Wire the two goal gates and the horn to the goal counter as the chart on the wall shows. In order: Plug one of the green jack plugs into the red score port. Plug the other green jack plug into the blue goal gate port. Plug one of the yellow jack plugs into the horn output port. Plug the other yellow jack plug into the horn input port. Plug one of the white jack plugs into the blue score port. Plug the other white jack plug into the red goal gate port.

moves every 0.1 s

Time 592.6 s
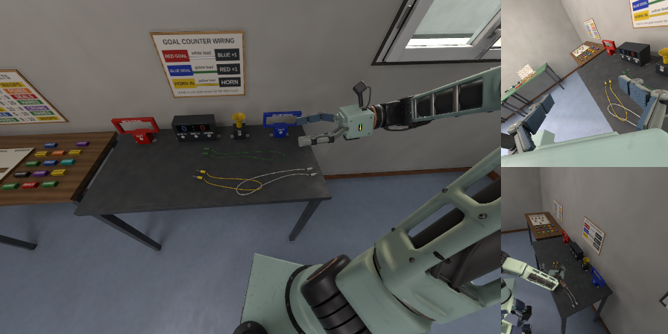C551 R535581352405530510518525595138e575511277

hold
B501502501
B504506505
B508511510
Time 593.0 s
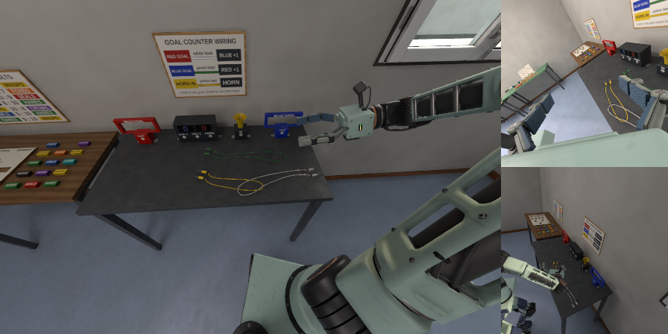C551 R535581352405530510518525595138e574511278

B511516514
B515522518
B518527522
B520530525
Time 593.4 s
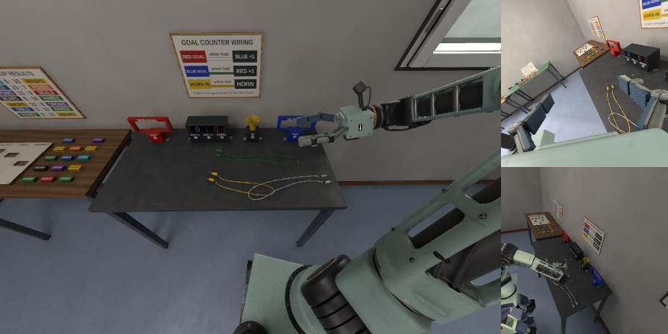C551 R535581352405530510518525595138e576511275

B521533527
B523535529
B524537531
B524537531
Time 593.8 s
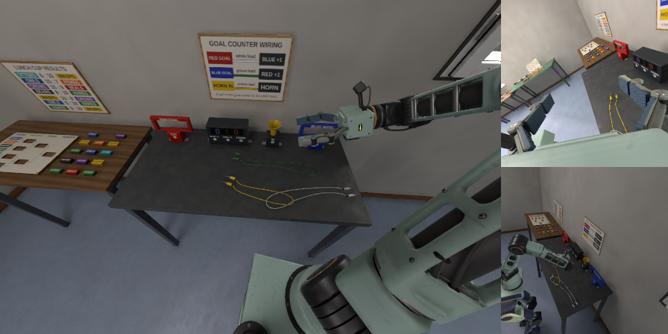C551 R535581352405530510518525595138e577511275

B524536530
B523534528
B521531526
B519529524
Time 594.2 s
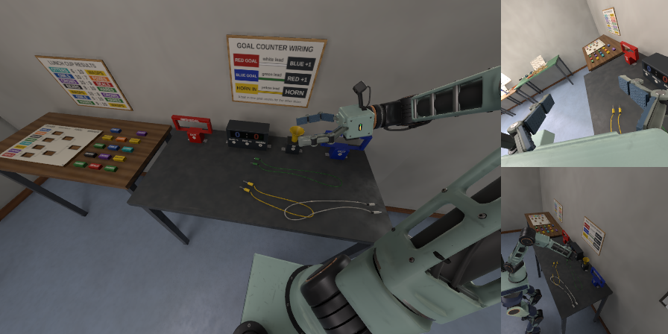C551 R535581352405530510518525595138e576511275

B516525521
B513520517
B510515513
B507509508
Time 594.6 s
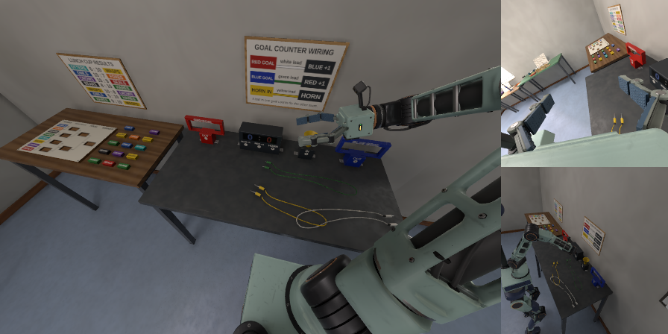C551 R535581352405530510518525595138e575511277

B503504503
hold
hold
hold
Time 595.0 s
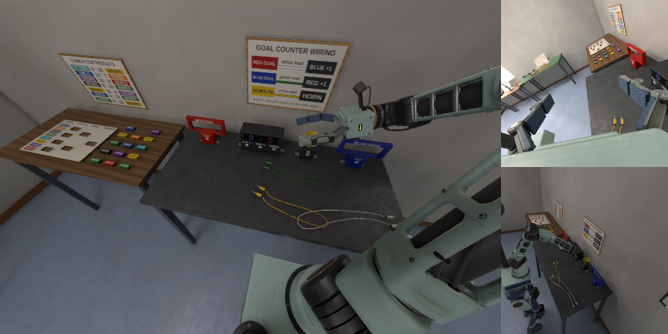C551 R535581352405530510518525595138e575511277

hold
R500501500
R498505500501499498500
R495513499503497494500
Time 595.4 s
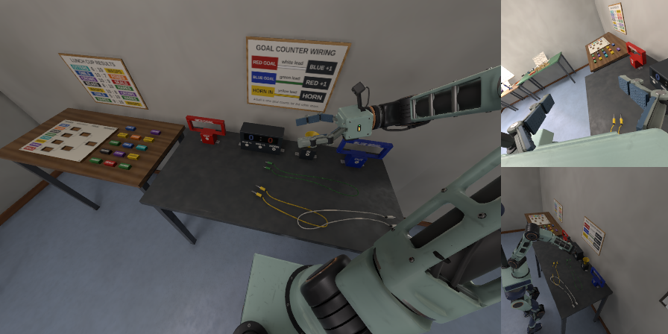C551 R535582352405531510518524595138e575511278

R491523498505494490500
R489532497508491487500e490499509
R488541496511488483500e486498511
R489547494513484480500e483497510
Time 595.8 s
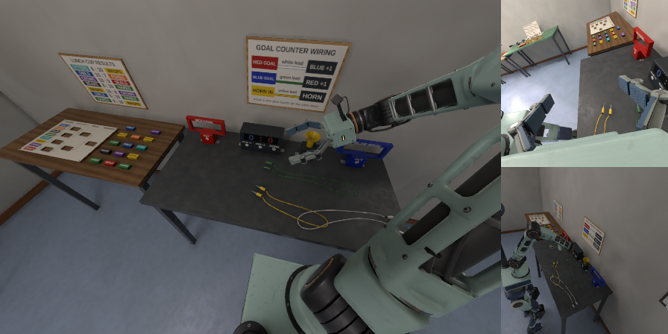C551 R530598350414551501506507600138e571511281

R492550493516480477500e481497511
R496552494519476475500e478496510
R500551496522472474500e476496509
R503547500523467474500e474496508
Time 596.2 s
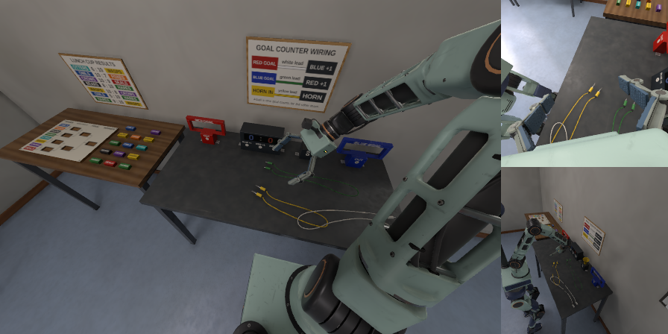C551 R529621348439579492465482592138e563510286

R505542504524463475500e473496506
R506535510525460476500e472496504
R504527515525458477500e472496502
R500519521525457478500e473496500
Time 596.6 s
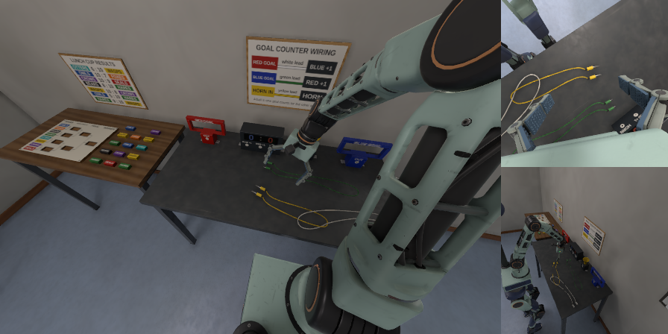C551 R530635353473596499413477544138e552509289

R495512524523457481500e475496498
R490506525521458483500e477497498
R486502524520461485500e479497496
R482498522518465487500e481497495
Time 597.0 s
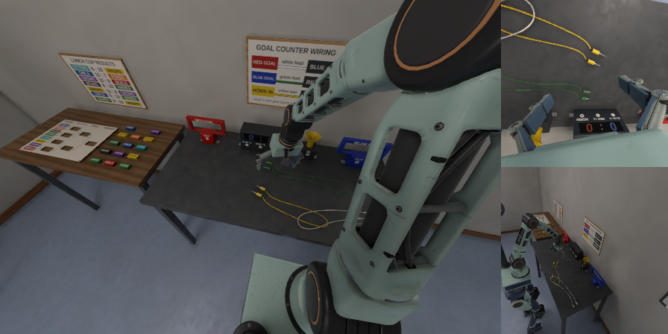C551 R526638364492598520402496480138e542508289

R481496518514470490500e485497496
R482495515512476492500
R485496510509482494500
R490497506506488496500
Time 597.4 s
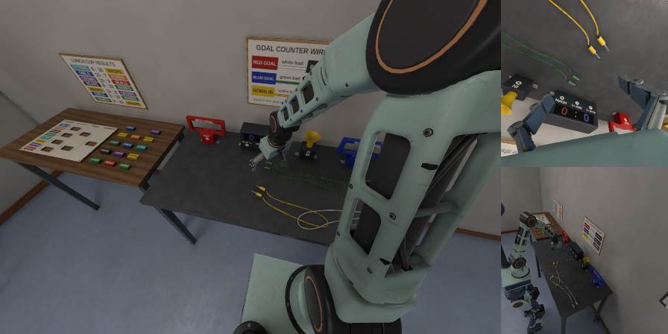C551 R519636369494595532414511451138e537507287

R495498503
hold
R500500500500500500500
hold
hold
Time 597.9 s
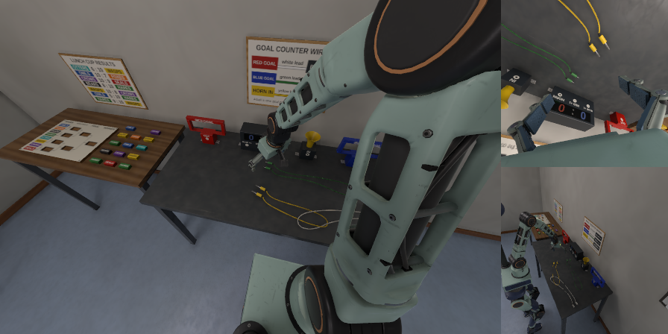C551 R518636370494594534417514447138e537507287

R502504507499497499460
R505510515497493497460
R510517526494487496460
R514522535493482497460
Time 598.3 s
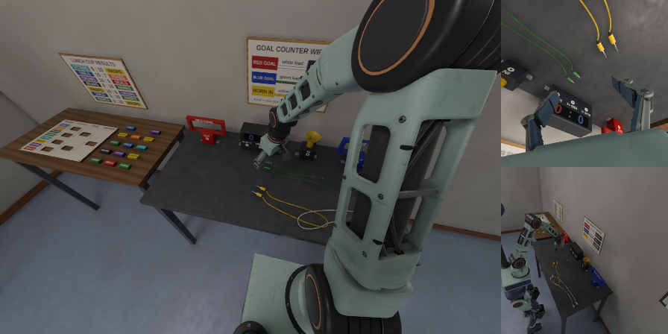C551 R521641378494596527426514434110e539512296

R519528544493477500460
R521531548494474504460
R520529544496476508460
R517523536499480511460
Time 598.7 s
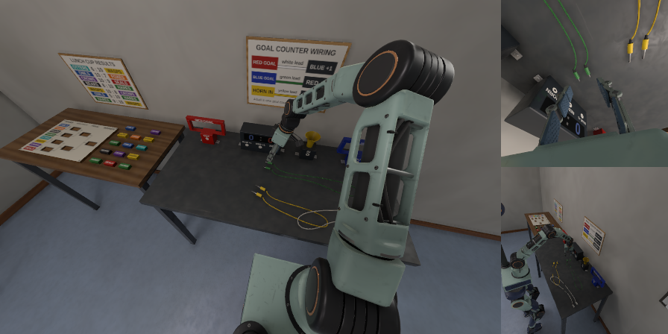C551 R529653397479597513454502411052e557531317

R512516525501486510468
R507510516501491507500
R502505508
R501502503501499501500
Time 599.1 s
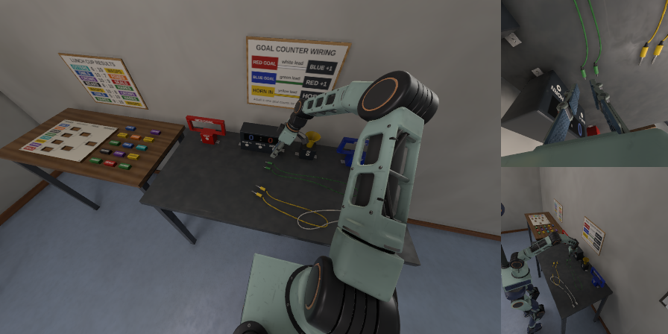C551 R532657403470595511465499406028e568544323

hold
hold
hold
R498508500
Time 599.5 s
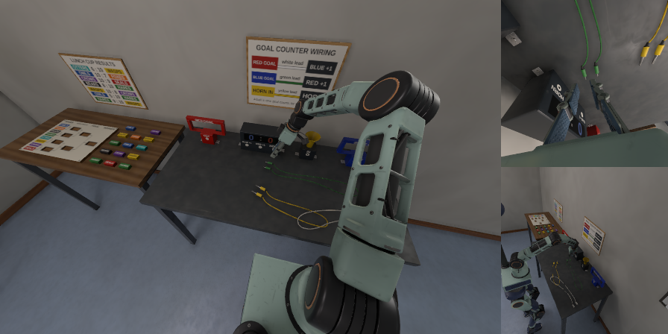C551 R532657404470595512464500407028e568544323

R497519500
R496531500
R496536501
R497533500
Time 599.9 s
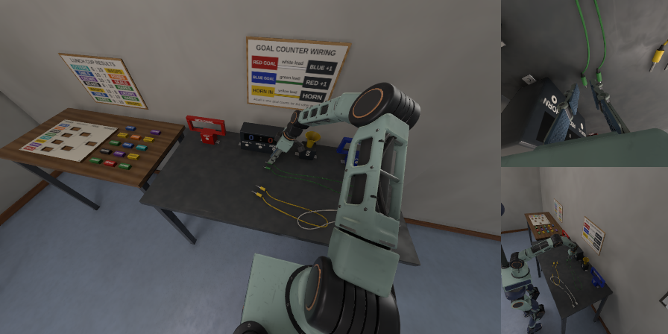C551 R530671404469595511464499407028e568551327

R498525499
R499516499
R500509500
R500504500
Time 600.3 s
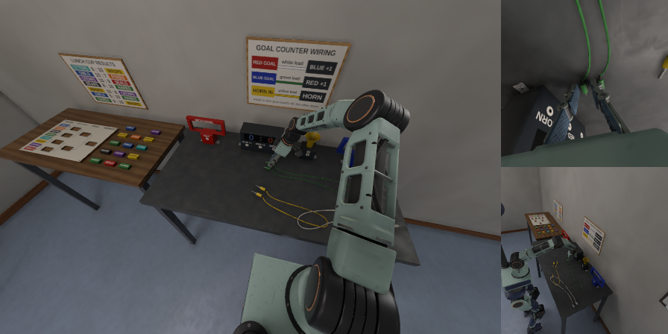C551 R530677404469595511464500407027e568556330

hold
hold
R500503500500500500490
R500503500500500500490
R501503501500500500490
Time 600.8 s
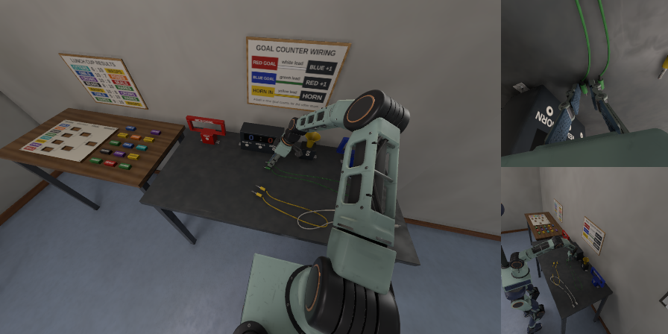C551 R530677404470595512464500407018e568556330

R501502501500500500482
hold
hold
hold
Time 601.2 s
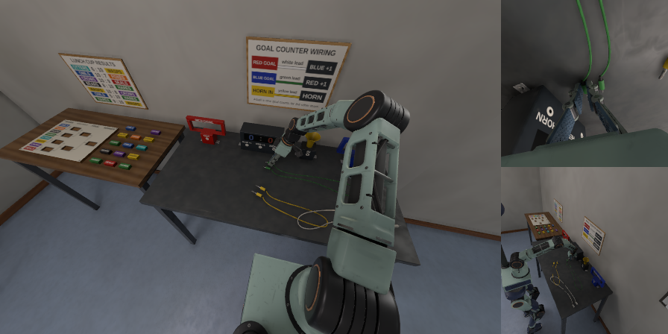C551 R530677404469594512465500407011e568556330

hold
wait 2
R500494500
R500485500500501500500
R499471500500502500500
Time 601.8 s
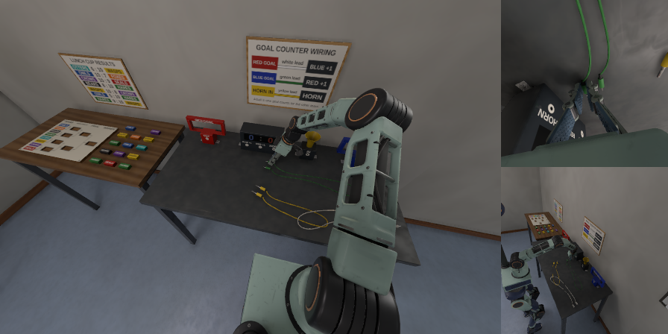C551 R530674404470594512464500407010e568554328

R497464499499504499500
R491465498497513498500
R484472496496523497500
R481482495497528497500
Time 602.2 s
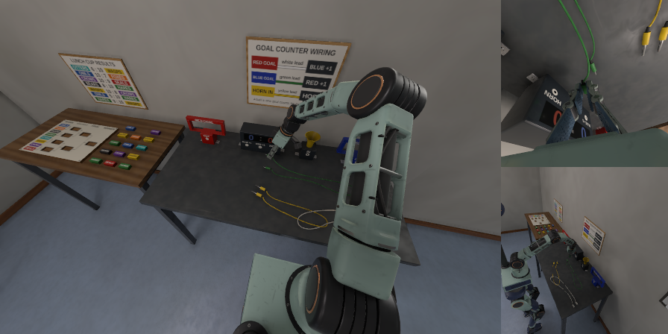C551 R526660403474596515446499416010e560541324

R481492495498529497500
R482498495498529497500
R481500495499529497500
R481502495500530498500
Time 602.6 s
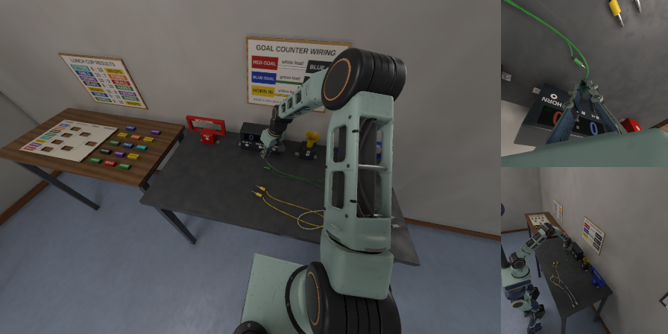C551 R518658400486597521416499446010e543533321

R481503496501530499500
R481504497503530499500
R482505498503529499500
R483506499504527500500
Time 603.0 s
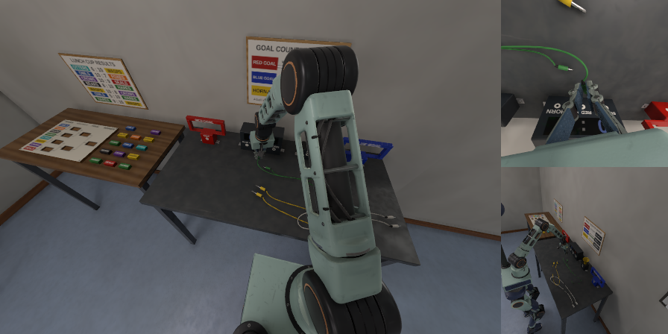C551 R510660399498596527401501488010e523532318

R485509501504525500500
R489512504504520500500
R493513508503514500500
R498512509502508500500
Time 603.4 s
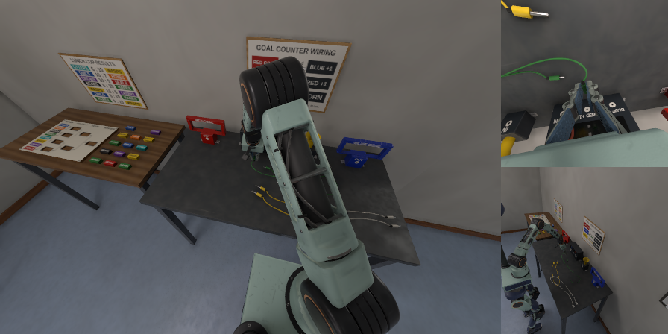C551 R505664400506595531401500516010e508537317

R500510507
R501506504
hold
hold
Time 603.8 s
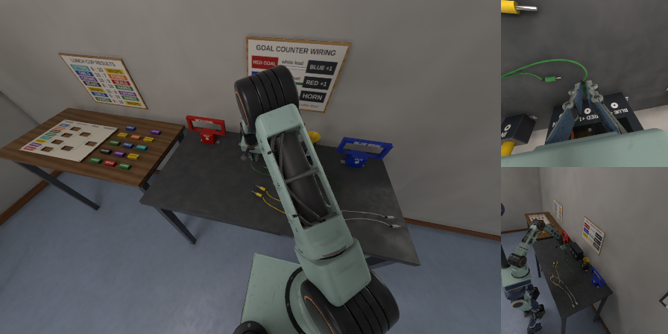C551 R504667403507594532402500521010e506539318

hold
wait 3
R503500505
R507500511
R511500518499501501500
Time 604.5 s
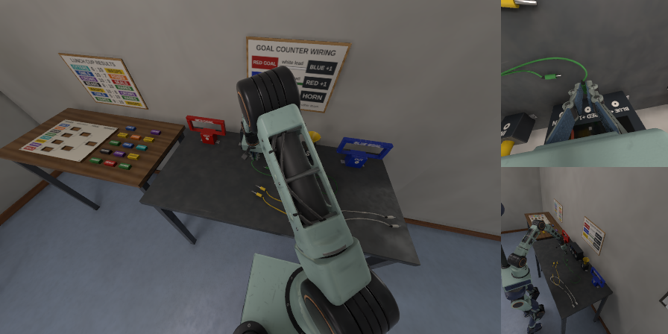C551 R506667405507594532402500521010e508540320

R512500522
R511500523
R509500520501500500500
R505500515
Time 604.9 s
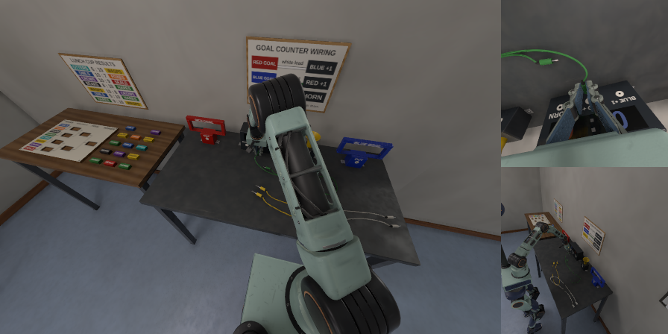C551 R511667414507595531402500522010e512545325

R502500510
R501500508
R502500506
R502500505
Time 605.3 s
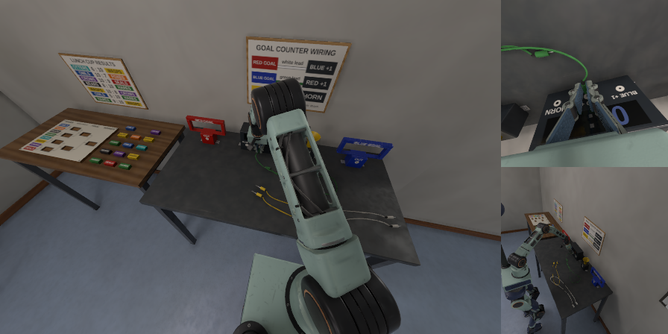C551 R512667418507595532402500522010e513548326

R501500505
hold
hold
R500500502
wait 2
R501500505
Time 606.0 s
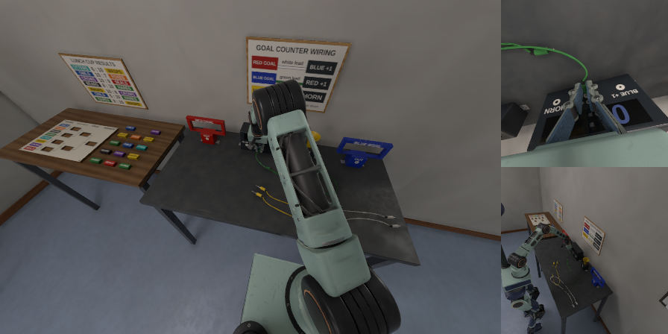C551 R512667419507595531402500522010e513548327

R502499508501500500500
R502499509502500500500
R502499509
R502498511503500499500
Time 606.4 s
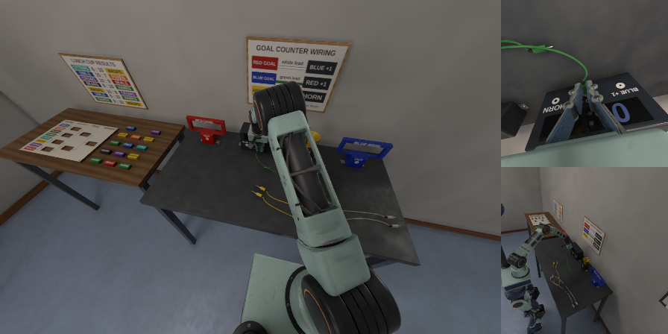C551 R512667421507595531402500522010e514550328

R503498513
hold
hold
hold
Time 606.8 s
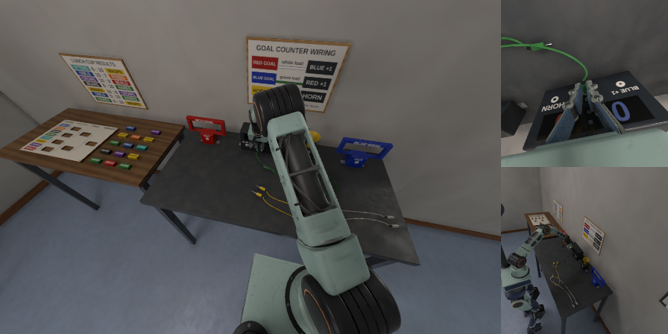C551 R512667422507595532402500522010e514551329

R501499506502500500500
R501499503
R500499501501500500500
R499499498500500500500
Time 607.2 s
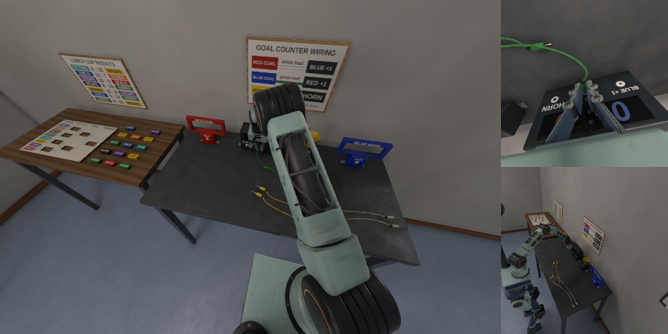C551 R512667421507595532402500522010e514550328

hold
hold
R500500498500500500517
hold
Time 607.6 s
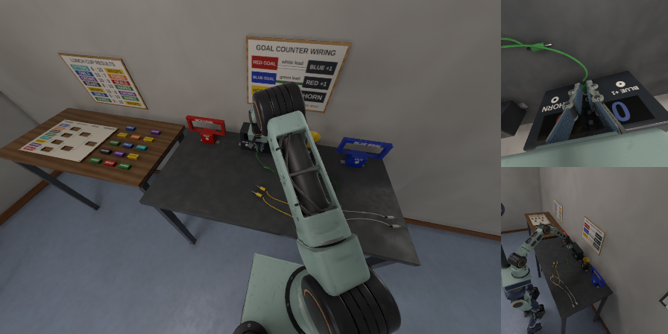C551 R512667421507595532402500522015e514550328

hold
hold
R499500500
hold
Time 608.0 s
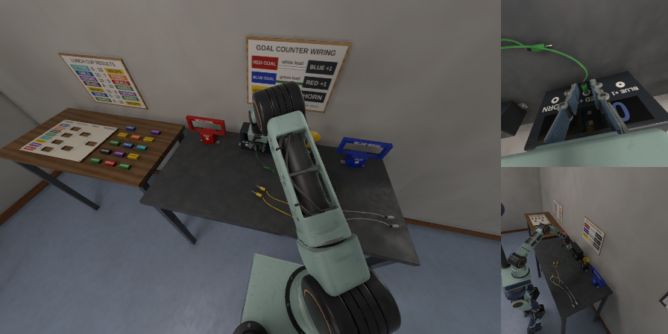C551 R512667421507594532402500522028e514550328

hold
hold
R499493496
R499486491499499500500
R500478484498494500500
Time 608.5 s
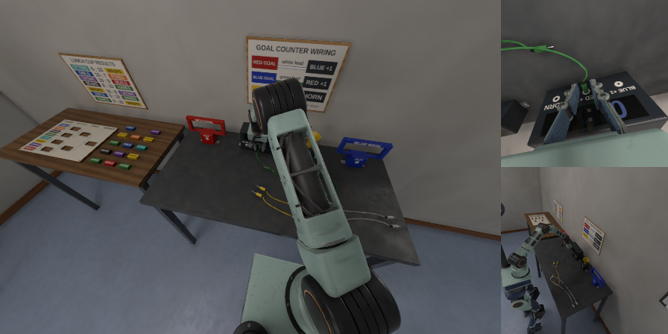C551 R512664419507595532402500521028e514547326

R502476479497487500500
R506480478496480499500
R510488479495474499500
R512496483495470500500
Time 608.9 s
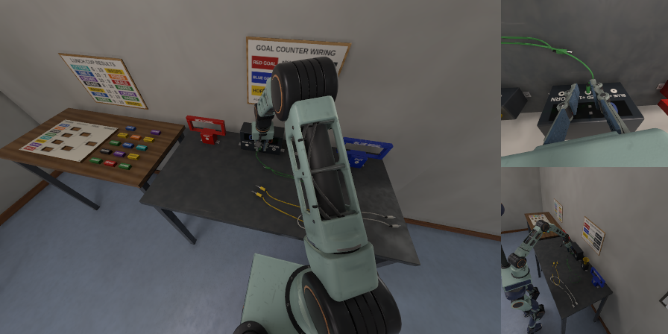C551 R514656410500596528400502493028e524536321

R513499485496470501500e538493500
R513500485497470501500
R511500485498469501500
R512501486499469502500
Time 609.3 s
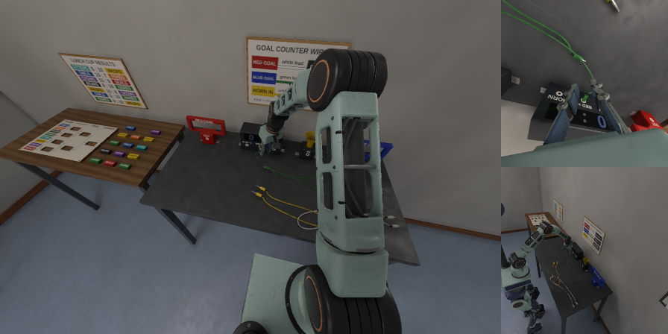C551 R519656403488597521414500450028e540533321

R513502486500470503500
R513502486501470503500
R512501487502471503500
R510501488502474503500
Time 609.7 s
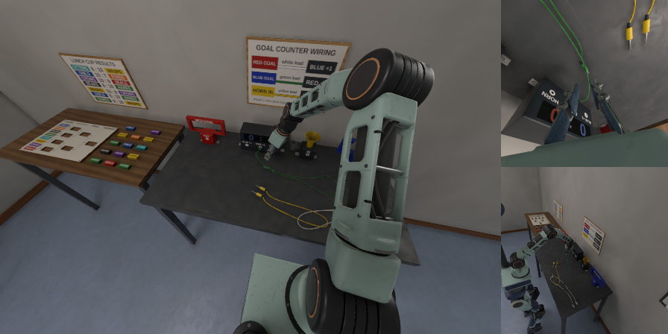C551 R524656398477596516440499420028e557535320

R509501490502478503500
R506501493501484503500
R504500495501490502500
R502500498501495501500
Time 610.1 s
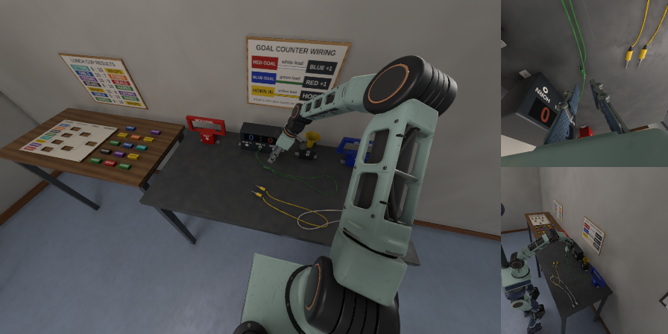C551 R528656394469595510467500406028e566537319

R501500499
hold
hold
hold
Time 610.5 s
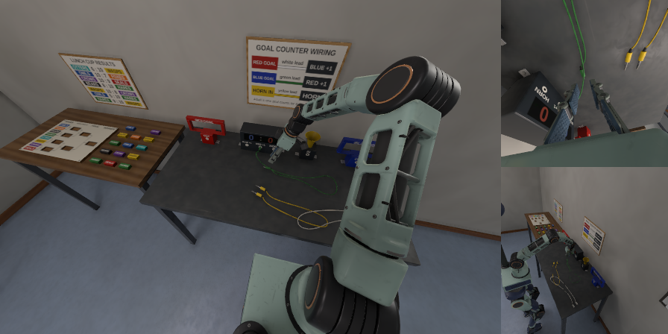C551 R528656394469594510468500405028e567537319

R499510501
R497520501
R496532502500501500500
R496537502
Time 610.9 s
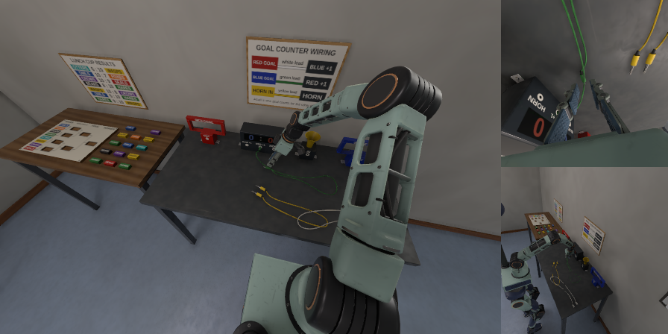C551 R527667394469595510467500405028e566542323

R497534501
R499526501
R500516500
R500510500
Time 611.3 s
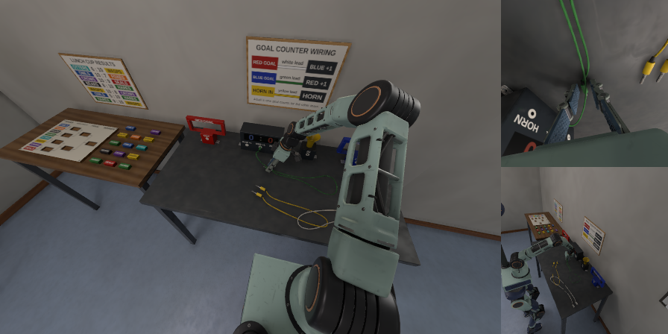C551 R526677395469594511467500405028e566549327

R500505500
hold
hold
R500503500500500500490
R500503500500500500490
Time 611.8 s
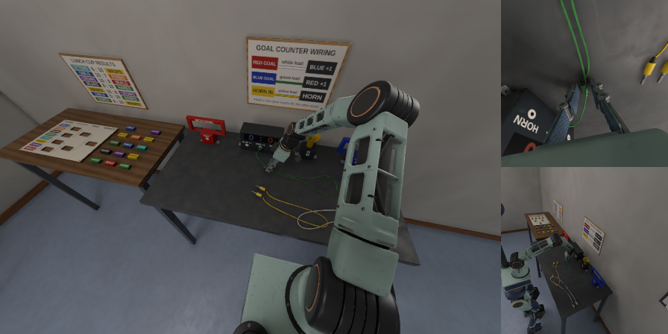C551 R526677395469594511467500405027e566550327

R500503500500500500490
R500503500500500500479
hold
hold
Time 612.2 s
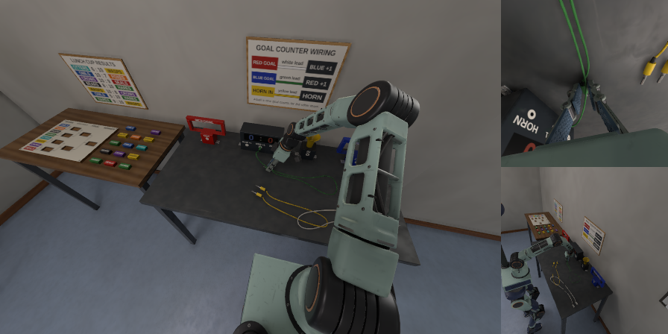C551 R526677395469594511467500405014e566550327

hold
hold
hold
hold
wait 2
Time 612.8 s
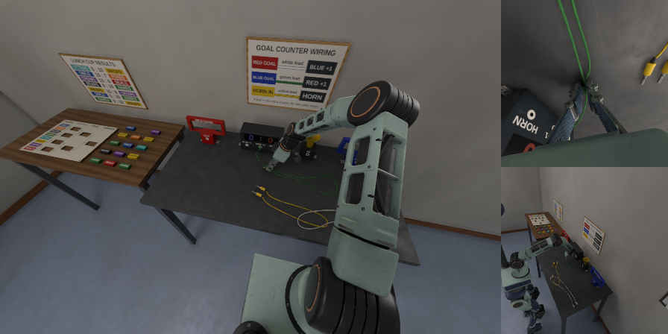C551 R526677395469594511467500405010e566550327

R500494500
R500485500
R501471500500501500500
R505462499499502499500
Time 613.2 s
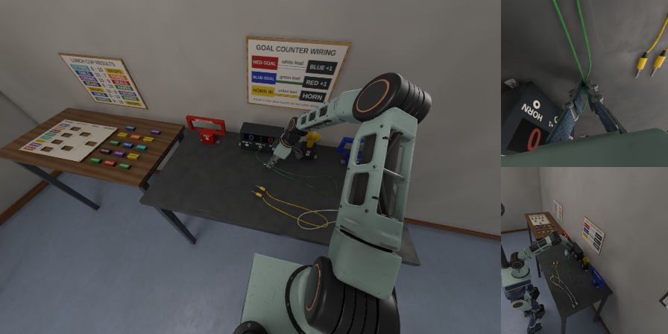C551 R527668394469595511466500406010e566545325

R521461495499508496500
R538467490500516494500
R551481486501521492500
R559495484501524491500
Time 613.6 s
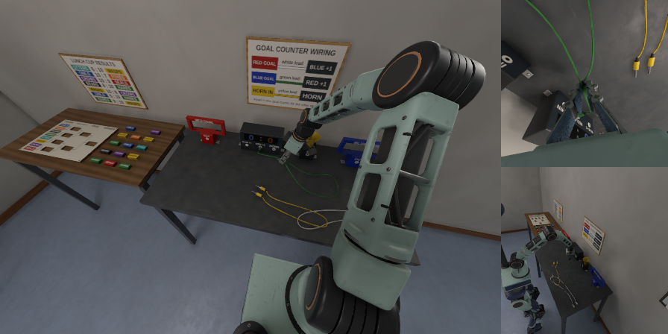C551 R544657390482597518444506417010e564531315

R561502484502525492500
R561502484503525493500
R561502483504525495500
R562502484504525496500
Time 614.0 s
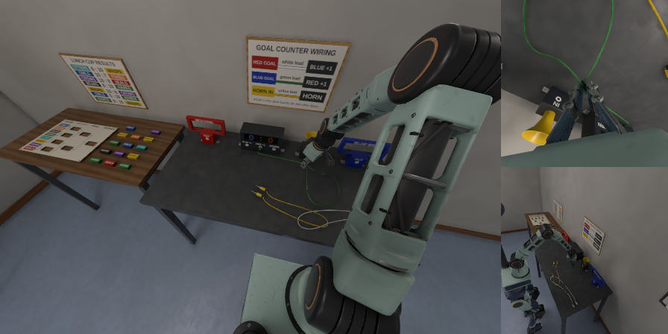C551 R568658384497597526421514441010e563524308

R562502484504525498500
R562502485504524500500
R562503484503523502500
R564503484503523504500
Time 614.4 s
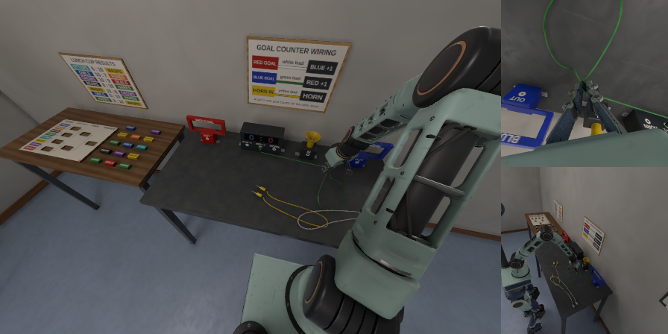C551 R595659377506595531404514476010e571524304

R568502483503524506500
R578501479502525506500
R589502476501526504500
R498499498500498499500 B500500500
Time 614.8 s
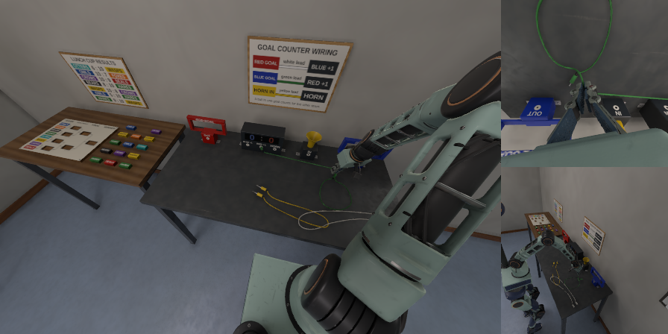C551 R603661376500595532401504490003e583528300

hold
hold
hold
hold
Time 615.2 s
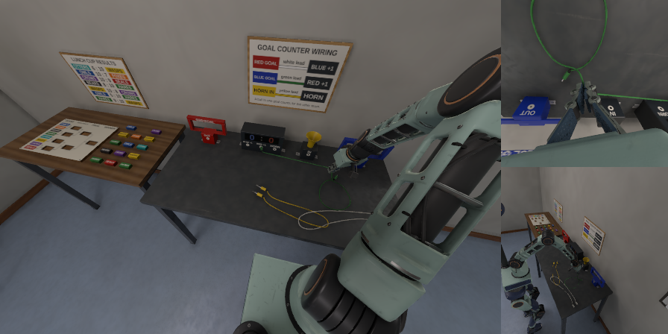C551 R600661377500595532401504488002e581528301

R512498496
hold
R510499497
hold
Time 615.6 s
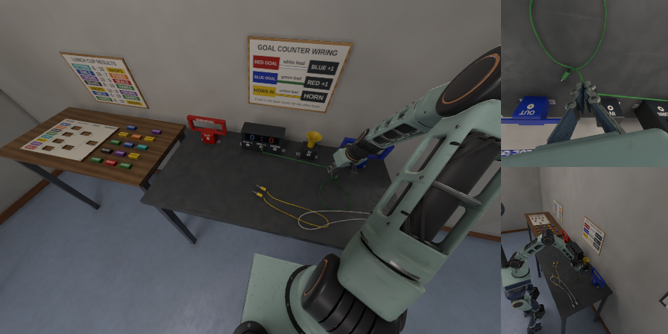C551 R600661377500595532401504488002e581527302

R509499497
hold
R508499497
R508499498
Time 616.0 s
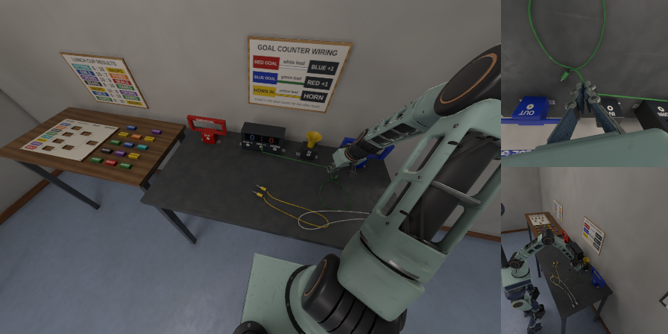C551 R599661377500595532401504489002e580527302

R507499498
hold
hold
hold
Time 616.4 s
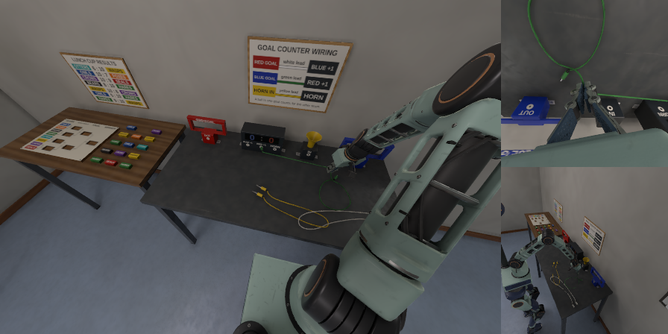C551 R599661377501595532401504489002e580527302

hold
hold
hold
hold
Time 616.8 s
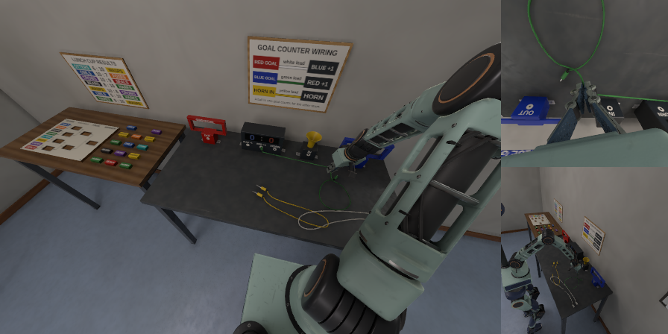C551 R599661377501595532401504489002e580527302

R510498498499505499525
R513497497499510499500
R515496497500515499500
R513496498500519500500
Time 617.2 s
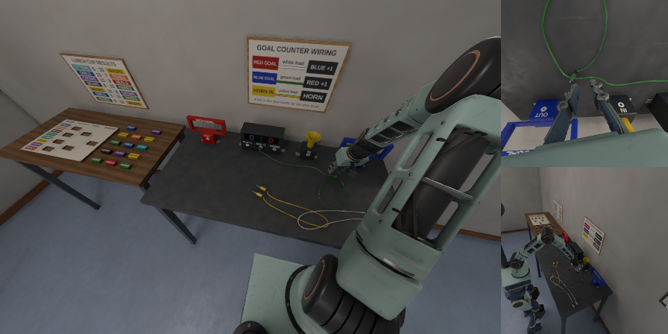C551 R603660377506595531400505506027e576527304

R511496500499524501500
R513495500500528500500
R515494499501530500500
R515494499502529500500
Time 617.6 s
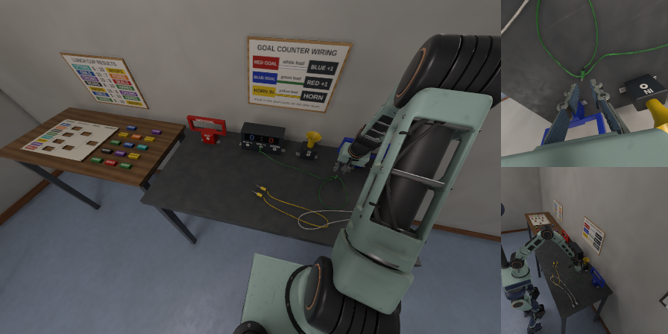C551 R610658376517595527411503546027e566526309

R513495499502525499500
R511496499502521499500
R508497499502516499500
R506498499502511499500
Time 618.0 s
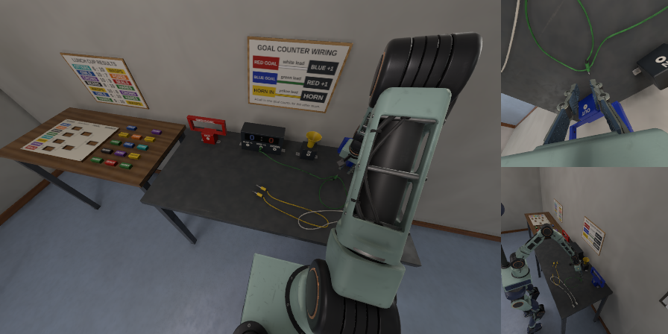C551 R614656376525594524428501569027e557527313

hold
hold
R500501500500500500500
hold
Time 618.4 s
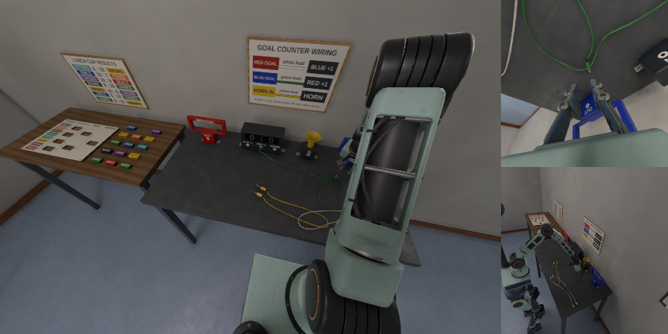C551 R614656376526594524430501571027e556527313

hold
hold
R500507505
R501516510
R502526515
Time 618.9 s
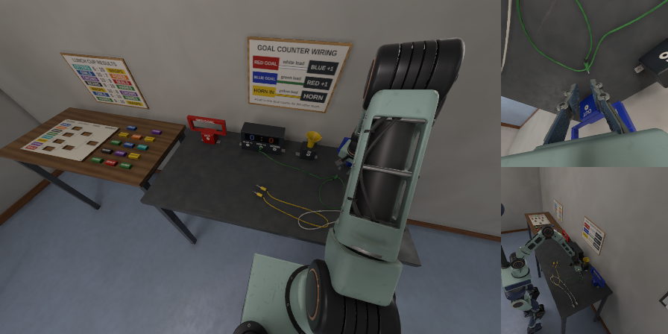C551 R614659378526594524430501571027e557530316

R503531517
R502531514
R501527508
R501519503501500501500
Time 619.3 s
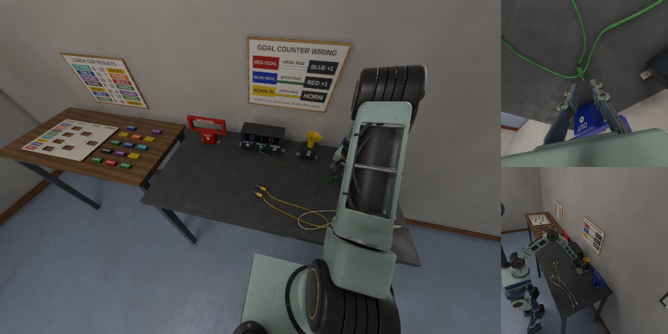C551 R615672383526594524430501571027e560540324

R500513500
R498508497
R494506494
R493502493
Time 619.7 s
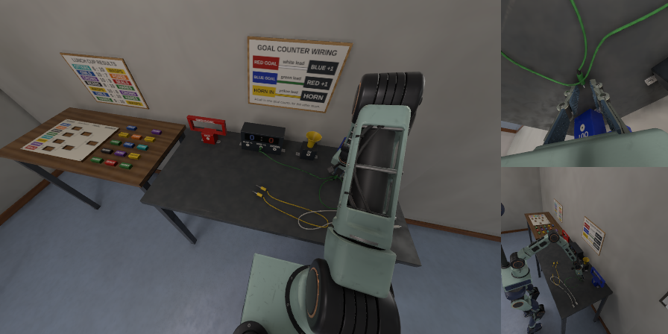C551 R615676383525594524430500571027e562542324

R492501492
R491500492
R491500491
R492500492
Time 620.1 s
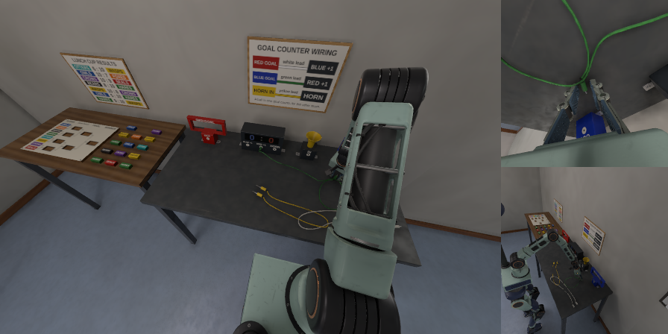C551 R611677379525594525430500572027e560540323

R493500493
R497500498
R502500503
R504501503
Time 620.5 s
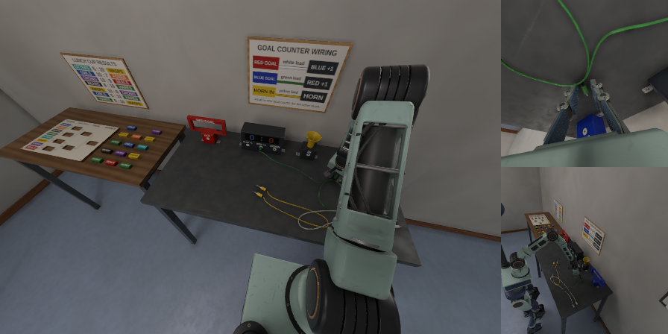C551 R609677378525594525430500571027e560539323

hold
hold
hold
R501502500500498499500
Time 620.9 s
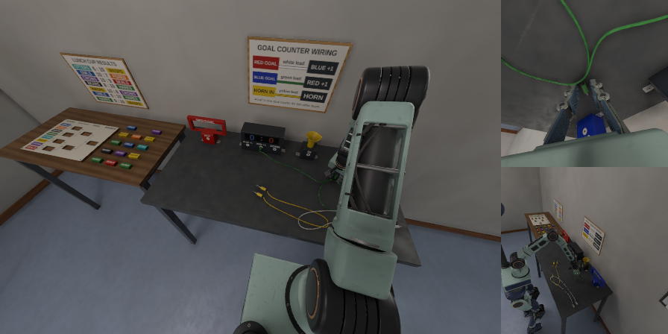C551 R610677378525594524430500571027e560539323

R502504500500496499472
R502504500
hold
hold
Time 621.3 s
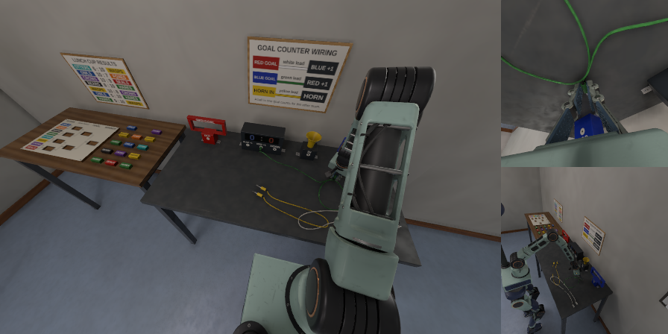C551 R610677379524593526427500569011e562539322

hold
hold
hold
hold
R502494499
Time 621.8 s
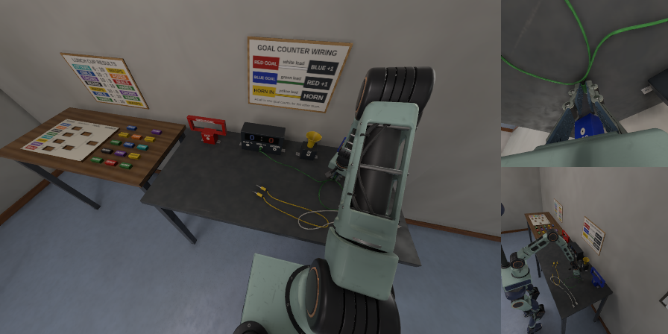C551 R610677379525593526427500569010e562539322

R502484499
R502469500500498500500
R505460497499496500500
R519464491499487501500
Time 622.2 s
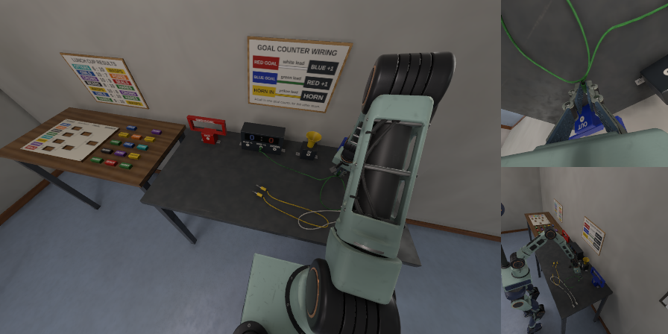C551 R612665378524593526426501567010e560532317

R534476484499477502500
R543492482500472502500
R541505486501473501500
R533515495501478500500
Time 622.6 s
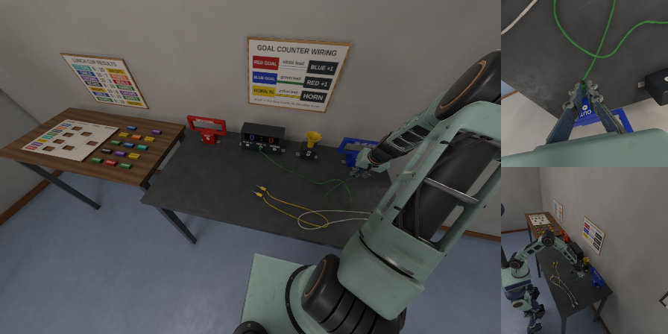C551 R625660372514594531408501540010e584530301

R524519504502485500500
R513518508501492499500
R505513507
R500506505
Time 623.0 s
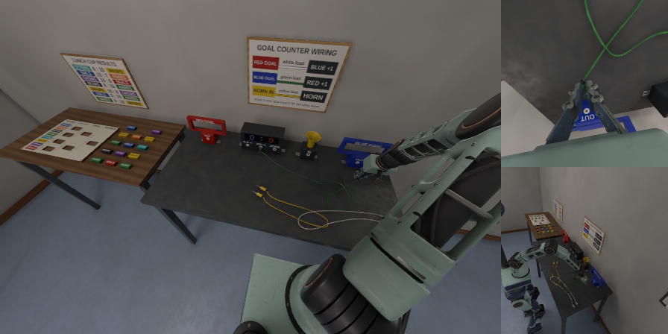C551 R634667373508594534402501521010e595538299

hold
hold
hold
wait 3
R504500505
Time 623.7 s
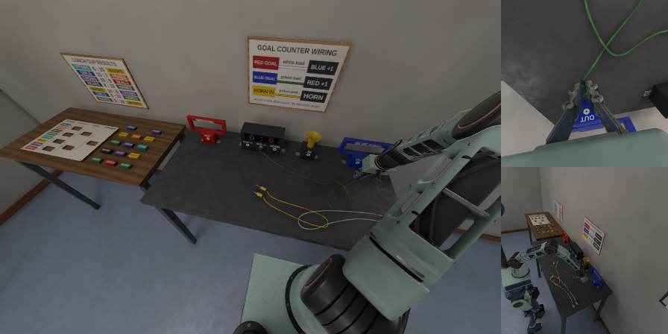C551 R634668374508594534402501521010e595539300

R508499511
R512499517500501501500
R515498521
R514499523
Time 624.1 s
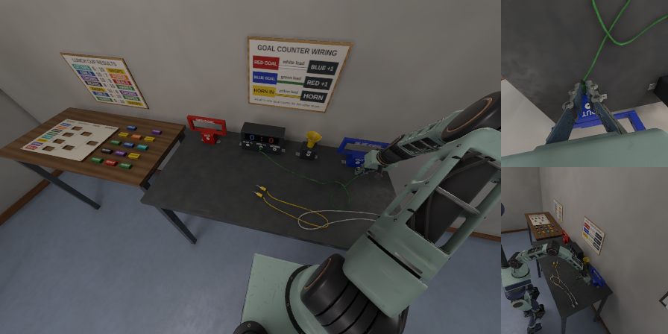C551 R639667380507594534403500522010e596543303

R510499522
R506499516
R504499511
R502500507
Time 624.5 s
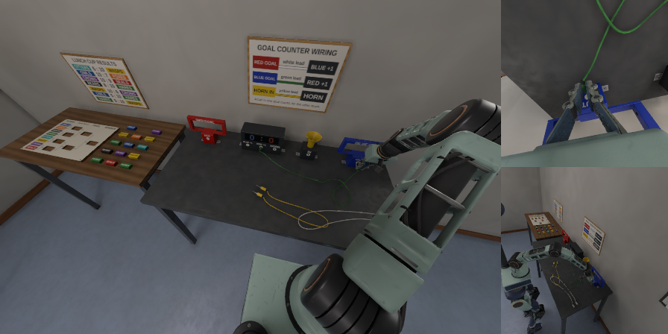C551 R642667388508594534403500522010e596548307

R502501506
R502500506
R502500505
R502500504
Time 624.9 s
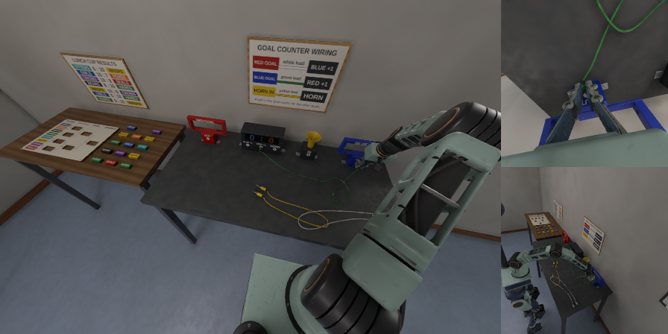C551 R643667390507594534402500522010e596550309

hold
hold
R502500505501501499500
R503499508
R503499509502500499500
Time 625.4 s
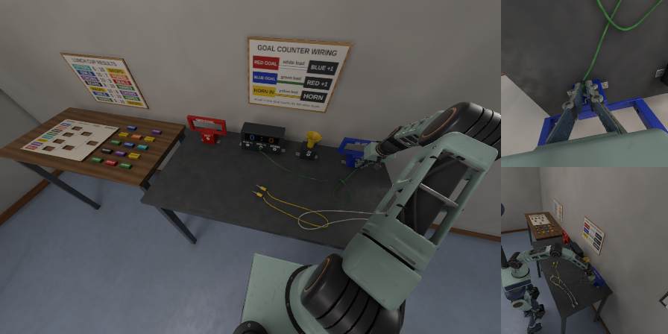C551 R643667391508594534403500523010e596551310

R503499510503500499500
R504498512
R504498514
hold
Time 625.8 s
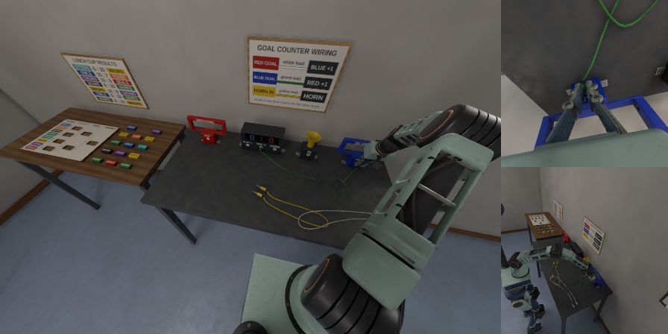C551 R643667393507594534403499522010e596552311

hold
hold
R502499507
R502499504502500499500
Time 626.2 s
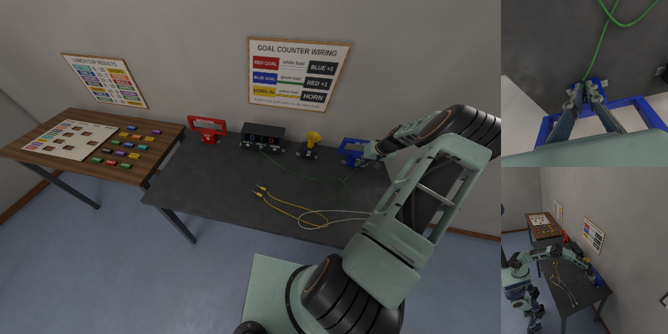C551 R643667393507594534403500522010e596552311

R501500501501500499500
R500500498
R500500498500500500500
hold
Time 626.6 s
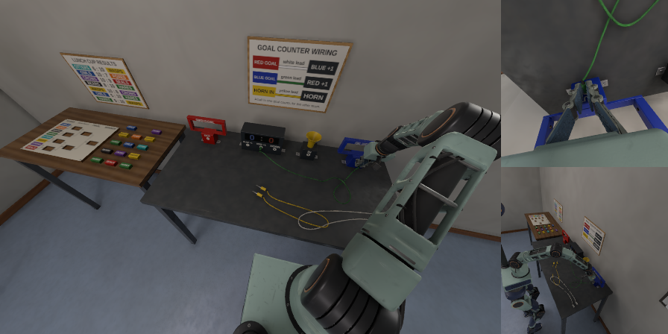C551 R643667392508593535403500522010e596551309

hold
R500500498500500500517
hold
hold
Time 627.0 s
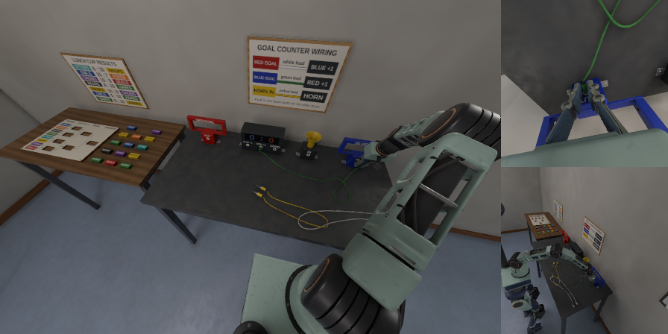C551 R643667392508593535403500522019e596551309

hold
hold
hold
R499493496
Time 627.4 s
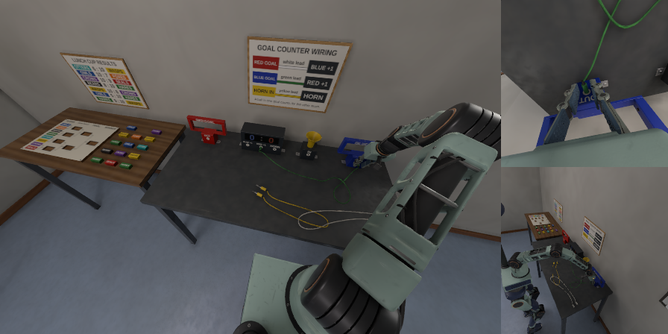C551 R643667391508593535403500522027e596551309

R496484490
R488475483499498500500
R476473479498494500500
R458480480497488500500
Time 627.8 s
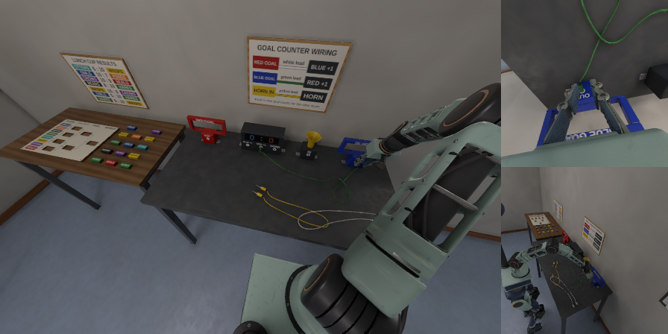C551 R638658385507594534402501519027e593540304

R442491483497483500500
R434498485496480500500
R433501486496480500500
R432501487497480501500
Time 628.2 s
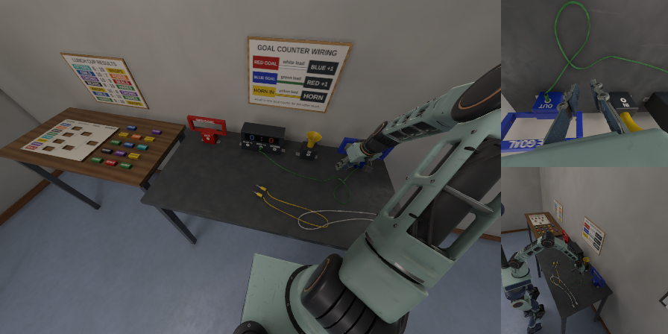C551 R608656377498595530401502488027e585529299

R432501487497479501500
R432501486498479501500
R433501487498479501500
R434501487499480501500
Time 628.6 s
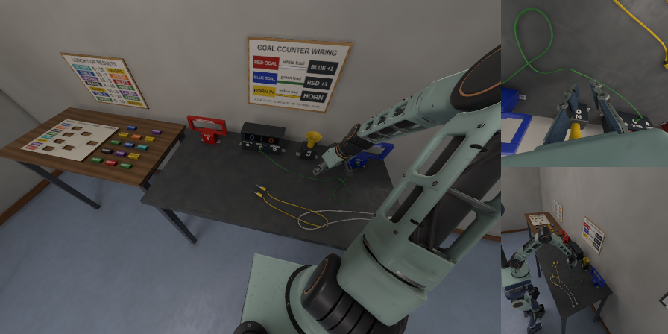C551 R578656371489596526409501458027e578523297

R432501487499480502500
R433501486500480502500
R433501486500479502500
R433500487501479502500
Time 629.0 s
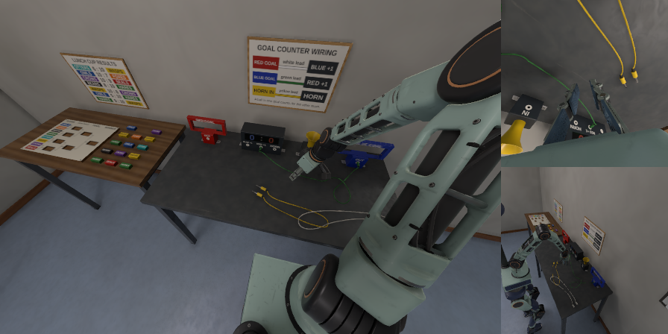C551 R549656365481596521426500432027e571520298

R435500487501480503500
R442500488501483503500
R450501490501485502500
R463501493501489502500
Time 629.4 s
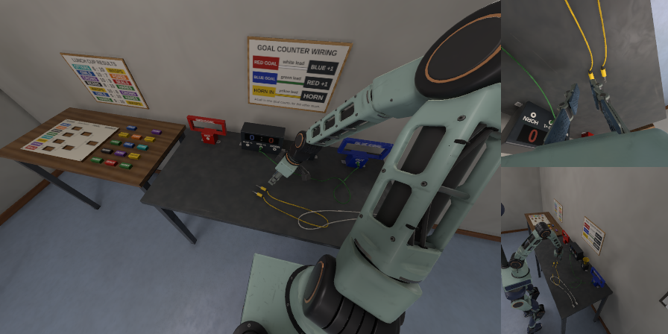C551 R525657360473595517445500416027e565519301

R475500495501492502500
R489500498
hold
R500500500
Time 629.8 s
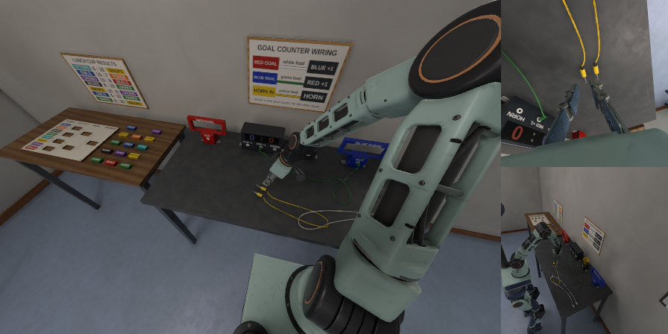C551 R520657359471594517449500414027e564520302

hold
hold
hold
R499509501
R497519501
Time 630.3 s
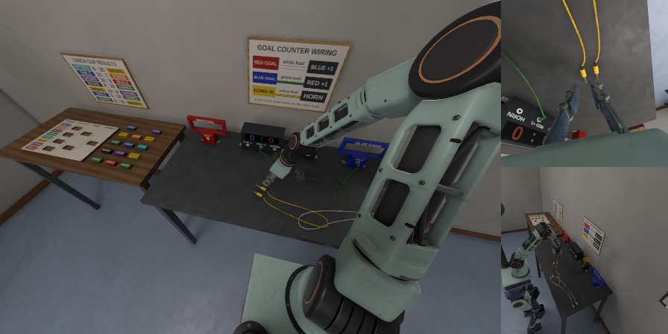C551 R520658360471594517449500414027e564521303

R495531502
R496538502
R497535501500501500500
R499526500
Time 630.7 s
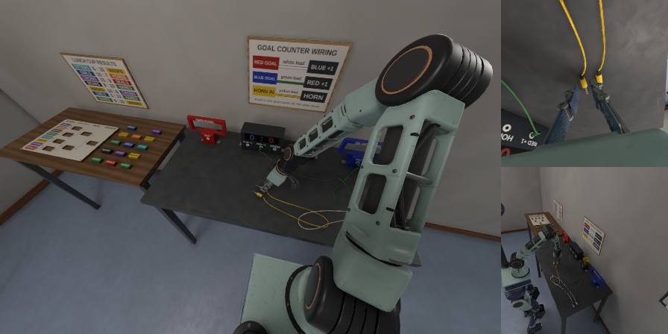C551 R519673360471594516449499414027e563530314

R500516500
R500510500
R500505500
R500503499500500500490
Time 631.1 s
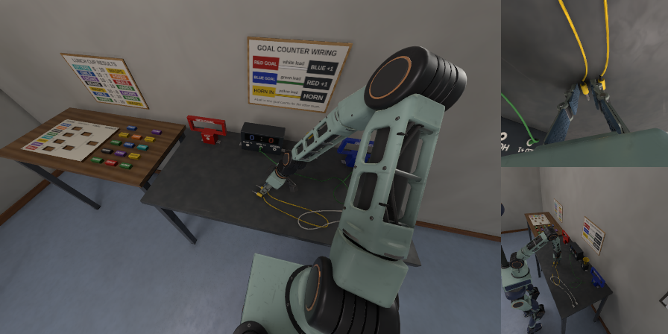C551 R518677361471594517449500414027e563533317

R500503499500500500490
R500503499500500500490
R500503500500500500482
hold
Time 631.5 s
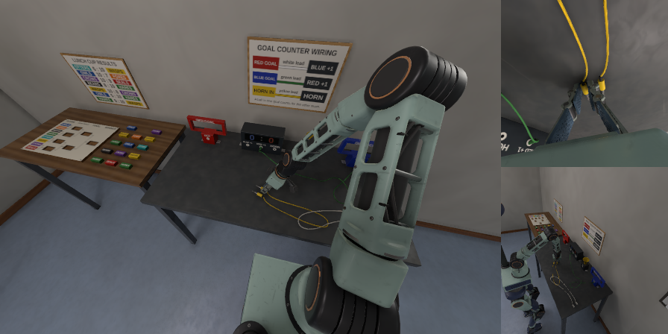C551 R518677360471594517449500414013e563533317

hold
hold
hold
hold
hold
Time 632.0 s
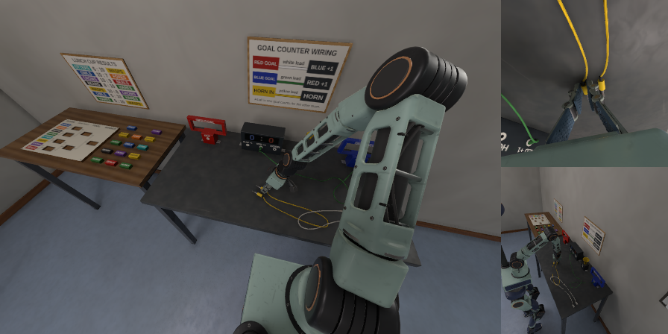C551 R518677360471594517449500414012e563533317

R500494500
R500485501
R500470502499501499500
R501461504499505499500
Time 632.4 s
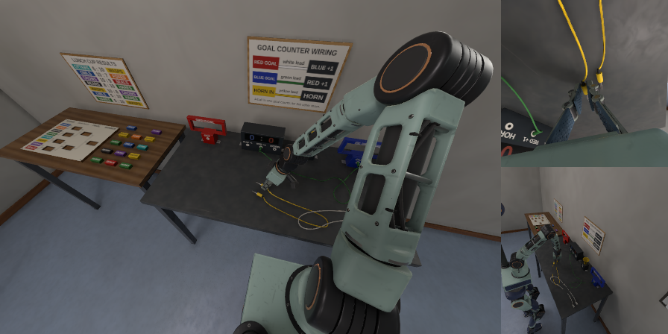C551 R518668361472594518447500415012e562528313

R502465512498515499500
R503473520497524498500
R503485525497529497500
R503493526498530497500
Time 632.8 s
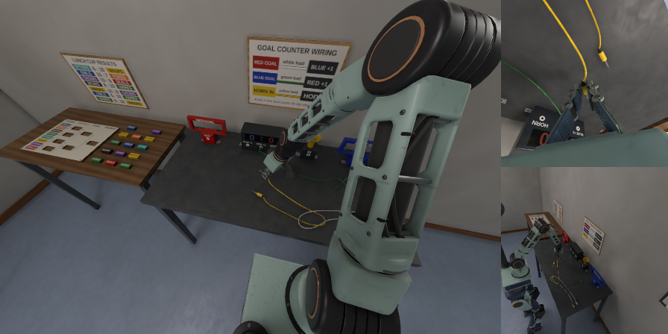C551 R520658369482596522420499439012e550519306

R504499526499530498500
R505503526501531498500
R505505527502531498500
R504505528503530499500
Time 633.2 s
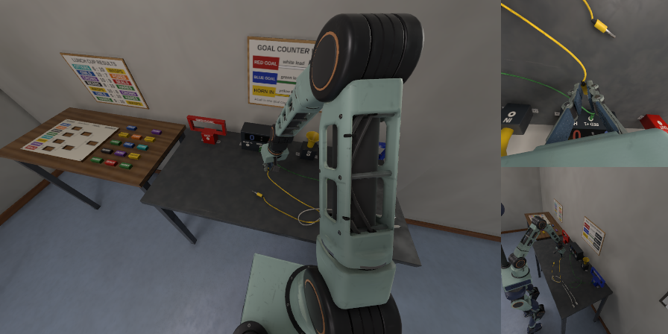C551 R522659381495596528402500481012e533521309

R504507528503529499500
R505509527504527499500
R504512526504521500500
R504514523504515500500
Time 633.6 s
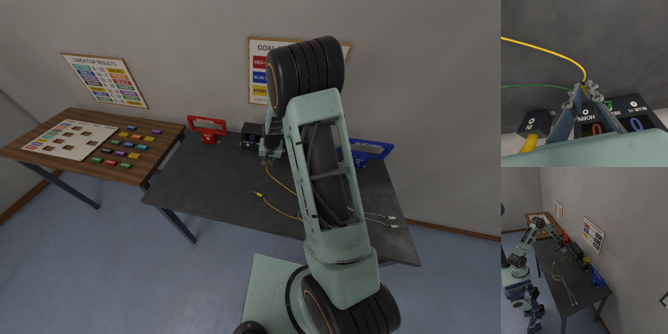C551 R523664393505595532401500517012e518529314

R504514516502508500500
R503511509
R502506504
hold
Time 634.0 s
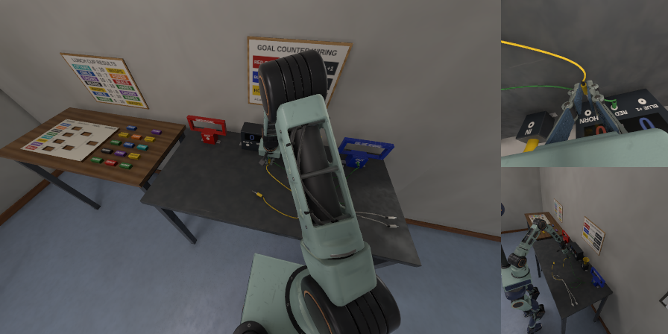C551 R524667396507594532402500522012e516534318

hold
hold
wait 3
R503500504
R507500509500501500500
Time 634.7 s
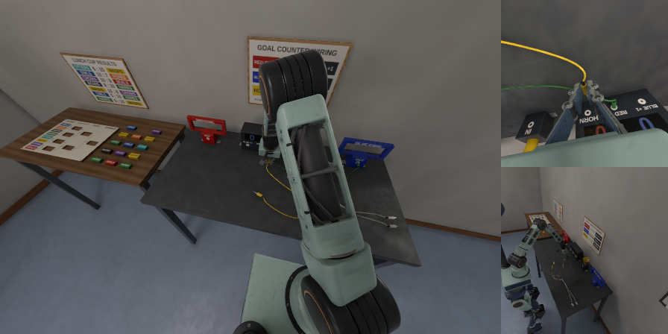C551 R525667397507594532402500521012e516534318

R511501515500502500500
R513500519e502510508
R512500520501501500500e502511509
R508500518e503509508
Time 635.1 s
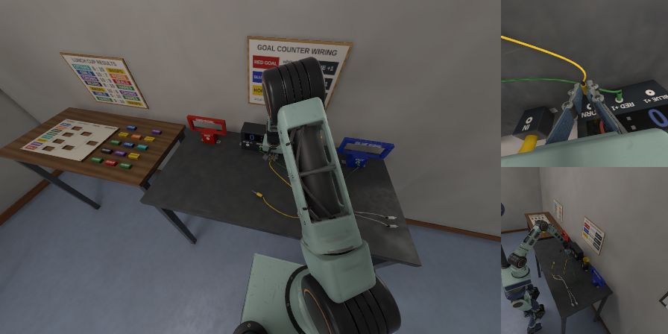C551 R529667403507594532403500523012e517538321

R506500514e503507506
R503500510e502505504
R501500507e501504503
R501500505e501503502
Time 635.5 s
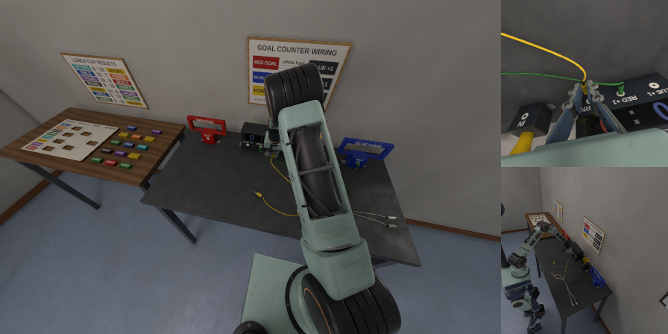C551 R531668409508594533403500524012e518541324

R501500505e501503502
R501500505e501503502
R502500506e501503503
R501500505e501503503
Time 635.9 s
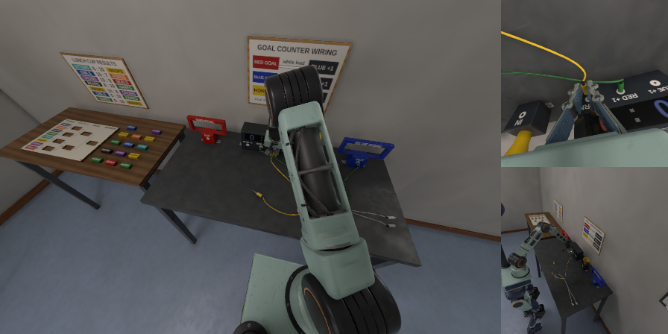C551 R532668411508594533403500524012e519542325

Re501502502
hold
hold
R501500504
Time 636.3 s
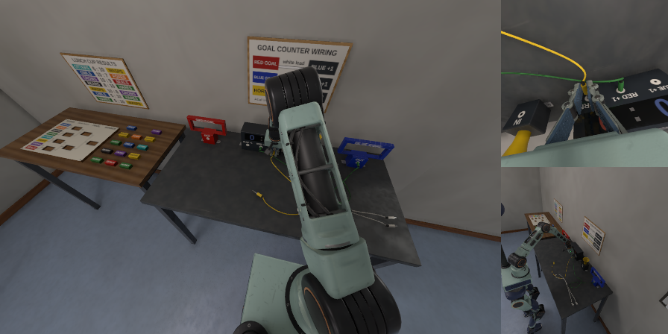C551 R532668412508594533403500524012e519542325

R502500506
R502500508
R503500510
R503500511
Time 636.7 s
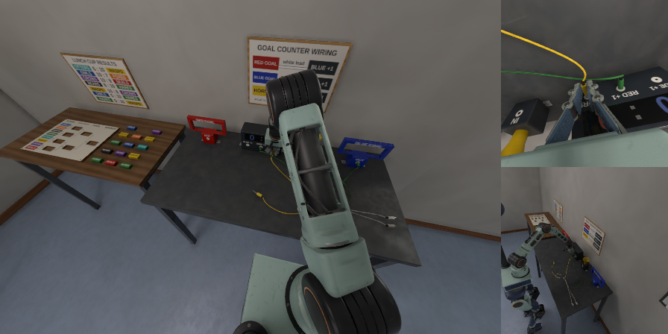C551 R532668414507595531403500524012e520544326

R503499510502501499500
R503499513503501499500
R504499514504500499500
R504498516
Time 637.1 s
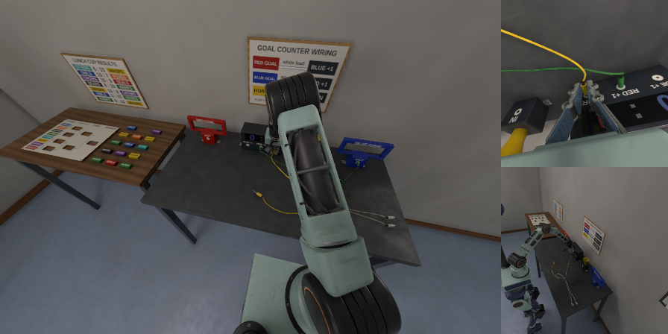C551 R533668416508594532403500524012e519545327

R504498516
hold
hold
hold
R502499506
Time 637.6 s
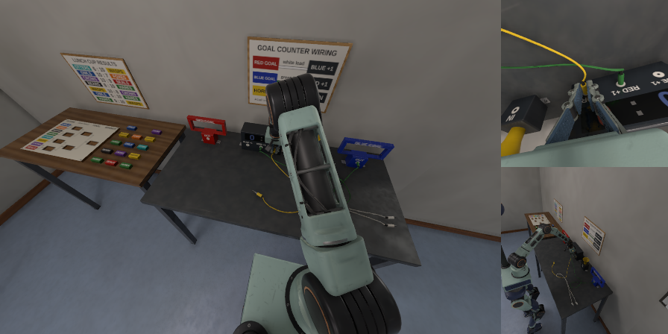C551 R533668417508594532403500524012e520546328

R501499503
R500499501501500500500
R499500499
R499500498
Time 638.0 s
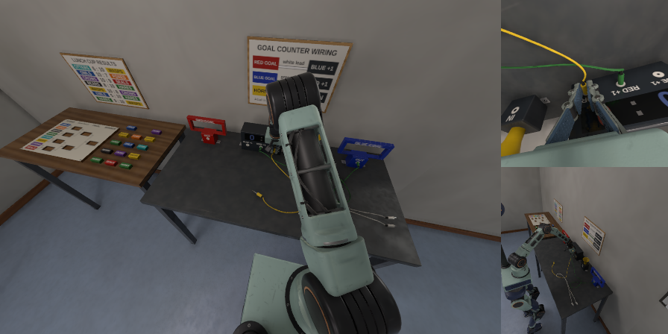C551 R533668417508594533403500524012e520545327

R499500498499500500500
hold
hold
R499500498500500500515
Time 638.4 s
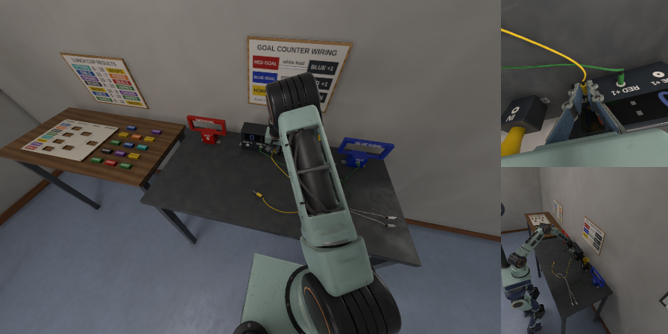C551 R533668417508594533403500524012e520545327

hold
hold
hold
hold
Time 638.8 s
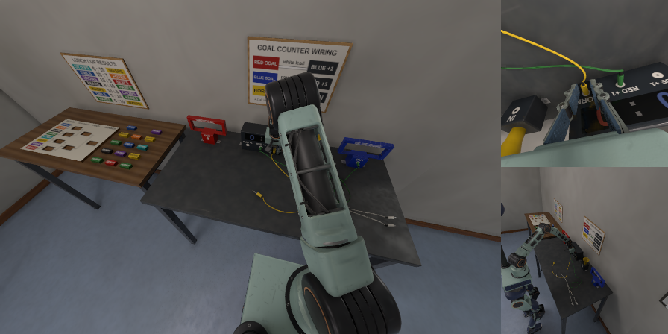C551 R532668416508594533403500524027e520545327

hold
R499493496
R498485491
R495476481499497500500
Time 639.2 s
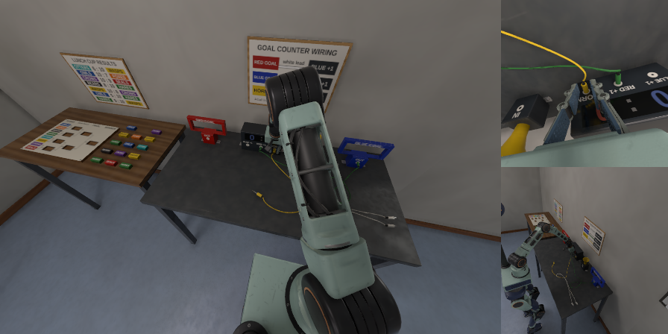C551 R532663414508594533403500523027e519542325

R493473472498493500500
R489479460497484500500
R487489450496476500500
R486496446496471500500
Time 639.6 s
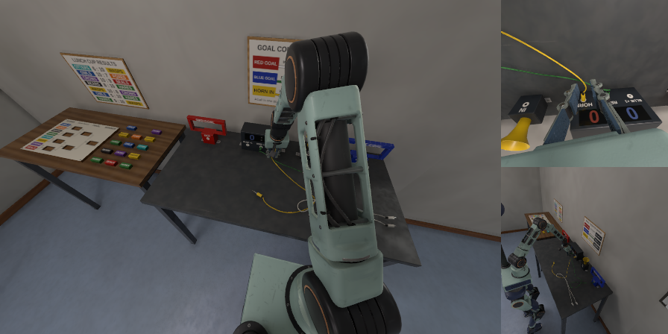C551 R527656395499595531400501496027e525527315

R485499447497470500500
R485501447497469501500
R485502447498468501500
R486502449500469502500
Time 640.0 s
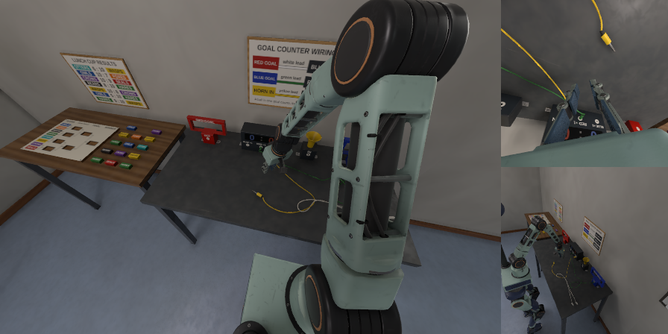C551 R521656372486596526413501451027e539518306

R486501450500470502500
R487501455501473503500
R489501462501478503500
R492501472501483502500
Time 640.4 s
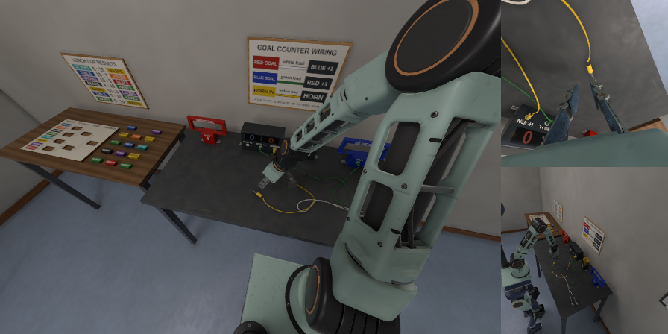C551 R516657354475595521436500423027e552515300

R494500482501489502500
R497501491500495501500
hold
hold
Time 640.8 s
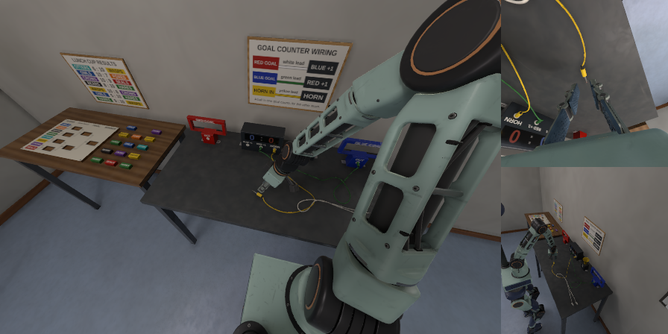C551 R515657351473594520442501419027e556515299

hold
hold
R499509500
R497520501
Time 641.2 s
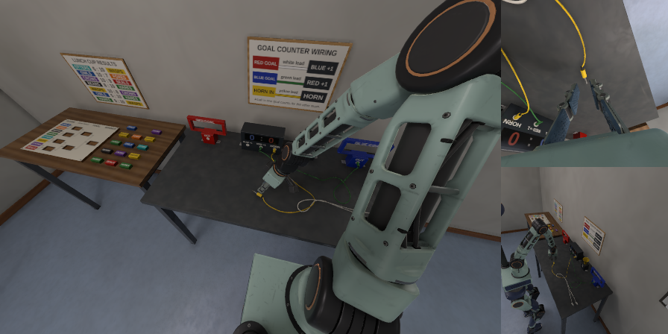C551 R515659351473594520441500419027e556516300

R495532502
R495538501
R497535500
R499526500
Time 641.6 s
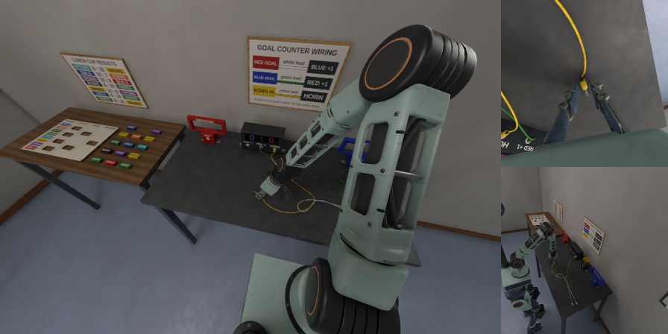C551 R513674351473594519442500419027e555526313

R500517500500500500500
R500510500
R500504500
R500505500500500500490
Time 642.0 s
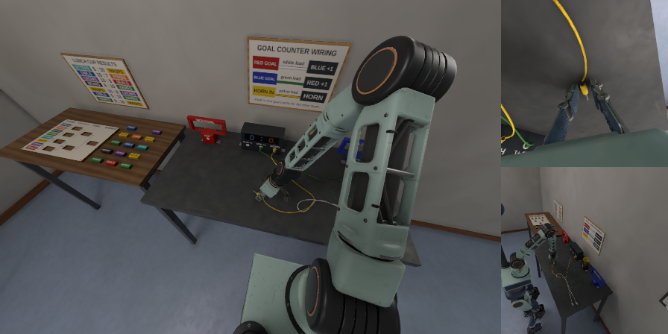C551 R513677352473594520442500419027e555530317

R500505500500500500490
R500505500500500500490
R500504501500500500490
R500504500500500500491
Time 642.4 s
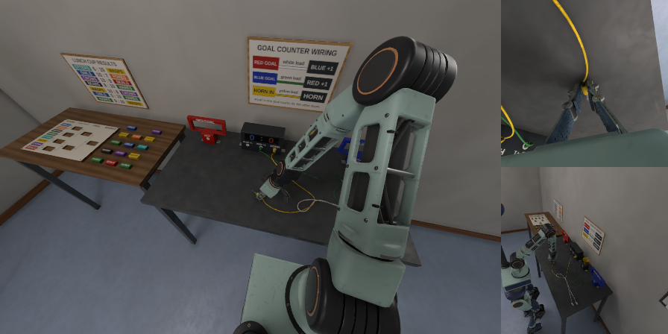C551 R513677351472594520442500419013e556530317

R500504500500500500486
hold
hold
hold
hold
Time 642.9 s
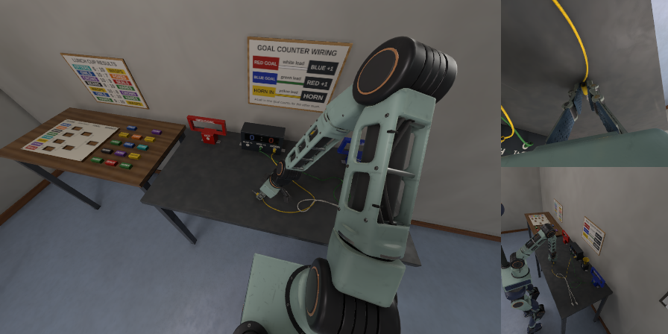C551 R513677351472594520442500419012e556530317

R500496501
R501486501
R501470501500501500500
R505460502499503500500
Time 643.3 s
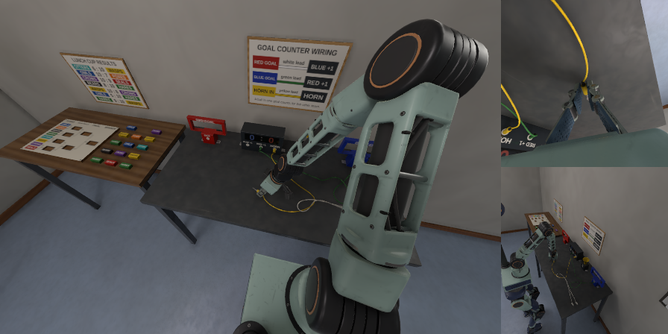C551 R513668351473594520441500419012e556525311

R519461509498511499500
R535469518497521498500
R546484523497527498500
R551497525497530498500
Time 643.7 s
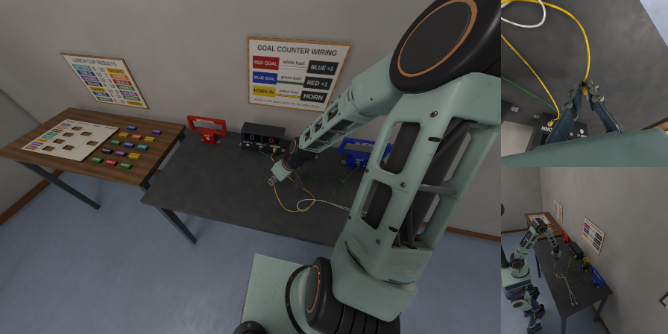C551 R529658359482595524418499442012e554516300

R552503526499531498500
R552504526500531498500
R552504525501531498500
R552504526502530498500
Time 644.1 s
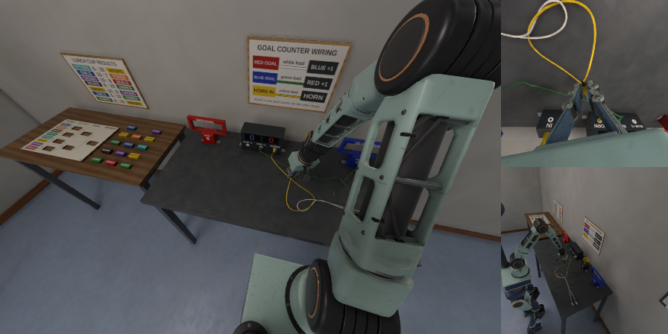C551 R552659370495596528401499485012e552518303

R550507527503529499500
R545510527504526499500
R534514525504519499500
R522516521503511499500
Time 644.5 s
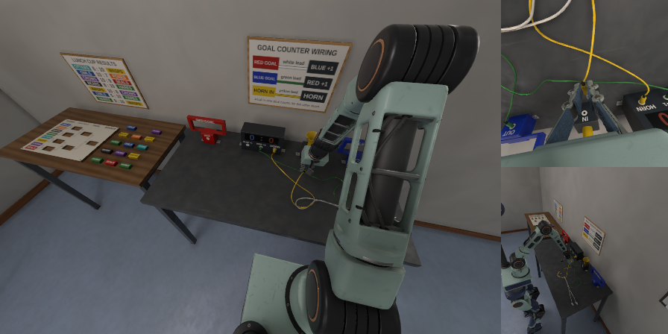C551 R569664382506594532402500518012e551524311

R511514515501505499500
R504511510
hold
R500501501501500500500
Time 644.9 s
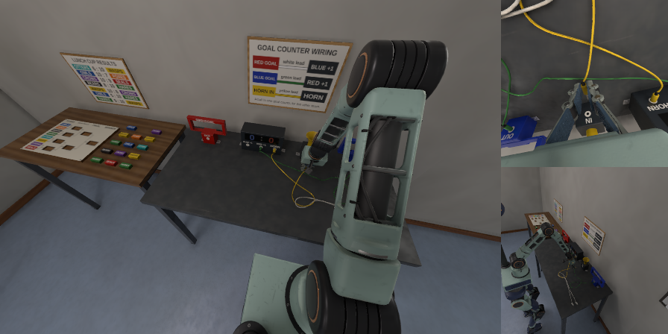C551 R571668385507594533402500521012e551529316

R500500500
hold
hold
hold
hold
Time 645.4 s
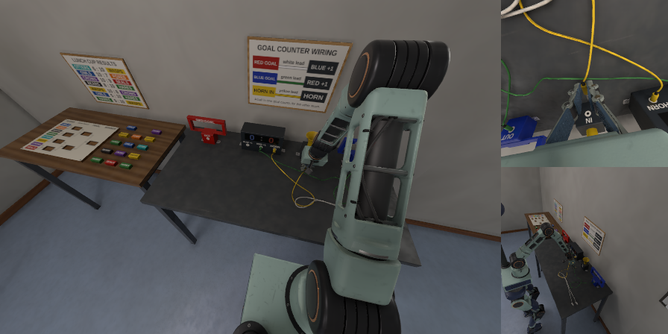C551 R571668385507594533402500521012e552529316

R503500504
R506499509
R511500515
R513500519
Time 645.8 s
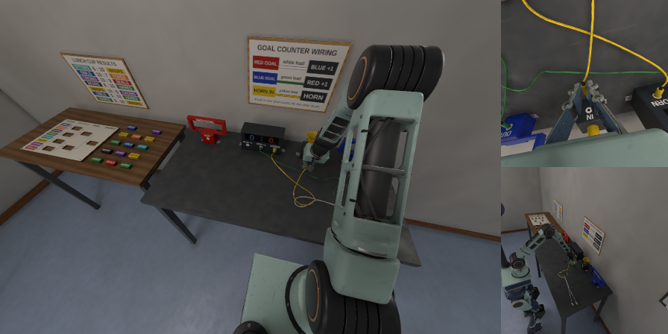C551 R574668390507594533402500521012e553531318

R512499520
R509499518
R505499514
R503500510
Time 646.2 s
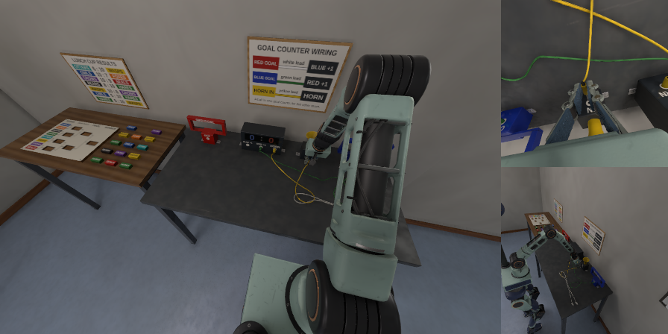C551 R577668397507594533402500521012e554534321

R502500507
R501500506
R501500506
R501500505
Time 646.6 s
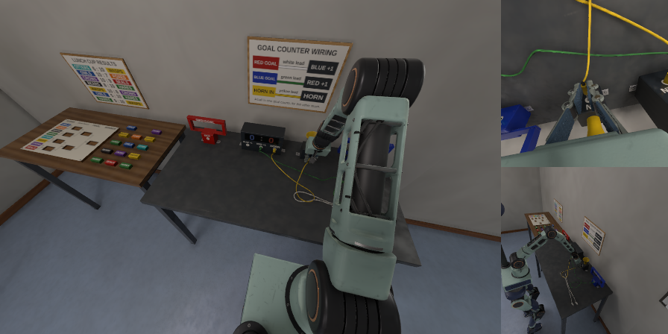C551 R578668400507594533402500521012e554536322

R501501505
R501500505
hold
hold
R500500501
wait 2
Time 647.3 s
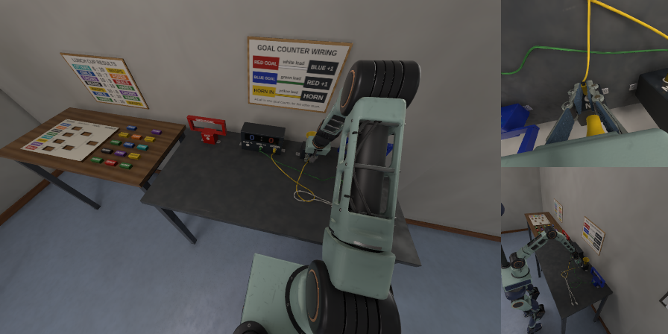C551 R578668401507594533402500521012e554537323

R501500504
R501500506e494504504
R502500508e494504504
R502499510e497504504
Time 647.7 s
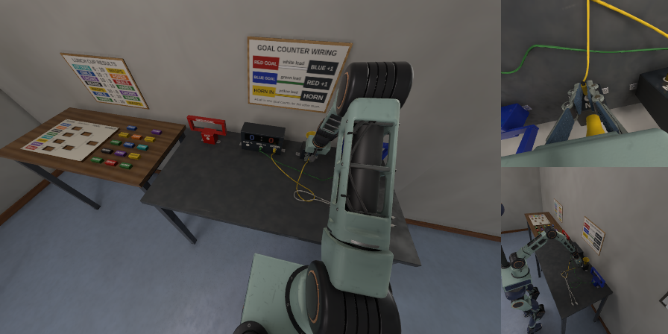C551 R579668403507594532402500521012e552538324

R502499510501500499500e500504503
R502499510
R503499512503500499500
R503499514
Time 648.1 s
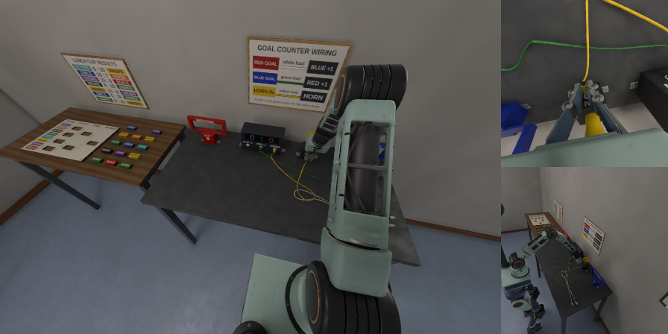C551 R579668404507595532402500521012e552539325

R504498516504500499500
R503498515
R502498510
R502498509
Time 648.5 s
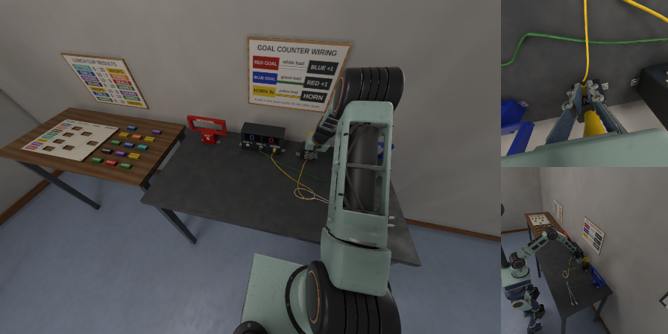C551 R579668407507594533402500521012e552541326

hold
hold
R501498506
R501499503502500500500
R500499501501500500500
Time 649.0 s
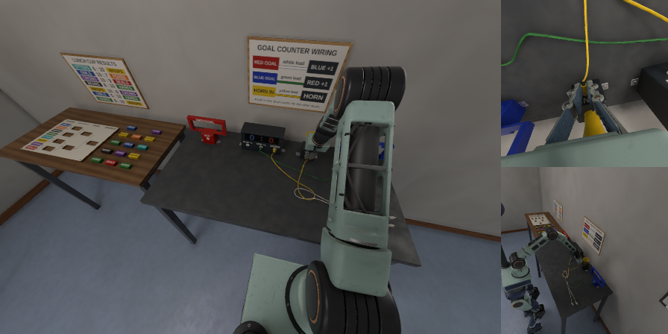C551 R579668406507594533402500521012e552540325

R499500498500500500500
hold
hold
R499500498500500500515
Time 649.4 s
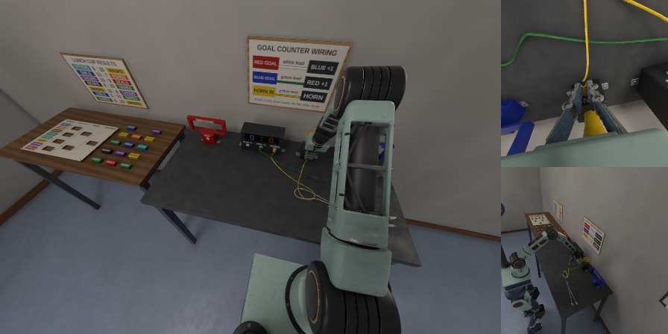C551 R579668406507594533402500521012e552540325

hold
hold
hold
hold
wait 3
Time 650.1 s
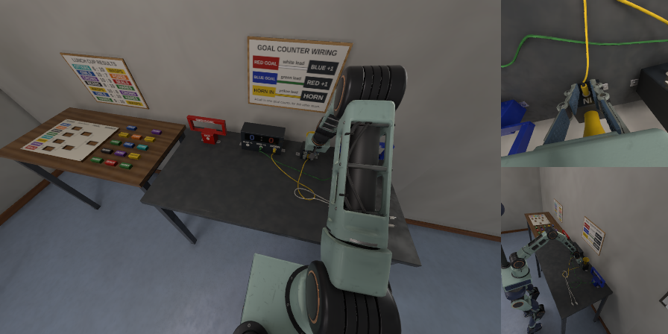C551 R579668406507594533402500521027e552540325

R499494496
R499487492
R497478487
R496473482
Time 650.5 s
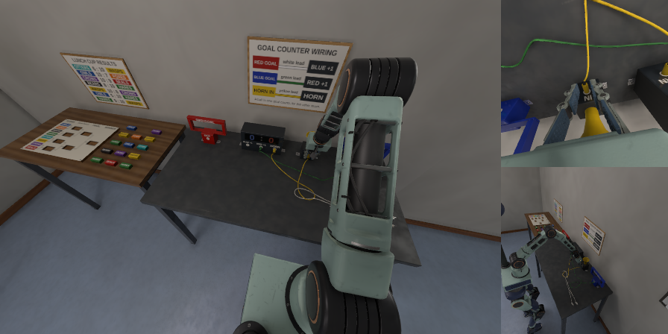C551 R578662403507594533402500521027e551535321

R495472477
R495474476
R495481480
R497489486
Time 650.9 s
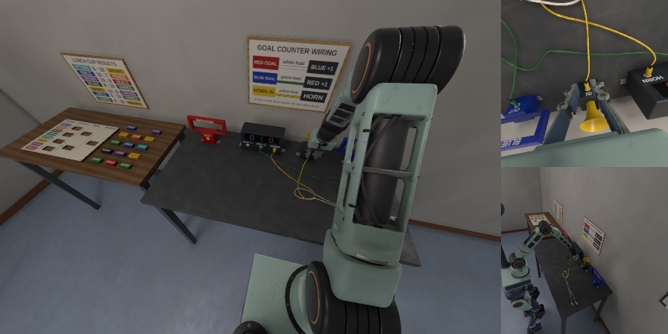C551 R576651393508594534402500521027e549524312

R499496493
hold
R500500500
hold
hold
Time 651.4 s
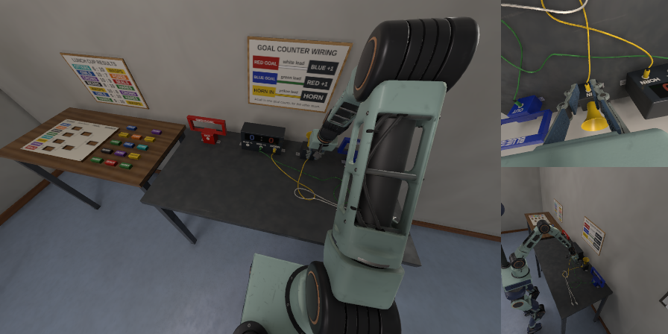C551 R576650391507594533402500521027e549522310

B501503500
B502508500
B503514500
B504519500
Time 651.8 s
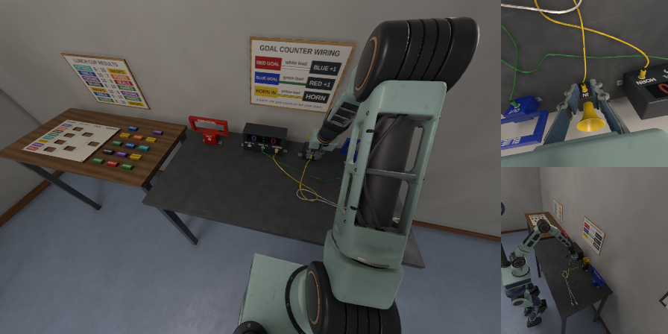C551 R576650391507594533402500521027e550523310

B506524500
B507529501
B507532501
B507534500
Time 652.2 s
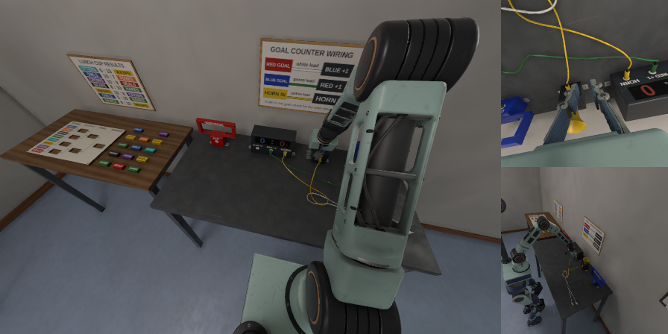C551 R576650391507594533402500521027e551522309

B508535500
B508535501
B508535501
B508534500
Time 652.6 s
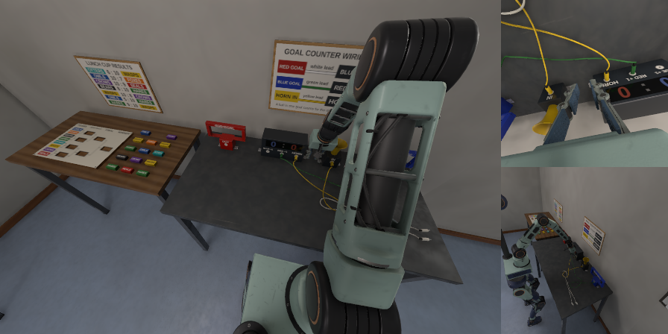C551 R576650391507594533402500521027e551523309

B507531500
B506528501
B506524501
B505519500
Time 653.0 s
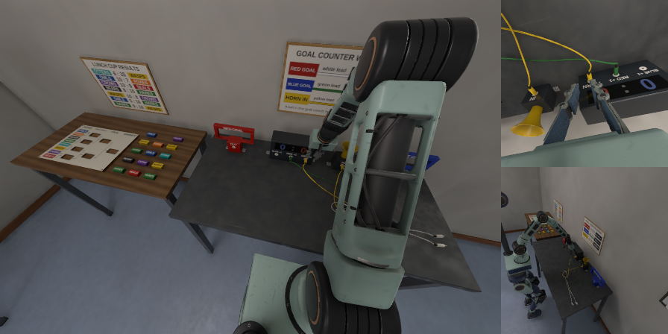C551 R576650391508594533402500521027e550522310

B503514500
B502508500
hold
hold
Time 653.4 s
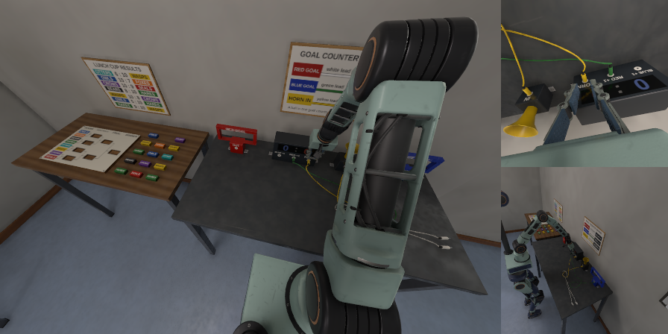C551 R576650391508594533402500521027e549522310

hold
hold
hold
hold
R507500495500502500500
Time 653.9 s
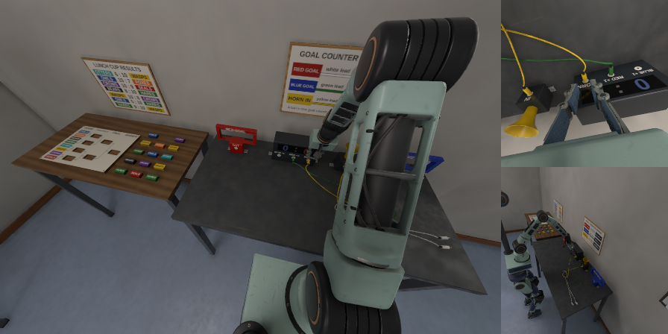C551 R576650391507594533402500521027e549523310

R516501488499505501500
R528501480498509501500
R537502473498512501500
R545503467498514502500
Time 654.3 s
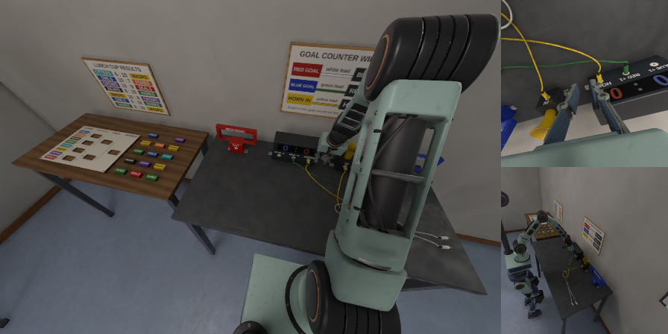C551 R587651383510595530406500533027e552521308

R552503463498517502500
R556503461498518501500
R556503460498518500500
R554503460498518501500
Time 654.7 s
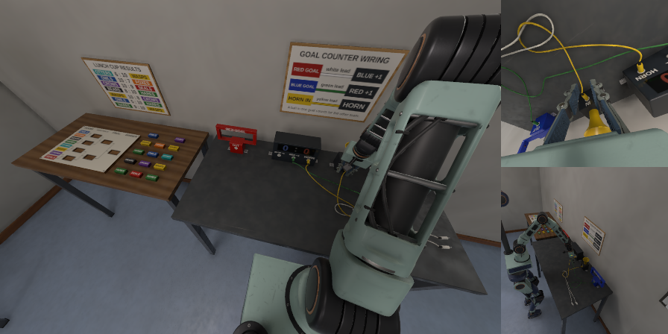C551 R607652369514596525415499553027e561521305

R555503460498518500500
R555503461498517500500
R555503460499518500500
R556503460499518499500
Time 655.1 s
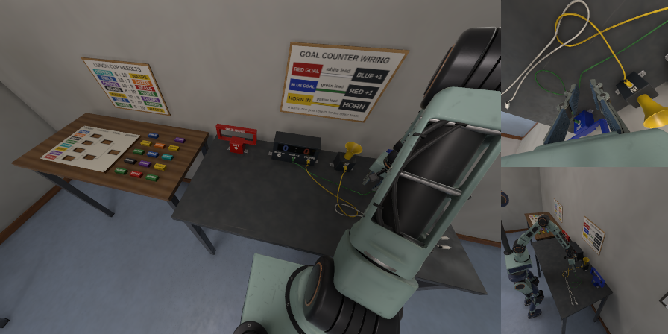C551 R635654349520596518435499576027e571523302

R555503460499518498500
R555503461499518498500
R555503461500517498500
R554503461500517498500
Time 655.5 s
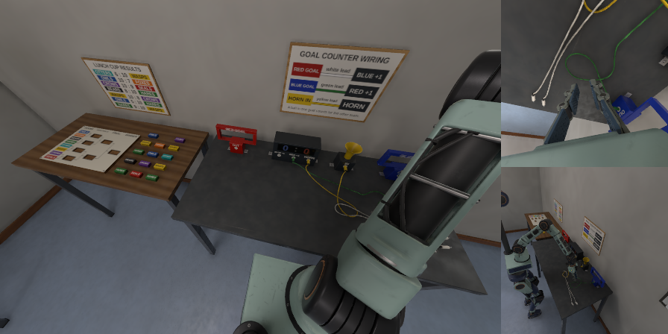C551 R659655332525596511458501591027e581528301

R555502461500518497500e523518501
R554502462501518497500e523520501
R553503462501517497500e525521498
R548503465501515497500
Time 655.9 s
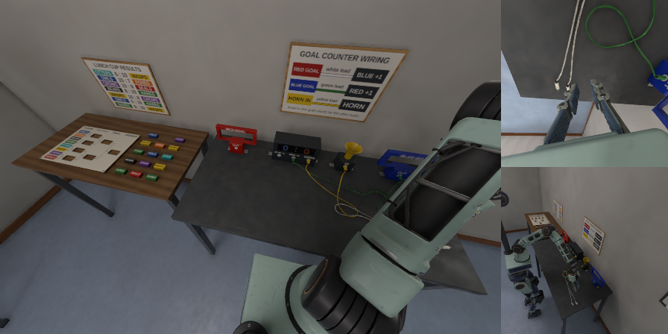C551 R683656315530595504483501599027e592537301

R542502470501513496500
R531501478501510497500
R520501485500507498500
R509500493
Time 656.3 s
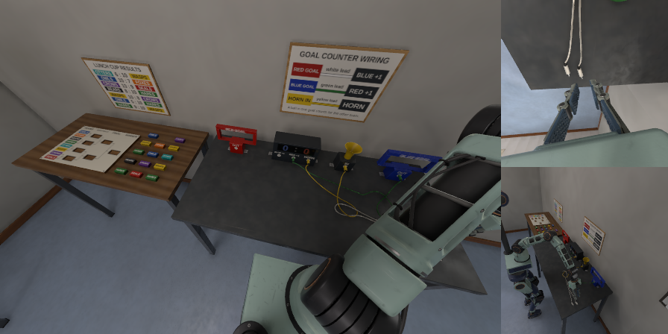C551 R697657305533594500499500600027e600544299

hold
hold
hold
hold
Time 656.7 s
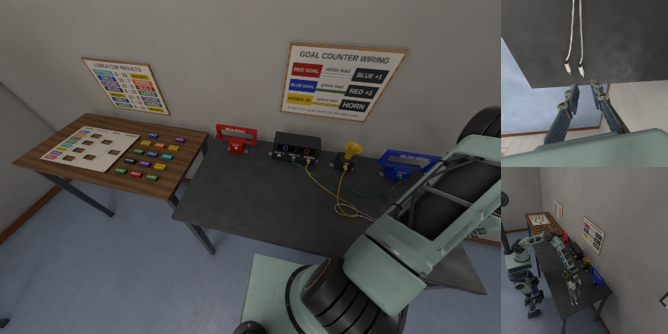C551 R697657305534594500500500600027e600544299

R498506496500501500500
R496512491500502500500
R492521485501504500500
R490527481501505499500
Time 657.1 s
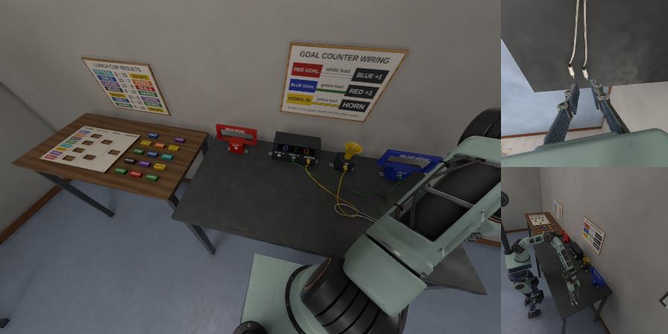C551 R696662301534594499503500600027e601544299

R491531483500504499500
R493531488500503500500
R495525493
R498517497
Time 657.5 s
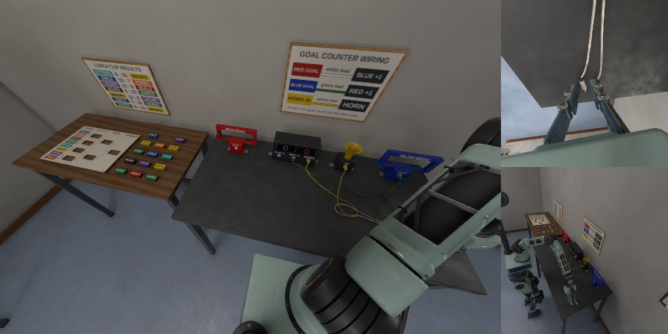C551 R692675296534594498508500600027e605549297

R500511500
R500508501
R500505500
hold
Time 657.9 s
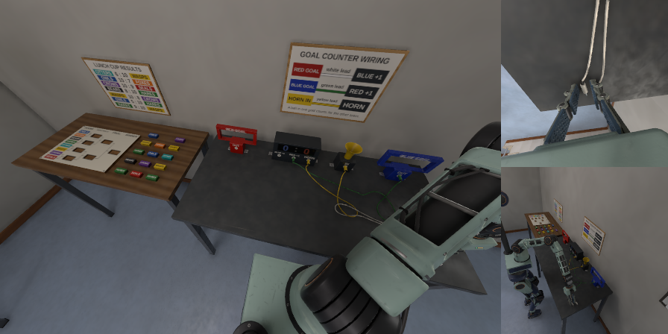C551 R693677296535594498508499600027e606550297

R500506500499500500490
R500506500499500500490
R500506499500500501490
R500505497500500501481
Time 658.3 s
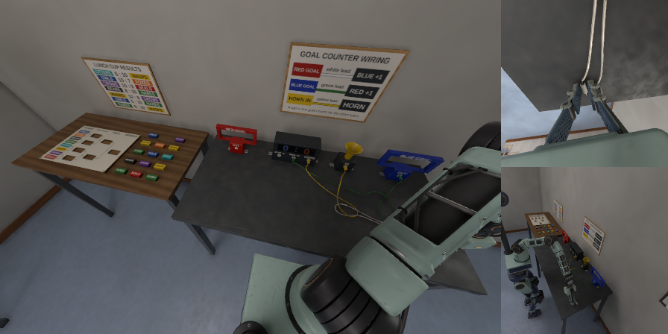C551 R693677296535594498507499600017e606550297

R499505497
hold
hold
hold
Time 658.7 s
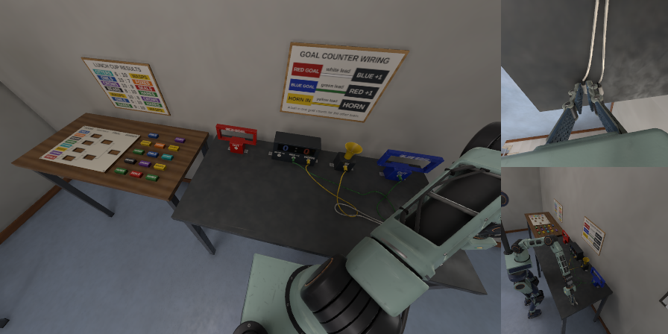C551 R693677296535594498507499600010e606550297

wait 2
R499496499
R499486499
R499469500
R494458503499499501500
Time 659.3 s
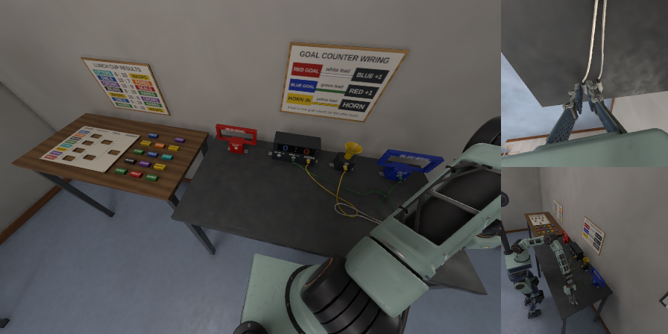C551 R692673295534594498507500600010e603546297

R479460511499495502500
R462469521499491502500
R449483527499488502500
R444495530499486503500
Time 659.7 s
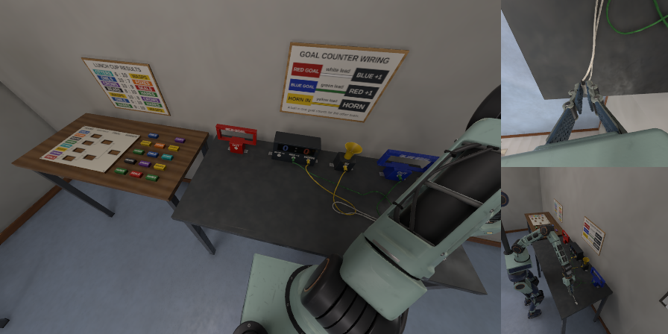C551 R678657303533594501495500600010e591532297

R442501530499485504500
R441501531499485504500
R442501531499486503500
R443502531499486502500
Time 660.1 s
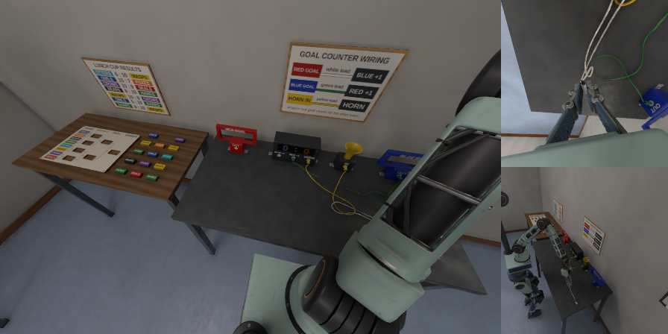C551 R652657316528596506473501596010e578523298

R442502531500486502500
R442501530500486502500
R442500531500485502500
R442501531500485502500
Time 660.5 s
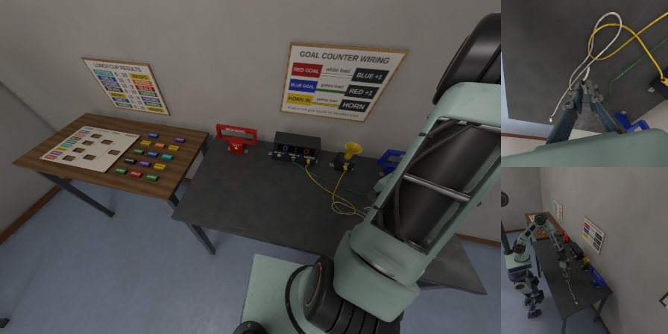C551 R627658330525596512453501588010e566518298

R442501530500485502500
R442501530501485502500
R443501531501486501500
R442501531501486501500
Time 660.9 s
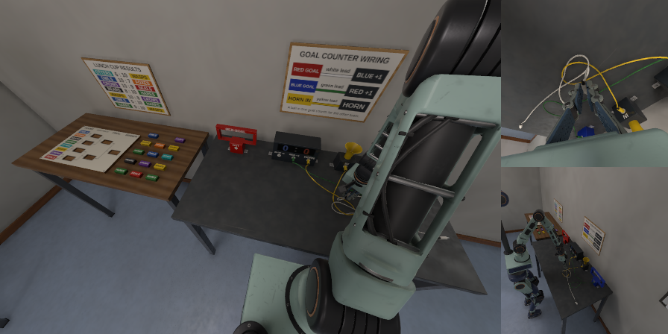C551 R601658343520596518435500576010e554516300

R442501531501485500500
R442501531502485500500
R442501531502486500500
R443500530501486500500
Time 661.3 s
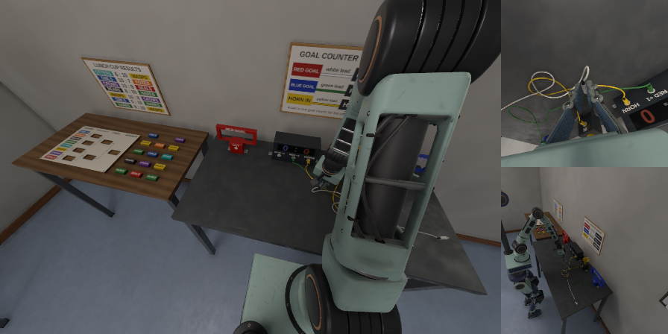C551 R576659356516596523420499560010e541516302

R443500530501485500500
R442501530502485500500
R442501531503486499500
R443501531503486499500
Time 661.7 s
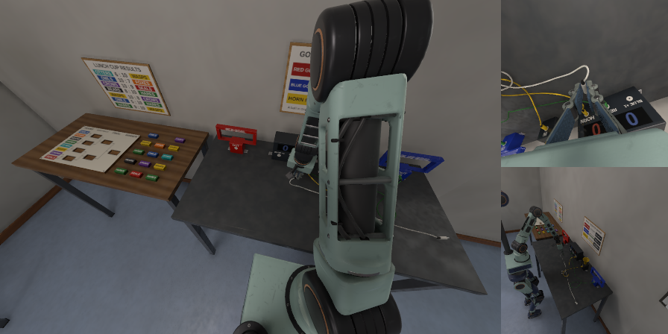C551 R550659370512595528409499541010e527519305

R447504531502487499500
R452507531502488499500
R465512528502491500500
R480515524502494500500
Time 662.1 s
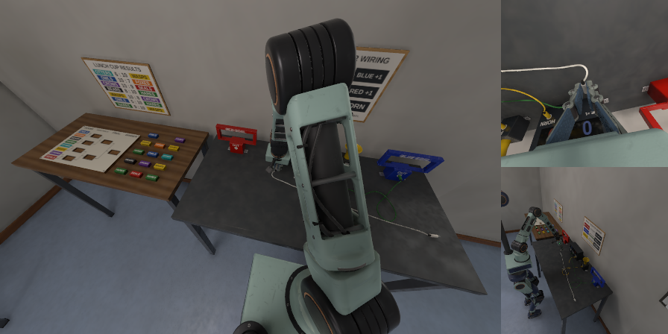C551 R531662382509594532403500525010e517525309

R492514518
R499511511
hold
hold
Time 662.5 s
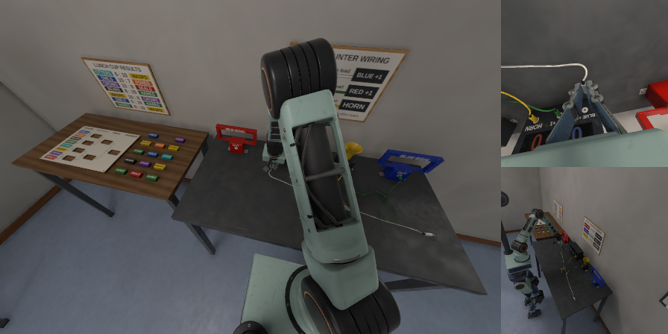C551 R528667388508594533403500522010e516530314

hold
R500500500
hold
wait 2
R504500505500499500500
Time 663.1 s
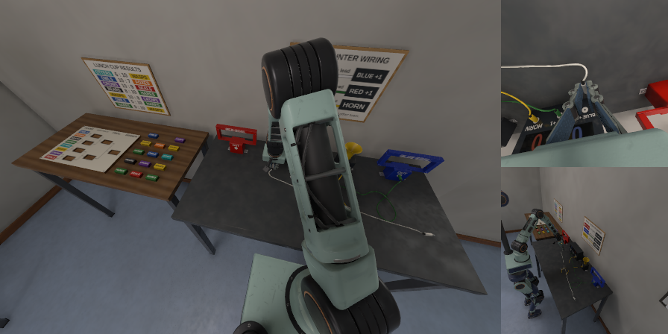C551 R528667388508594533403500522010e517530314

R509501510
R514502516e508508509
R516502520499500500500
R515502521
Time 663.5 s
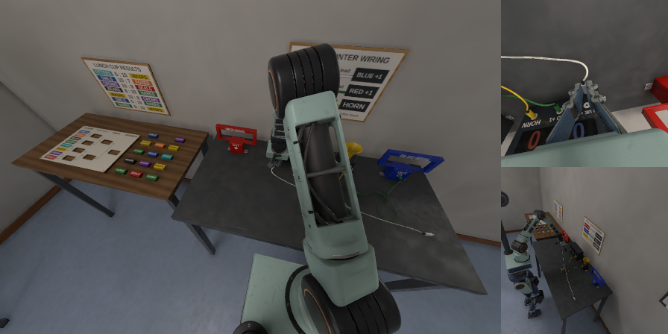C551 R533667394507594533402500521010e520532318

R512501520
R506501515
R503500511
R502500507
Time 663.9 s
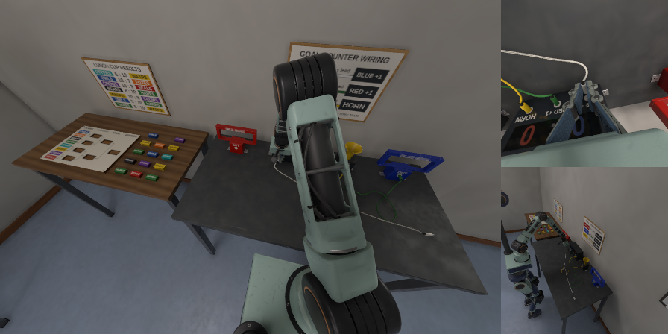C551 R537668401507594532402500521010e522536321

R502500506
R501500506
R502499508
hold
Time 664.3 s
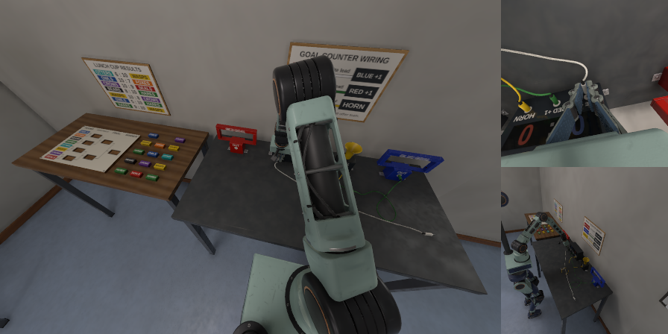C551 R537668402507595531402500521010e522537322

hold
R500499499
R497499491
R492499481
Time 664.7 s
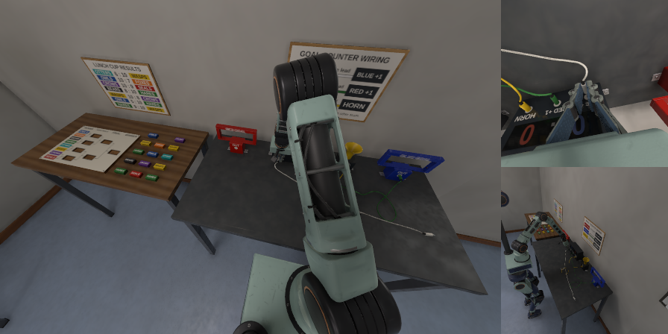C551 R537668401507594533402500521010e522535321

R487499477500501500500
R486499480
R488500484500501500500
R492500491
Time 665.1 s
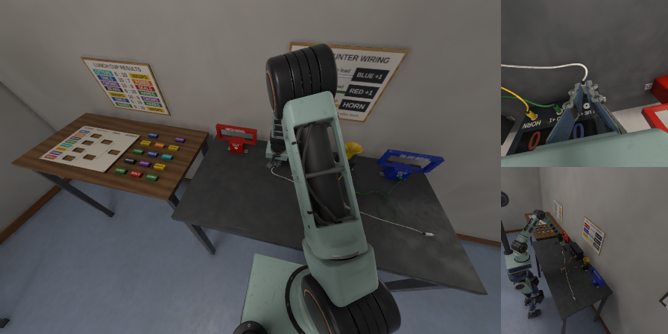C551 R532667392508594533403500523010e518531316

hold
hold
hold
hold
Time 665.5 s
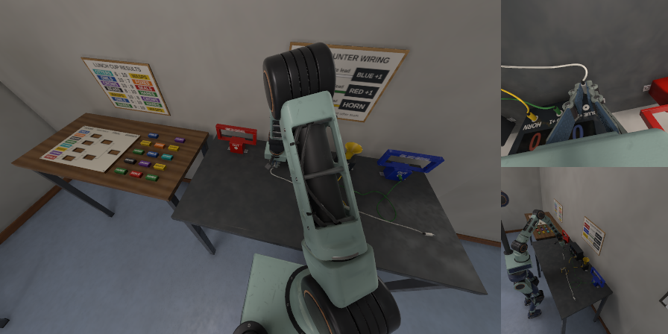C551 R531667391508594533403500523010e517531316

hold
hold
R504500504
R508499508
R511499513499499500500
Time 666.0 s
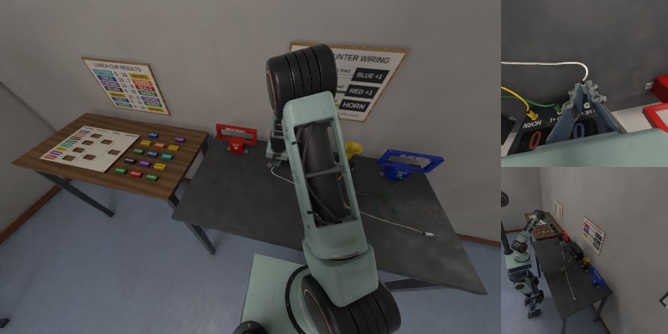C551 R533667393508594533403500523010e518532317

R512499516498499501500
R510500516
R507500514500499500500
R503500511
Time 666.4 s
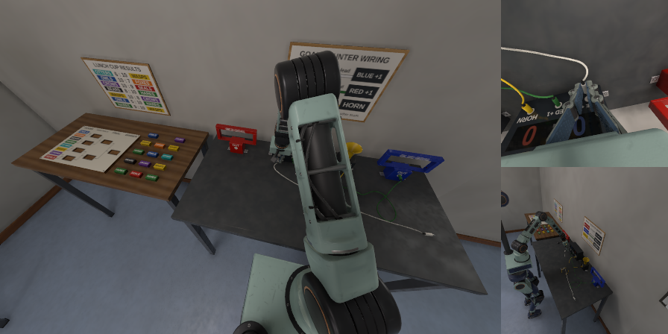C551 R537667400507595531402500521010e522535320

R502499507
R502500505
R501500505
R501500505
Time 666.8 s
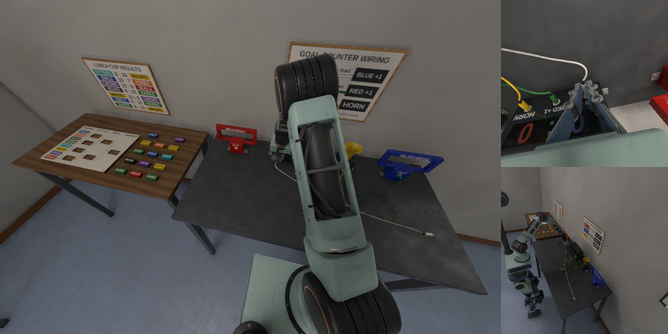C551 R537667402507595531402500521010e522536322

R501500505
hold
hold
hold
R501500505
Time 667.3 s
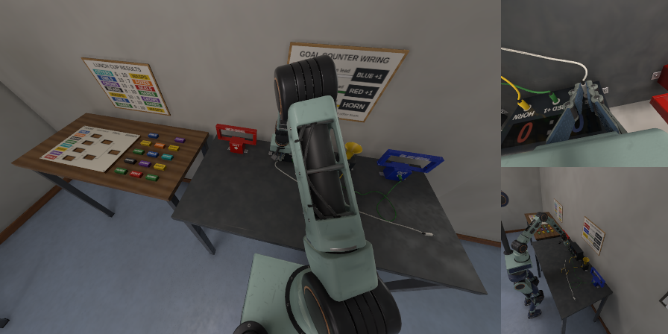C551 R537667403507595531402500521010e522537322

R502499508501500500500
R502499510502500500500
R502499510
R503499512503500499500
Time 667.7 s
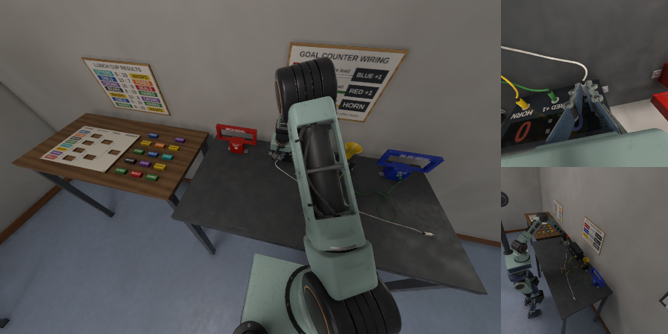C551 R538667405507595531402500521010e523538323

R503499513
R503498512
R502498509
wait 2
R502498507502500500500
R501499504
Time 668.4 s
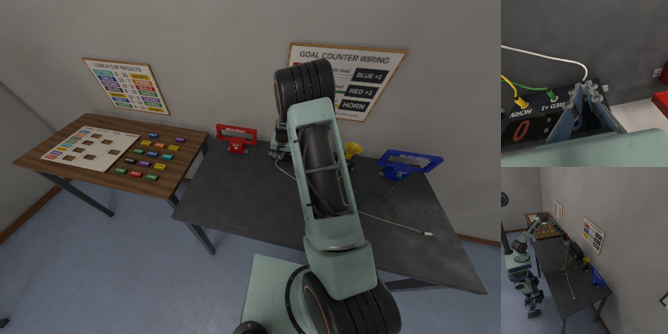C551 R538667406507595531402500521010e523538324

R500499501501500500500
R500500499
R500500498500500500500
hold
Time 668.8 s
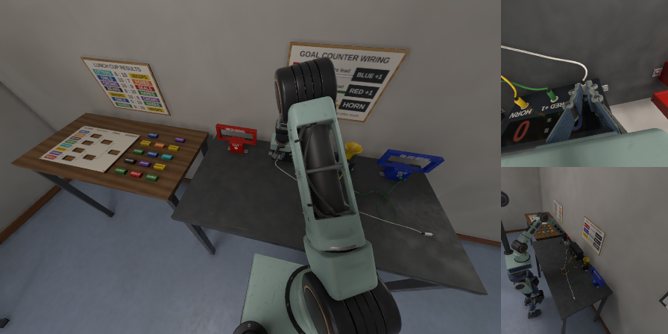C551 R538667405507595532402500521010e523538323

hold
R500500498500500500517
hold
hold
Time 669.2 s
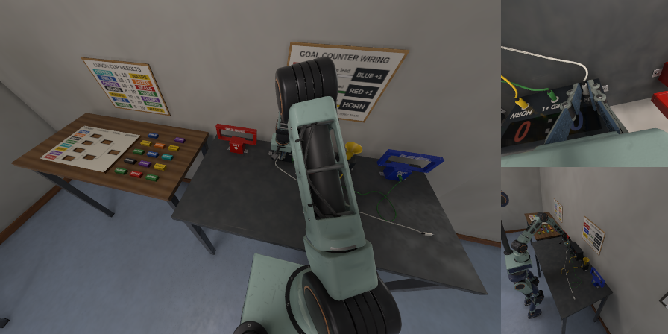C551 R538667405507595532402500521024e523538323

hold
hold
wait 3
R499493496
R499485490
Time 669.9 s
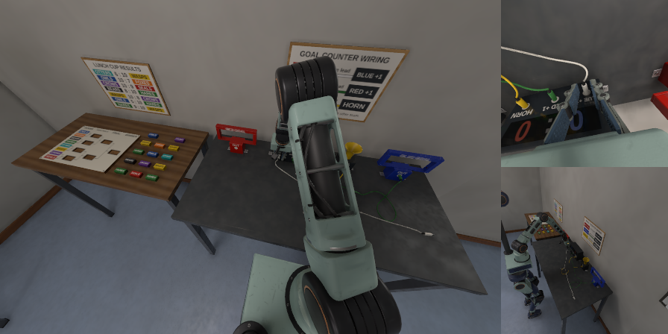C551 R538666404507595532402500521027e523536322

R503476481499502500500
R512473473499505500500
R529480468498509501500
R545491466497513502500
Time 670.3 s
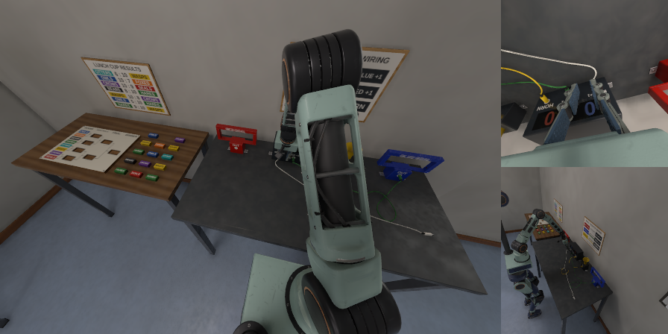C551 R544656393509595530404500529027e525526313

R554498465497515502500
R556500465497516501500
R556500465497516501500
R556501466498516501500
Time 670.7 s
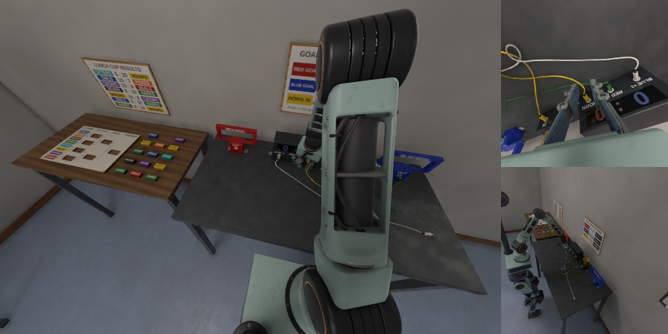C551 R568656378512596524413499550027e535522310

R557501466498516500500
R556501466498516500500
R556501466498517499500
R556500466499516499500e517501500
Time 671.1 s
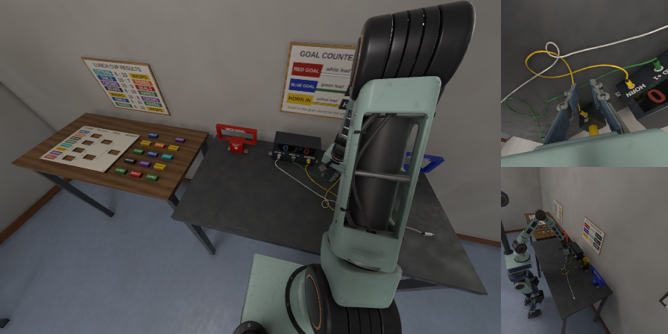C551 R592656363517597518428500570027e545520308

R555500466499516499500e519502500
R556501465499516499500e522504500
R556501465499516499500e523505501
R556501465499516499500e524506501
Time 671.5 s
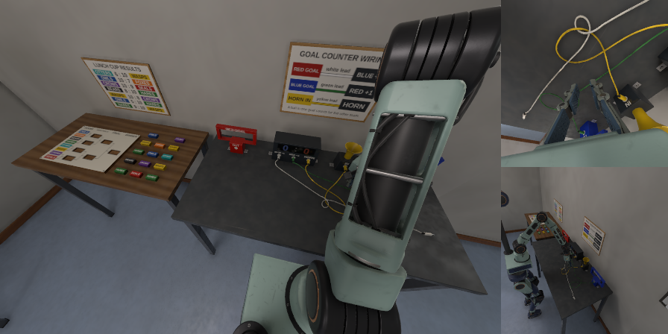C551 R614656350521597514444500583027e555521308

R556500466499516498500e524508501
R555500466500516497500
R556500466500516497500
R557501465500516497500
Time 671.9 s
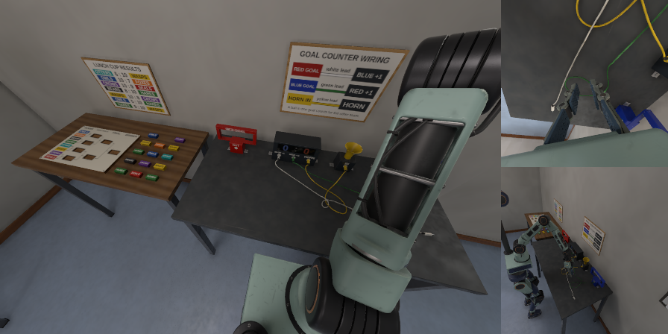C551 R638656335526596507466502594027e567525308

R556501465500516497500
R555500466501516497500
R555500466501516497500
R554501467501516496500
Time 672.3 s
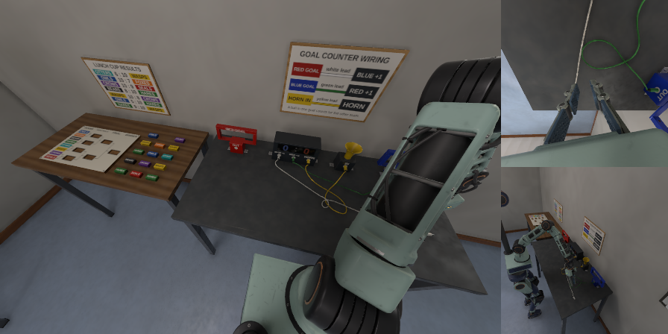C551 R666657319530595500493502600027e580532308

R548501471501513496500
R541500475501511497500
R531499481501509497500
R520500488501506498500
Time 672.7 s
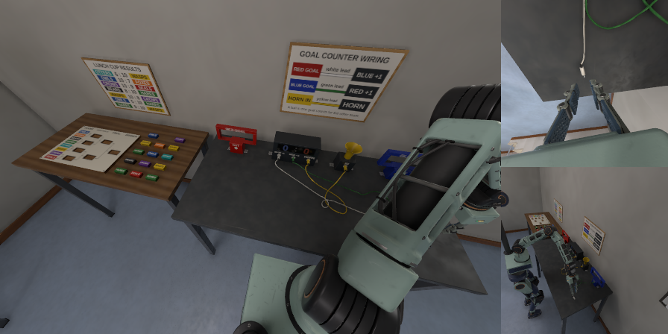C551 R684657308534594496511501599027e589539307

R509500495
R503500498
hold
R500499501500500499500
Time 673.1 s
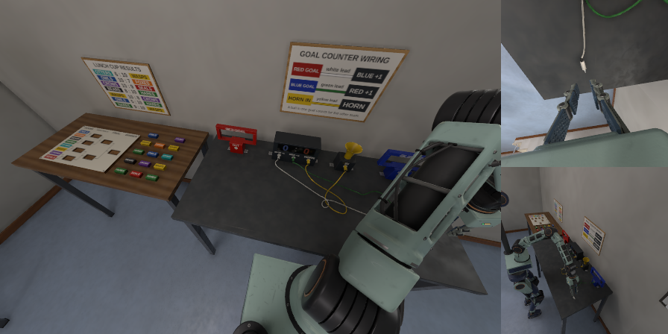C551 R687657306534594496513500599027e591540306

hold
R500500500
hold
hold
R497509502
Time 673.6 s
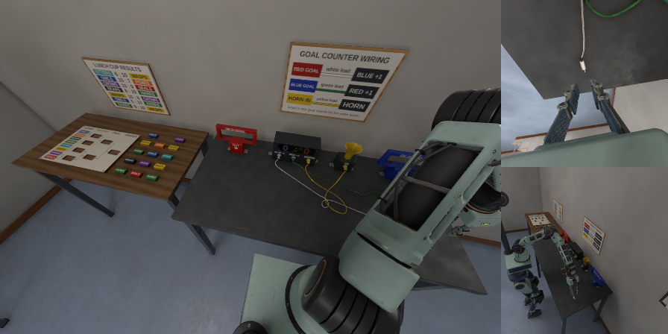C551 R687657306535594496513500599027e591540306

R494519503
R493531504
R493537505
R495534504
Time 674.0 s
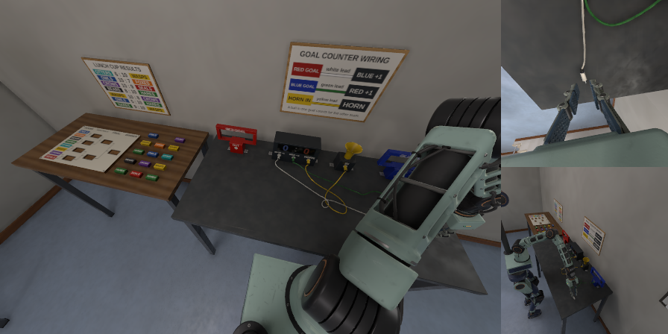C551 R684669308535594495513500599027e593546308

R497526502500501500500
R499516500
R500510500500500500500
R500505500
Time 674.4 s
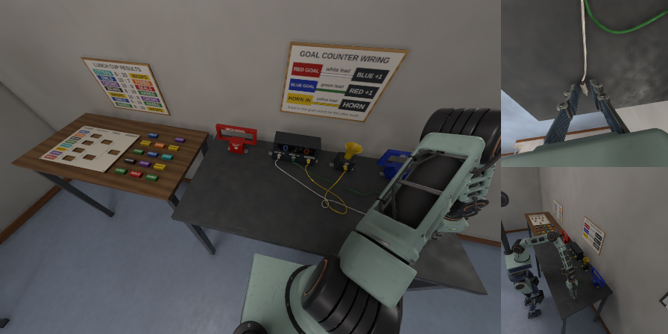C551 R683677309535594495514500599027e596551310

hold
hold
R500503500500500500490
R500503500500500500490
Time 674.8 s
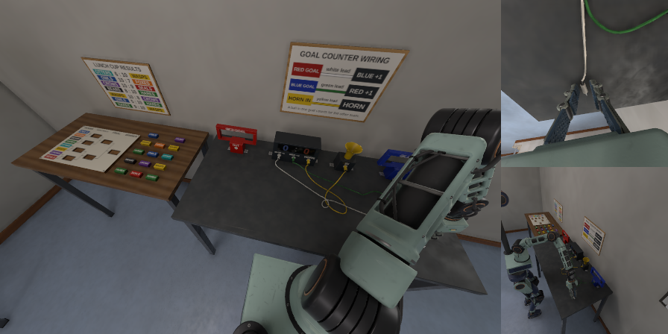C551 R683677309535594495514500599027e596550309

R500503499499500501475
R499503498499500501500
hold
hold
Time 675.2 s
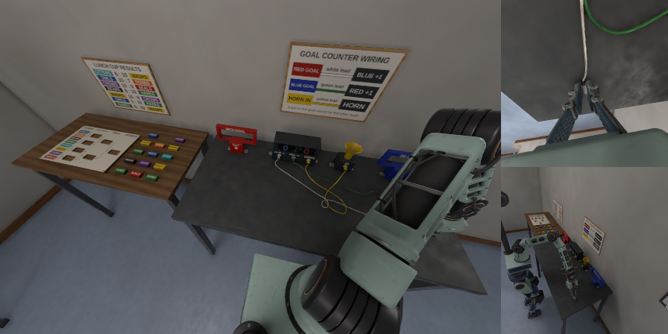C551 R683677309535594495514500599011e596551309

hold
hold
R499494498
R499483499e492491502
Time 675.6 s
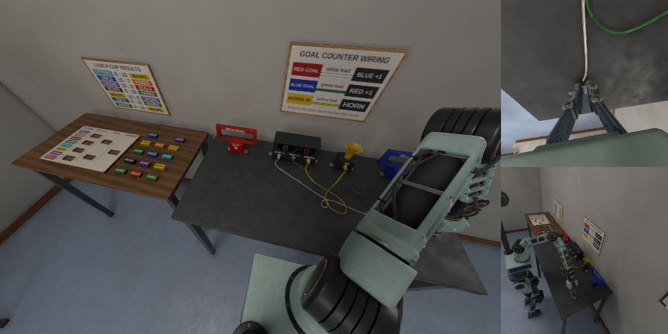C551 R683675308535594495514500599010e595550309

R499467501e485482501
R494459503500499500500e480475499
R477461510500495501500
R458470517499492502500
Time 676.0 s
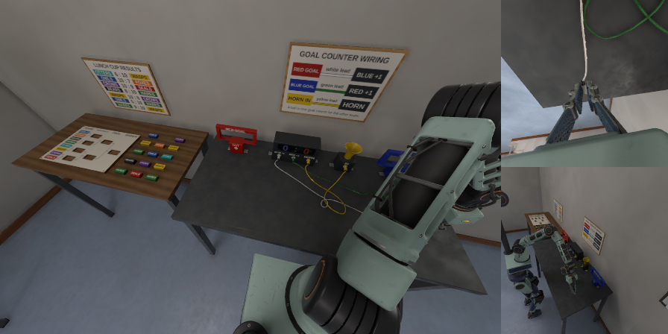C551 R676660311534594497508500600010e587539309

R445484522498490503500
R441496523498488503500
R439501525499488503500
R438501525499488503500
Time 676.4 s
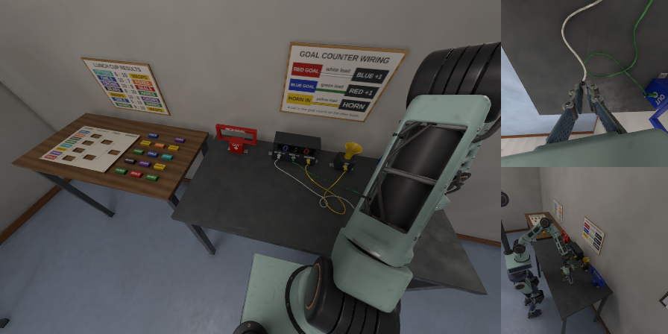C551 R650657322532595501491501600010e571528308

R438501525499488503500
R439502524499488503500
R439502524500488503500
R439501525500488502500
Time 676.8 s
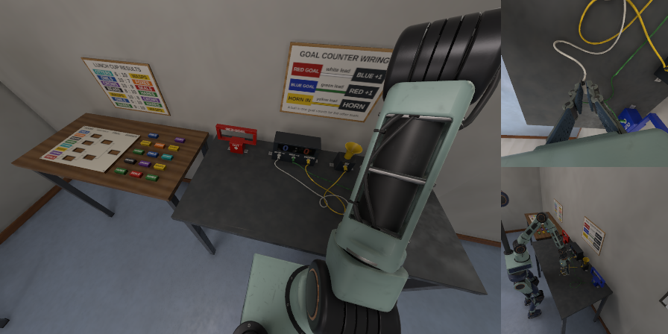C551 R623658332528596506473502596010e557521307

R439501525500488502500
R438501525500487502500
R439501524500487502500
R439501524500488502500
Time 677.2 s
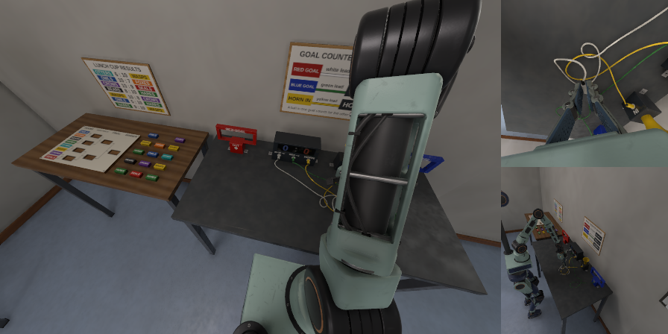C551 R597658343525596511455501590010e542518305

R439501525500488502500
R439501525500488501500
R439501525501488501500
R439501525501488501500
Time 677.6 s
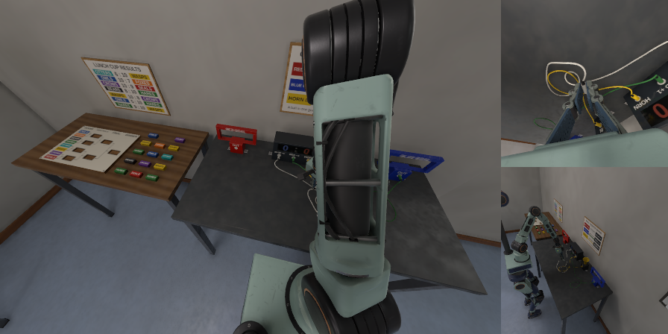C551 R570658353521596516440500580010e527518304

R440501525501487501500
R439501525501487501500
R439501524501488500500e466507494
R439501524502488500500e466509494
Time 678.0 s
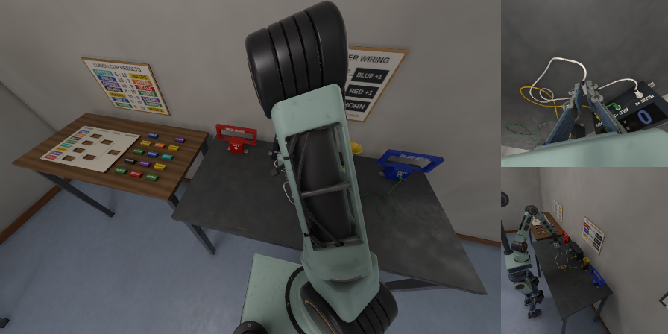C551 R543659364518596520426500567010e512520302

R438501525502487500500e469510494
R439500525502487500500e472511495
R439501525501488500500
R439501525502488500500
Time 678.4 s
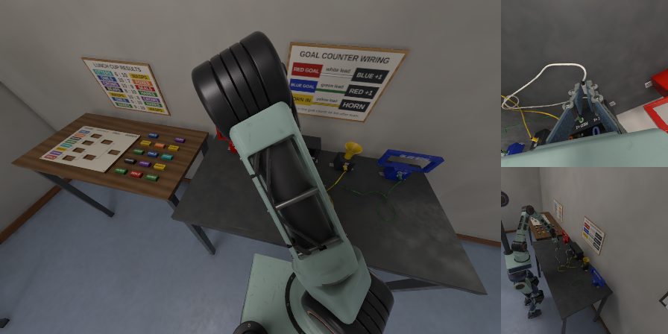C551 R516659374515596525415499553010e498526299

R439501525502488500500
R439501524502488500500
R439501525503487499500
R439501525503487499500
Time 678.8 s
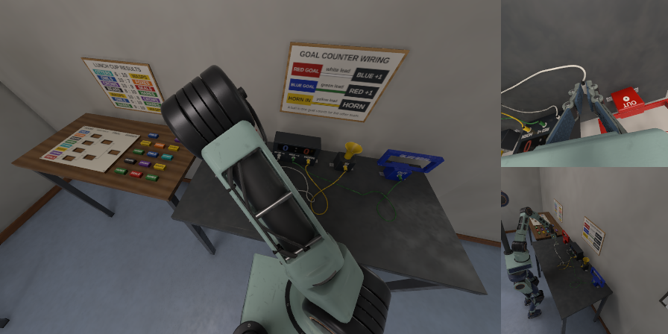C551 R489659385511595530407500536010e487534298

R443503525502489499500
R449507526502490499500
R463512525502492500500
R477515522502494500500
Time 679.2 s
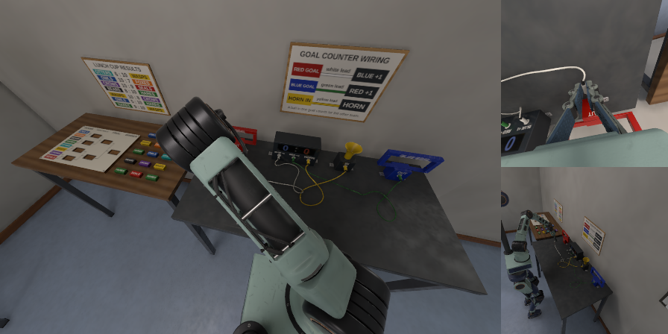C551 R470663395509594533403501523010e479545301

R491514517
R499511511
R502506505
hold
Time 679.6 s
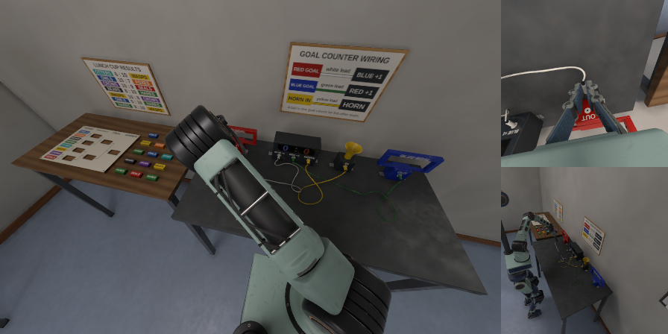C551 R469667399508594534402500522010e479551305

R501500500
hold
hold
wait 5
R503500505
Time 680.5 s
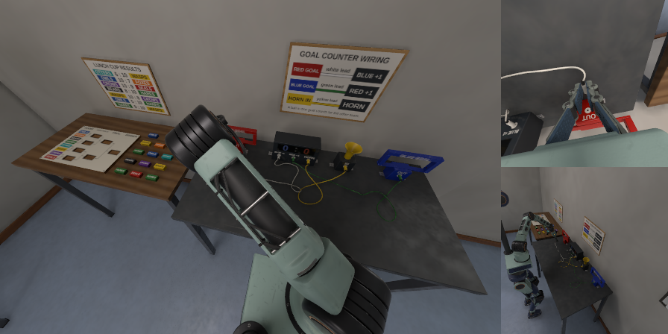C551 R469667400508594534402500522010e479551306

R506500512
R510500519
R512501523500500501500
R512501523
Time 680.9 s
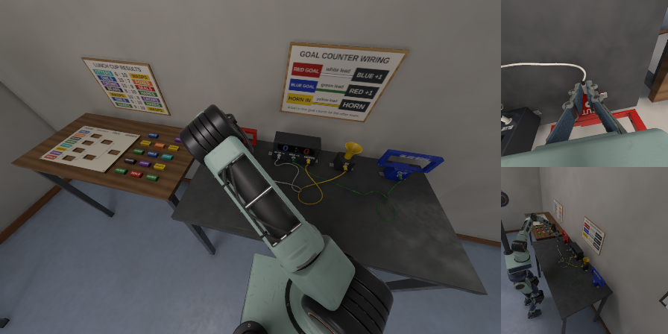C551 R474667408508594534402500522010e482554311

R509500522e506512513
R505500516e503511509
R502500510
R503500507
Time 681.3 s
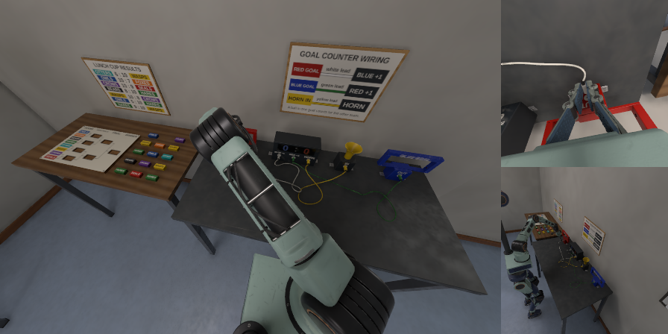C551 R476668414507594534402500522010e484558315

R502499506
R501500506
R501500505
hold
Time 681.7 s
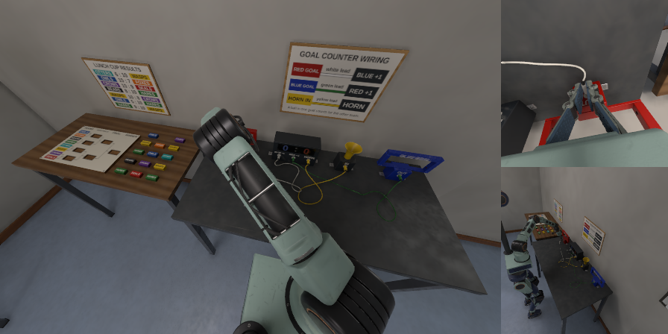C551 R476667416507594534402500522010e485559317

R500500503
hold
hold
R501500505501500500500
R501499508
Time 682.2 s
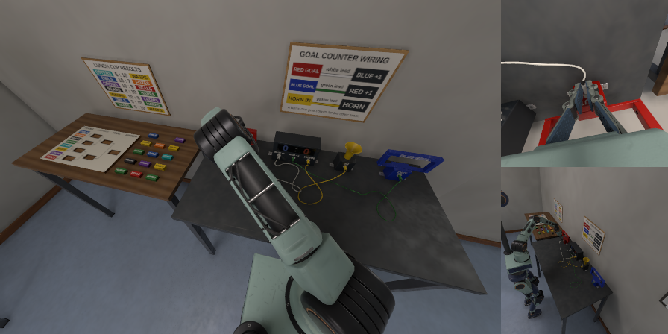C551 R476667417508594534402500522010e485560317

R502499510502500500500
R502499510
R502499512503500500500
R503498513
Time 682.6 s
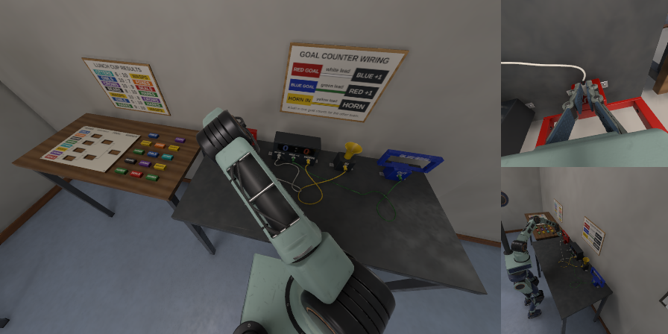C551 R477667419508594534403500522010e486561319

R502498511
hold
hold
R501499507
R501499504502500500500
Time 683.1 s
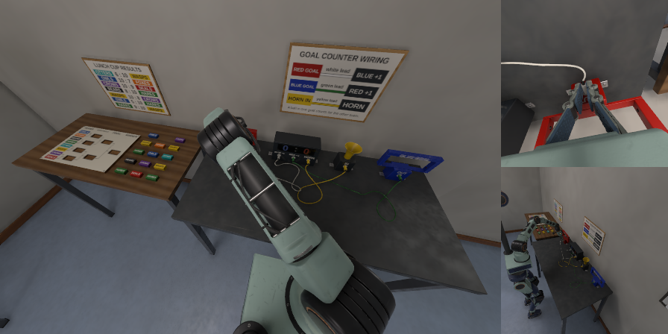C551 R477667419508594534403500522010e486562319

R500499501501500500500
R500500499500500500500
R499500498
hold
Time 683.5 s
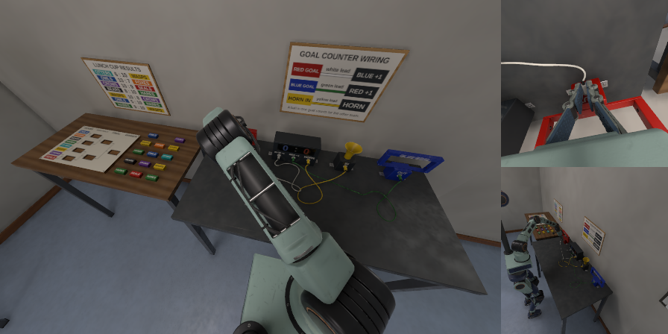C551 R477667418507594534402500522010e486561318

hold
R500500498499500500517
hold
R499500498500500500500
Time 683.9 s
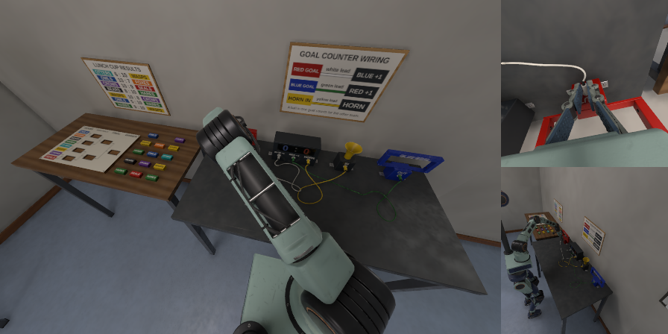C551 R477667418508594534402500522017e486561318

hold
hold
hold
hold
hold
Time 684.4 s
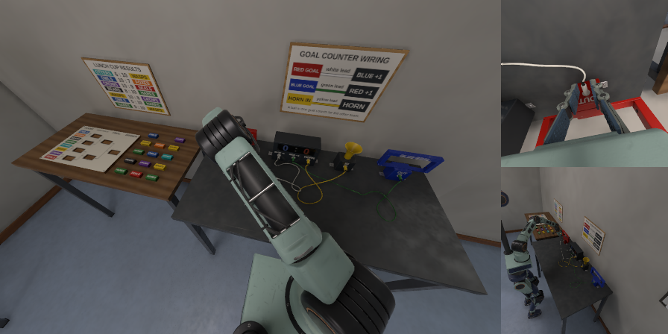C551 R476667418508594534402500522027e486561318

R500494497
R499487492
R496478485
R495472478500500500540
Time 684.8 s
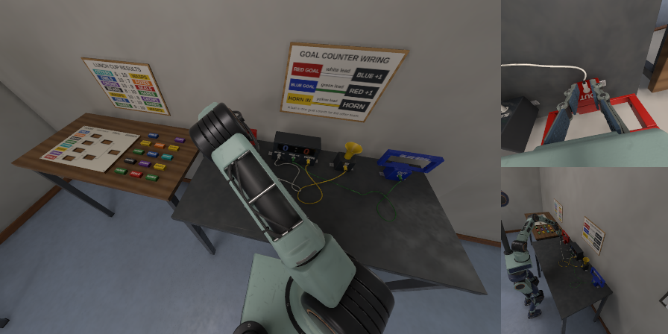C551 R475660413507594535402499522028e485555314

R492467469500500500540
R491465461499500500540
R490467456
R490470454
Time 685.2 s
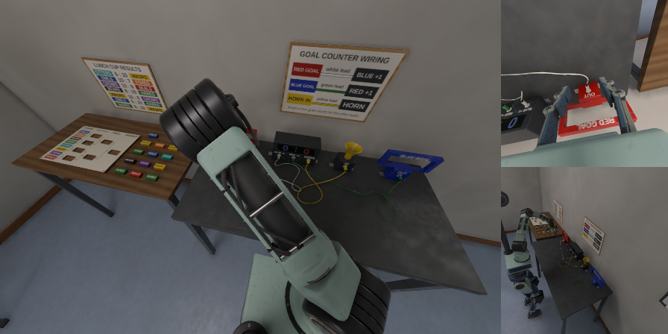C551 R472646396506594535402499522070e484538300

R490474458
R492479466
R494485476
R496490484
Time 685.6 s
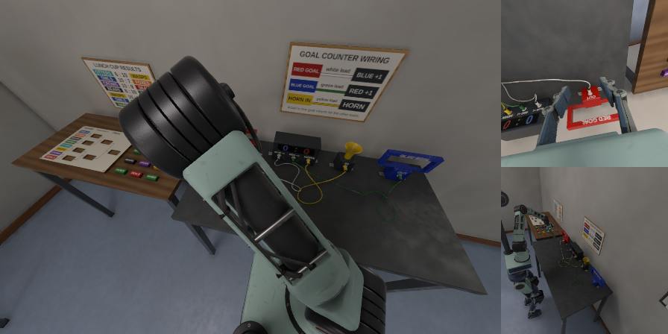C551 R468638383507594534402499522070e484528287

R498495492
hold
hold
R508502501500500500460
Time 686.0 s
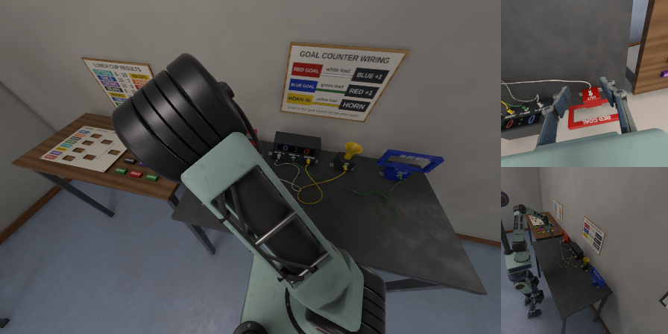C551 R469637382507594534402500522070e485527285

R518504502500500500460
R531506503500500500460e509495505
R542508504500500500466
R553510504
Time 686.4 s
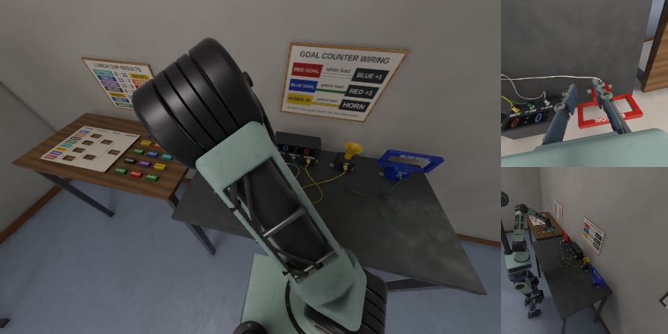C551 R484640383507594534402500522029e489525287

R561511505499501500500
R564512505
R565512505
R565512504
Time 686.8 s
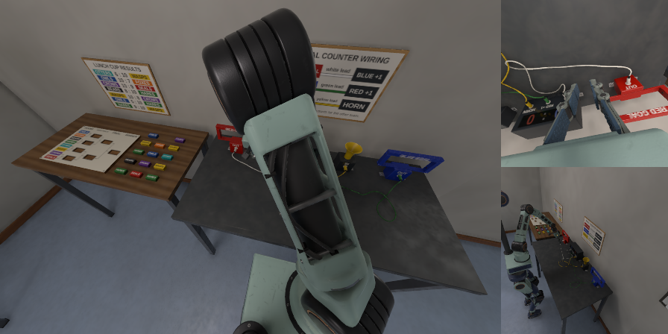C551 R511645385507594534403500523028e502521296

R565511505499500500500
R565512505
R564512506
R561514507
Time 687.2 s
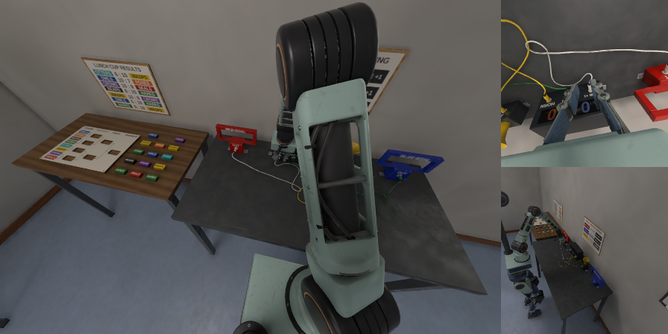C551 R539650388507594533403500523028e520520305

R556516511
R542519516
R527519519
R514516517
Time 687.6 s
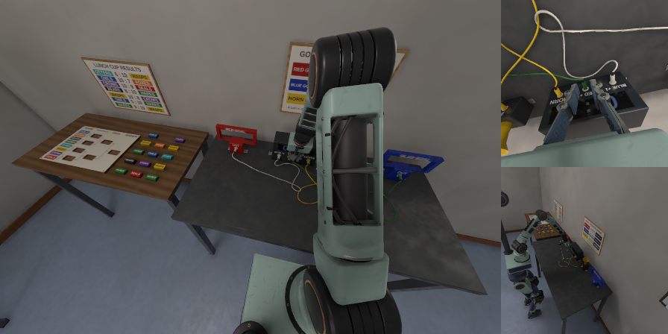C551 R556658395507594533403500523028e533526315

R505511513500501500500e500513512
R501506507e496508507
R500502502e498502502
hold
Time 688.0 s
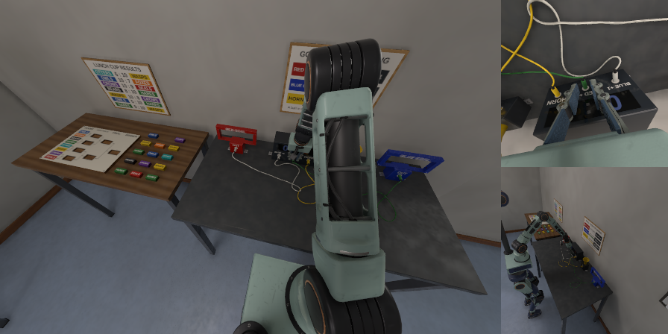C551 R556661398508594532403500523028e533530318

hold
hold
R501504502
R502509504
R502512505
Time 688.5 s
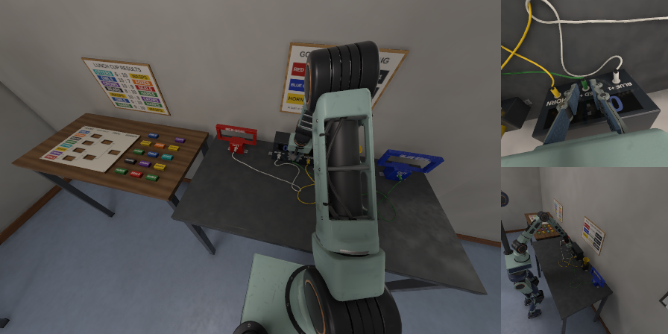C551 R557662399508594532403500523028e534532320

R502512504500499500500
R501510502
R500507500
R500503500
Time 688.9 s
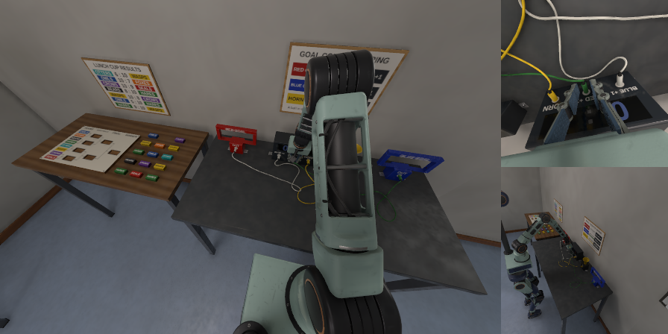C551 R557667400507594532403500523028e535535322

R500501500
hold
R500500500500500500472
hold
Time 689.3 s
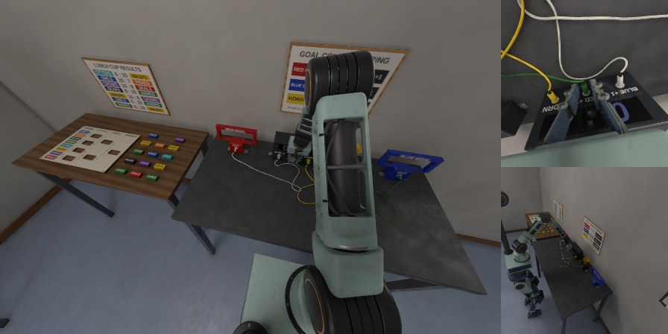C551 R557667400507594533403500522025e535535322

hold
hold
hold
hold
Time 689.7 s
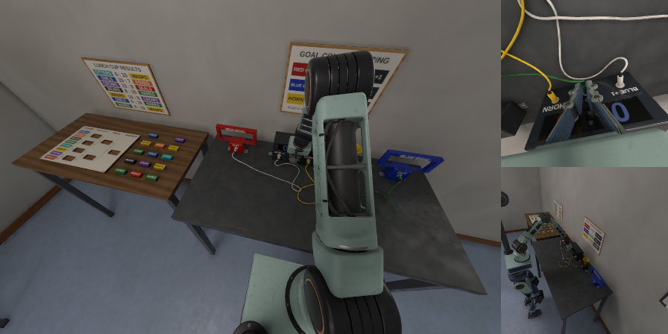C551 R557667400507594532403500522010e535535322

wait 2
R500500502
R501499504501500500500
R501499506
R502499508502500499500
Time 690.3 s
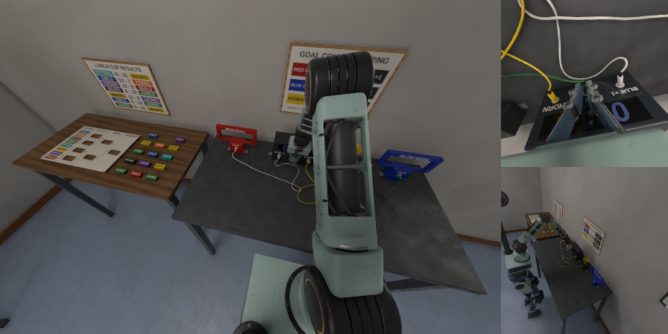C551 R557667400507594532403500523010e536535323

R502499510
R502499510
R502499511
hold
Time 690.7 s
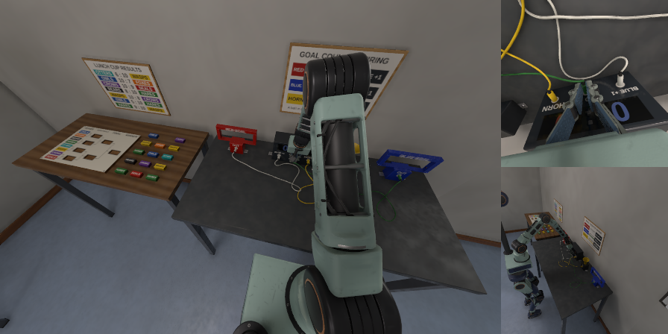C551 R557667401507595531403500523010e535536324

hold
R501499507
R501499504503500500500
R500499501501500500500
R499500499
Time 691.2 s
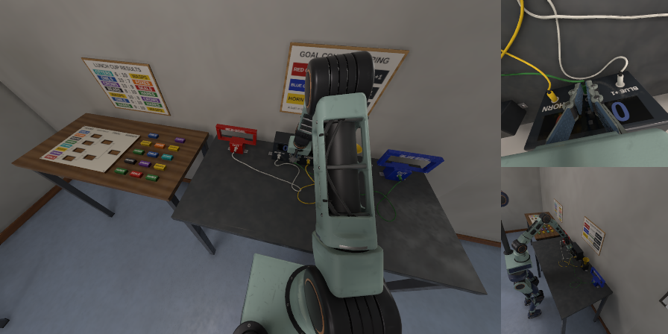C551 R557667400507594532403500522010e535535323

R499500498
hold
hold
R499500498499500500517
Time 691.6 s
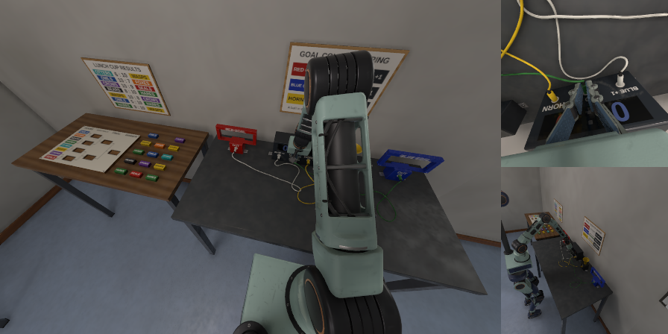C551 R557667400508594533403500523010e535535322

hold
hold
hold
hold
hold
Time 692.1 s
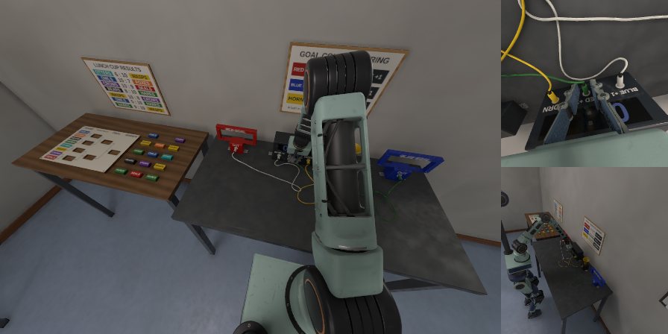C551 R557667400508594532403500523027e535535322

R499494497
R498487492
R496478485
R495473478500500500540
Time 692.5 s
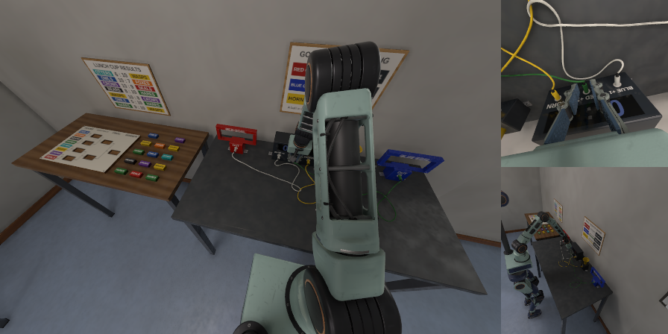C551 R556662396508594532403500522027e534530318

R493468469500500500540
R491466461500500500540
R490467456500501500536
R489470455
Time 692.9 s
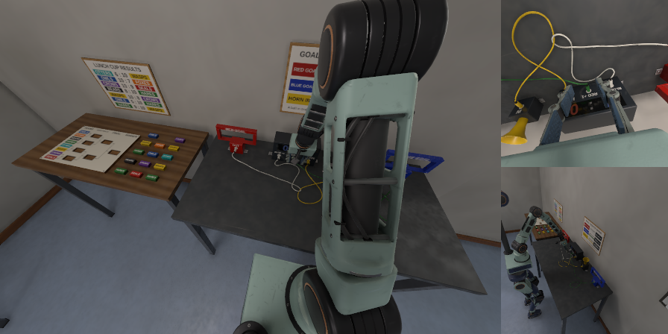C551 R552648380508594534403500523060e531516302

R490475459
R492479466
R494485476
R496491484
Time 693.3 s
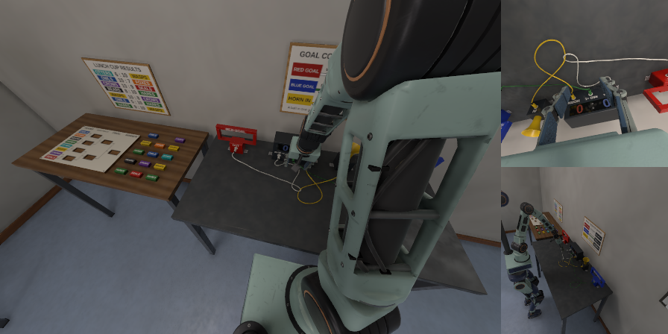C551 R549639366508594534403500523070e530507285

R498496492
hold
hold
hold
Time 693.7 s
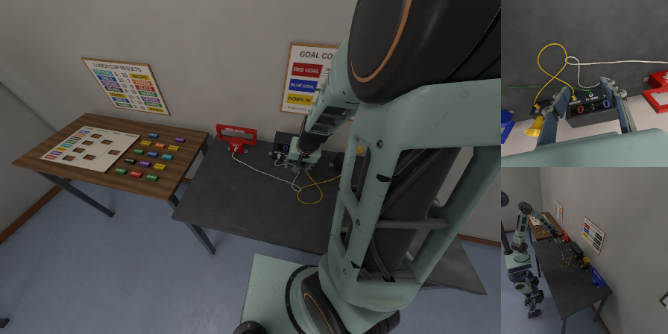C551 R548637363508594533403500523070e530506283

hold
hold
hold
hold
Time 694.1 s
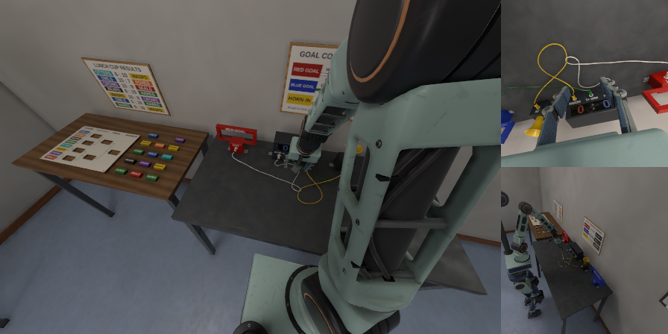C551 R548637363508594533403500523070e529506283

hold
hold
hold
hold
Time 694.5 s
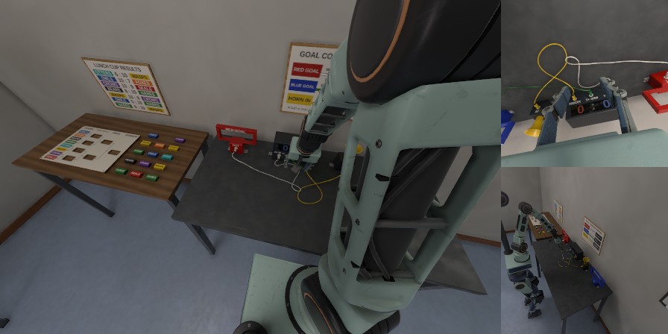C551 R548637363508594533403500523070e529506283

done
